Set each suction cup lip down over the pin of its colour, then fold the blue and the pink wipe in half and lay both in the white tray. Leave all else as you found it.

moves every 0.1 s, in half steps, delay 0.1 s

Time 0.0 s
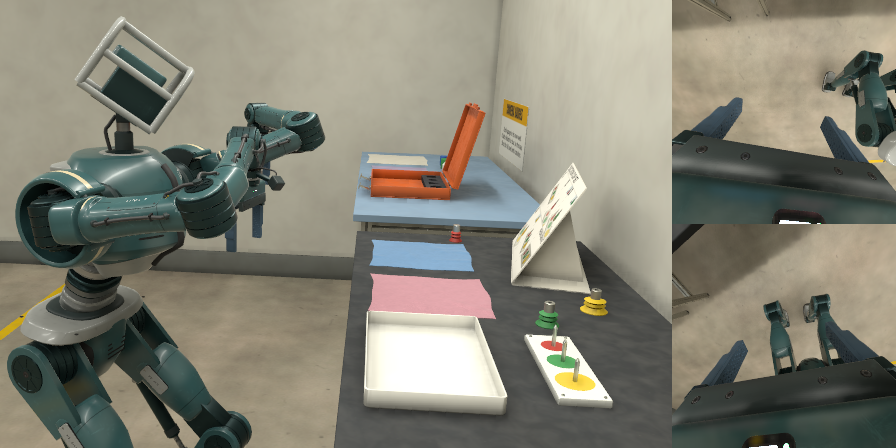C515 R455602590501600500468501405110e449566518 L445601734500600499467499406110e483550670

hold
B503501500
B512503499
B524505498
B536508496
B546511495
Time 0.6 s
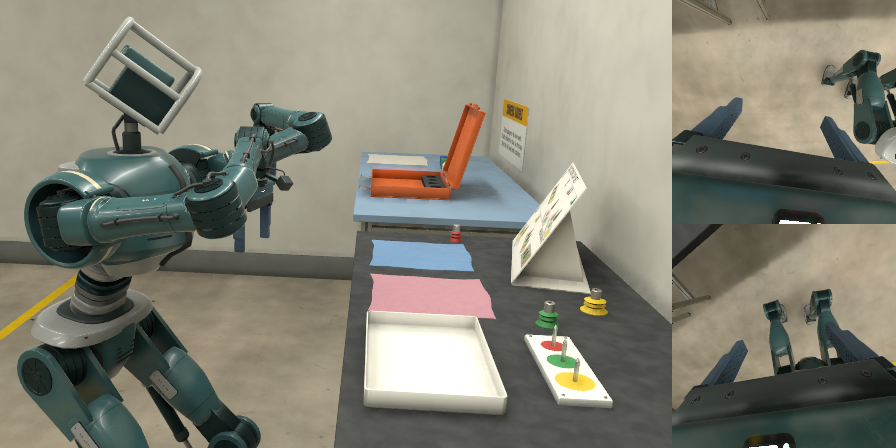C515 R461602590501600500468501405110e454566517 L452601733500600499467499406110e488550669

B554513495
B560514494
B564514494
B566515494
B564515494
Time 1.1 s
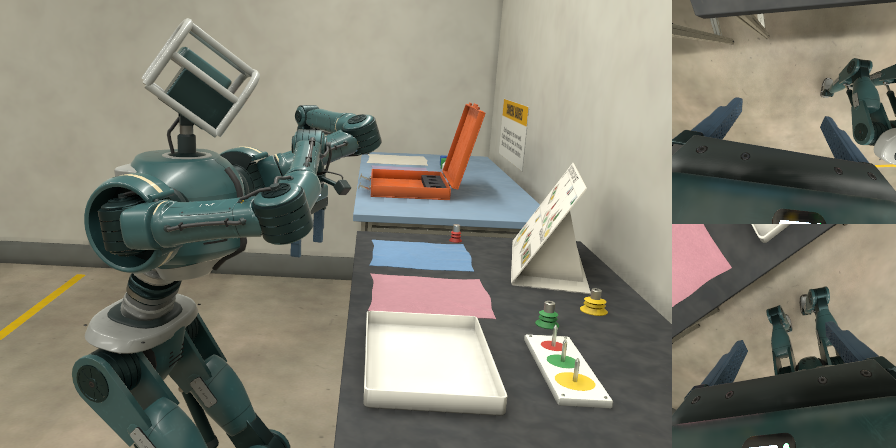C515 R496602584501600500465501406110e488566511 L490601728500600499465499406110e526550663

B560514494
B554512494
B547510495
B537508496
B526506498
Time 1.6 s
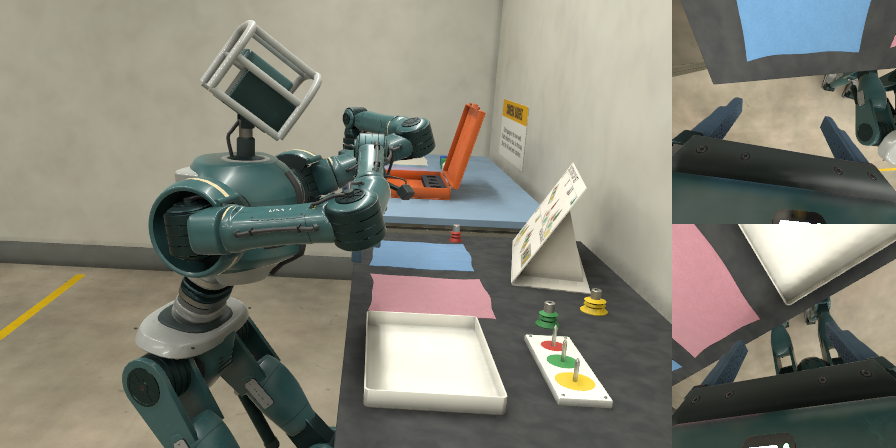C515 R522602579500600500464501407110e511566507 L519601723500600499463499407110e551551658

B514504499
hold
hold
hold
hold
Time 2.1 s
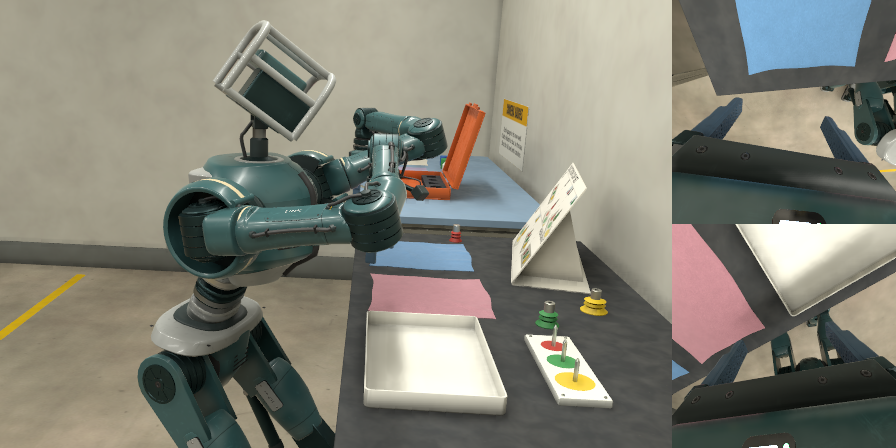C515 R527602578501600500463501407110e518566506 L524601722500600499463499407110e559551656

hold
hold
hold
L488492496500500504460
L472482493502498510460
L448466483504496520460
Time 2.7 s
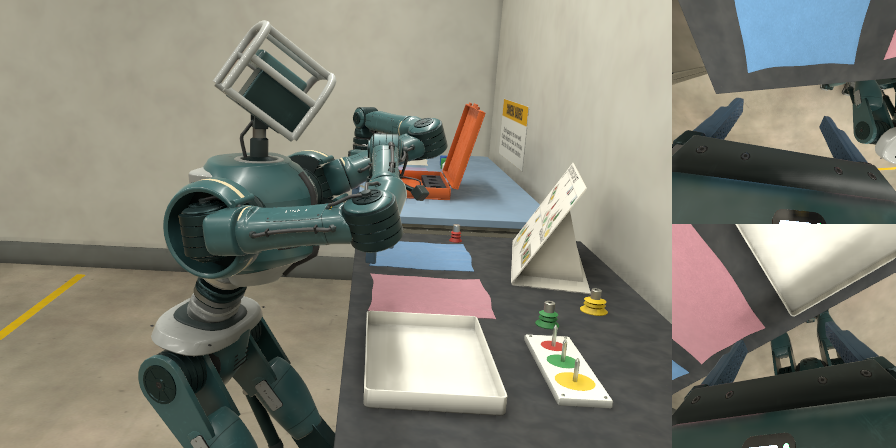C515 R527602578501600500463501407110e518566506 L522600722498600499463499407103e559551656

L429450476506496528460
L420438468505496534460
L419432461503498535460
L420428455501498534500
L424426451499500533500
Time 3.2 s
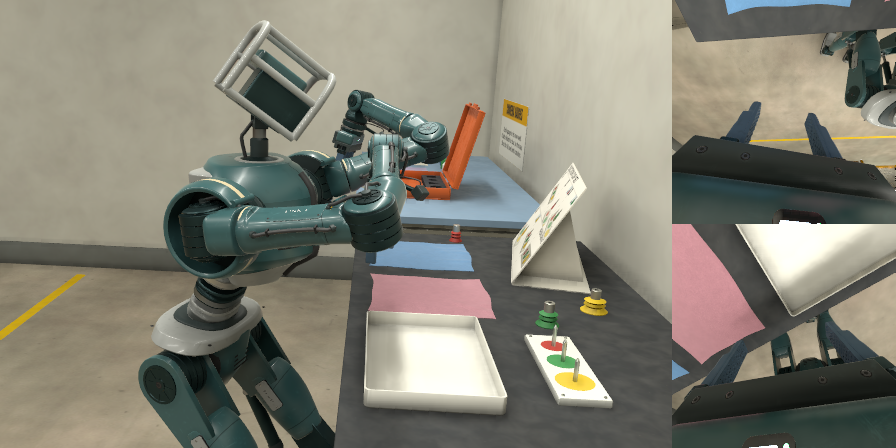C515 R527602578501600500463501407110e518566506 L504586714472596503466494406058e560553654

L431424445496502534500
L440422441493502532500
L447418437488504532500
L453418434486506531500
L462418429482508531500
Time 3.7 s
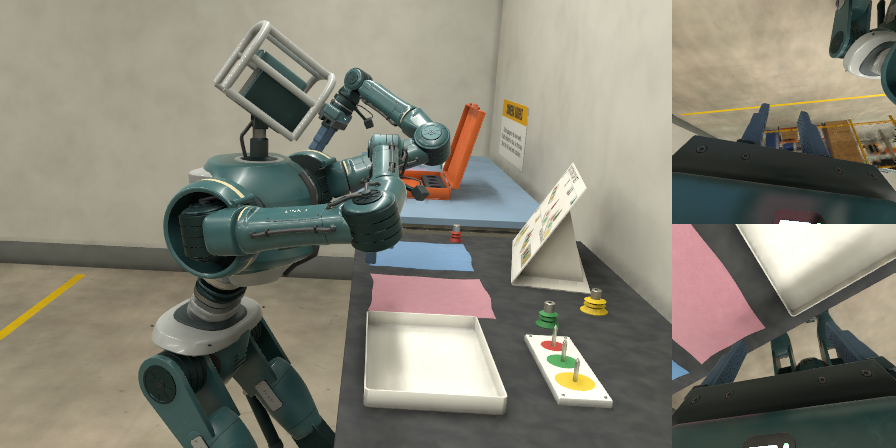C515 R527602578501600500463501407110e518566506 L487565699446584500468479408040e561553650

L471418425477508529500
L481420423473506527500
L490426421470506525500
L503430423467504521500e499496462
L512434423464502518500
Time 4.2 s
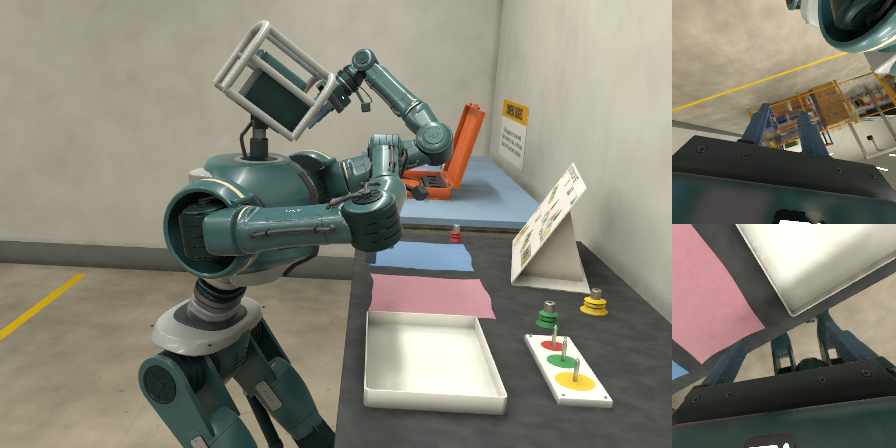C515 R527602578501600500463501407110e518566506 L482543678427566486470450419040e561552640

L524442422464498513500
L533448421463496511500
L547456421463492506500
L557462419463488502500
L570474419467484499500
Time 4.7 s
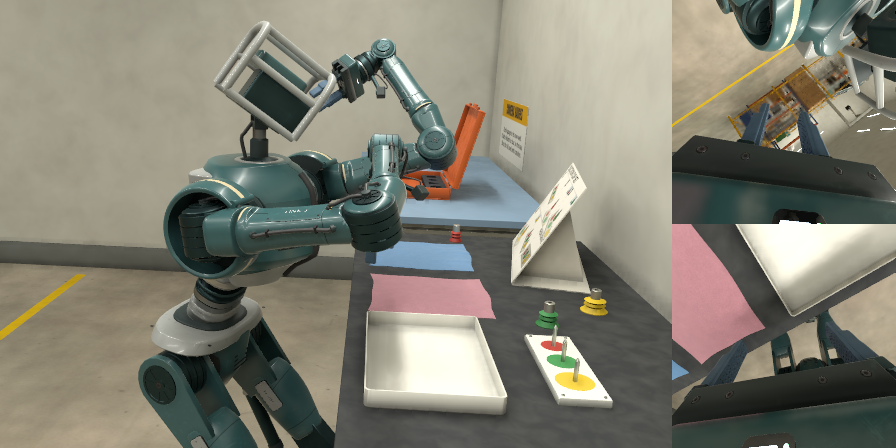C515 R527602578501600500463501407110e518566506 L490531659423553466477426436040e561553633

L581484420470482496500e513542496
L588498423477480493500e521564529
L591510430482478491500e524592590
L592524437490476488500e513604639
L594536442496476489500e492594653
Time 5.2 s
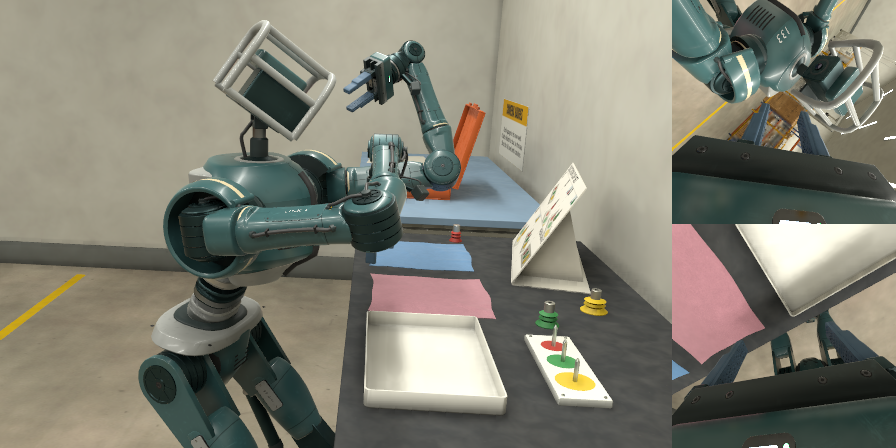C515 R527602578501600500463501407110e518566506 L511529638433547443483415450040e566567638

L592546446504478488500e474570639
L591554449510480489500e466548617
L586562454514480489500e462530597
L582572456517480488500e464522580
L578578461522480488500e468510564
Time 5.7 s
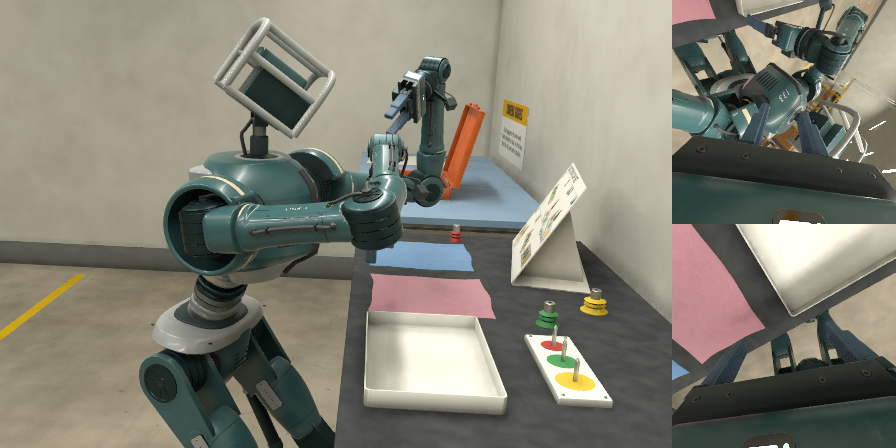C515 R527602578501600500463501407110e518565505 L534542624449558436484421441040e560584670

L575580466526482488500e474502547
L567582469530484488500e480492535
L564588472532484489500e487498522
L558588478533484488500e489492517
L552584481534486486500e487480521
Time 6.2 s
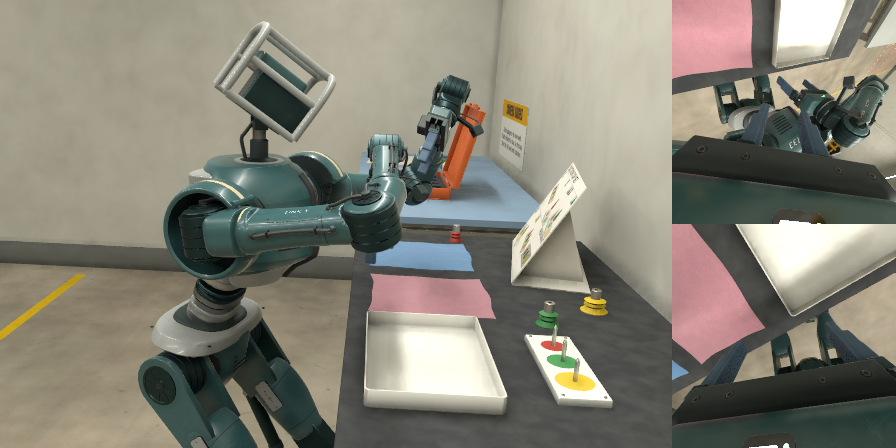C515 R527602578501600500463501407110e518566506 L552564615465577447487440421040e555585681

L545580487534488486500e492478516
L541576489532490485500e496478507
Re500498500 L539572493532490485500e499480502
L536568496532490485500e499474497
L532566498533492483500e502476496
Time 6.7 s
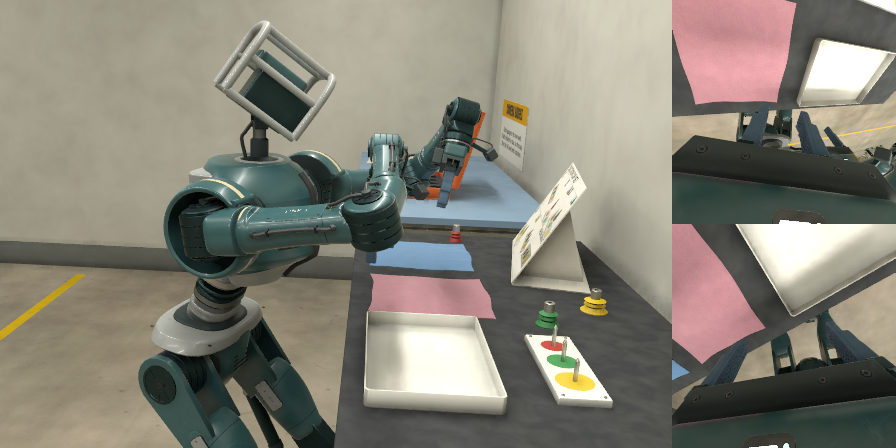C515 R527602578501600500463501407110e518566506 L564587612482595474490471405040e553579683

L531560500531492482500e503474495
L530552504530494481500e504476493
L527546505527494482500e506480487
L519532503519496485500e506488487
L511520501512498490500e502490496
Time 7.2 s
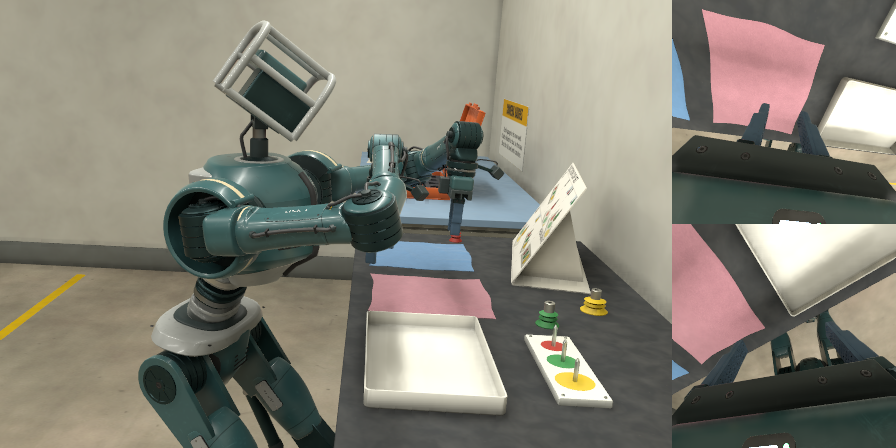C515 R527602578501600500463501407110e518566506 L571599612496600496493496400040e554574681

L505510503505500494500
hold
L500498500500500500500
hold
L499500502
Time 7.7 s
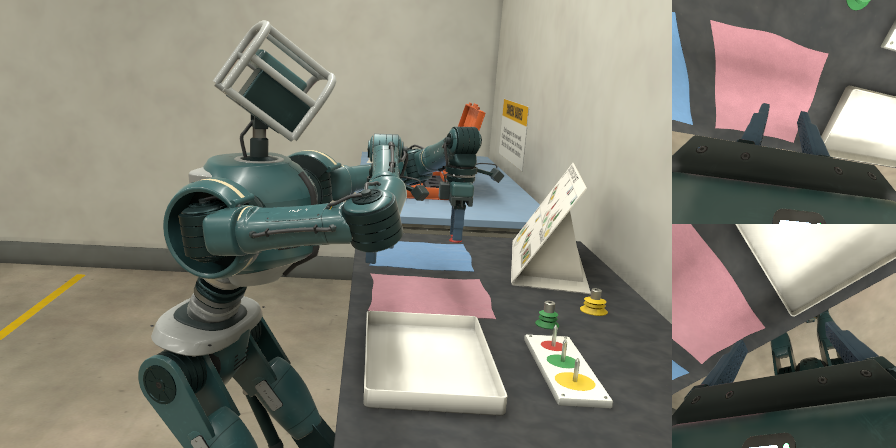C515 R527602578501600500463501407110e518566506 L572601612500600500493500400040e555573681

L503502513501498498500e491494513
L507504530501494498500e481488524
L513508558502490496500e466494546
L517512582503486495500
L520514598504482493500
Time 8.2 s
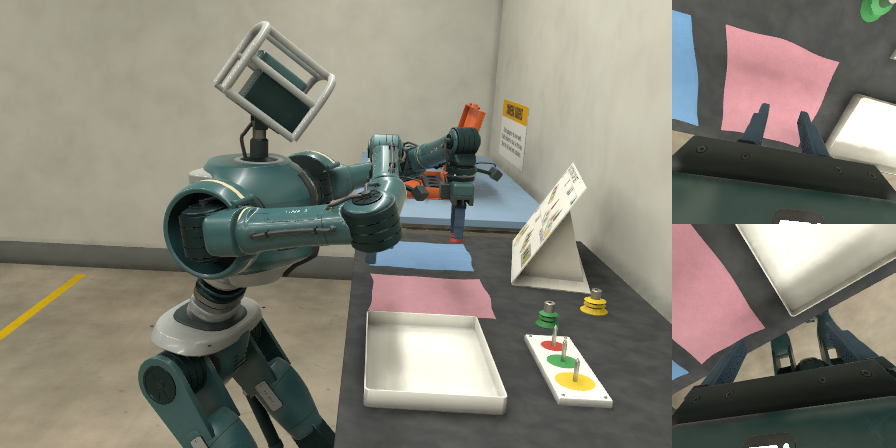C515 R527602578501600500463501407110e518566506 L575602623503600501500501400040e548572689

L521514605504482493500
L520514607503482490500
L520514607503482490500
L523514606505480491500
L523514606504480493500
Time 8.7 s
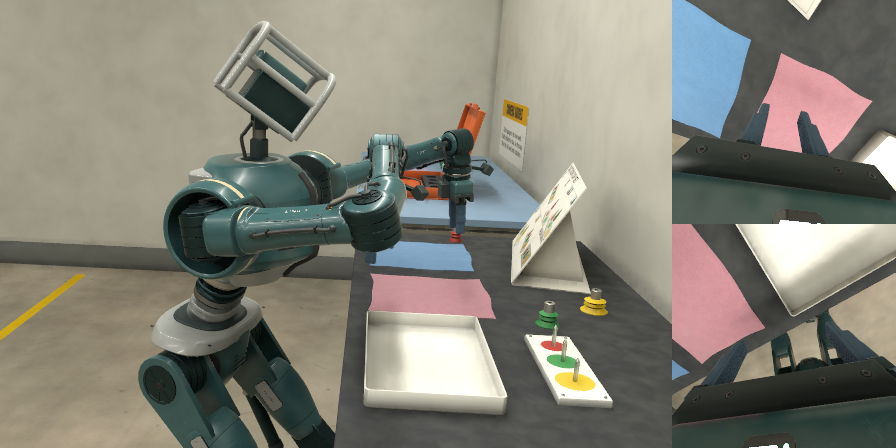C515 R527602578501600500463501407110e518566506 L580606648510599504515503401040e535576702

L522514607504482493500
L522514607505482491500
L523514606505482491500
L523514606505482491500
L522514607505480491500
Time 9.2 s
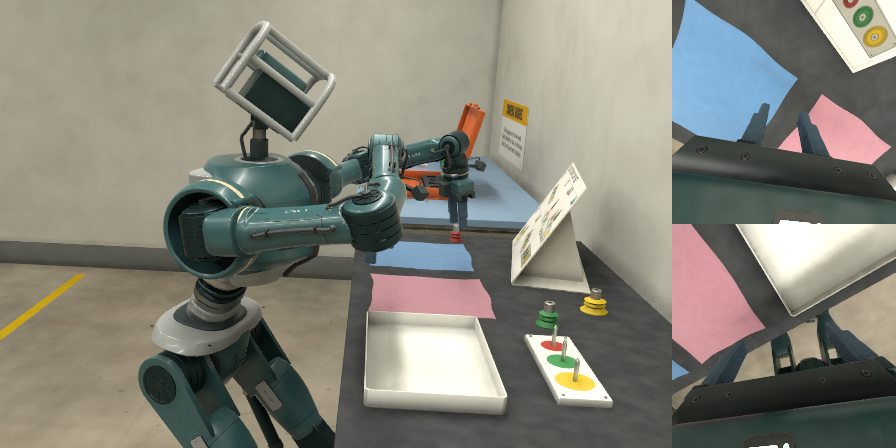C515 R527602578501600500463501407110e518566506 L587610679516598510534504406040e518579712

L522514607505480491500
L520514607505482491500
L520514607505482491500
L520514607505482491500
L522514607505482491500
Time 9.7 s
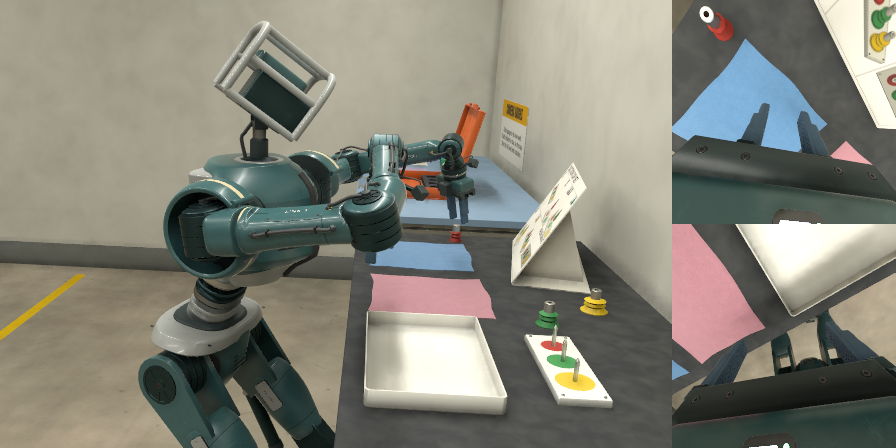C515 R527602578501600500463501407110e518566506 L593613708521596516550504413040e510579714

L522514607505482491500
L523514606505480491500
Re500498500 L521514605505480491500e513506496
L522512603505482491500
L520510593504484493500
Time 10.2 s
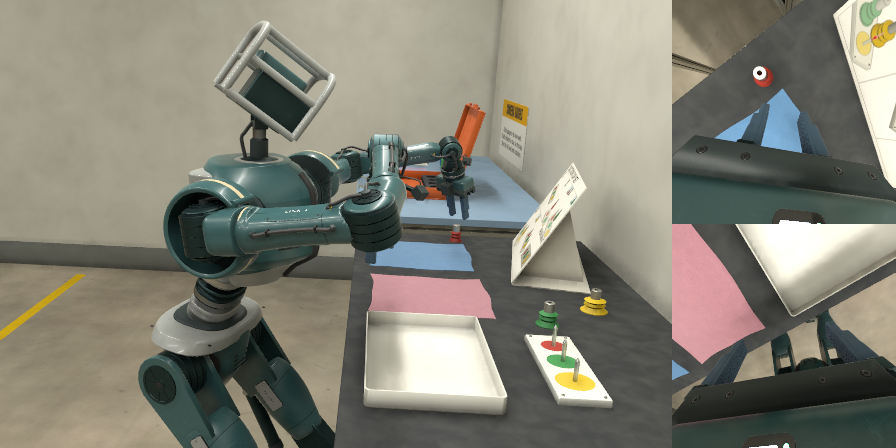C515 R527602578501600500463501407110e518566506 L599617736525594523564502423040e512580714

L517510578503486495500
L514506552503490495500
L509504531
L505500512502498496500
L503500504
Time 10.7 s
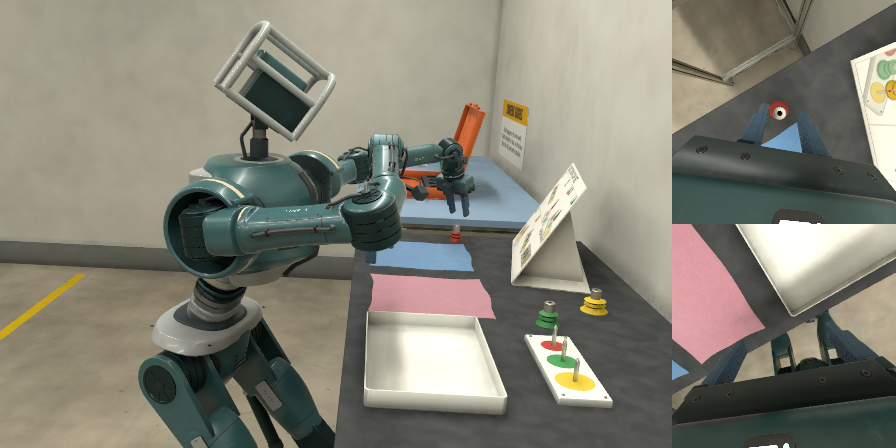C515 R527602578501600500463501407110e518566505 L602619749526593526569501428040e516579712

hold
hold
L497516496
L493534492498500499497
L492548494
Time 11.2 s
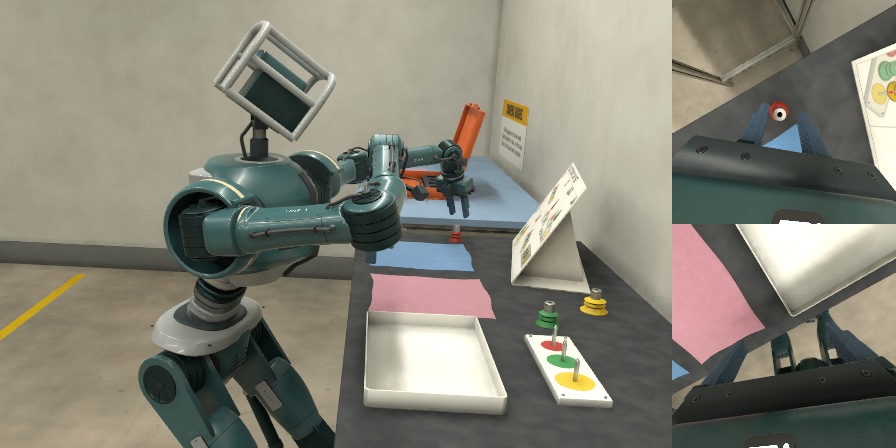C515 R527602578501600500463501407110e518566505 L601622748527593526570500428037e514580713

L496552496500500500497
L496544498
L498530499
L500514500
hold
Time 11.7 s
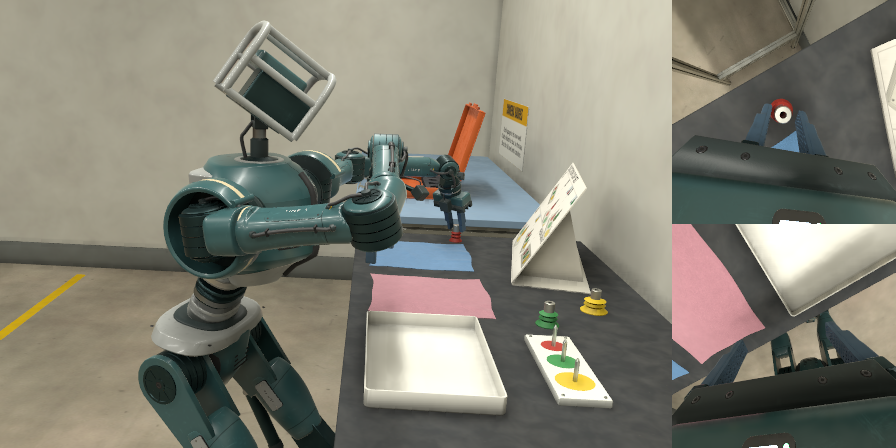C515 R527602578501600500463501407110e518566505 L600632748527593526570500428034e513580714

hold
L500500500500500500497
hold
L500500500500500500497
hold
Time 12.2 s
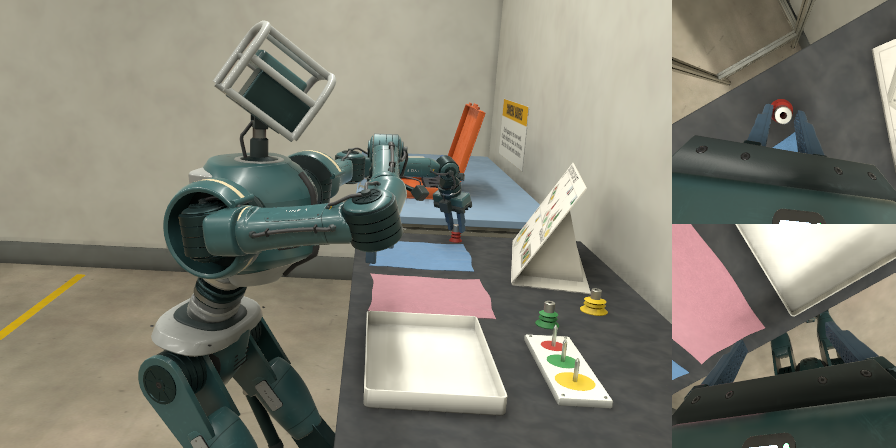C515 R527602578501600500463501407110e518566505 L600632748527593526570500428028e513580714

L500500500500500500497
hold
L500500500498500499497
hold
L500500500500500500497
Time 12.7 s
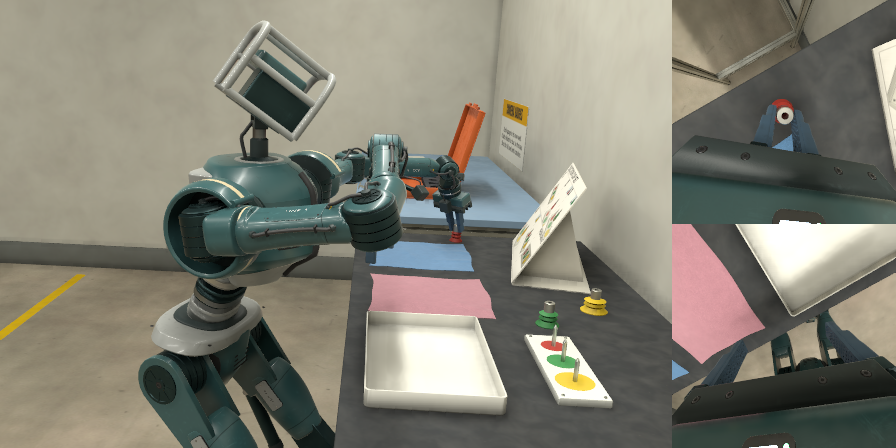C515 R527602578501600500463501407110e518566506 L600632748527593526570499428022e513580714

hold
L500500496
L502496483500504500500
L504490466500506500500
L505482437500512500497
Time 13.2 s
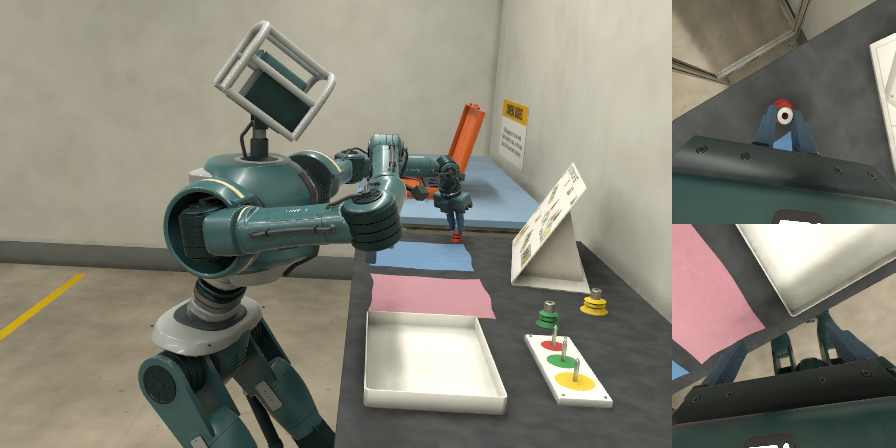C515 R527602578501600500463501407110e518566506 L601631745527593525568500427020e513580714

L507476411499516502496
L508472394499520502508e491504504
L509472388500520500500e499504502
L508470386500520500500e504502500
L508470386497520501500e515500496
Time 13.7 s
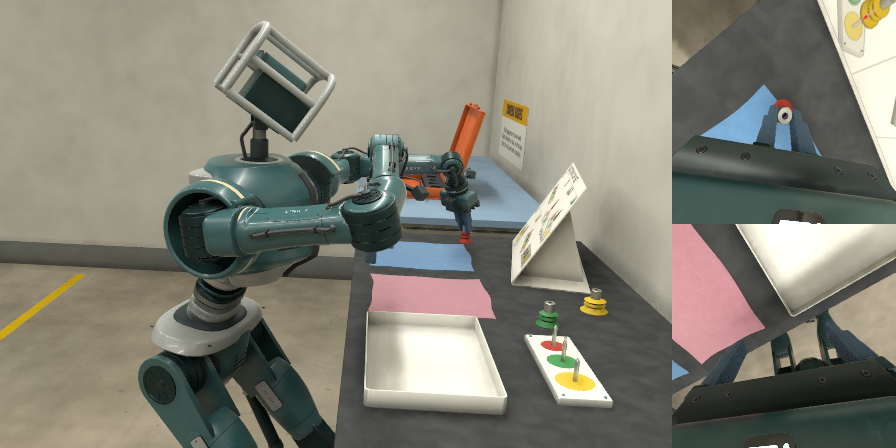C515 R527602578501600500463501407110e518566506 L602624717531593521555500416018e510580714

L510470386497522501500e524502492
L511470385500522500500
L509474384500520500500
L508478386499520502500
L508486386499522502500
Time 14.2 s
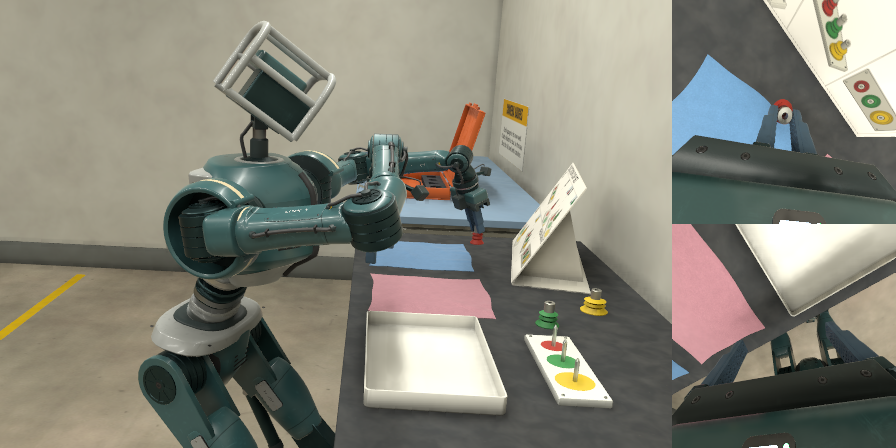C515 R527602578501600500463501407110e518566506 L604617690534593515540500408019e516580712

L509490384500522500500
L508494381498522499500
L510494382498522499500
L509494384500522500500e557494462
L509494384500520500500e560490456
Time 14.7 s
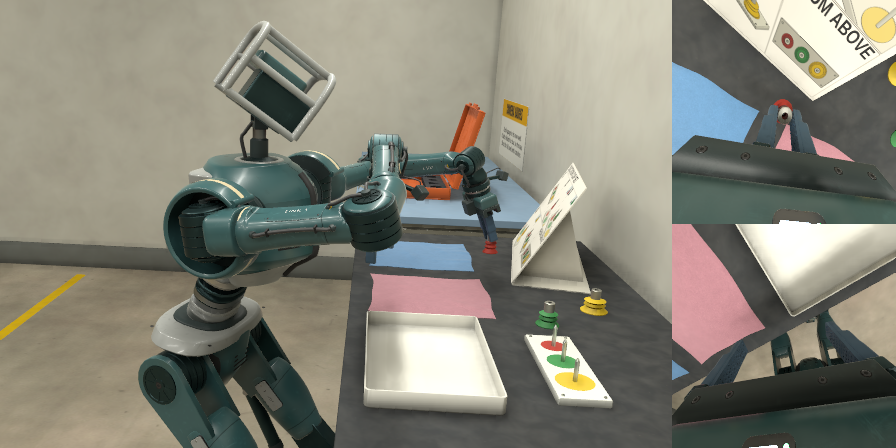C515 R527602578501600500463501407110e518566506 L606615659537593508521500402019e530579706

L508492383500520500500
L508494383500522500500
L508494381498522499500
L510496382498522499500
L509494384500522500500
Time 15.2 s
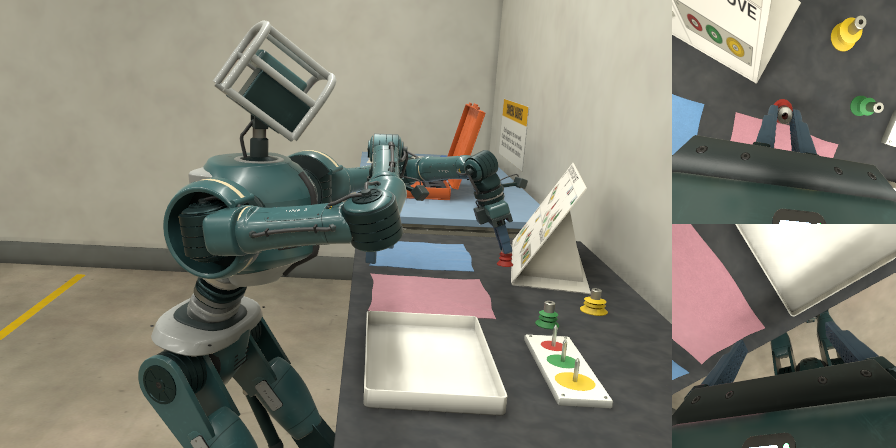C515 R527602578501600500463501407110e518566506 L608613628537593501502500400019e546578692

L508494383500522500500
L508494383498520499500e546486422
L508494383498520499500
L508492383500522500500
L508494383500522500500
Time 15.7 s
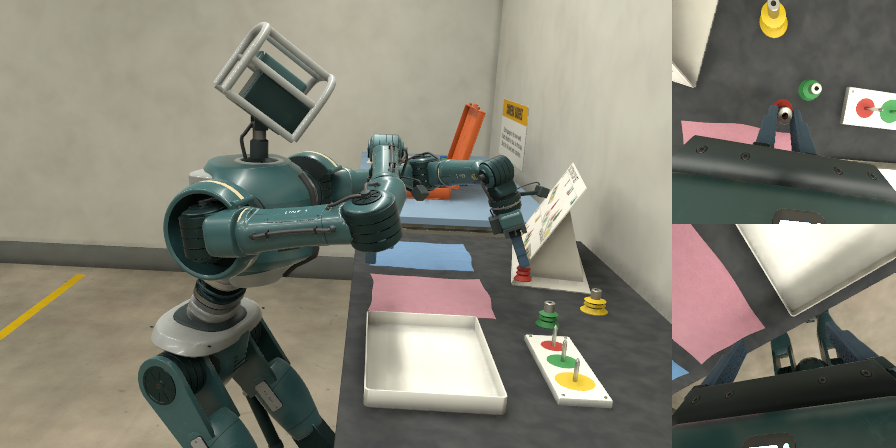C515 R527602578501600500463501407110e518566506 L610611594536593493481500402019e562575666

L508494383498522499500
L508494383498522499500
L508494383498522499500
L507494385499520497500
L506494395499518497500
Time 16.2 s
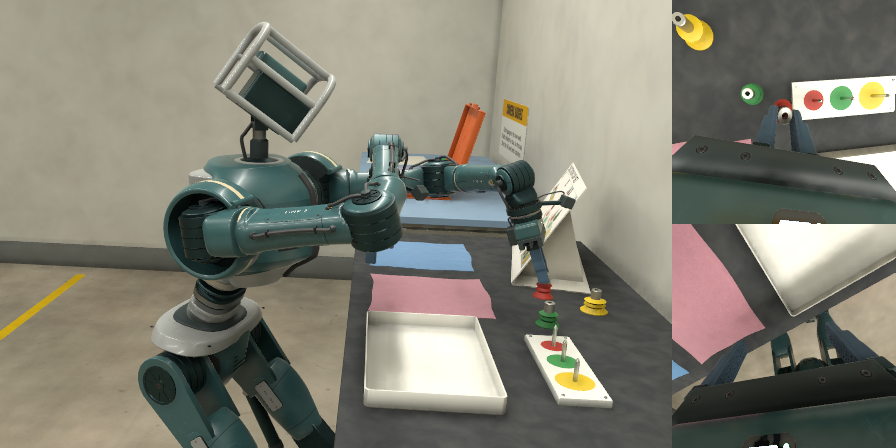C515 R527602578501600500463501407110e518566506 L611610563534593486462500408019e566573640

L505494411500516500500
L505496437500512500500
L504498462499508497500
L504500484
hold
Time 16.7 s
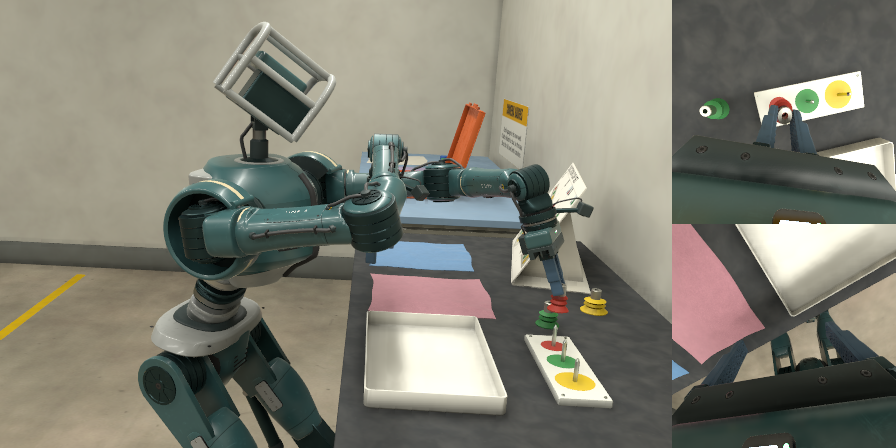C515 R527602578501600500463501407110e518566506 L612609548533593482453500412019e565572626

L500500500
hold
L500500500
L499508502
L499516502
L500528504
L499536506
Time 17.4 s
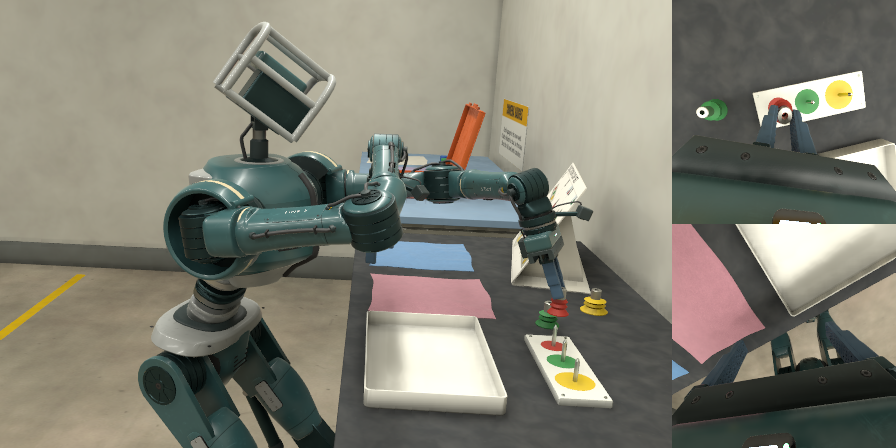C515 R527602578501600500463501407110e518566506 L612612548533593482453500412019e565574627

L500542504
L499540502
L500540500
L500538500500500500510
L500536500
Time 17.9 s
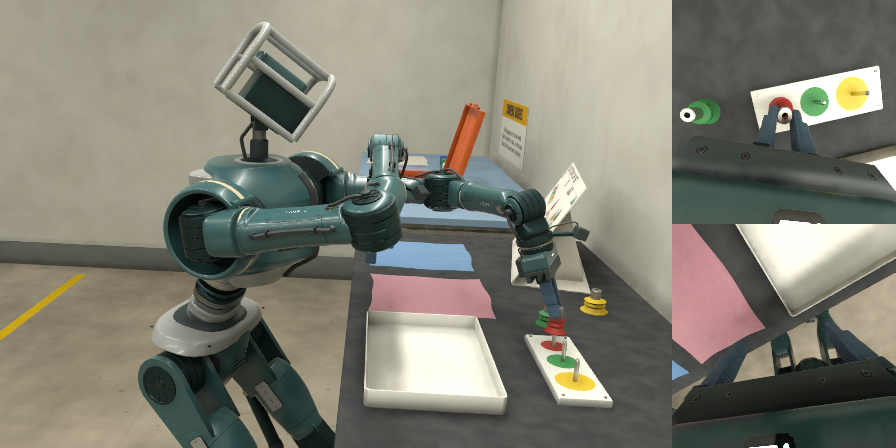C515 R527602578501600500463501407110e518566506 L612623549533593482454500411021e566579628

L498530499
L500522500
L500512500
L500506500500500500497
L500502500500500500496
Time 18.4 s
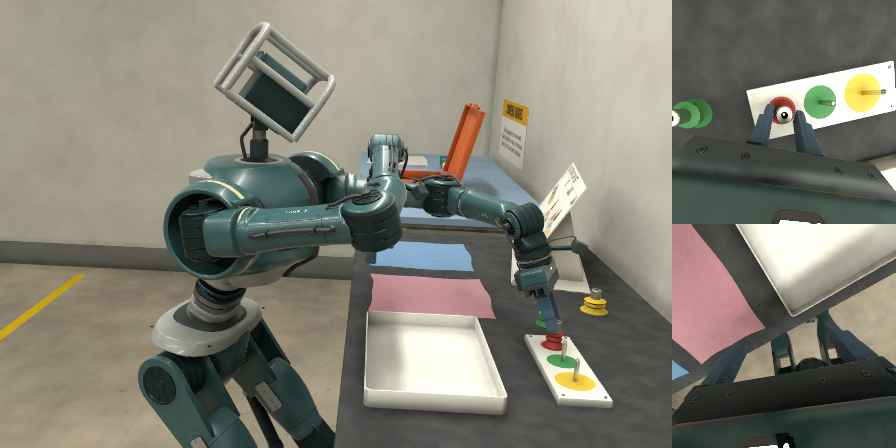C515 R527602578501600500463501407110e518566506 L612628549533593482453500412029e566581629

hold
L500498500500500500497
hold
L500500500500500500497
L500500500
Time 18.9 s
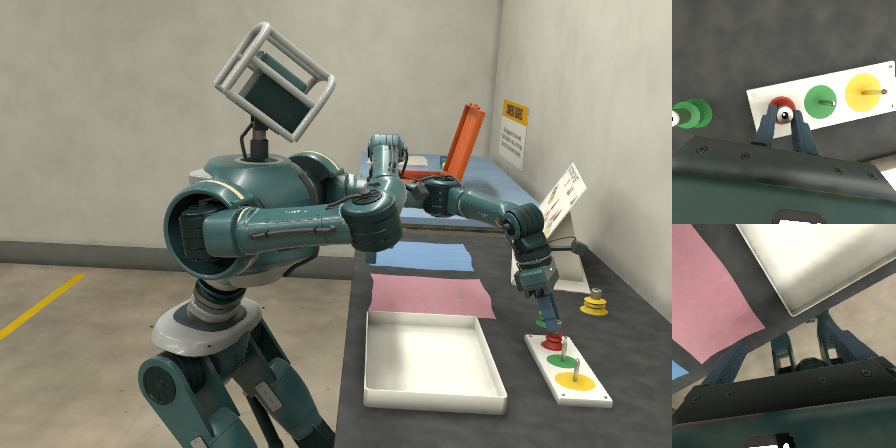C515 R527602578501600500463501407110e518566506 L612628549533593482453500411021e566581629

hold
hold
L498500499499500502520
hold
L500500500
hold
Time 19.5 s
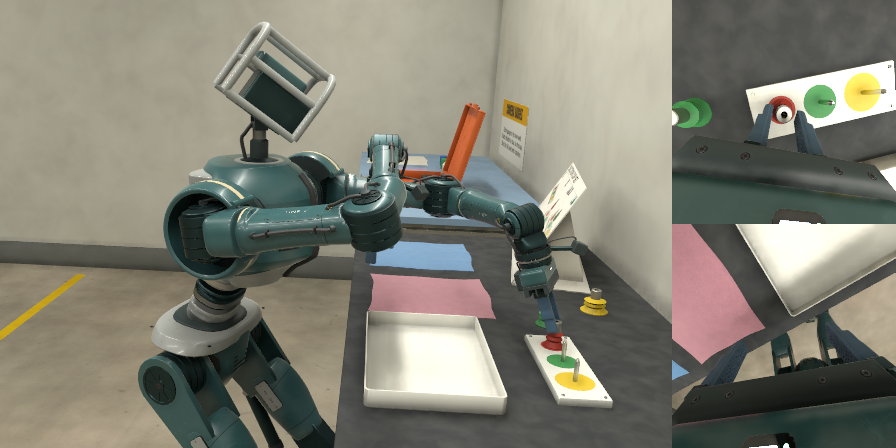C515 R527602578501600500463501407110e518566506 L612628549533593482453499411040e566581629

hold
hold
L500486500
L501458503
L505448525
L514464561
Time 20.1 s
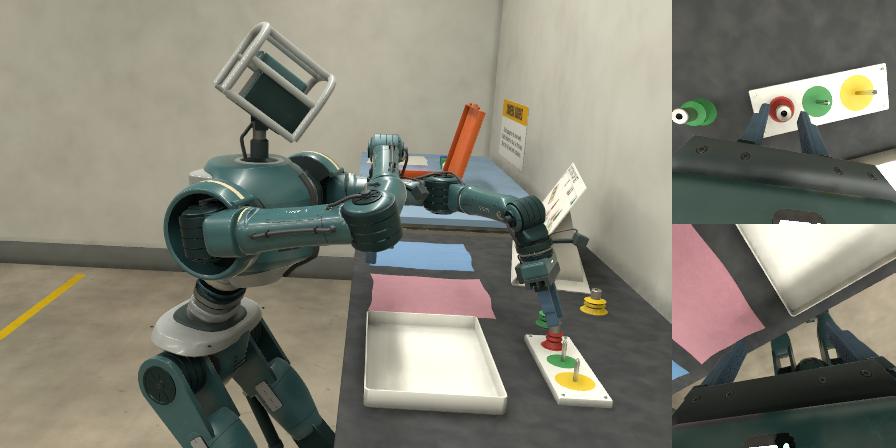C515 R527602578501600500463501407110e518566506 L612621551533593482453499412040e566578630

L523484592
L527496606
L524500604
L520502593
L518500572
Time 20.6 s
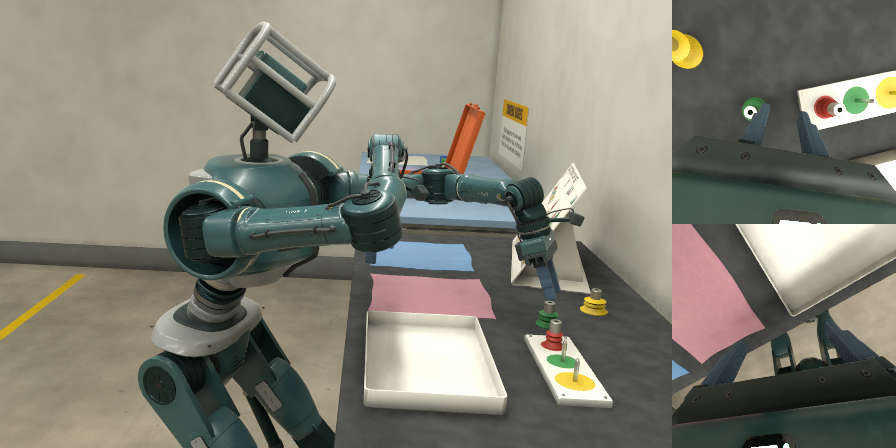C515 R527602578501600500463501407110e517566506 L618619576533593482453499412040e566579652

L514500547
L507500526
hold
hold
hold
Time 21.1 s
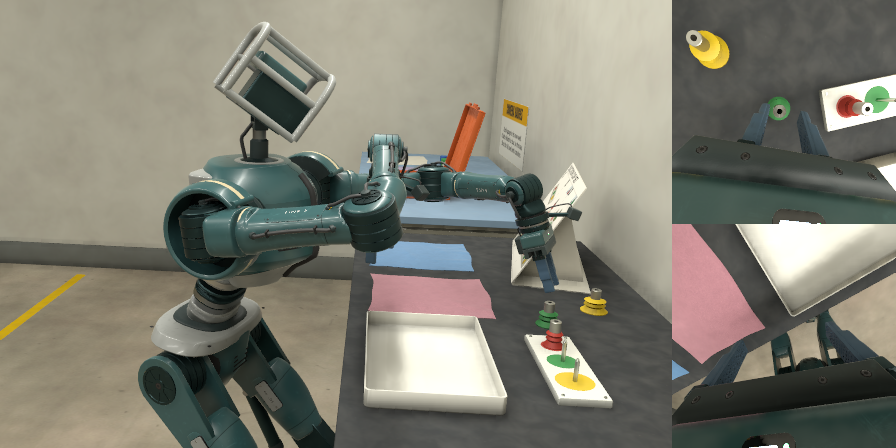C515 R527602578501600500463501407110e517566506 L620619583533593482453499412040e565579657

L500508500502500501497
L502516501
L501530503
L501538503500502500497
L500544504
L500540504
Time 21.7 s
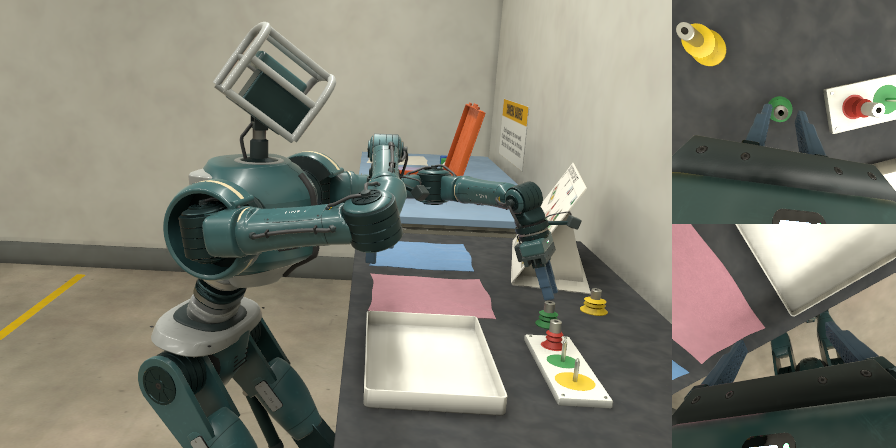C515 R527602578501600500463501407110e518566506 L620626583532593483453500412034e565582658

L498532504
L499518502
L500508500501500498500
hold
L500500500
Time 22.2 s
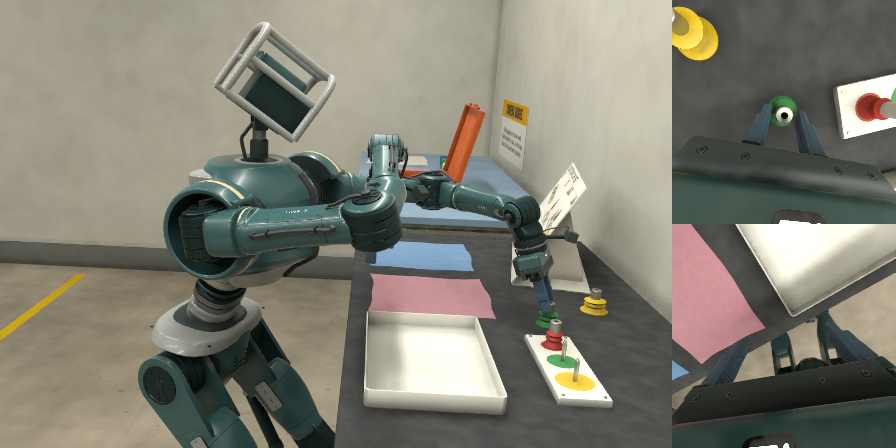C515 R527602578501600500463501407110e518566506 L620632584533593483453500412034e564584658

L500500500500500500497
hold
L500500500500500500497
hold
L500500500500500500497
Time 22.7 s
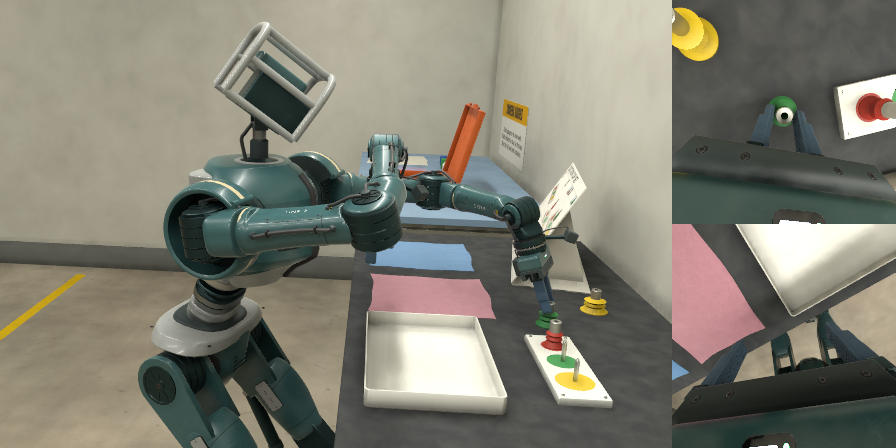C515 R527602578501600500463501407110e518566506 L620632584533593483453501412028e564584658

hold
L500500500500500500497
hold
L500500500500500500497
hold
L501498498
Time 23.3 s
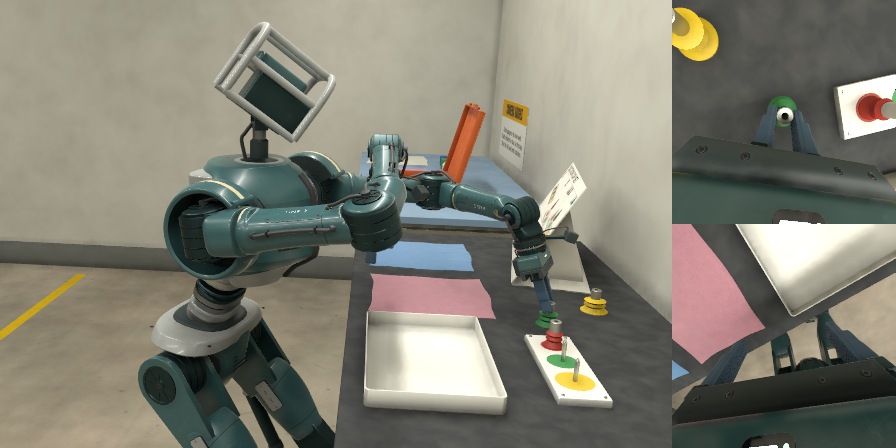C515 R527602578501600500463501407110e518566506 L620632584533593483453501412021e564584658

L498488490
L496472480500502500500
L494446463500504500500
L491426446500506500500
L488420431500508500497
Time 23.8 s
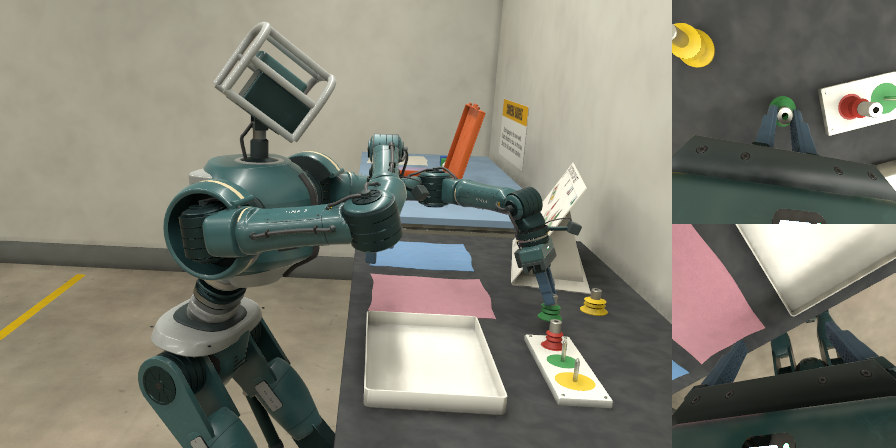C515 R527602578501600500463501407110e518566506 L619622576533593482450500413020e566580652

L486430421500510500496
L485450410500510500508
L483470400500510500500
L481486392500512500500
L480494389498514499500
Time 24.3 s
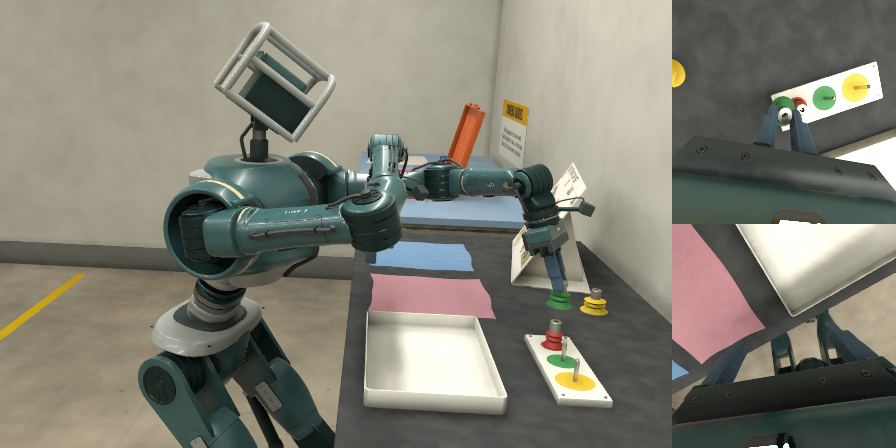C515 R527602578501600500463501407110e518566506 L614610552530593479442500418018e566573630

L482498399498512499500
L485500414499510497500
L489500438
L493500461500504500500
L497500483
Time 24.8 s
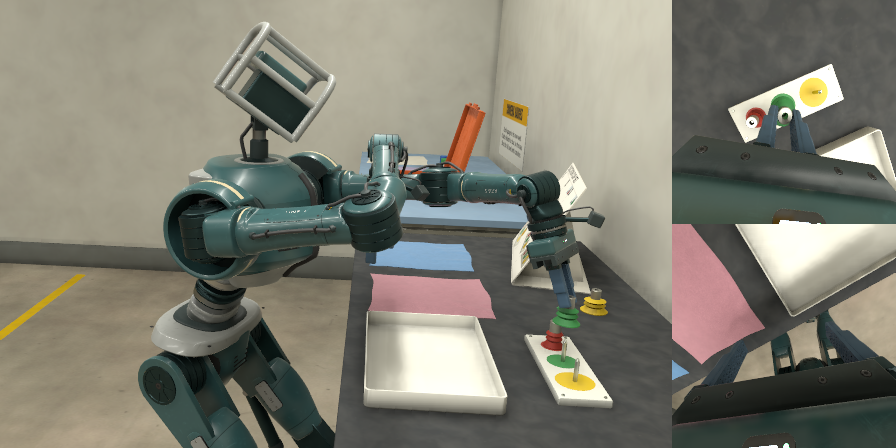C515 R527602578501600500463501407110e518566506 L611610533529593477436501423018e561572613

hold
hold
hold
L502512501
L502524501
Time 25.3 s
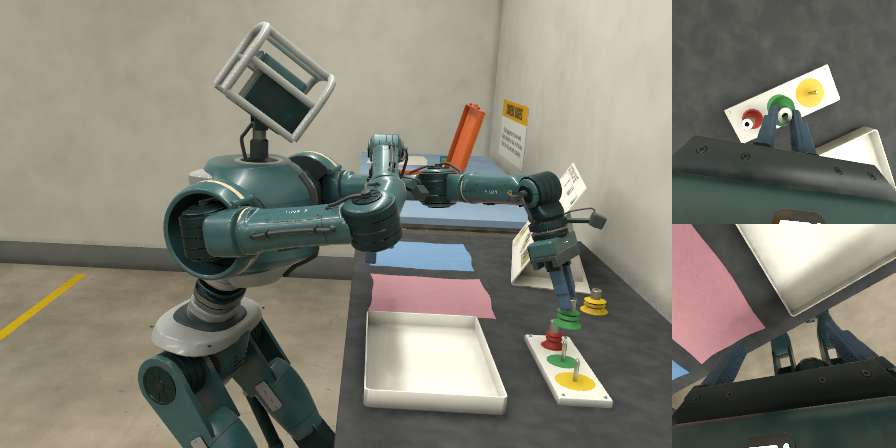C515 R527602578501600500463501407110e518566506 L610611532528593477436500423018e560572610

L503538504
L503544504
L502546501
L500546500500500500510
L498542499
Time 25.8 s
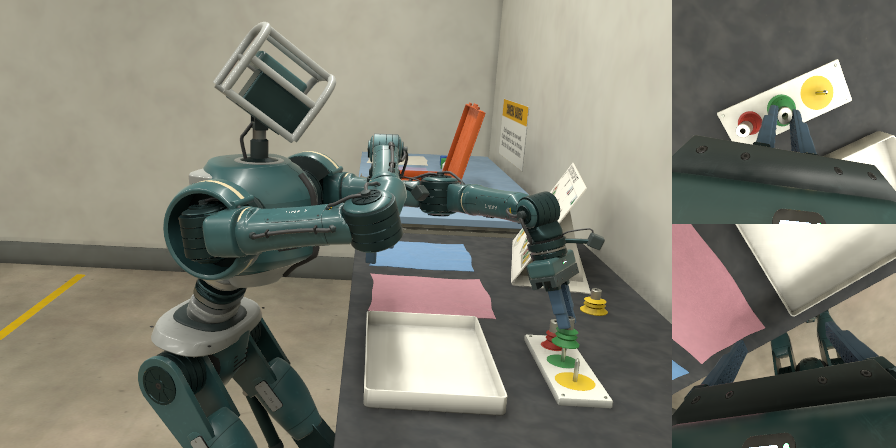C515 R527602578501600500463501407110e518566506 L611621532528593477436500423018e561577611

L500538500
L500528500
L500518500
L500508500498500499497
hold
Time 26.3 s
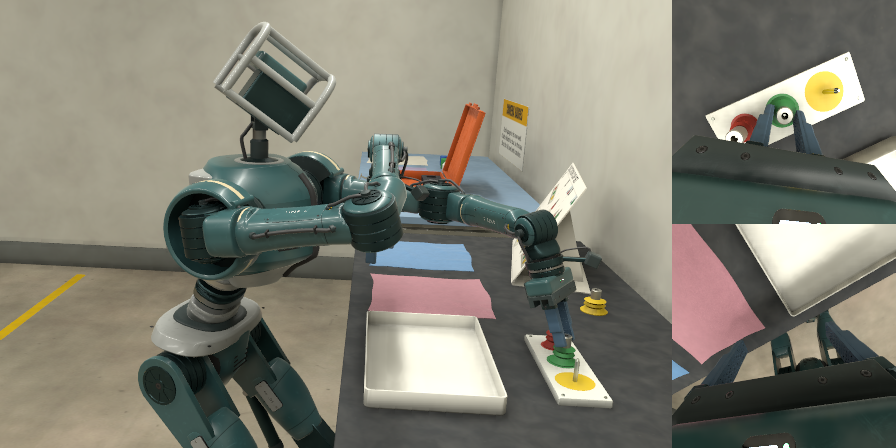C515 R527602578501600500463501407110e518566506 L611628532528593477436500423028e561581612

L500500500500500500497
hold
hold
hold
L502500501500500500518
hold
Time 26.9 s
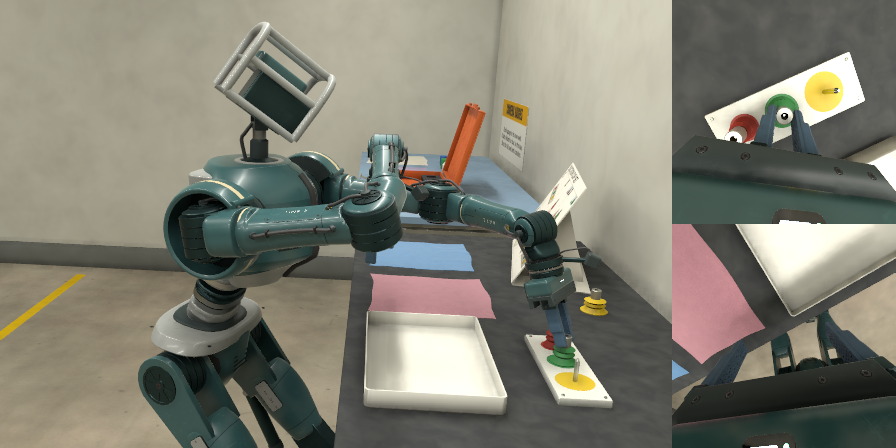C515 R527602578501600500463501407110e518566506 L611628532528593476436500423022e562581612

L500500500
hold
R501500498500500500460 L500494500
R502502487500500500460e492486485 L501472503
R503504472500500500460e482474469 L506450510498498499500
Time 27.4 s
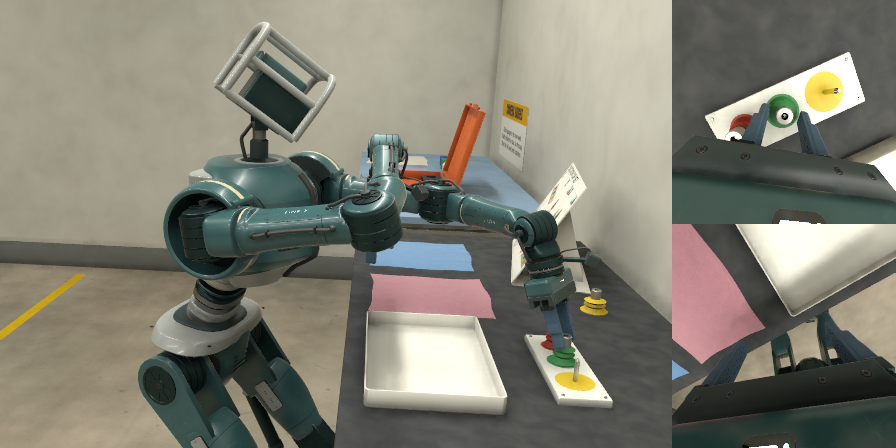C515 R527602578501600500463501407104e517566505 L611628532528593476436500423040e562581612

R504506448500500500460e467466445 L524456541497494496500
R507510425499500502460e459484430 L544478573496488494500
R507512410499500502463e455506421 L556492593496484491500
R507512405 L559496597494484490500
R507510414 L560500599494484490500
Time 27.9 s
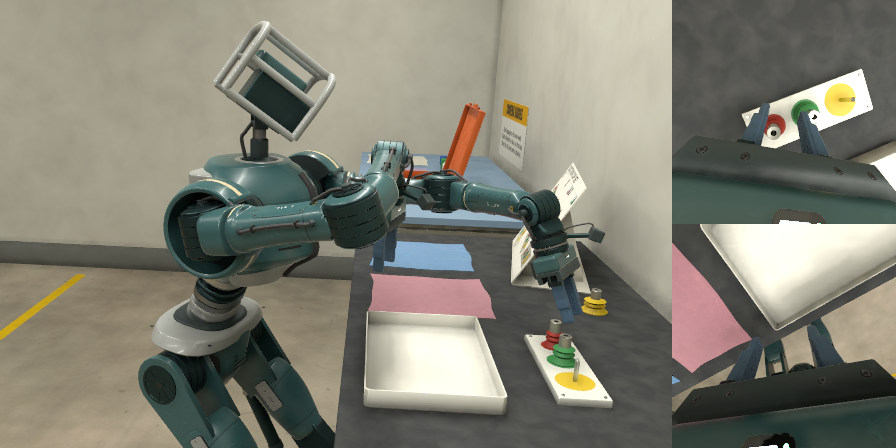C515 R528604563500600500464500407059e509562491 L619620545534591476442501419040e565578624

R506510429 L559500601496484491500
R505506451 L559500601496484489500
R502504470 L560500599496484489500
R500502487 L560500599496484491500
L560500602494484490500
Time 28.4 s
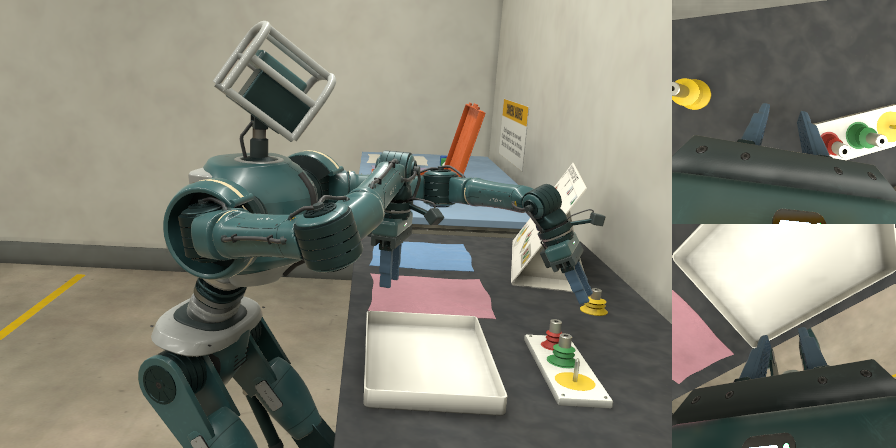C515 R529606546500600500464500407040e500566479 L635619571546586478454501411040e566579645

L560498602494484490500
L558498599496484491500
L553498590496484491500
L545500579497486492500
L533500555498492495500
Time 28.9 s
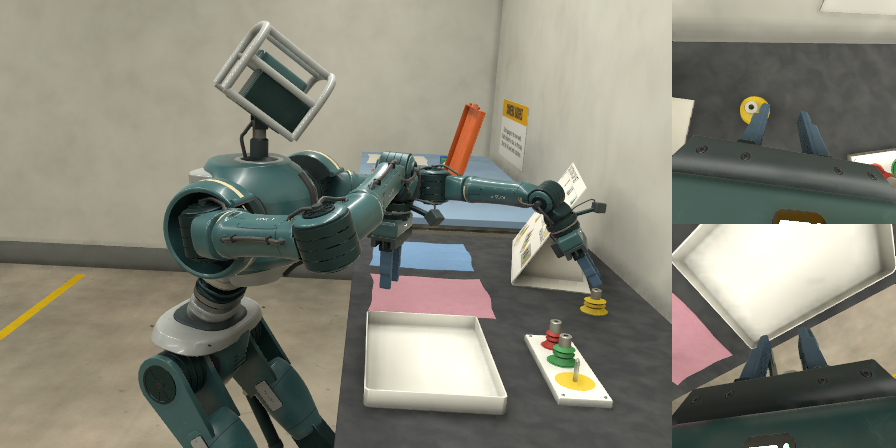C515 R529606546500600500464500407040e500566478 L651619597556581481468500405040e564581658

L520498532498494495500
L508500515
hold
hold
hold
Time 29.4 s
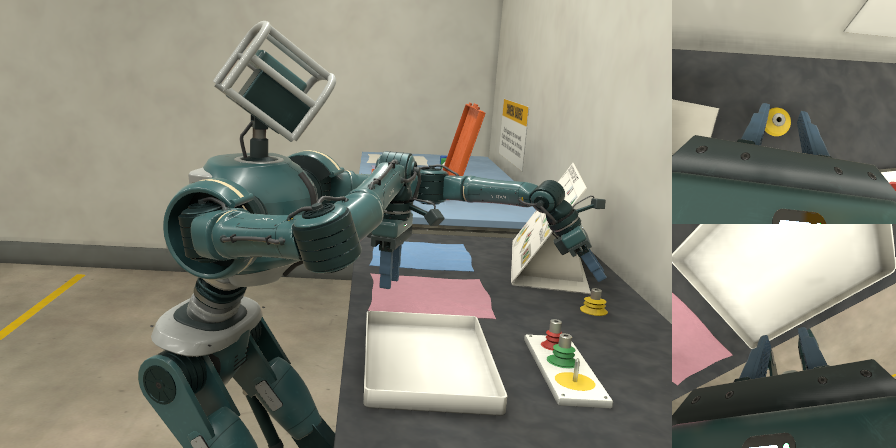C515 R529606546500600500463500407040e500566479 L656619605560578483473500404040e564581661

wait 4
L498506499500500500497
L498514499500500500496
L499528502500500500497
L499538502
L498542504
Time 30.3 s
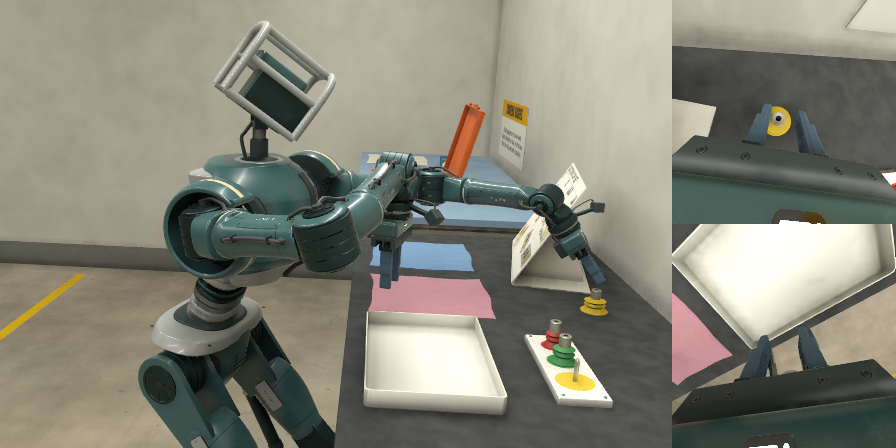C515 R529606546500600500463500407040e500566479 L655622605560578483473500404034e564583661

L498540504501500503500
L499530502
L500518500
L500508500
hold
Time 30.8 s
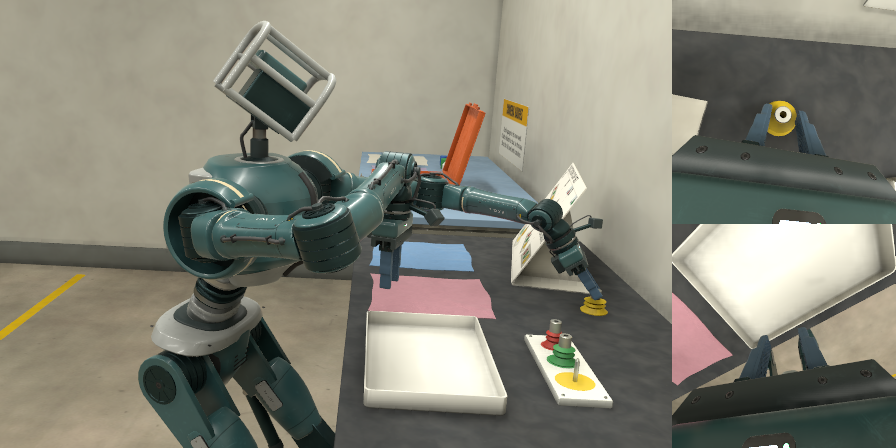C515 R529606546500600500463500407040e500566479 L655631606559579483473500404034e563586661

hold
L500500500500500500497
L500500500500500500496
L500500500500500500497
hold
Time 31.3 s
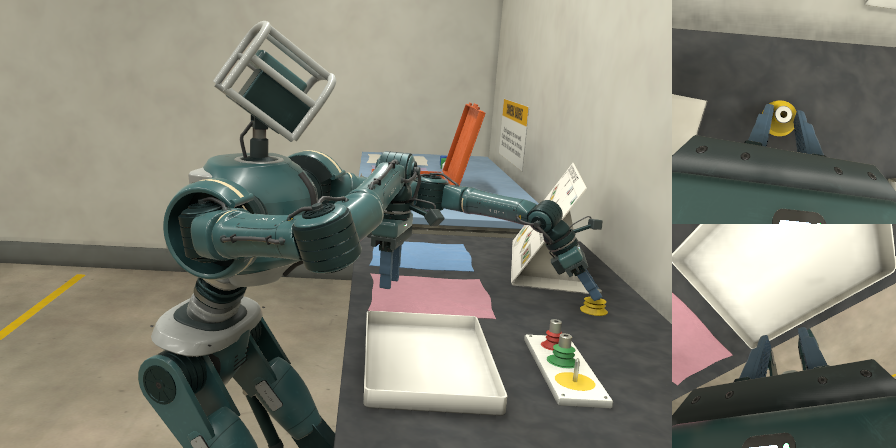C515 R529606546500600500463500407040e500566479 L655631606559579483473500404028e563586661

L500500500500500500497
hold
L500500500500500500497
hold
L500500500500500500497
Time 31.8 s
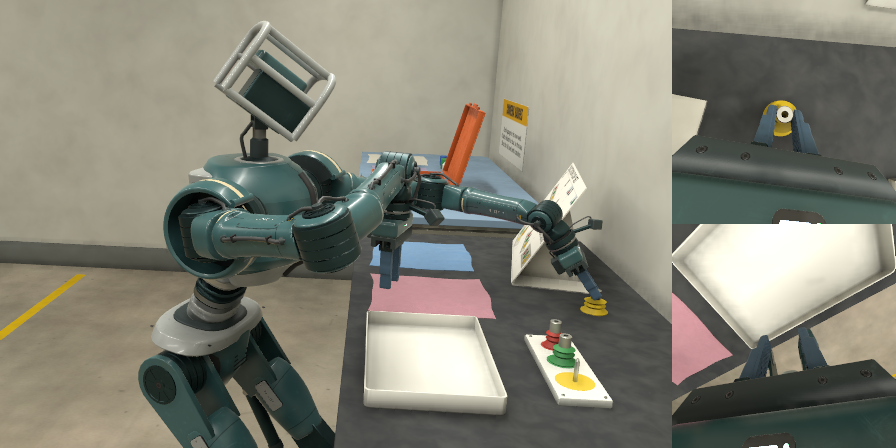C515 R529606546500600500463500407040e500566479 L655631606559579483473500404021e563586661

hold
L499498497
L495490488500502500500
L488480474500504500500
L477462453500506500500
L469448433500508500497
L464438421500510500496
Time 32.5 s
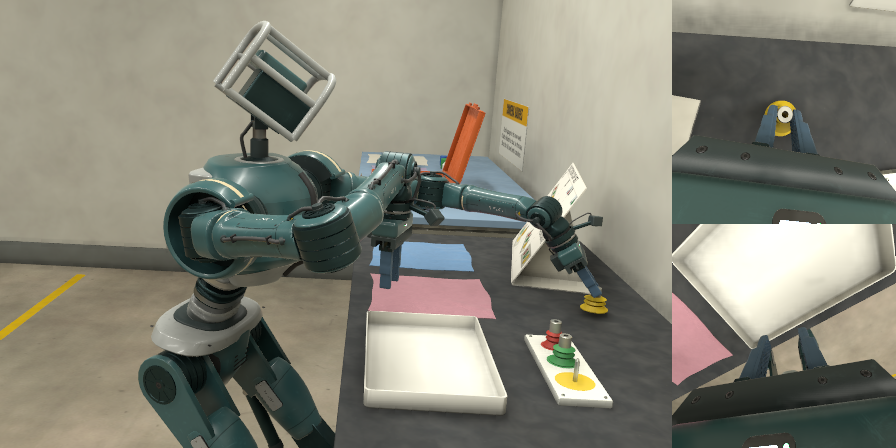C515 R529606546500600500463500407040e500566479 L652627600558579482470500405020e564584660

L462438416500512500508
L461442413500512500500
L458450410500512500500
L456466406500512500500
L455478403498512499500
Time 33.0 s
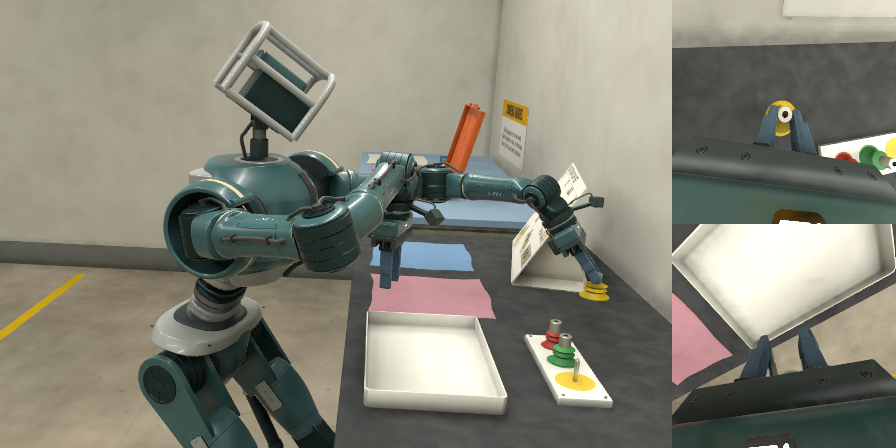C515 R529606546500600500463500407040e500566479 L641611576556579475460500408019e566577649

L452490400500512500500
L451496397500514500500
L452500395500514500500
L453500398498514499500
L451500397498514499500
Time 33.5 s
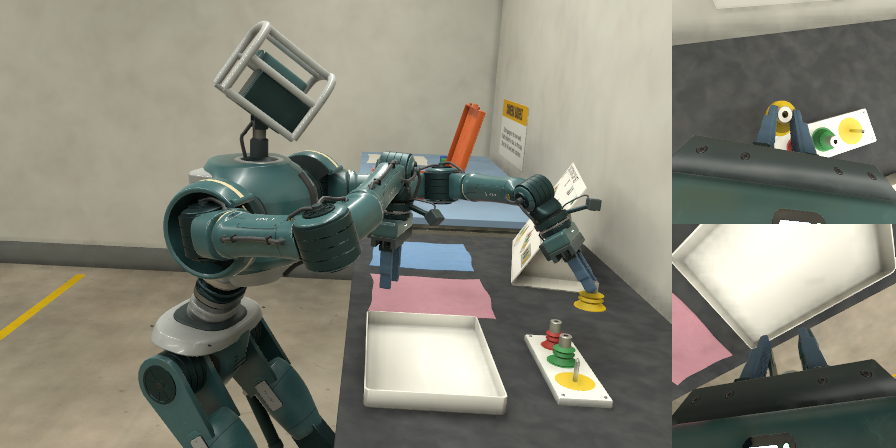C515 R529606546500600500463500407040e500566479 L629609552553579470450500413019e566576636

L451500397500512500500
L452498395500512500500
L451498397500514500500
L456500409498512499500
L463500423498510499500
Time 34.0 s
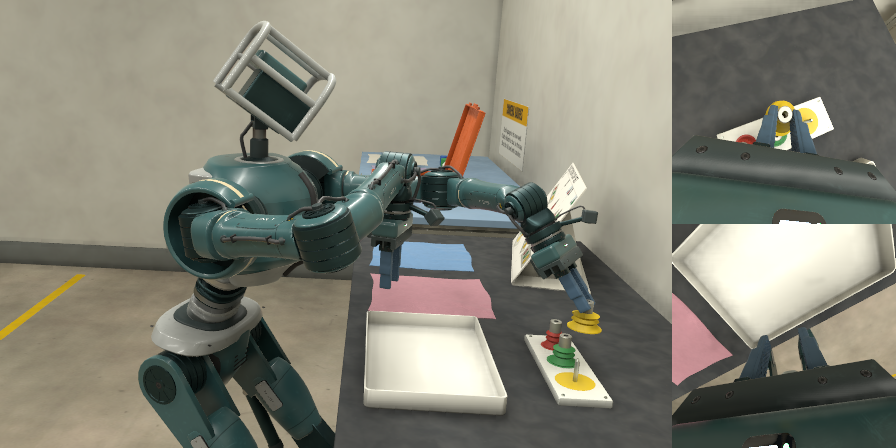C515 R529606546500600500463500407040e500566479 L616609525549579463440500420019e562575615

L473500446500508500500
L483498467
L492498485
hold
hold
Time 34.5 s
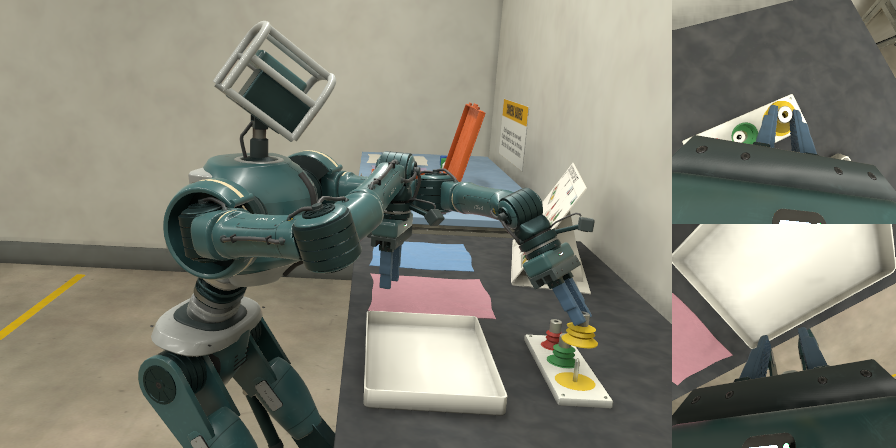C515 R529606546500600500464500407040e500566479 L609609512547579460436499423019e558574604

hold
hold
hold
L502500501
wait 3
L500508500
L500518500
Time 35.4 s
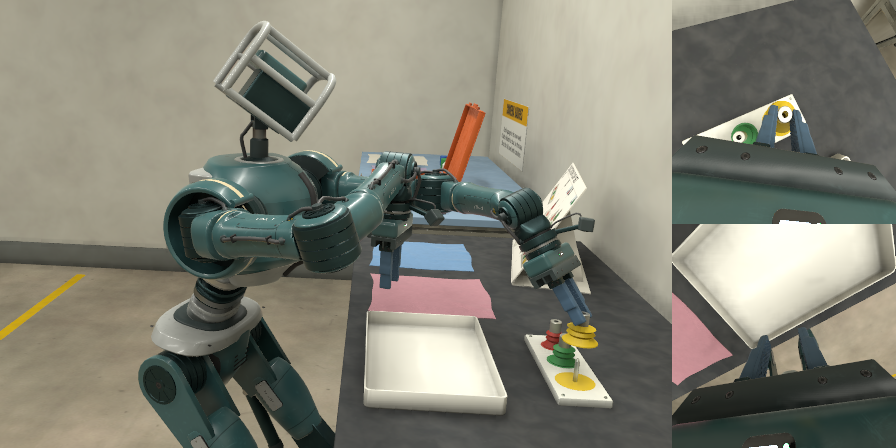C515 R529606546500600500463500407040e500566479 L610609512547579460436499423019e558574604

L502530501
L502536501
L500540500
L500540500
L500540500
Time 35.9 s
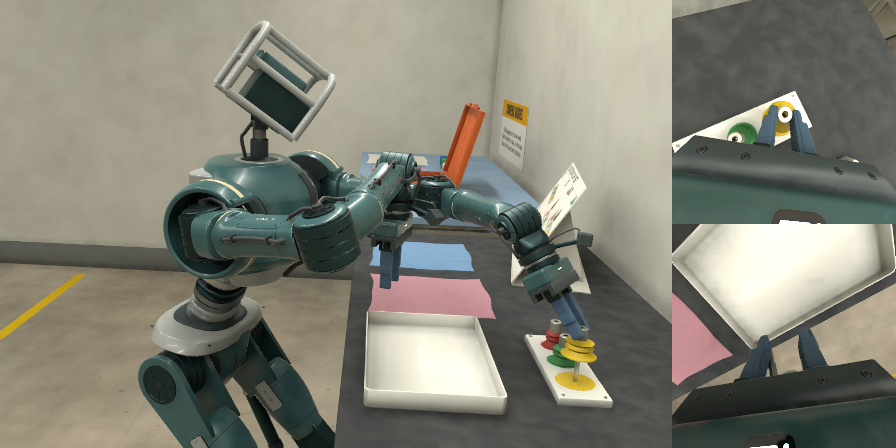C515 R529606546500600500463500407040e500566479 L610617512547579460436499423019e558578604

L500538500500500500510
L500536500
L500530500
L500522500
L500512500
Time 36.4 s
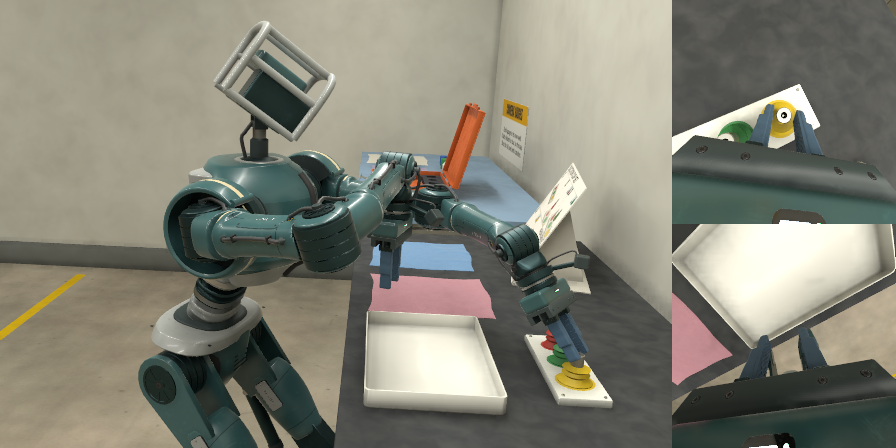C515 R529606546500600500463500407040e500566479 L610626512547579460436499423029e558583605

L500504500501500498497
hold
L500500500500500500497
hold
L500500500500500500497
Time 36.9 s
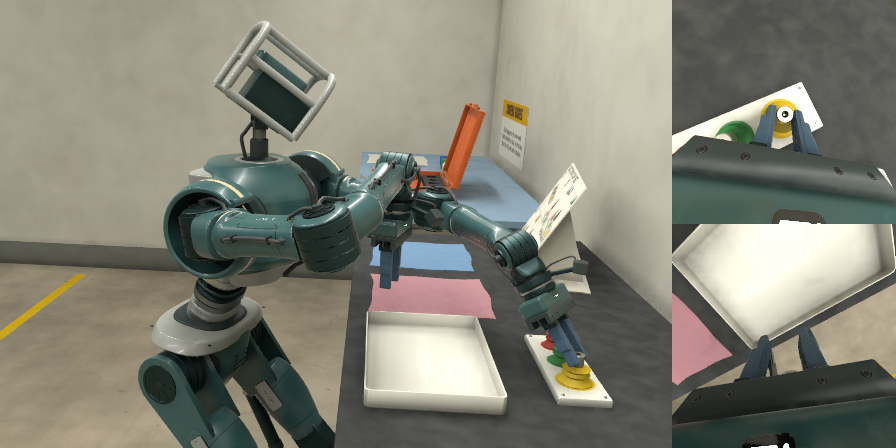C515 R529606546500600500463500407040e500566479 L610628512547579461436500423023e558584605

hold
hold
L500500500500500500519
hold
hold
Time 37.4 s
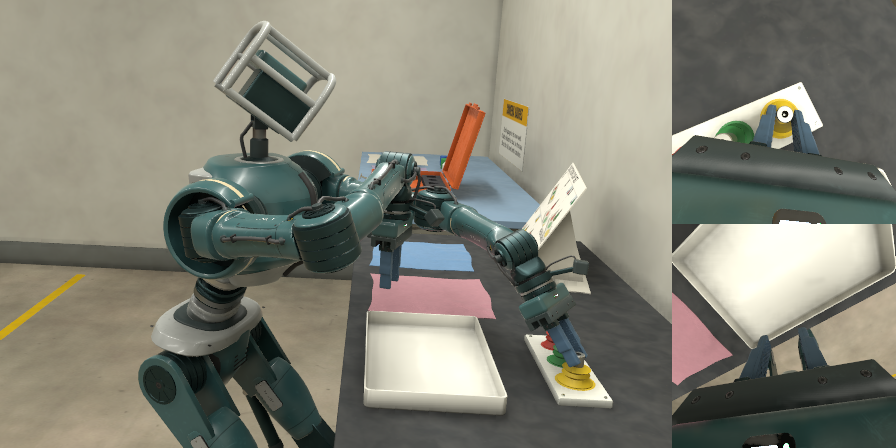C515 R529606546500600500463500407040e500566479 L610628512547579461436500423028e558584605

hold
hold
hold
R504500502500498500506 L500488500500500500506
R511502505500492500500 L500464500
R518506509500484500500 L500446509499496502500
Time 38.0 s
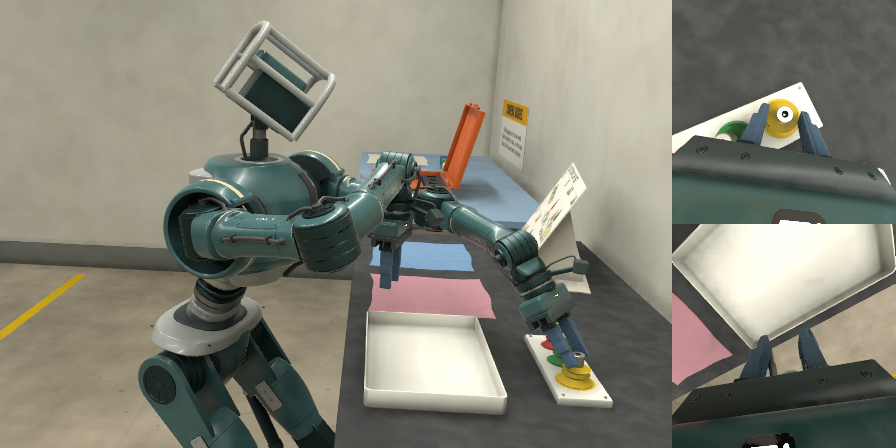C515 R530606546500600500465500406046e500566479 L610626512547579461436500423046e558582605

R525508513500478500500 L498444526500490504500
R530508515500474500500 L497460546500480509500e514482530
R531508518500474500500 L499482564499472515500
R530510515500474500500 L500498576498466517500
R530510515500474500500 L498502580498464517500
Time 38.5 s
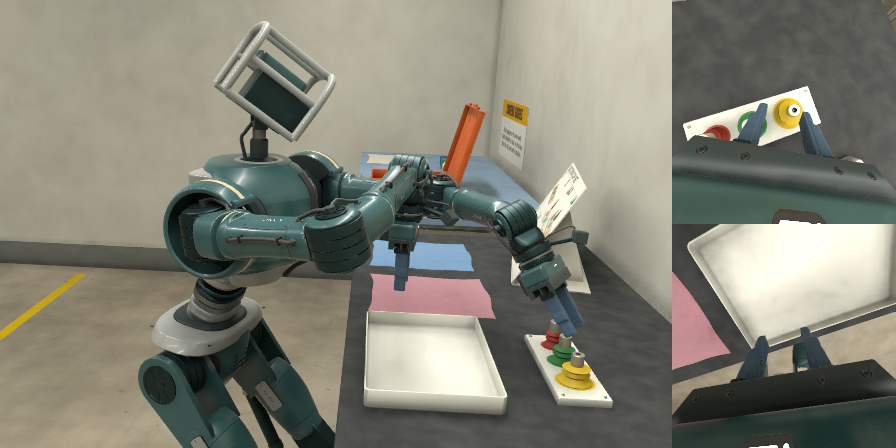C515 R537608550500600500485500401046e505569484 L610616523547582468449495414046e562578614

R530508515500474500500 L496502579500464518500
R532508516500474500500 L496502579500466518500
R532510516501472498500 L496504579500466518500
R529510517501472498500 L496504579500464518500
R529508517500474500500 L497502577498464517500
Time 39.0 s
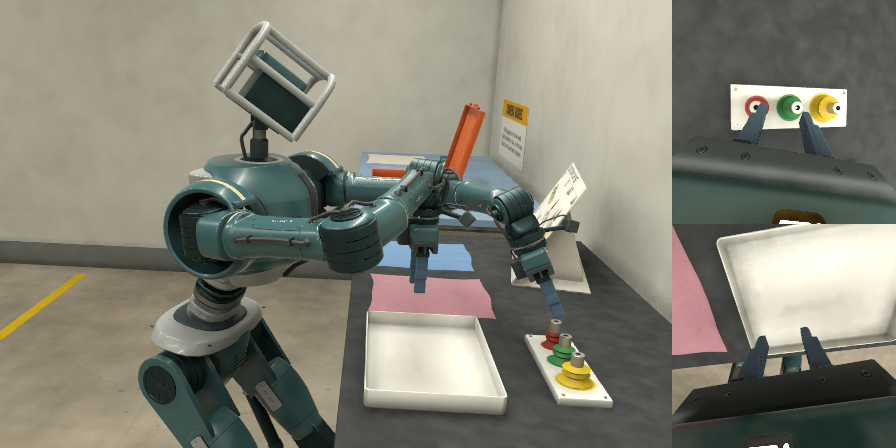C515 R545611554500600500510500400046e510571490 L609617544541589481481488403046e566577627

R530508515500474500500 L495502576498466517500
R530508515500474500500 L496502579500466518500
R530508515500474500500 L494502578499464520500
R532508516500474500500 L495502576498464517500
R532510516501474498500e512500522 L495502576498466517500
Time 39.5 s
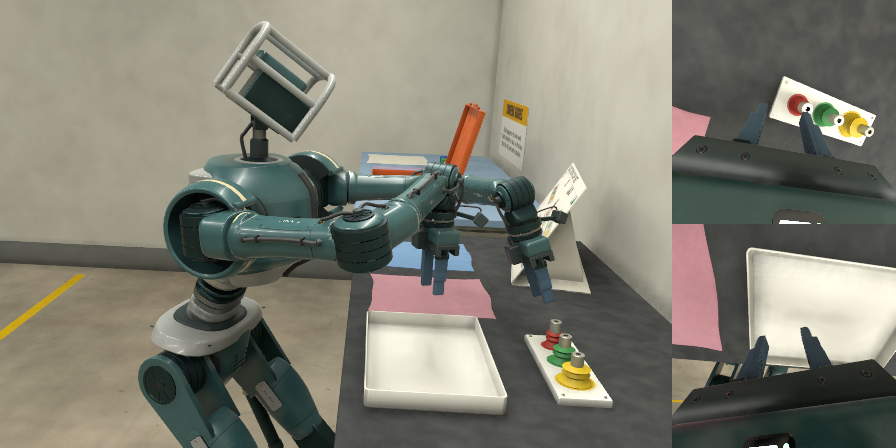C515 R553613558499600499533500406046e514572497 L608617564531595491515486402046e567577641

R530510515501474498500e512496524 L494502578500466518500
R530508515500474500500 L494502578500464518500
R531508518500474500500 L493502575500464518500
R530508515500474500500 L493500575498466517500
R530508515501474498500 L493500575498466517500
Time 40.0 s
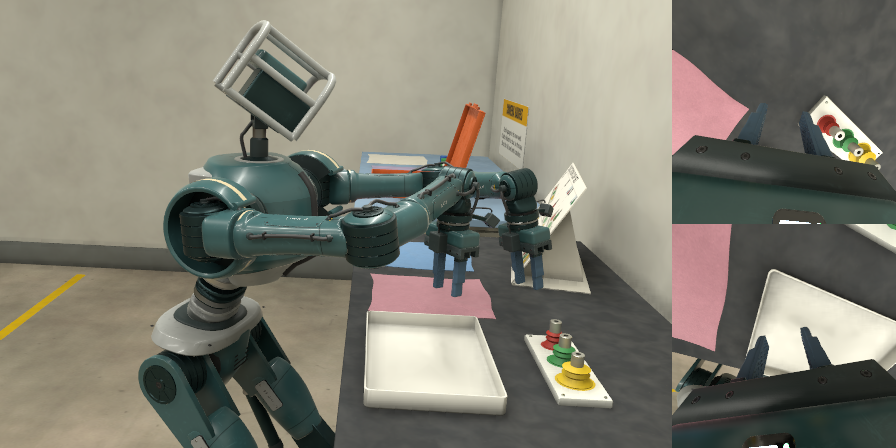C515 R561615562500600500553500415046e517572502 L607617583519598498544490411046e566578651

R530508515501474498500 L495500576500466518500
R529508514500476500500 L496500570500468518500
R525508513500478500500 L495500563499470515500
R520506510500482500500 L495500549499476511500
R514504507500488500500 L497500532500484509500
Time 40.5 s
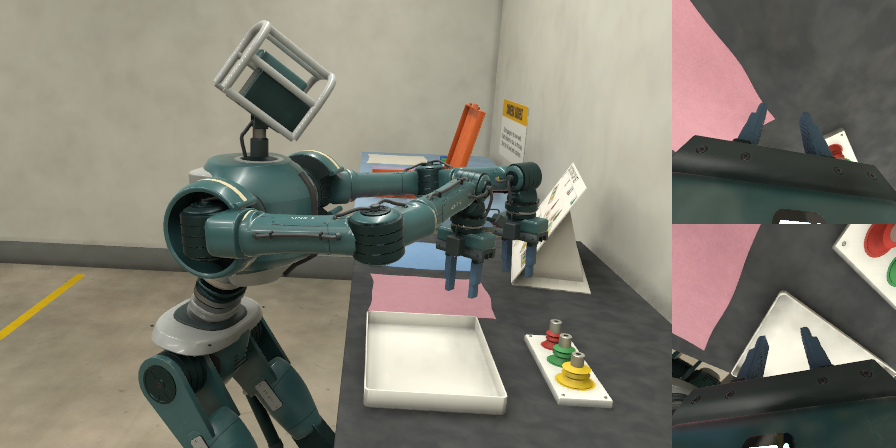C515 R569617566500600500572500431046e520573510 L606617603503600500571498430046e563579664

L498500517
hold
R500500500
hold
hold
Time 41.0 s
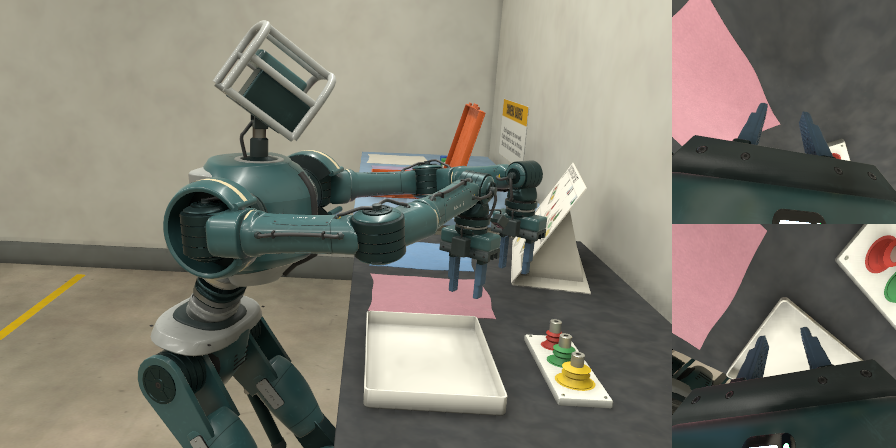C515 R570618567500600500574500433046e521573511 L605617606500600500574500433046e562579665

B499501503
B499505512
B499512525
B499519539
B498524551
B498528561
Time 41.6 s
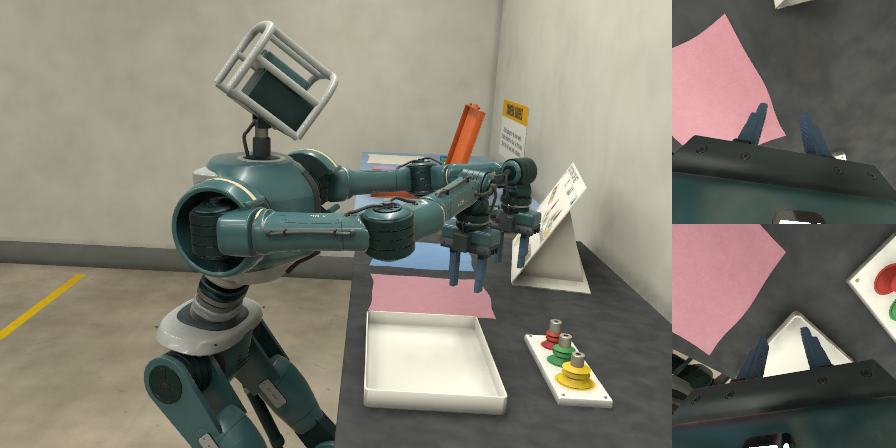C515 R573618578500600500579500438046e527573520 L605617620500600501578500438046e558579676

B497532569
B497534574
B496536577
B496536577
B496535575
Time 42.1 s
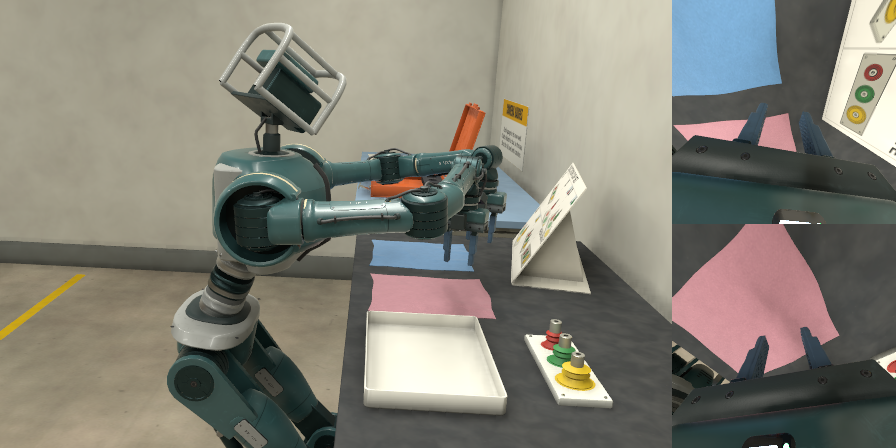C515 R576618625500600500592500460046e546573557 L597618673500600500591500460046e537579716

B496532570
B497528563
B498524554
L501500498500498500500 B499519543
L501500498 B499514530
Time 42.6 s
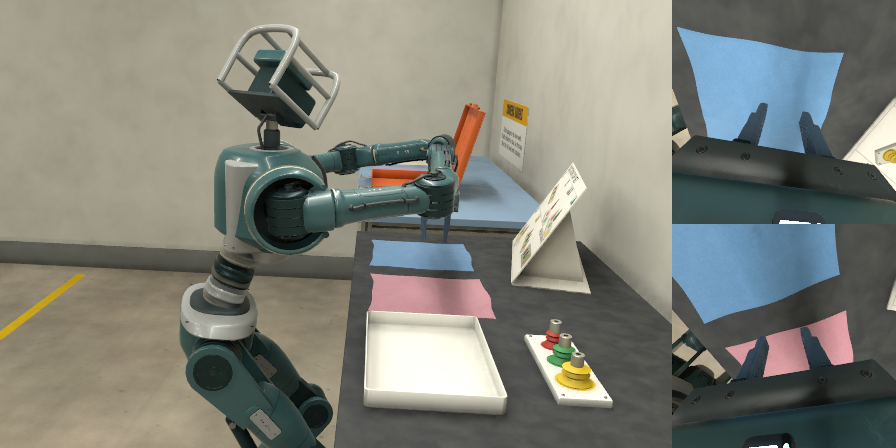C515 R567618672500600499599500485046e556573600 L575617724500600500599500485046e504579751

B499508516
hold
hold
hold
hold
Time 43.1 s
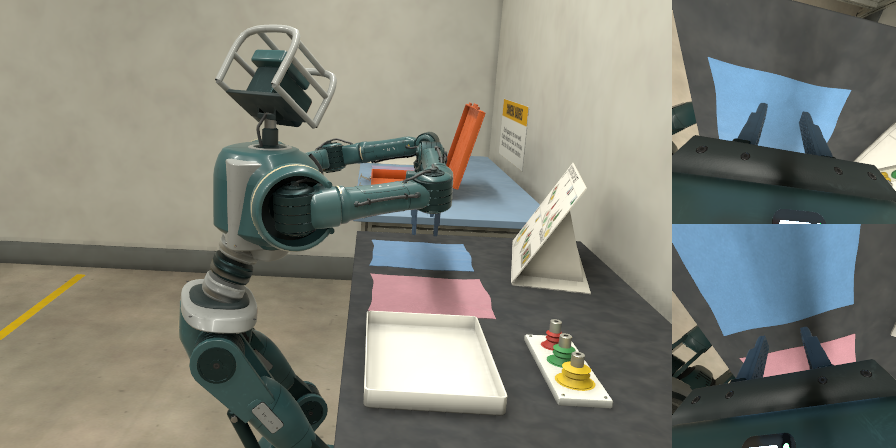C515 R564617679500600500599500489046e556573605 L570617731500600500599500490046e500579754

hold
R501514503 L499514502
R501530507 L500532504
R501556516 L500558509
R503576521500498500500 L499576511
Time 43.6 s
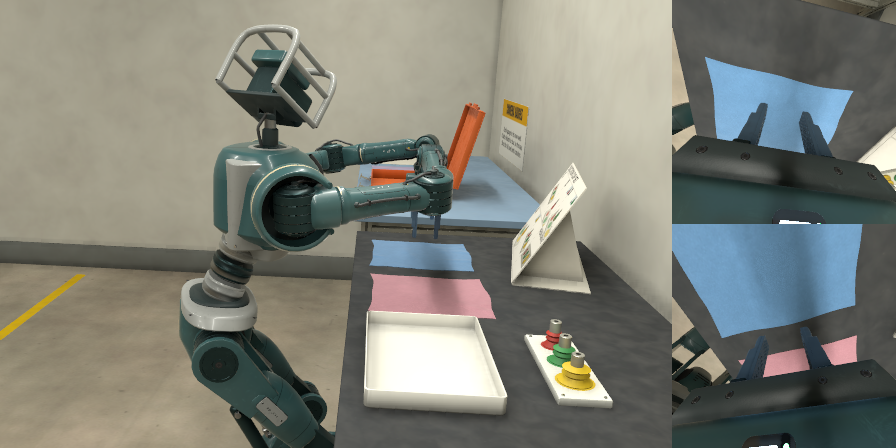C515 R564620679500600500599500489046e556575605 L570620732500600500599500490046e500581754

R503578517 L498580508500498500500
R503566513 L499568506
R501550507 L500552504
R501540503 L499540502
R500526500 L500526500
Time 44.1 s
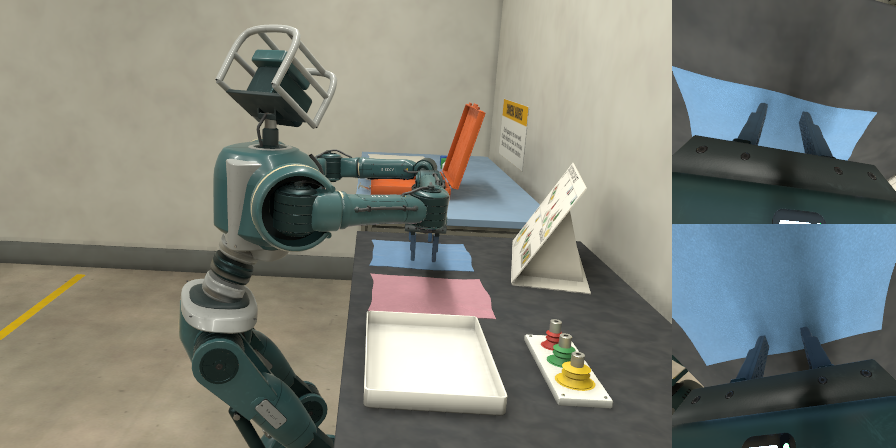C515 R565639683500600499599500490046e555586609 L570639734500600500600500491046e498588755

R498516499 L500516500
hold
R500514500
hold
hold
R498514499500500500490 L500516500499500502490
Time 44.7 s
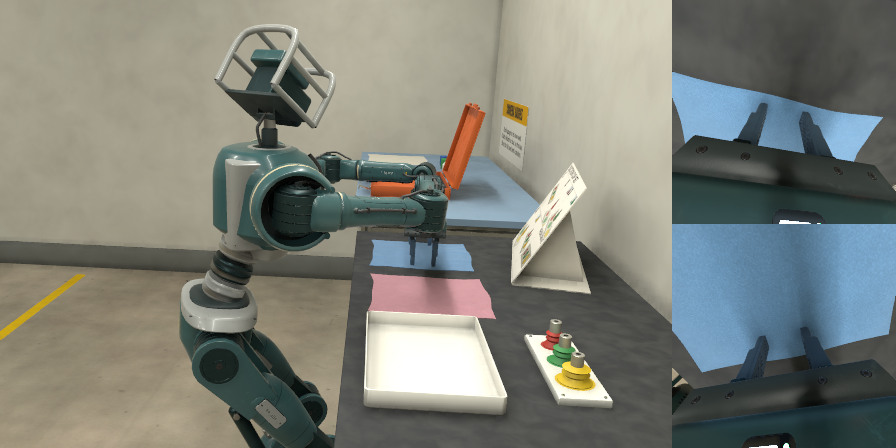C515 R565640683500600500599500490046e555586609 L570640734501600500600499491046e498589755

R498514499500500500490 L500516500499500502490
R503514499500500500490 L500516500499500502490
R505514498497500501490 L500516500499500502490
R505514498497500501490 L500516500499502502490
R503514499498500499490 L500516500499502502490
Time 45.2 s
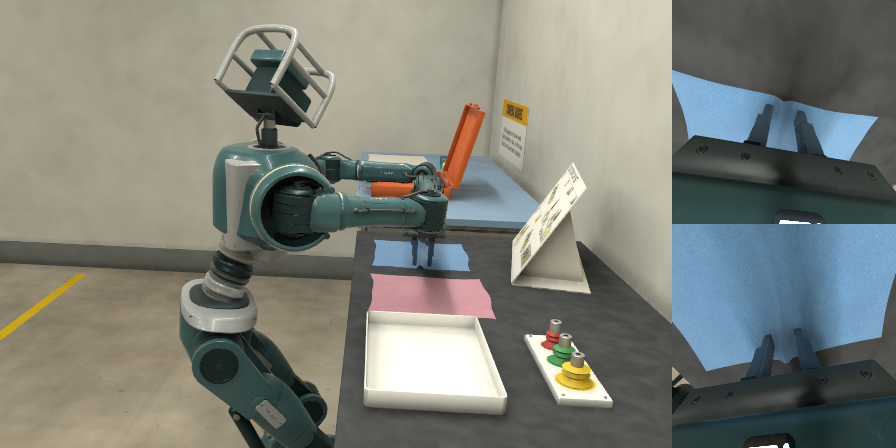C515 R564640683500600501600500490028e555586609 L570640733501600501600499491028e498589755

R501514498500500500490 L500516500499500502490
R503514499499500502491 L499516502499500502490
R505514498497500501492e499500502 L499516502499500502491
R503514499498500499495e500500500 L499516502499500502495
Re501500498
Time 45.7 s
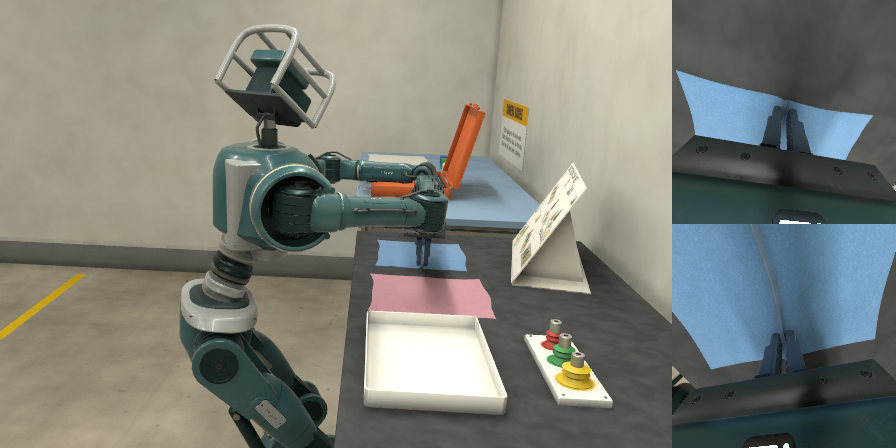C515 R564640683500600500600500491007e555586609 L570640733501600500600499490009e498589755

hold
hold
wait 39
R505508498 L502508501
R507498499 L503498499
R507480499 L503482499
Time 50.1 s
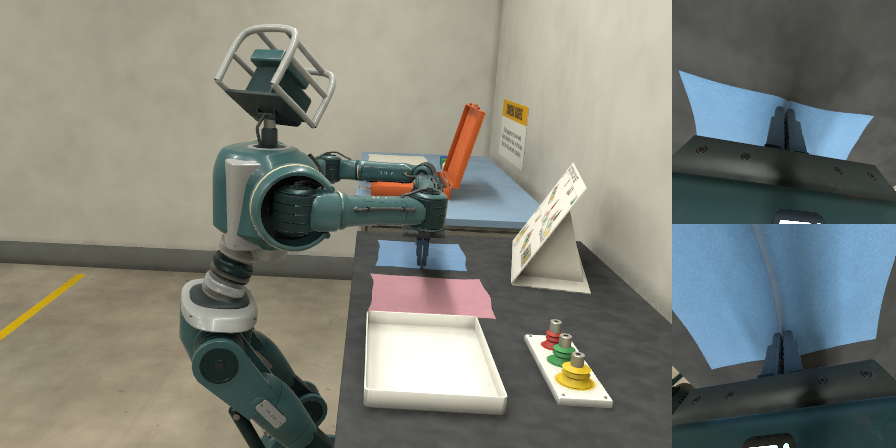C515 R564640684500600500600500491003e555585609 L570640734500600500600500490003e498589755

R504458502500502500495 L501458498
R499434502 L499434497
R499420502500500500500 L501420498
R500410500 L501410498
R500404500e494444508 L500404500
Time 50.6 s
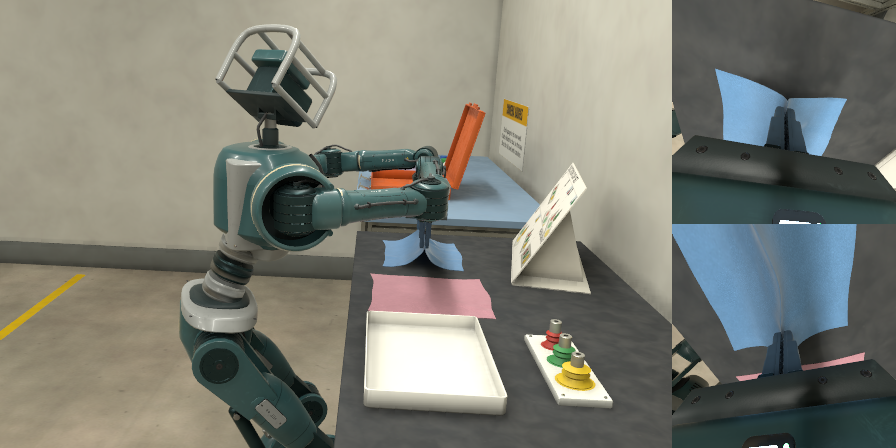C515 R565623684500600500600500490002e555577610 L570623733500600500600500490002e499582755

R501404498 L500404500
R503408495500498500500 L501408494e510440489
R511420483500496500500 L503420481500496500500e509430487
R518436469500492500500 L505434469500490500500e508436484
R531458448500488500500e511470456 L508458448499486502500e518452478
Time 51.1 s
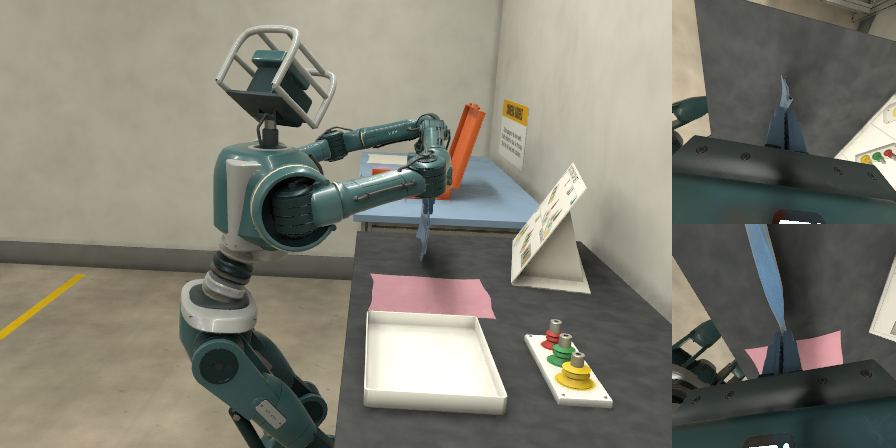C515 R566602681500600500600500492002e553566610 L570602731501600500600499492002e501570753

R540476430499484502500e516474437 L512476432499484502500e525468472
R548488419499480502500e519486427 L513488417500480500500
R550494413500478500500e519496422 L514492411500478500500
R549496411500478500500e512490419 L514496406500478500500
R550496409499478502500e507486425 L514496406500478500500
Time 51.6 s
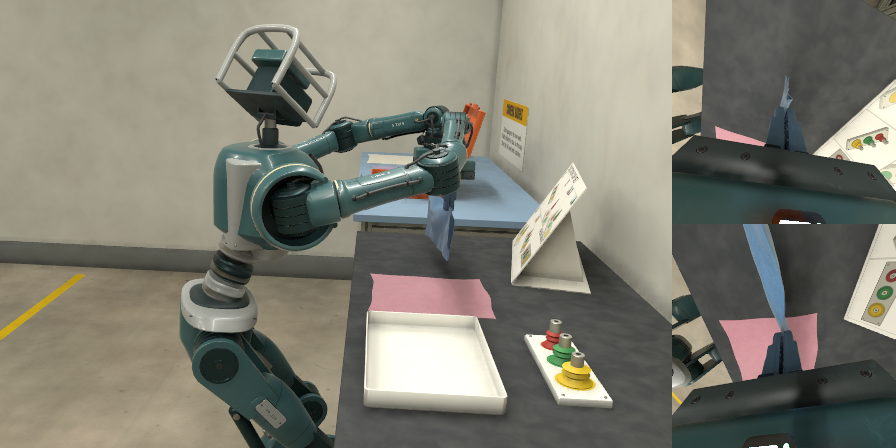C515 R579597659500600500599500511002e558560589 L573597708500600500599500511002e509561743

R552494410499476502500 L515496404500478500500
R554496411500476500500 L516496403500476500500
R553498413500476500500 L516498403500476500500
R551496412498478499500 L514496402501476498500
R550496413498478499500 L515494400499478497500
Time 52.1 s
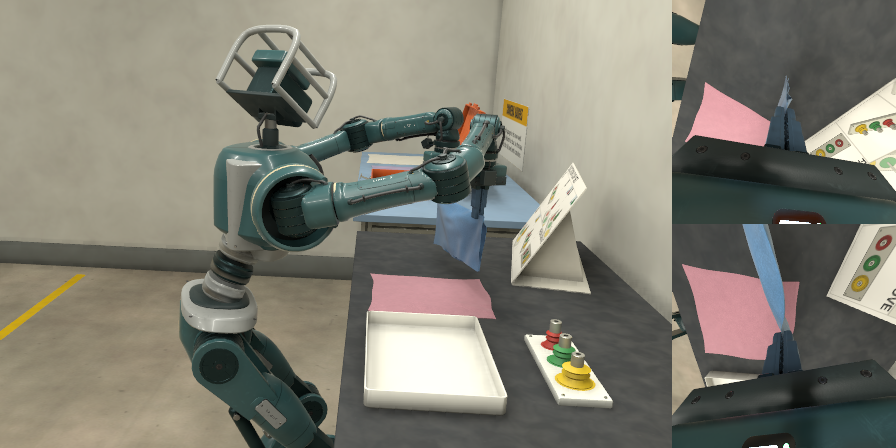C515 R591595638500600500595500530002e558561575 L576596685500600500595500530002e518559732

R552496414500476500500e492500449 L516496398498478499500
R550496418500476500500 L516496401500478500500
R549496421500478500500 L514496406500478500500
R540498433500482500500 L512496419500482500500
R531498446500486500500 L510498436500486500500
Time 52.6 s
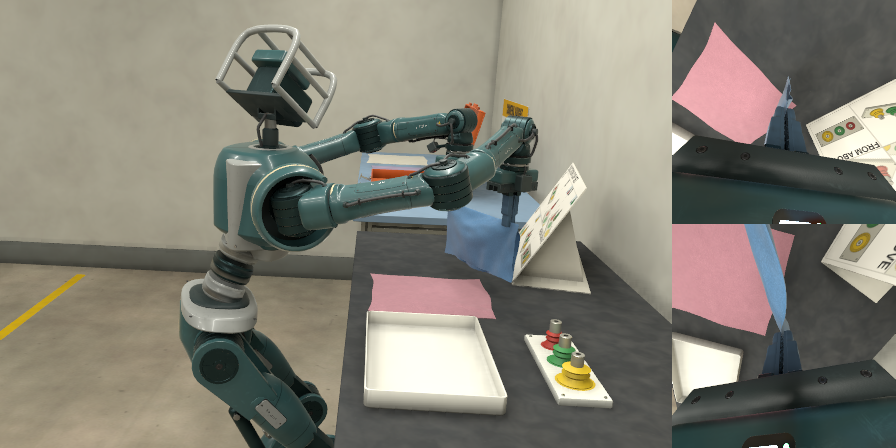C515 R605594615500600500587500550002e556562562 L580594657500600500587500550002e527556708

R521498463498490499500 L508498457501490498500
R513498478498494499500 L505498473499492497500
R507498490
R502500496500498500500
hold
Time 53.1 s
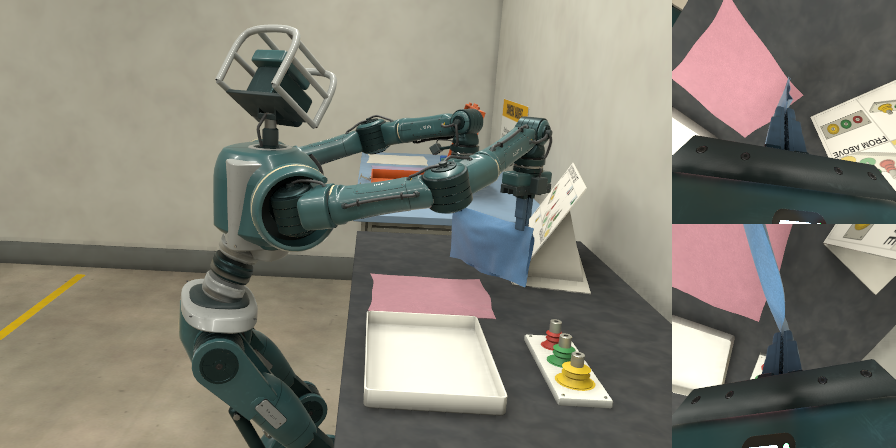C515 R608594609500600500584500554002e556562560 L581594651500600500584500555002e528556702

hold
hold
hold
L501500498
hold
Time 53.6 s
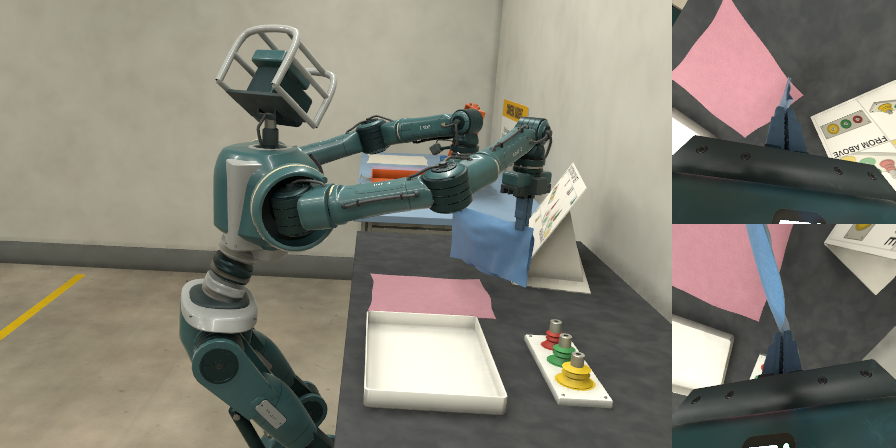C515 R608594609500600500584500554002e556562560 L581594651500600500584500555002e528556702

hold
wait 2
B500499499
B500498493
R500500500 B500496481
L501500498 B500493467
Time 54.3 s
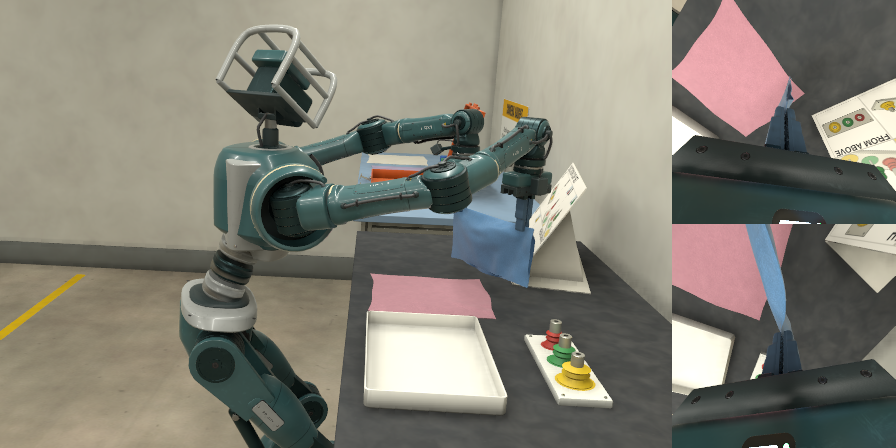C515 R608594605500600499585500553002e555562557 L582594647500600500585500553002e530556700

B500489454
B499486443
B499485434
B499484428
B499483424
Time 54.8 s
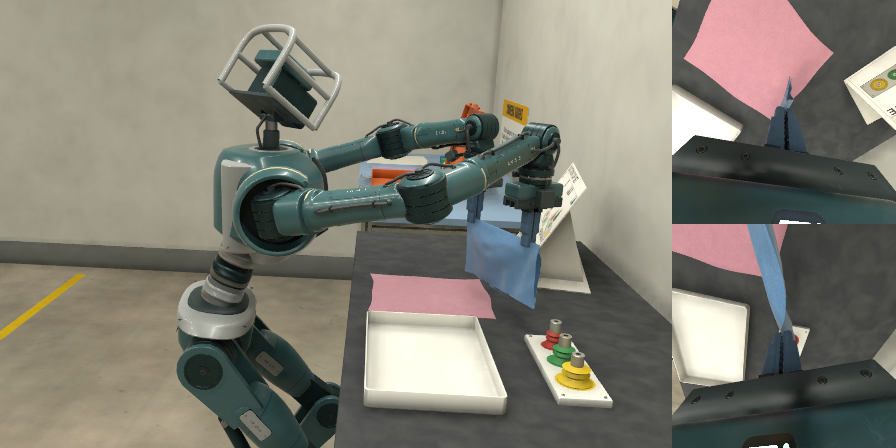C515 R599594567500600500594500533002e537562531 L583594613500600500594500533002e544556676

B499482422
L500500500 B499482423
B499483428
B499485435
B499488444
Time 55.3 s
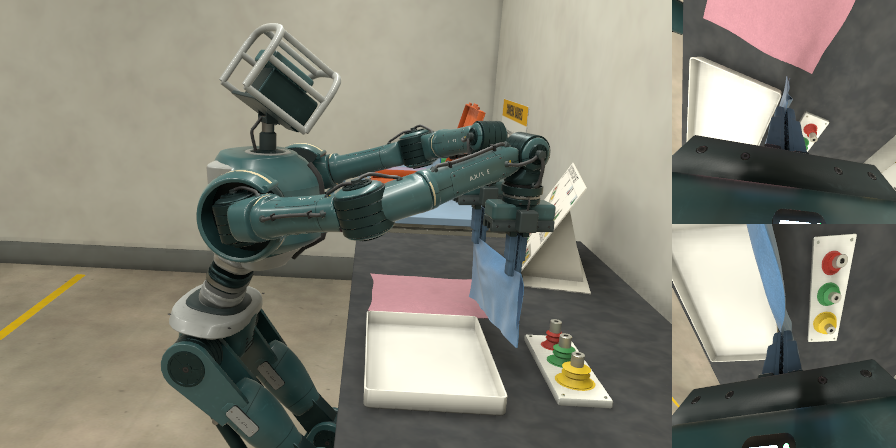C515 R578594522500600500600500507002e509562504 L575594571500600500600500507002e553556642

B500490454
B500493467
B500495481
hold
hold
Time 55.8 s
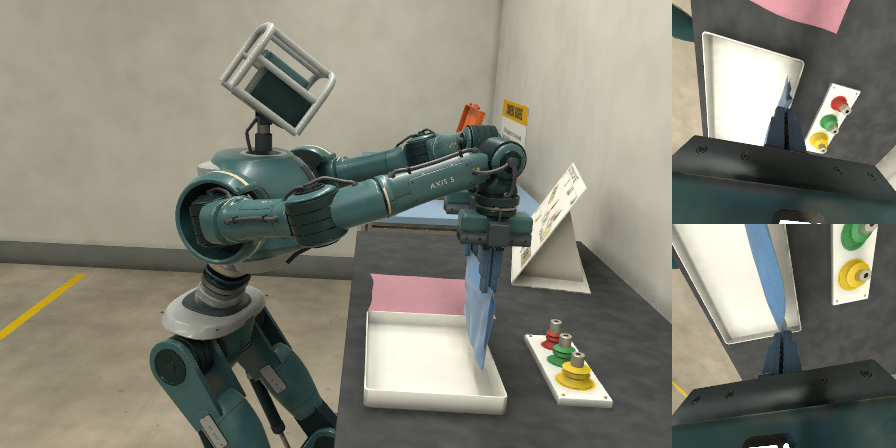C515 R566594506500600500600500496002e496562496 L568594556500600500600500496002e555556628

hold
hold
hold
hold
hold
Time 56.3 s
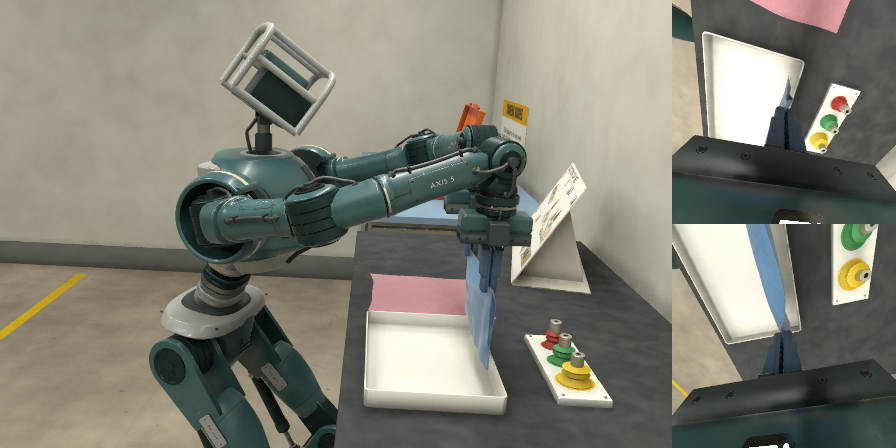C515 R566594507500600500600500497002e496562496 L568594556500600500600500497002e555556628

hold
hold
hold
hold
hold
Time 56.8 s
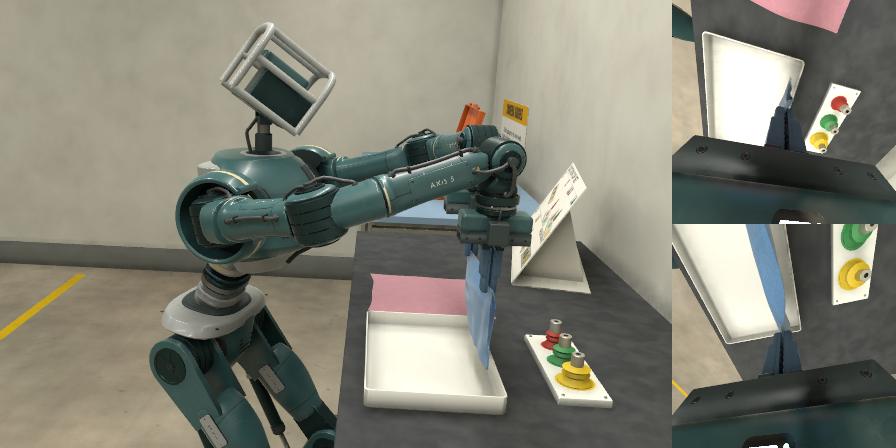C515 R566594507500600500600500497002e496562496 L568594556500600500600500497002e555556628

hold
hold
R500510500 L498510499
R497522501 L497522501
R496542500 L496542503
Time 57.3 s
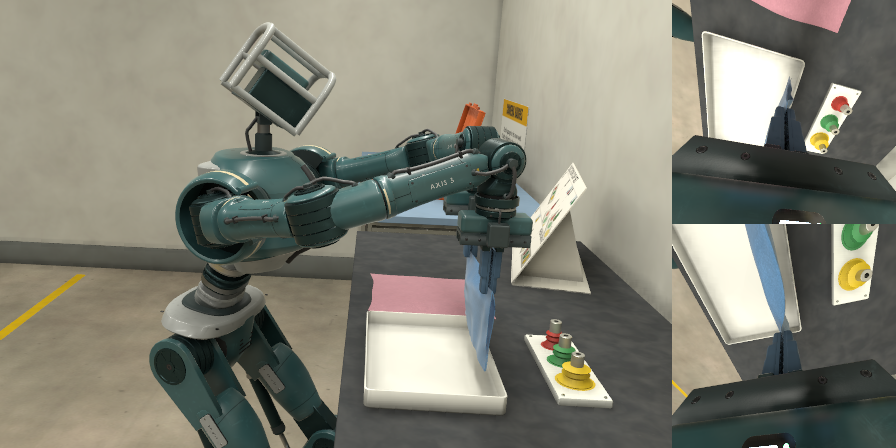C515 R566595507500600500600500497002e496563496 L568596556500600500600500497002e555556628

R496556500 L494556504
R488566501 L486564502
R481564502 L479562501
R466554501 L466554501
R454544502 L454544502
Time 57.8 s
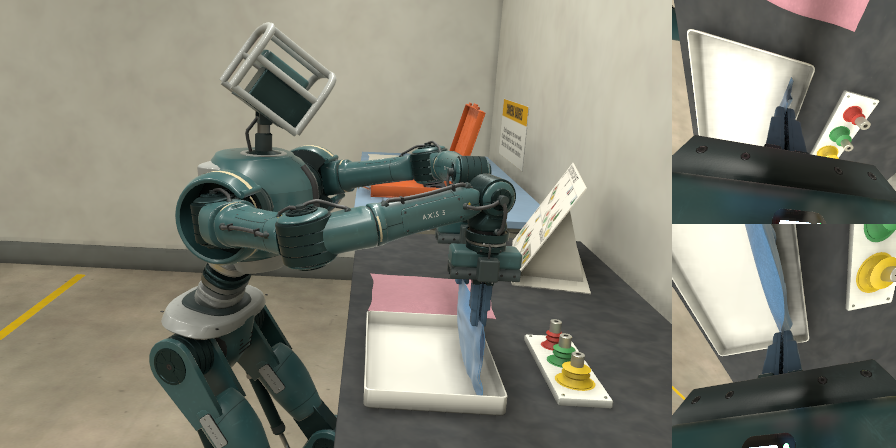C515 R562611507500600500600500497002e490572490 L564612557500600500600500497002e558564632

R448540501e451514469 L448540501502500501500
R448540501 L448542501
R450542502 L450544502
R450544502 L450542502
R450544502 L450544502
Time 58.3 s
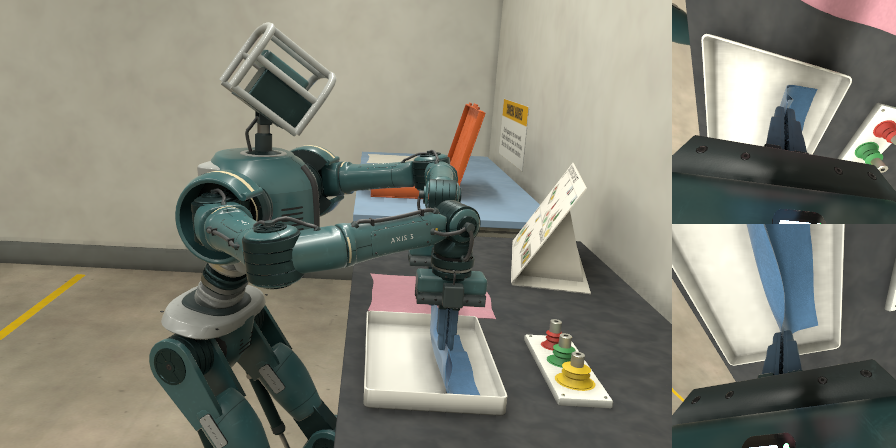C515 R548622507500600500600500497002e478576483 L550623557500600500600500497002e559569632

R450544502 L450544502
R452544503 L450544502
R453544501 L453544501
R457538501 L457540501
R463532502 L463532502
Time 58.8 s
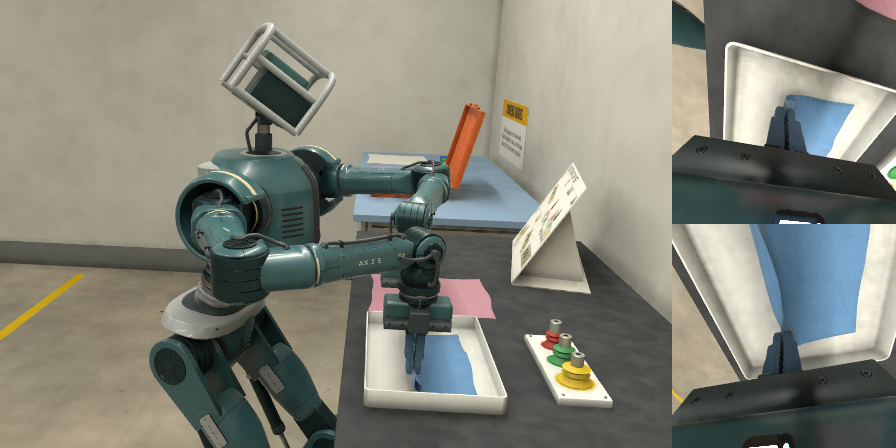C515 R536634508500600500600500496002e466581479 L538634558500600500600500497002e559574629

R475522501 L475522501
R485514499 L485514499
R493506501
L497502501
hold
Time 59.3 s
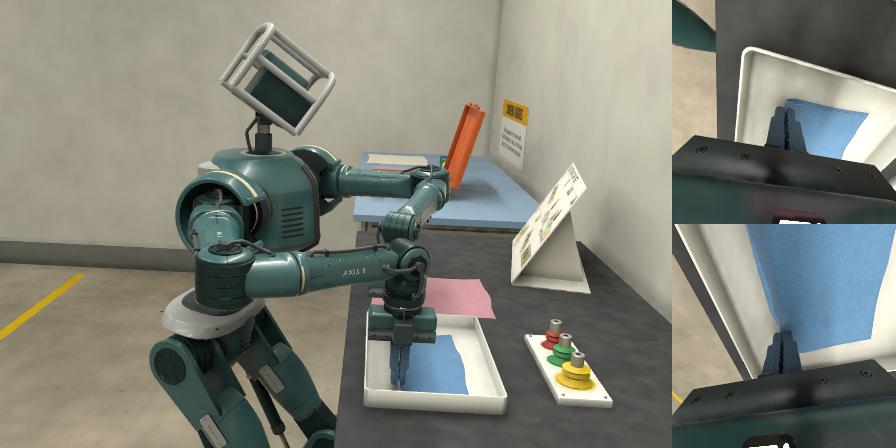C515 R532637508500600500600500497002e463582478 L534637558500600500600500497003e559575628

hold
hold
hold
R501500498500500500530 L500500500500500500529
hold
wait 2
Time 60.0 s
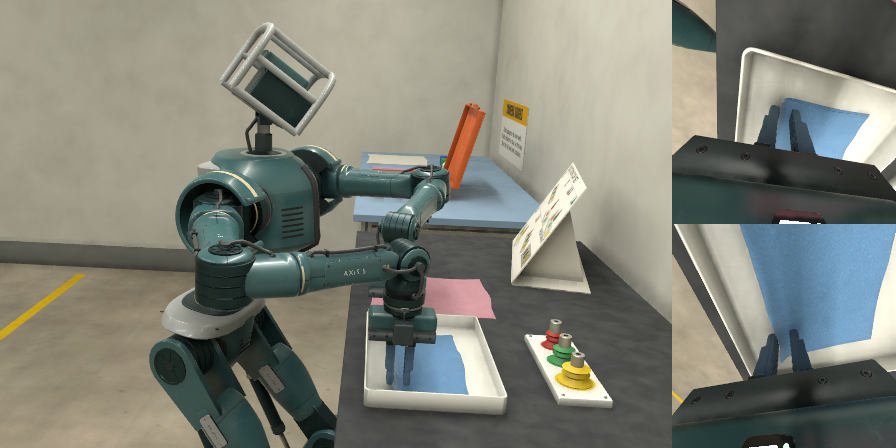C515 R532637508500600500600500497022e463582478 L534637558500600500600500497021e559575628

hold
hold
R500496500 L500496500
R500488500 L500488500
R500474500 L500474500
R500458500 L500458500
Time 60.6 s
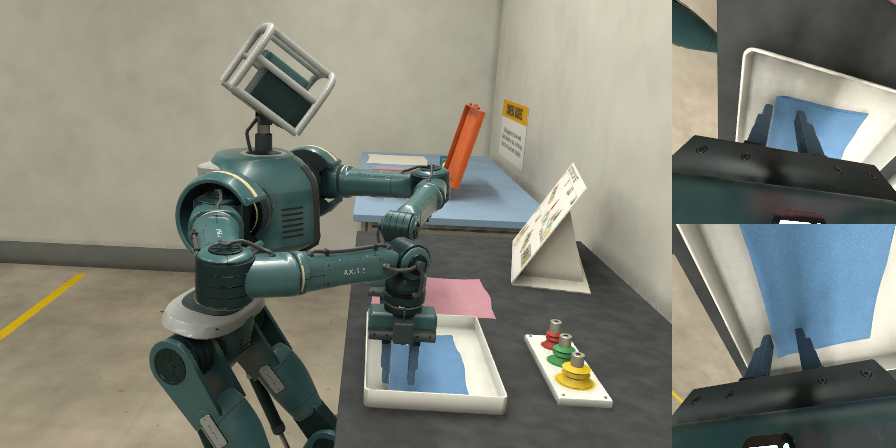C515 R532635508500600500600500496032e463581478 L534636558500600500600500497032e559574628

R503448508500500500514 L503448508500500500514
R508444524e520476505 L508444524
R516444548e539474511 L517446547
R524450573e555476516 L524450573
R528464590e571478527 L529462593
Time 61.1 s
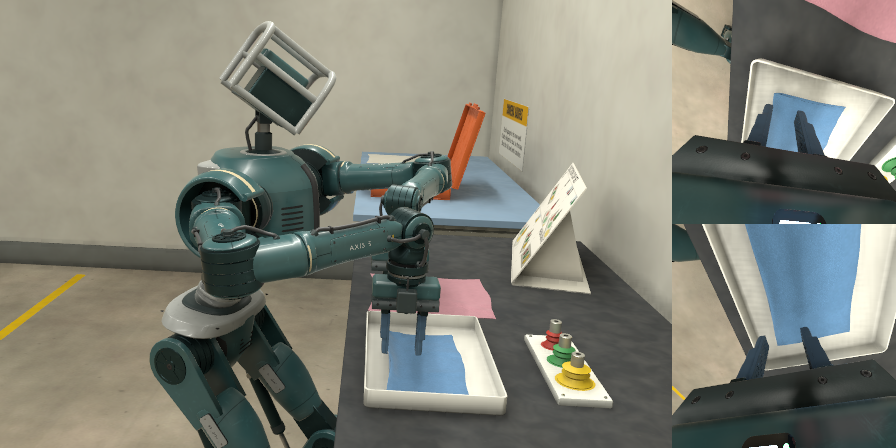C515 R534623513500600500600500496046e467577479 L535623563500600500600500497032e560568634

R530478600 L531478603500502500500
R531488603500502500500 L534490607
R533494604 L535496607
R533500604502502501500 L535500609501502503500
R532502606502502501500 L535502609e489508620
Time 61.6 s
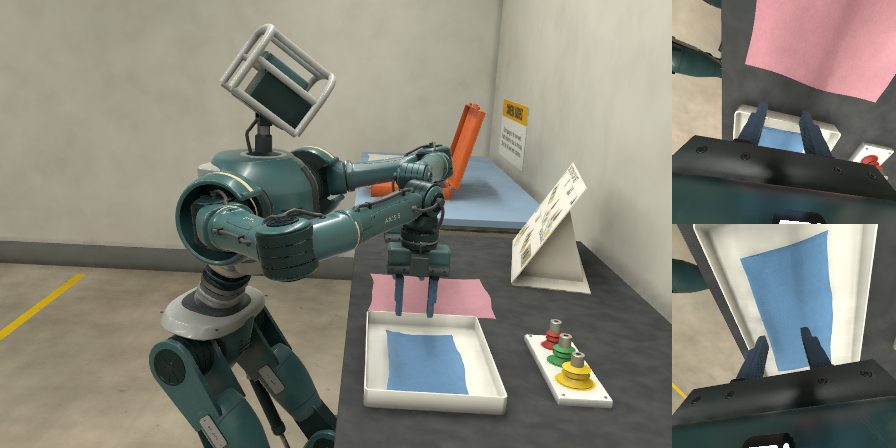C515 R542617538500600499600500496046e487573488 L544618589501600499600499496046e565567661

R532500606 L535500609502502501500e479506617
R530500605501502498500 L535500609e468506616
R531500603 L535502609502502501500
R533500604500502500500 L535500609500504500500
R533500604500502500500e557490587 L535500607
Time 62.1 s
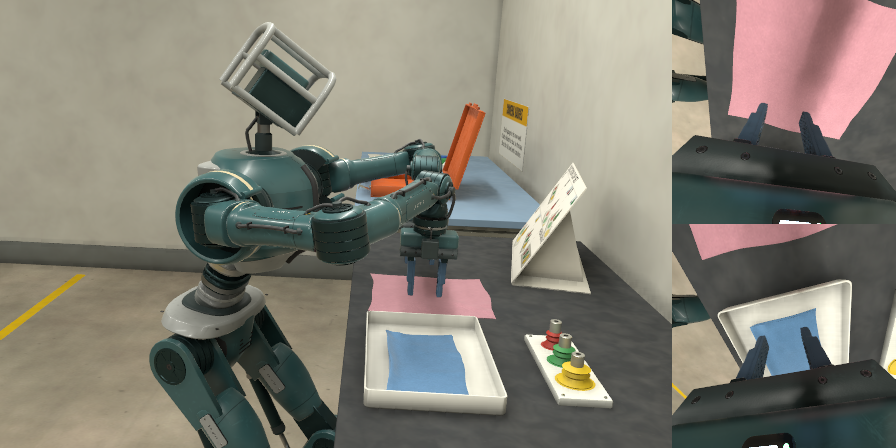C515 R550617566500600500600500494046e507571505 L554618618500600500600500494046e558569693

R530500605501502498500e551490591 L535500607
R529498598501502498500e540492585 L532500601502502501500
R526500587501502498500 L528500590
R521500569 L522500572
R513500545 L514500547
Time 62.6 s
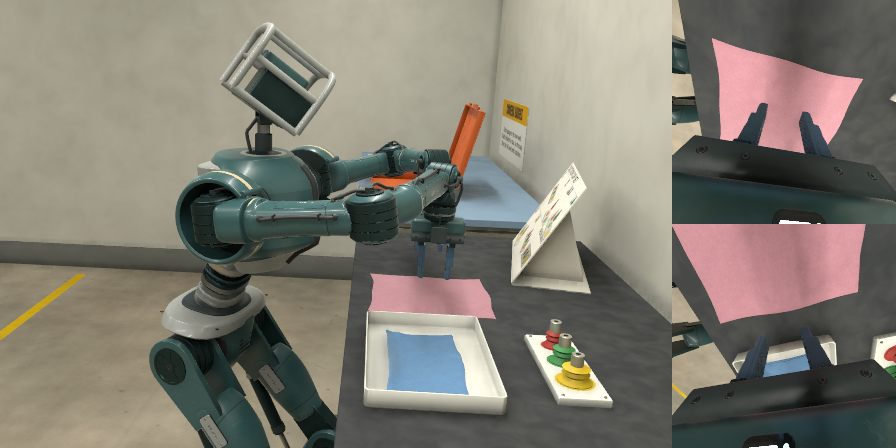C515 R558617592499600500600501492046e519569528 L563618645500600499600500492046e542574716

R506500523 L508500524
R503500508 L504500509
hold
hold
hold
R502514501 L500512500
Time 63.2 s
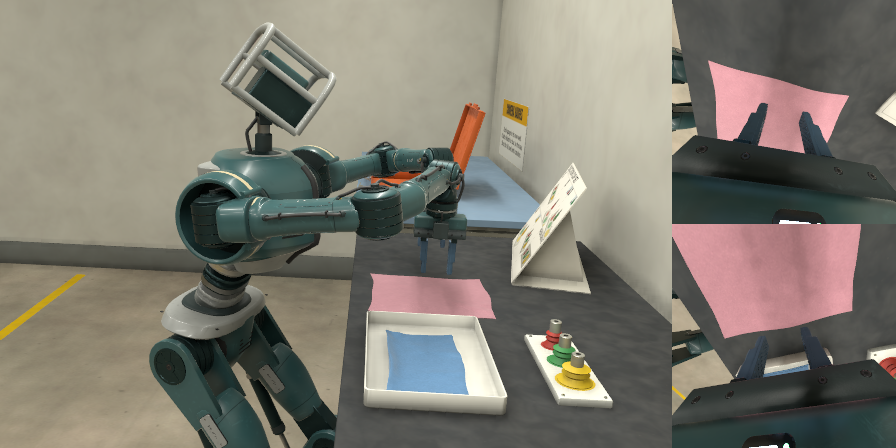C515 R560617599500600500600500492046e521570534 L565618651500600500600500492046e538576721

R501530503 L501528498
R502556505 L499554497
R502572505 L497572496
R501576507e503534504 L498576499
R502568505 L498566499e500512500
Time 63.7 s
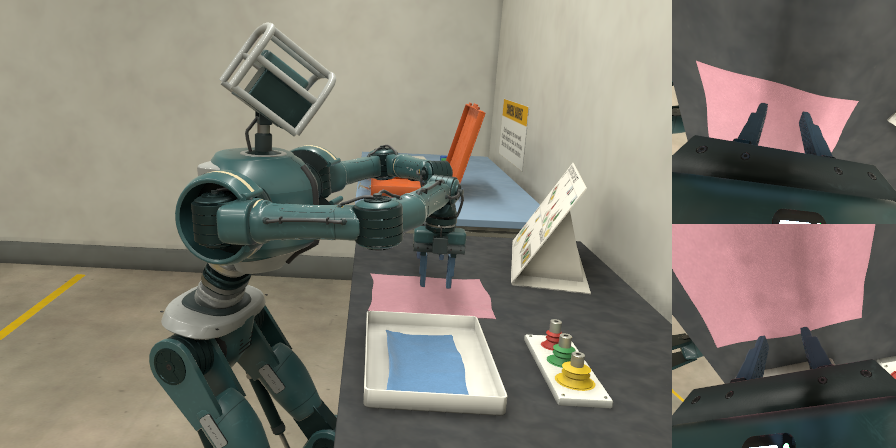C515 R561628600500600500600500492046e522575535 L565628651500600500600500492046e538578721

R501554503498500499500 L498552499e500504500
R500538500 L498538499
R500526500 L500526500
R500516500 L500514500
L500510500
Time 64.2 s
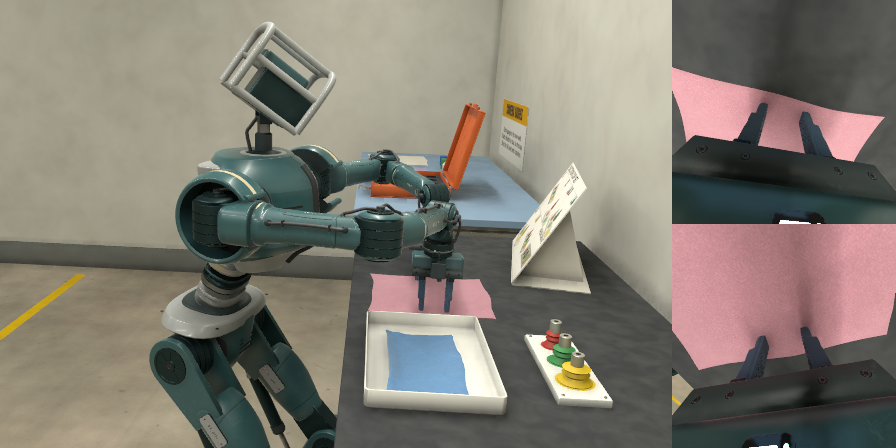C515 R561640600500600500600499492046e523580536 L564640651500600500600500492045e538580721

hold
hold
R500510500500500500490 L502508501499500502490
R500510500500500500490 L502508501499500502490
R500510500500500500490 L500508500501500503490
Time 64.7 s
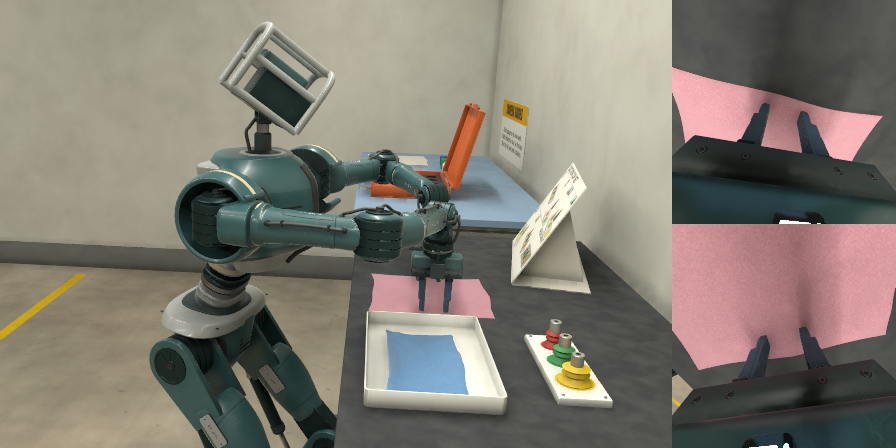C515 R561640600501600500600499492038e523581536 L565640651501600500600499492036e538580721

R503510499499500502490 L497508501501500503490
R503510499499500502490 L497508501499500502490
R500510500500500500490 L497508501499500502490
L499508502501500503490
L499508502501500503491
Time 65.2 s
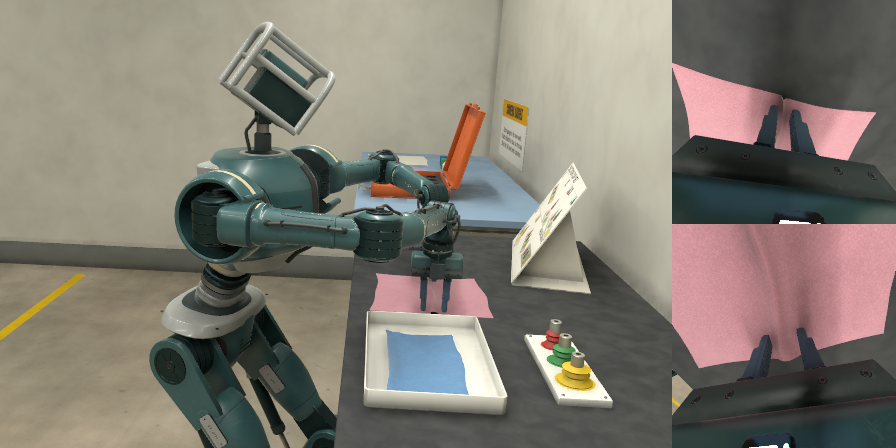C515 R561640600501600500600499492032e523581536 L565640651501600500600499492014e538580721

R501510498499500502490 L499508502499500502494
R501510498499500502490
R500510500500500500491
R500510500500500500491
R500510500499500502495
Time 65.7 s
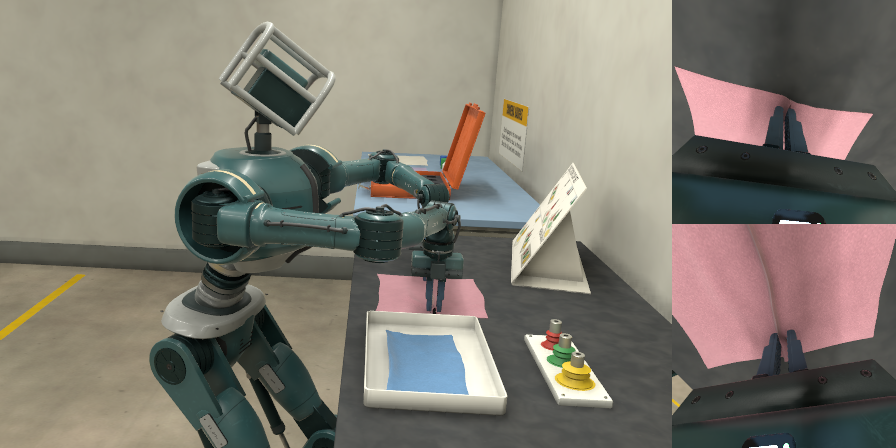C515 R561640600501600500600499492010e523581536 L565640651501600500600499492005e538580721

R500510500499500502495
hold
hold
hold
R496512498499500502490
hold
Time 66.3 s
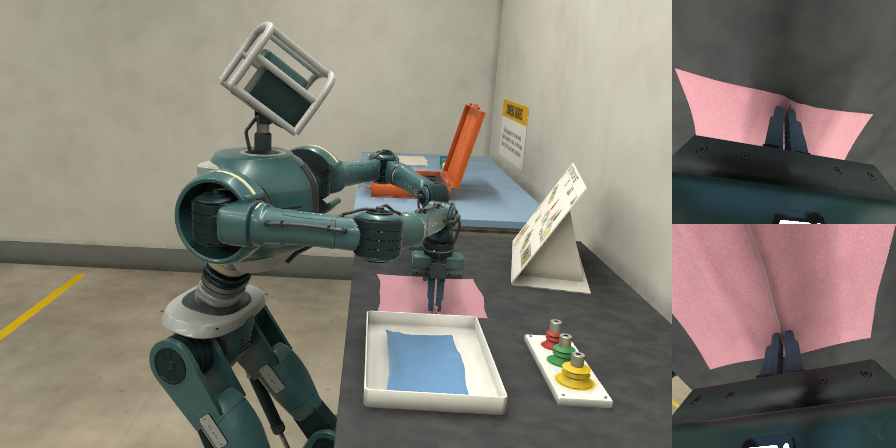C515 R561640600501600500600499492005e523581536 L565640651501600500600499492005e538580721

hold
L500508500502500501500
hold
hold
hold
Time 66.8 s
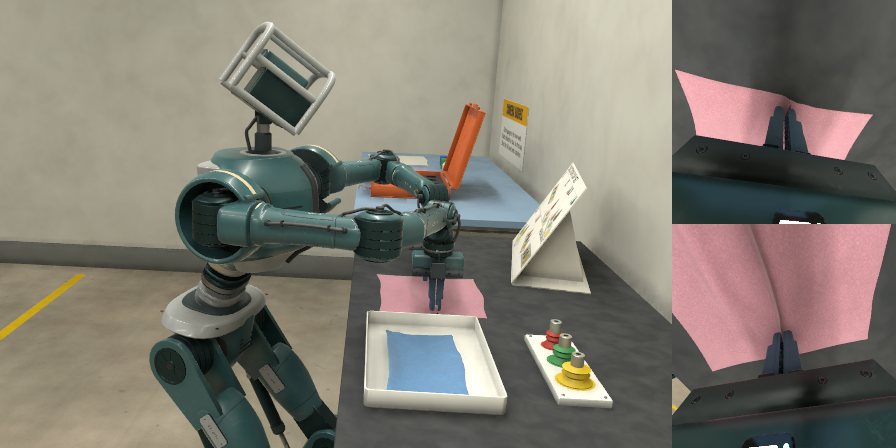C515 R562640601502600501600498492002e522581536 L565640651501600500600499492005e538580721

hold
hold
hold
R494514495
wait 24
R494504495 L500502500
R494496495 L500492500
R497478496 L500474500500500500495
R498456499 L501454498
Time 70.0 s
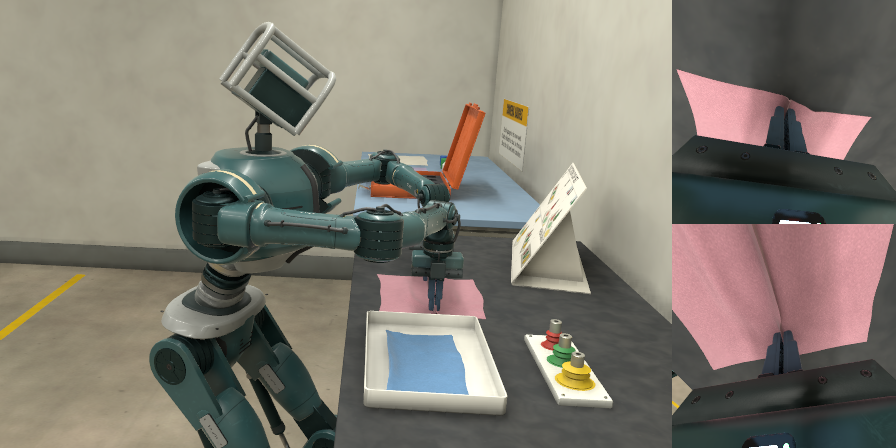C515 R561639600501600500600499492002e522580536 L565639650500600500600500492003e538580721

R499434502 L501434498
R501420503 L501420498
R502410501 L500412500
R500408500 L500408500
R501408498 L501408498499500502500
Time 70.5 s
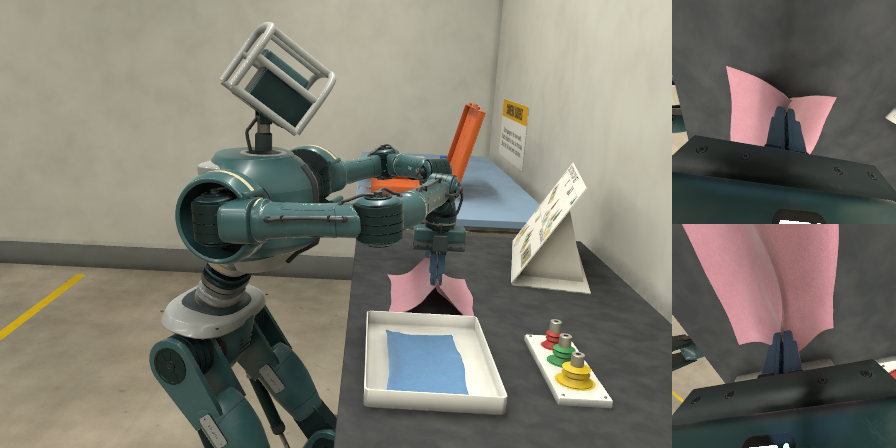C515 R561620601501600500600499492002e522570536 L565620650501600500600499492002e539576720

R501410494e492450507 L501412494e514470485
R503422481e490456497 L501424480
R503438463e488468480 L503438463
R506458443e484480461 L505458442
R508474426500498500500 L507474425500498500500
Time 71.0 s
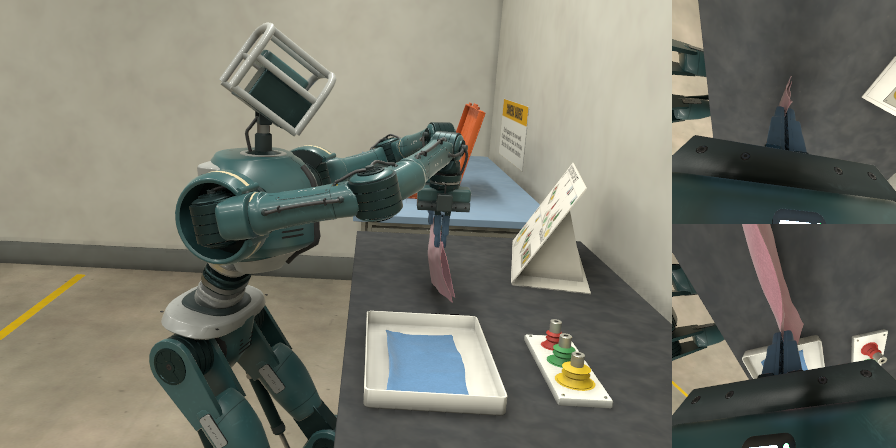C515 R561600595501600500600499492002e519560533 L565600645500600500600500492002e546568712

R509488411 L508488412
R511496403499498502500e471494434 L508494403
R510498400e465484435 L510498400500498500500
R510496400e467490441 L509498402
R509496402500498500500e468502444 L509498402
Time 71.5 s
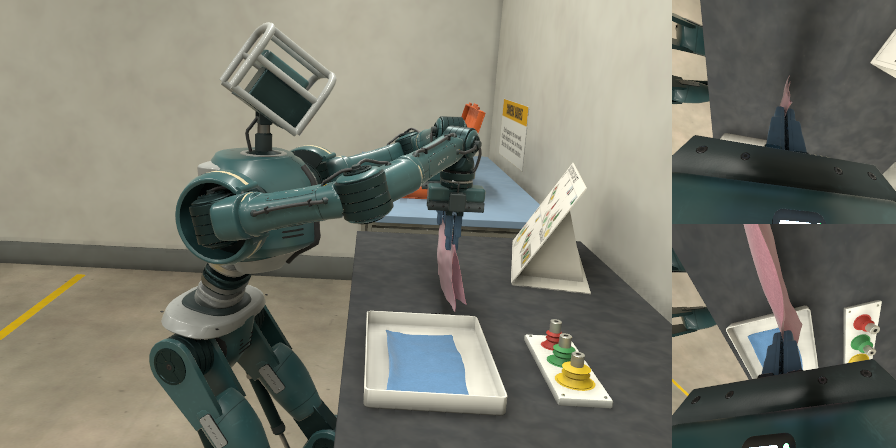C515 R564597571500600500600500493002e512558517 L567597621499600500600501493002e558562690

R509496402e470506449 L507496401499498497500
R510496400e470508453 L507496401
R512496401e470508458 L507496401
R512498401500498500500e473506464 L509498402
R509496402e474506467 L509496402500498500500
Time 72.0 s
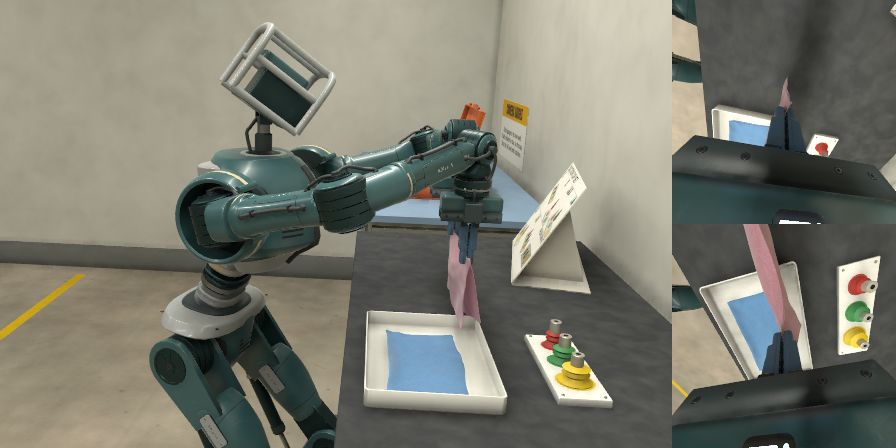C515 R566595545500600500600500494002e504560505 L568596595500600500600500494002e563558665

R509496402e476504472 L509496402
R509496402e480504477 L509496402498498499500
R511496403500498500500e484500483 L508498403
R510496409 L507496410
R507496423 L507496423
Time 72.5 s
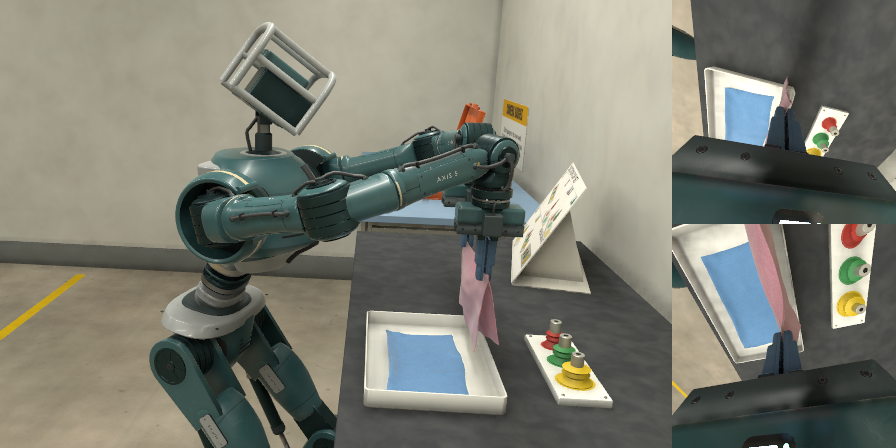C515 R568595521500600501600500496002e499561500 L570595571499600500600501496002e560556644

R506498438 L508496439499498497500
R506498458 L505498460
R503500477 L504498475
R501500489
hold
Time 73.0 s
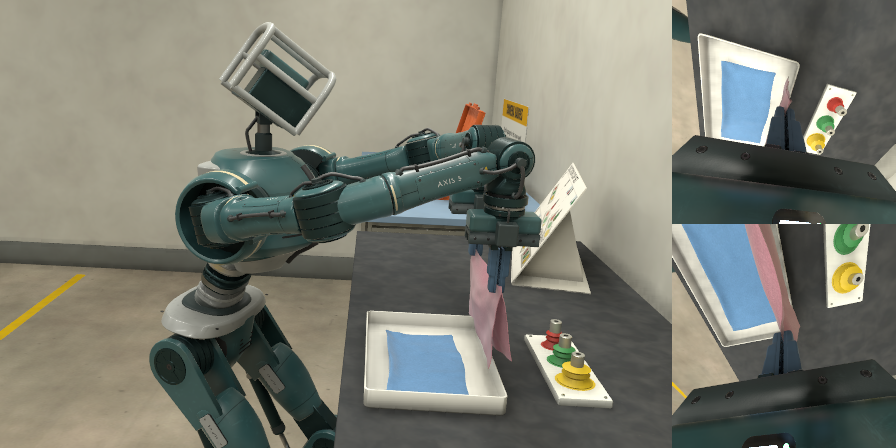C515 R570594507500600501600500496002e498561499 L571594557500600500600500497002e555556628

L500500500
hold
hold
hold
hold
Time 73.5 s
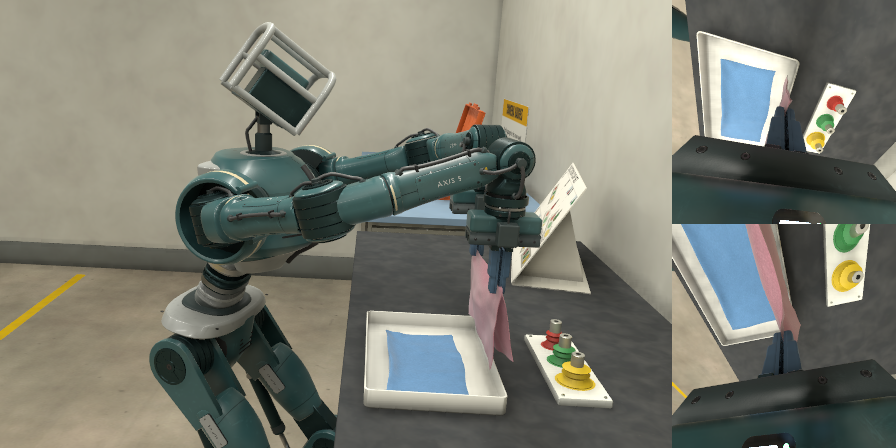C515 R570594506500600500600500496002e498561499 L571594556500600500600500497002e554556628

hold
R500508500 L500510500
R500520500 L500522500
R500540500499498502500 L502540501
R500556500 L500554500
R493562501 L495562502499500502500
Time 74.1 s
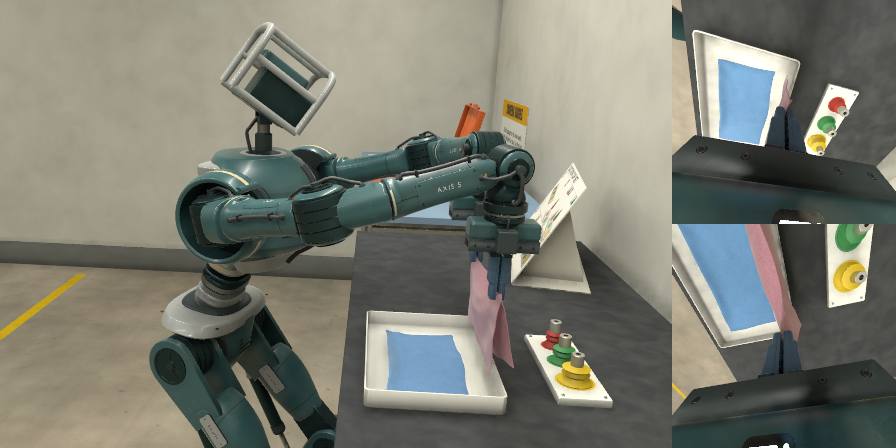C515 R570598506500600500600500497002e498563498 L571598556501600500600499497002e555558628

R482560500e477524475 L484560501
R469550500 L469552500
R455542500 L457544501
R450538502 L450540502
R450540502 L450540502
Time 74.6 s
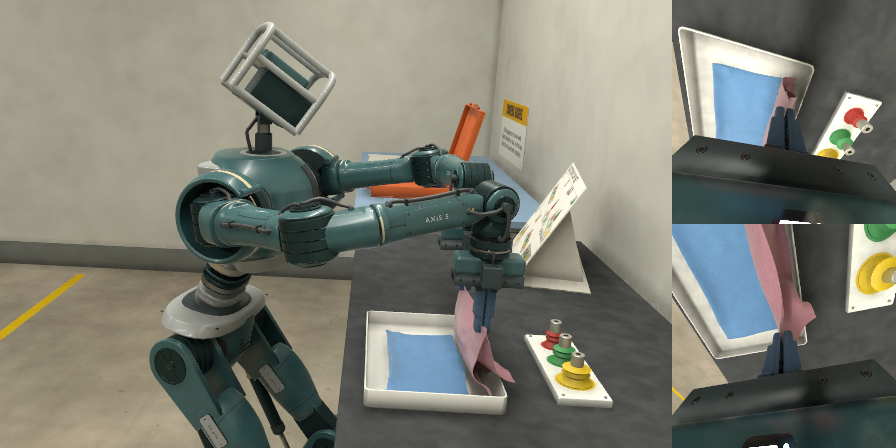C515 R563614507500600500600500497002e489571489 L564614557500600499600500497002e559565632

R453542501 L452542503
R453544501 L453544501
R453544501 L453544501
R453546501 L453544501
R453544501 L454544502
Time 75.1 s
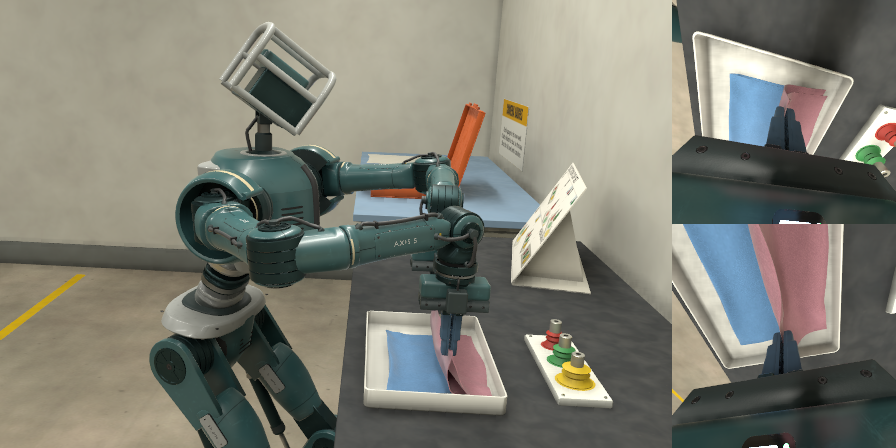C515 R550625507500600500600500497002e478577483 L551625557500600500600500497002e560570632

R454544502e457508483 L454544502
R459538502e464506486 L460538500
R466530501 L466532501
R478522500 L477522502
R487514500 L487514500
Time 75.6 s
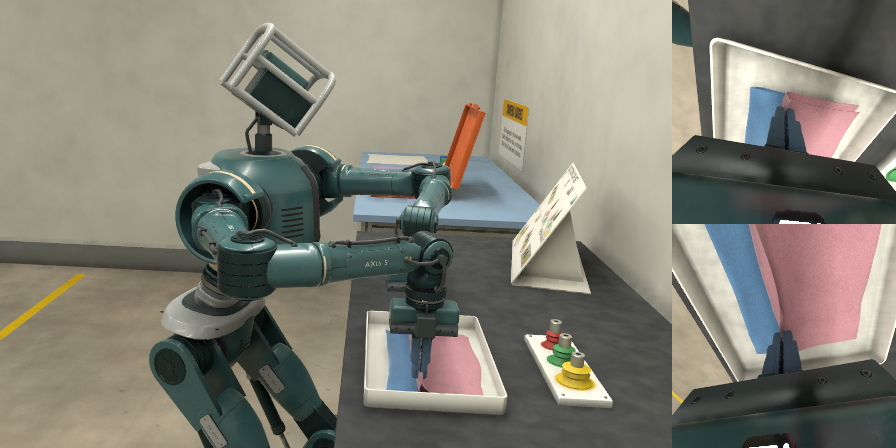C515 R540634507500600500600500497002e470579480 L542635557500600499600500497002e560574631

R493506501 L494506499
hold
hold
hold
R501500498500500500530 L502502501500500500530
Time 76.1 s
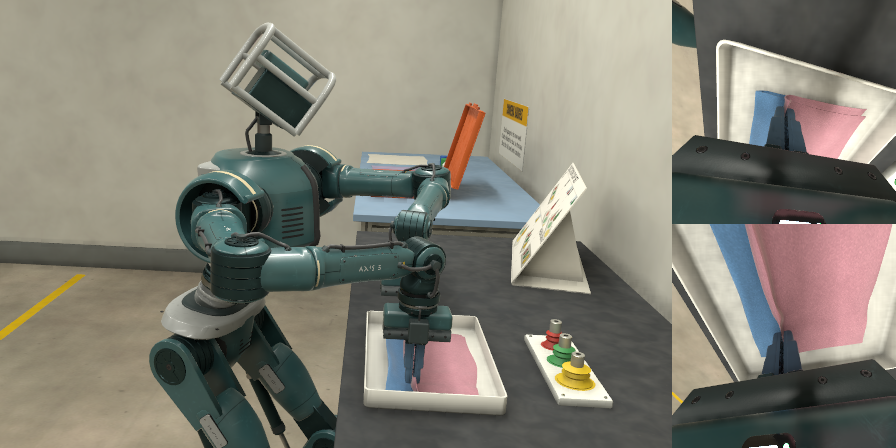C515 R538636507500600500600500497002e469580479 L540636557500600499600500497002e559575630

hold
L500500500
hold
hold
hold
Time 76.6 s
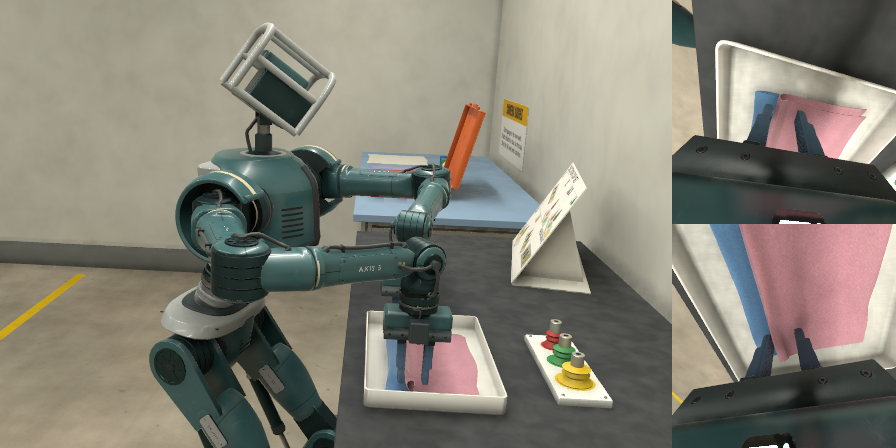C515 R538636507500600500600500497032e469580479 L540636557500600499600500497032e560575630

R500498500 L500496500
R500492500 L500492500
R500480500 L500480500
R500466500 L500466500
R497454501 L499454502
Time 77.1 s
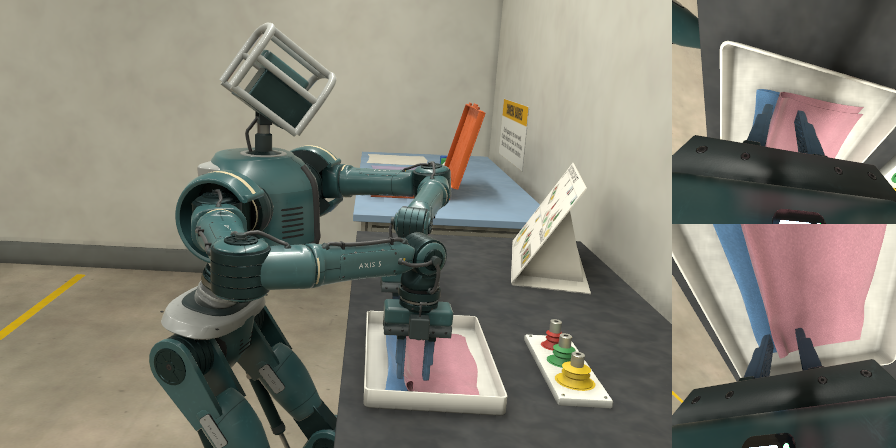C515 R538633507500600500600500497032e469579479 L540633557500600499600500497032e559574630

R496446500 L496446504
R489438499500500500538 L487438512502500501538
R477430497 L478428518
R469422495 L470422525500500500500e496450516
R464418495 L466418532
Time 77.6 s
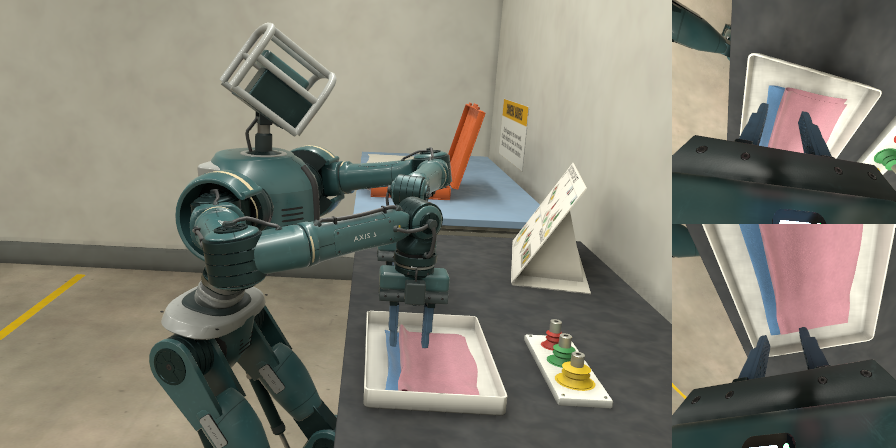C515 R535617507500600500600500497047e467575479 L537617560500600500600500497048e559566632

R464424495 L466422532
R469436495 L470434528
R478452495 L478452521
R486468497 L487468513
R492482498 L492482507
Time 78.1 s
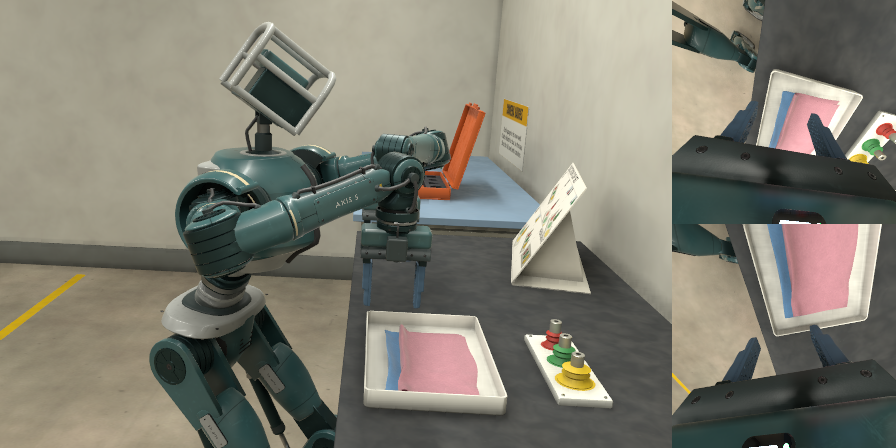C515 R527600506500600500600500497070e461569478 L529600568500600499600500497070e558555637

hold
hold
hold
hold
hold
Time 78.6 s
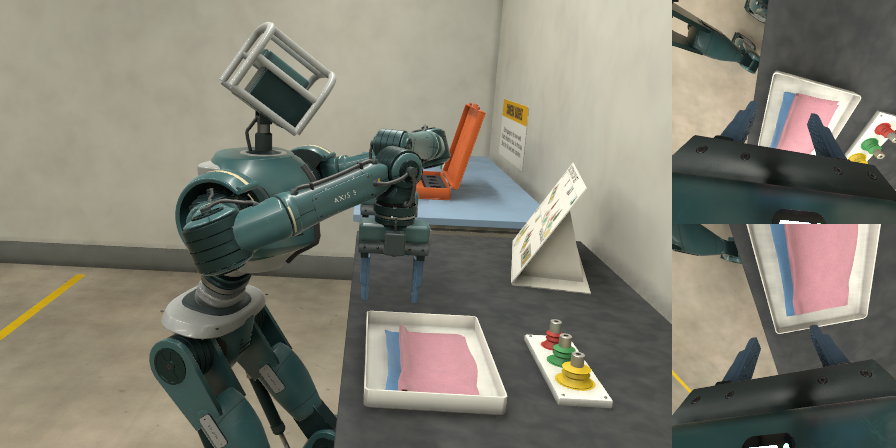C515 R526599506500600500600500497070e461569478 L529599568500600500600500497070e558554637

hold
hold
hold
hold
hold
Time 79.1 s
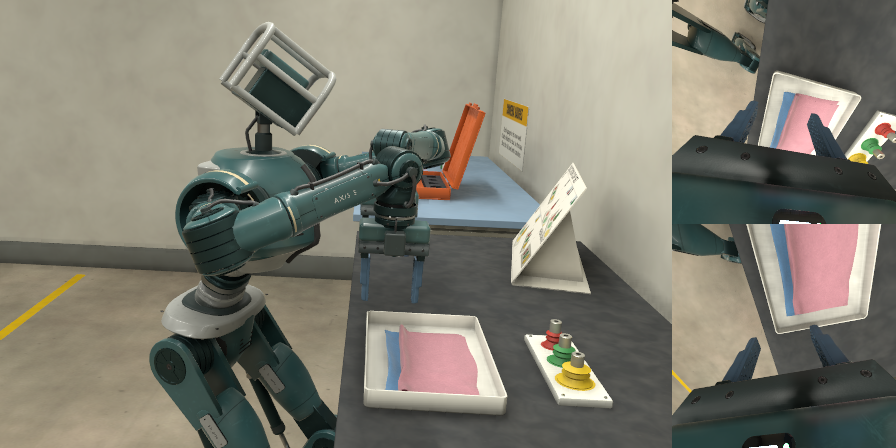C515 R526599506500600500600500497070e461569478 L529599568500600500600500497070e558554637

done
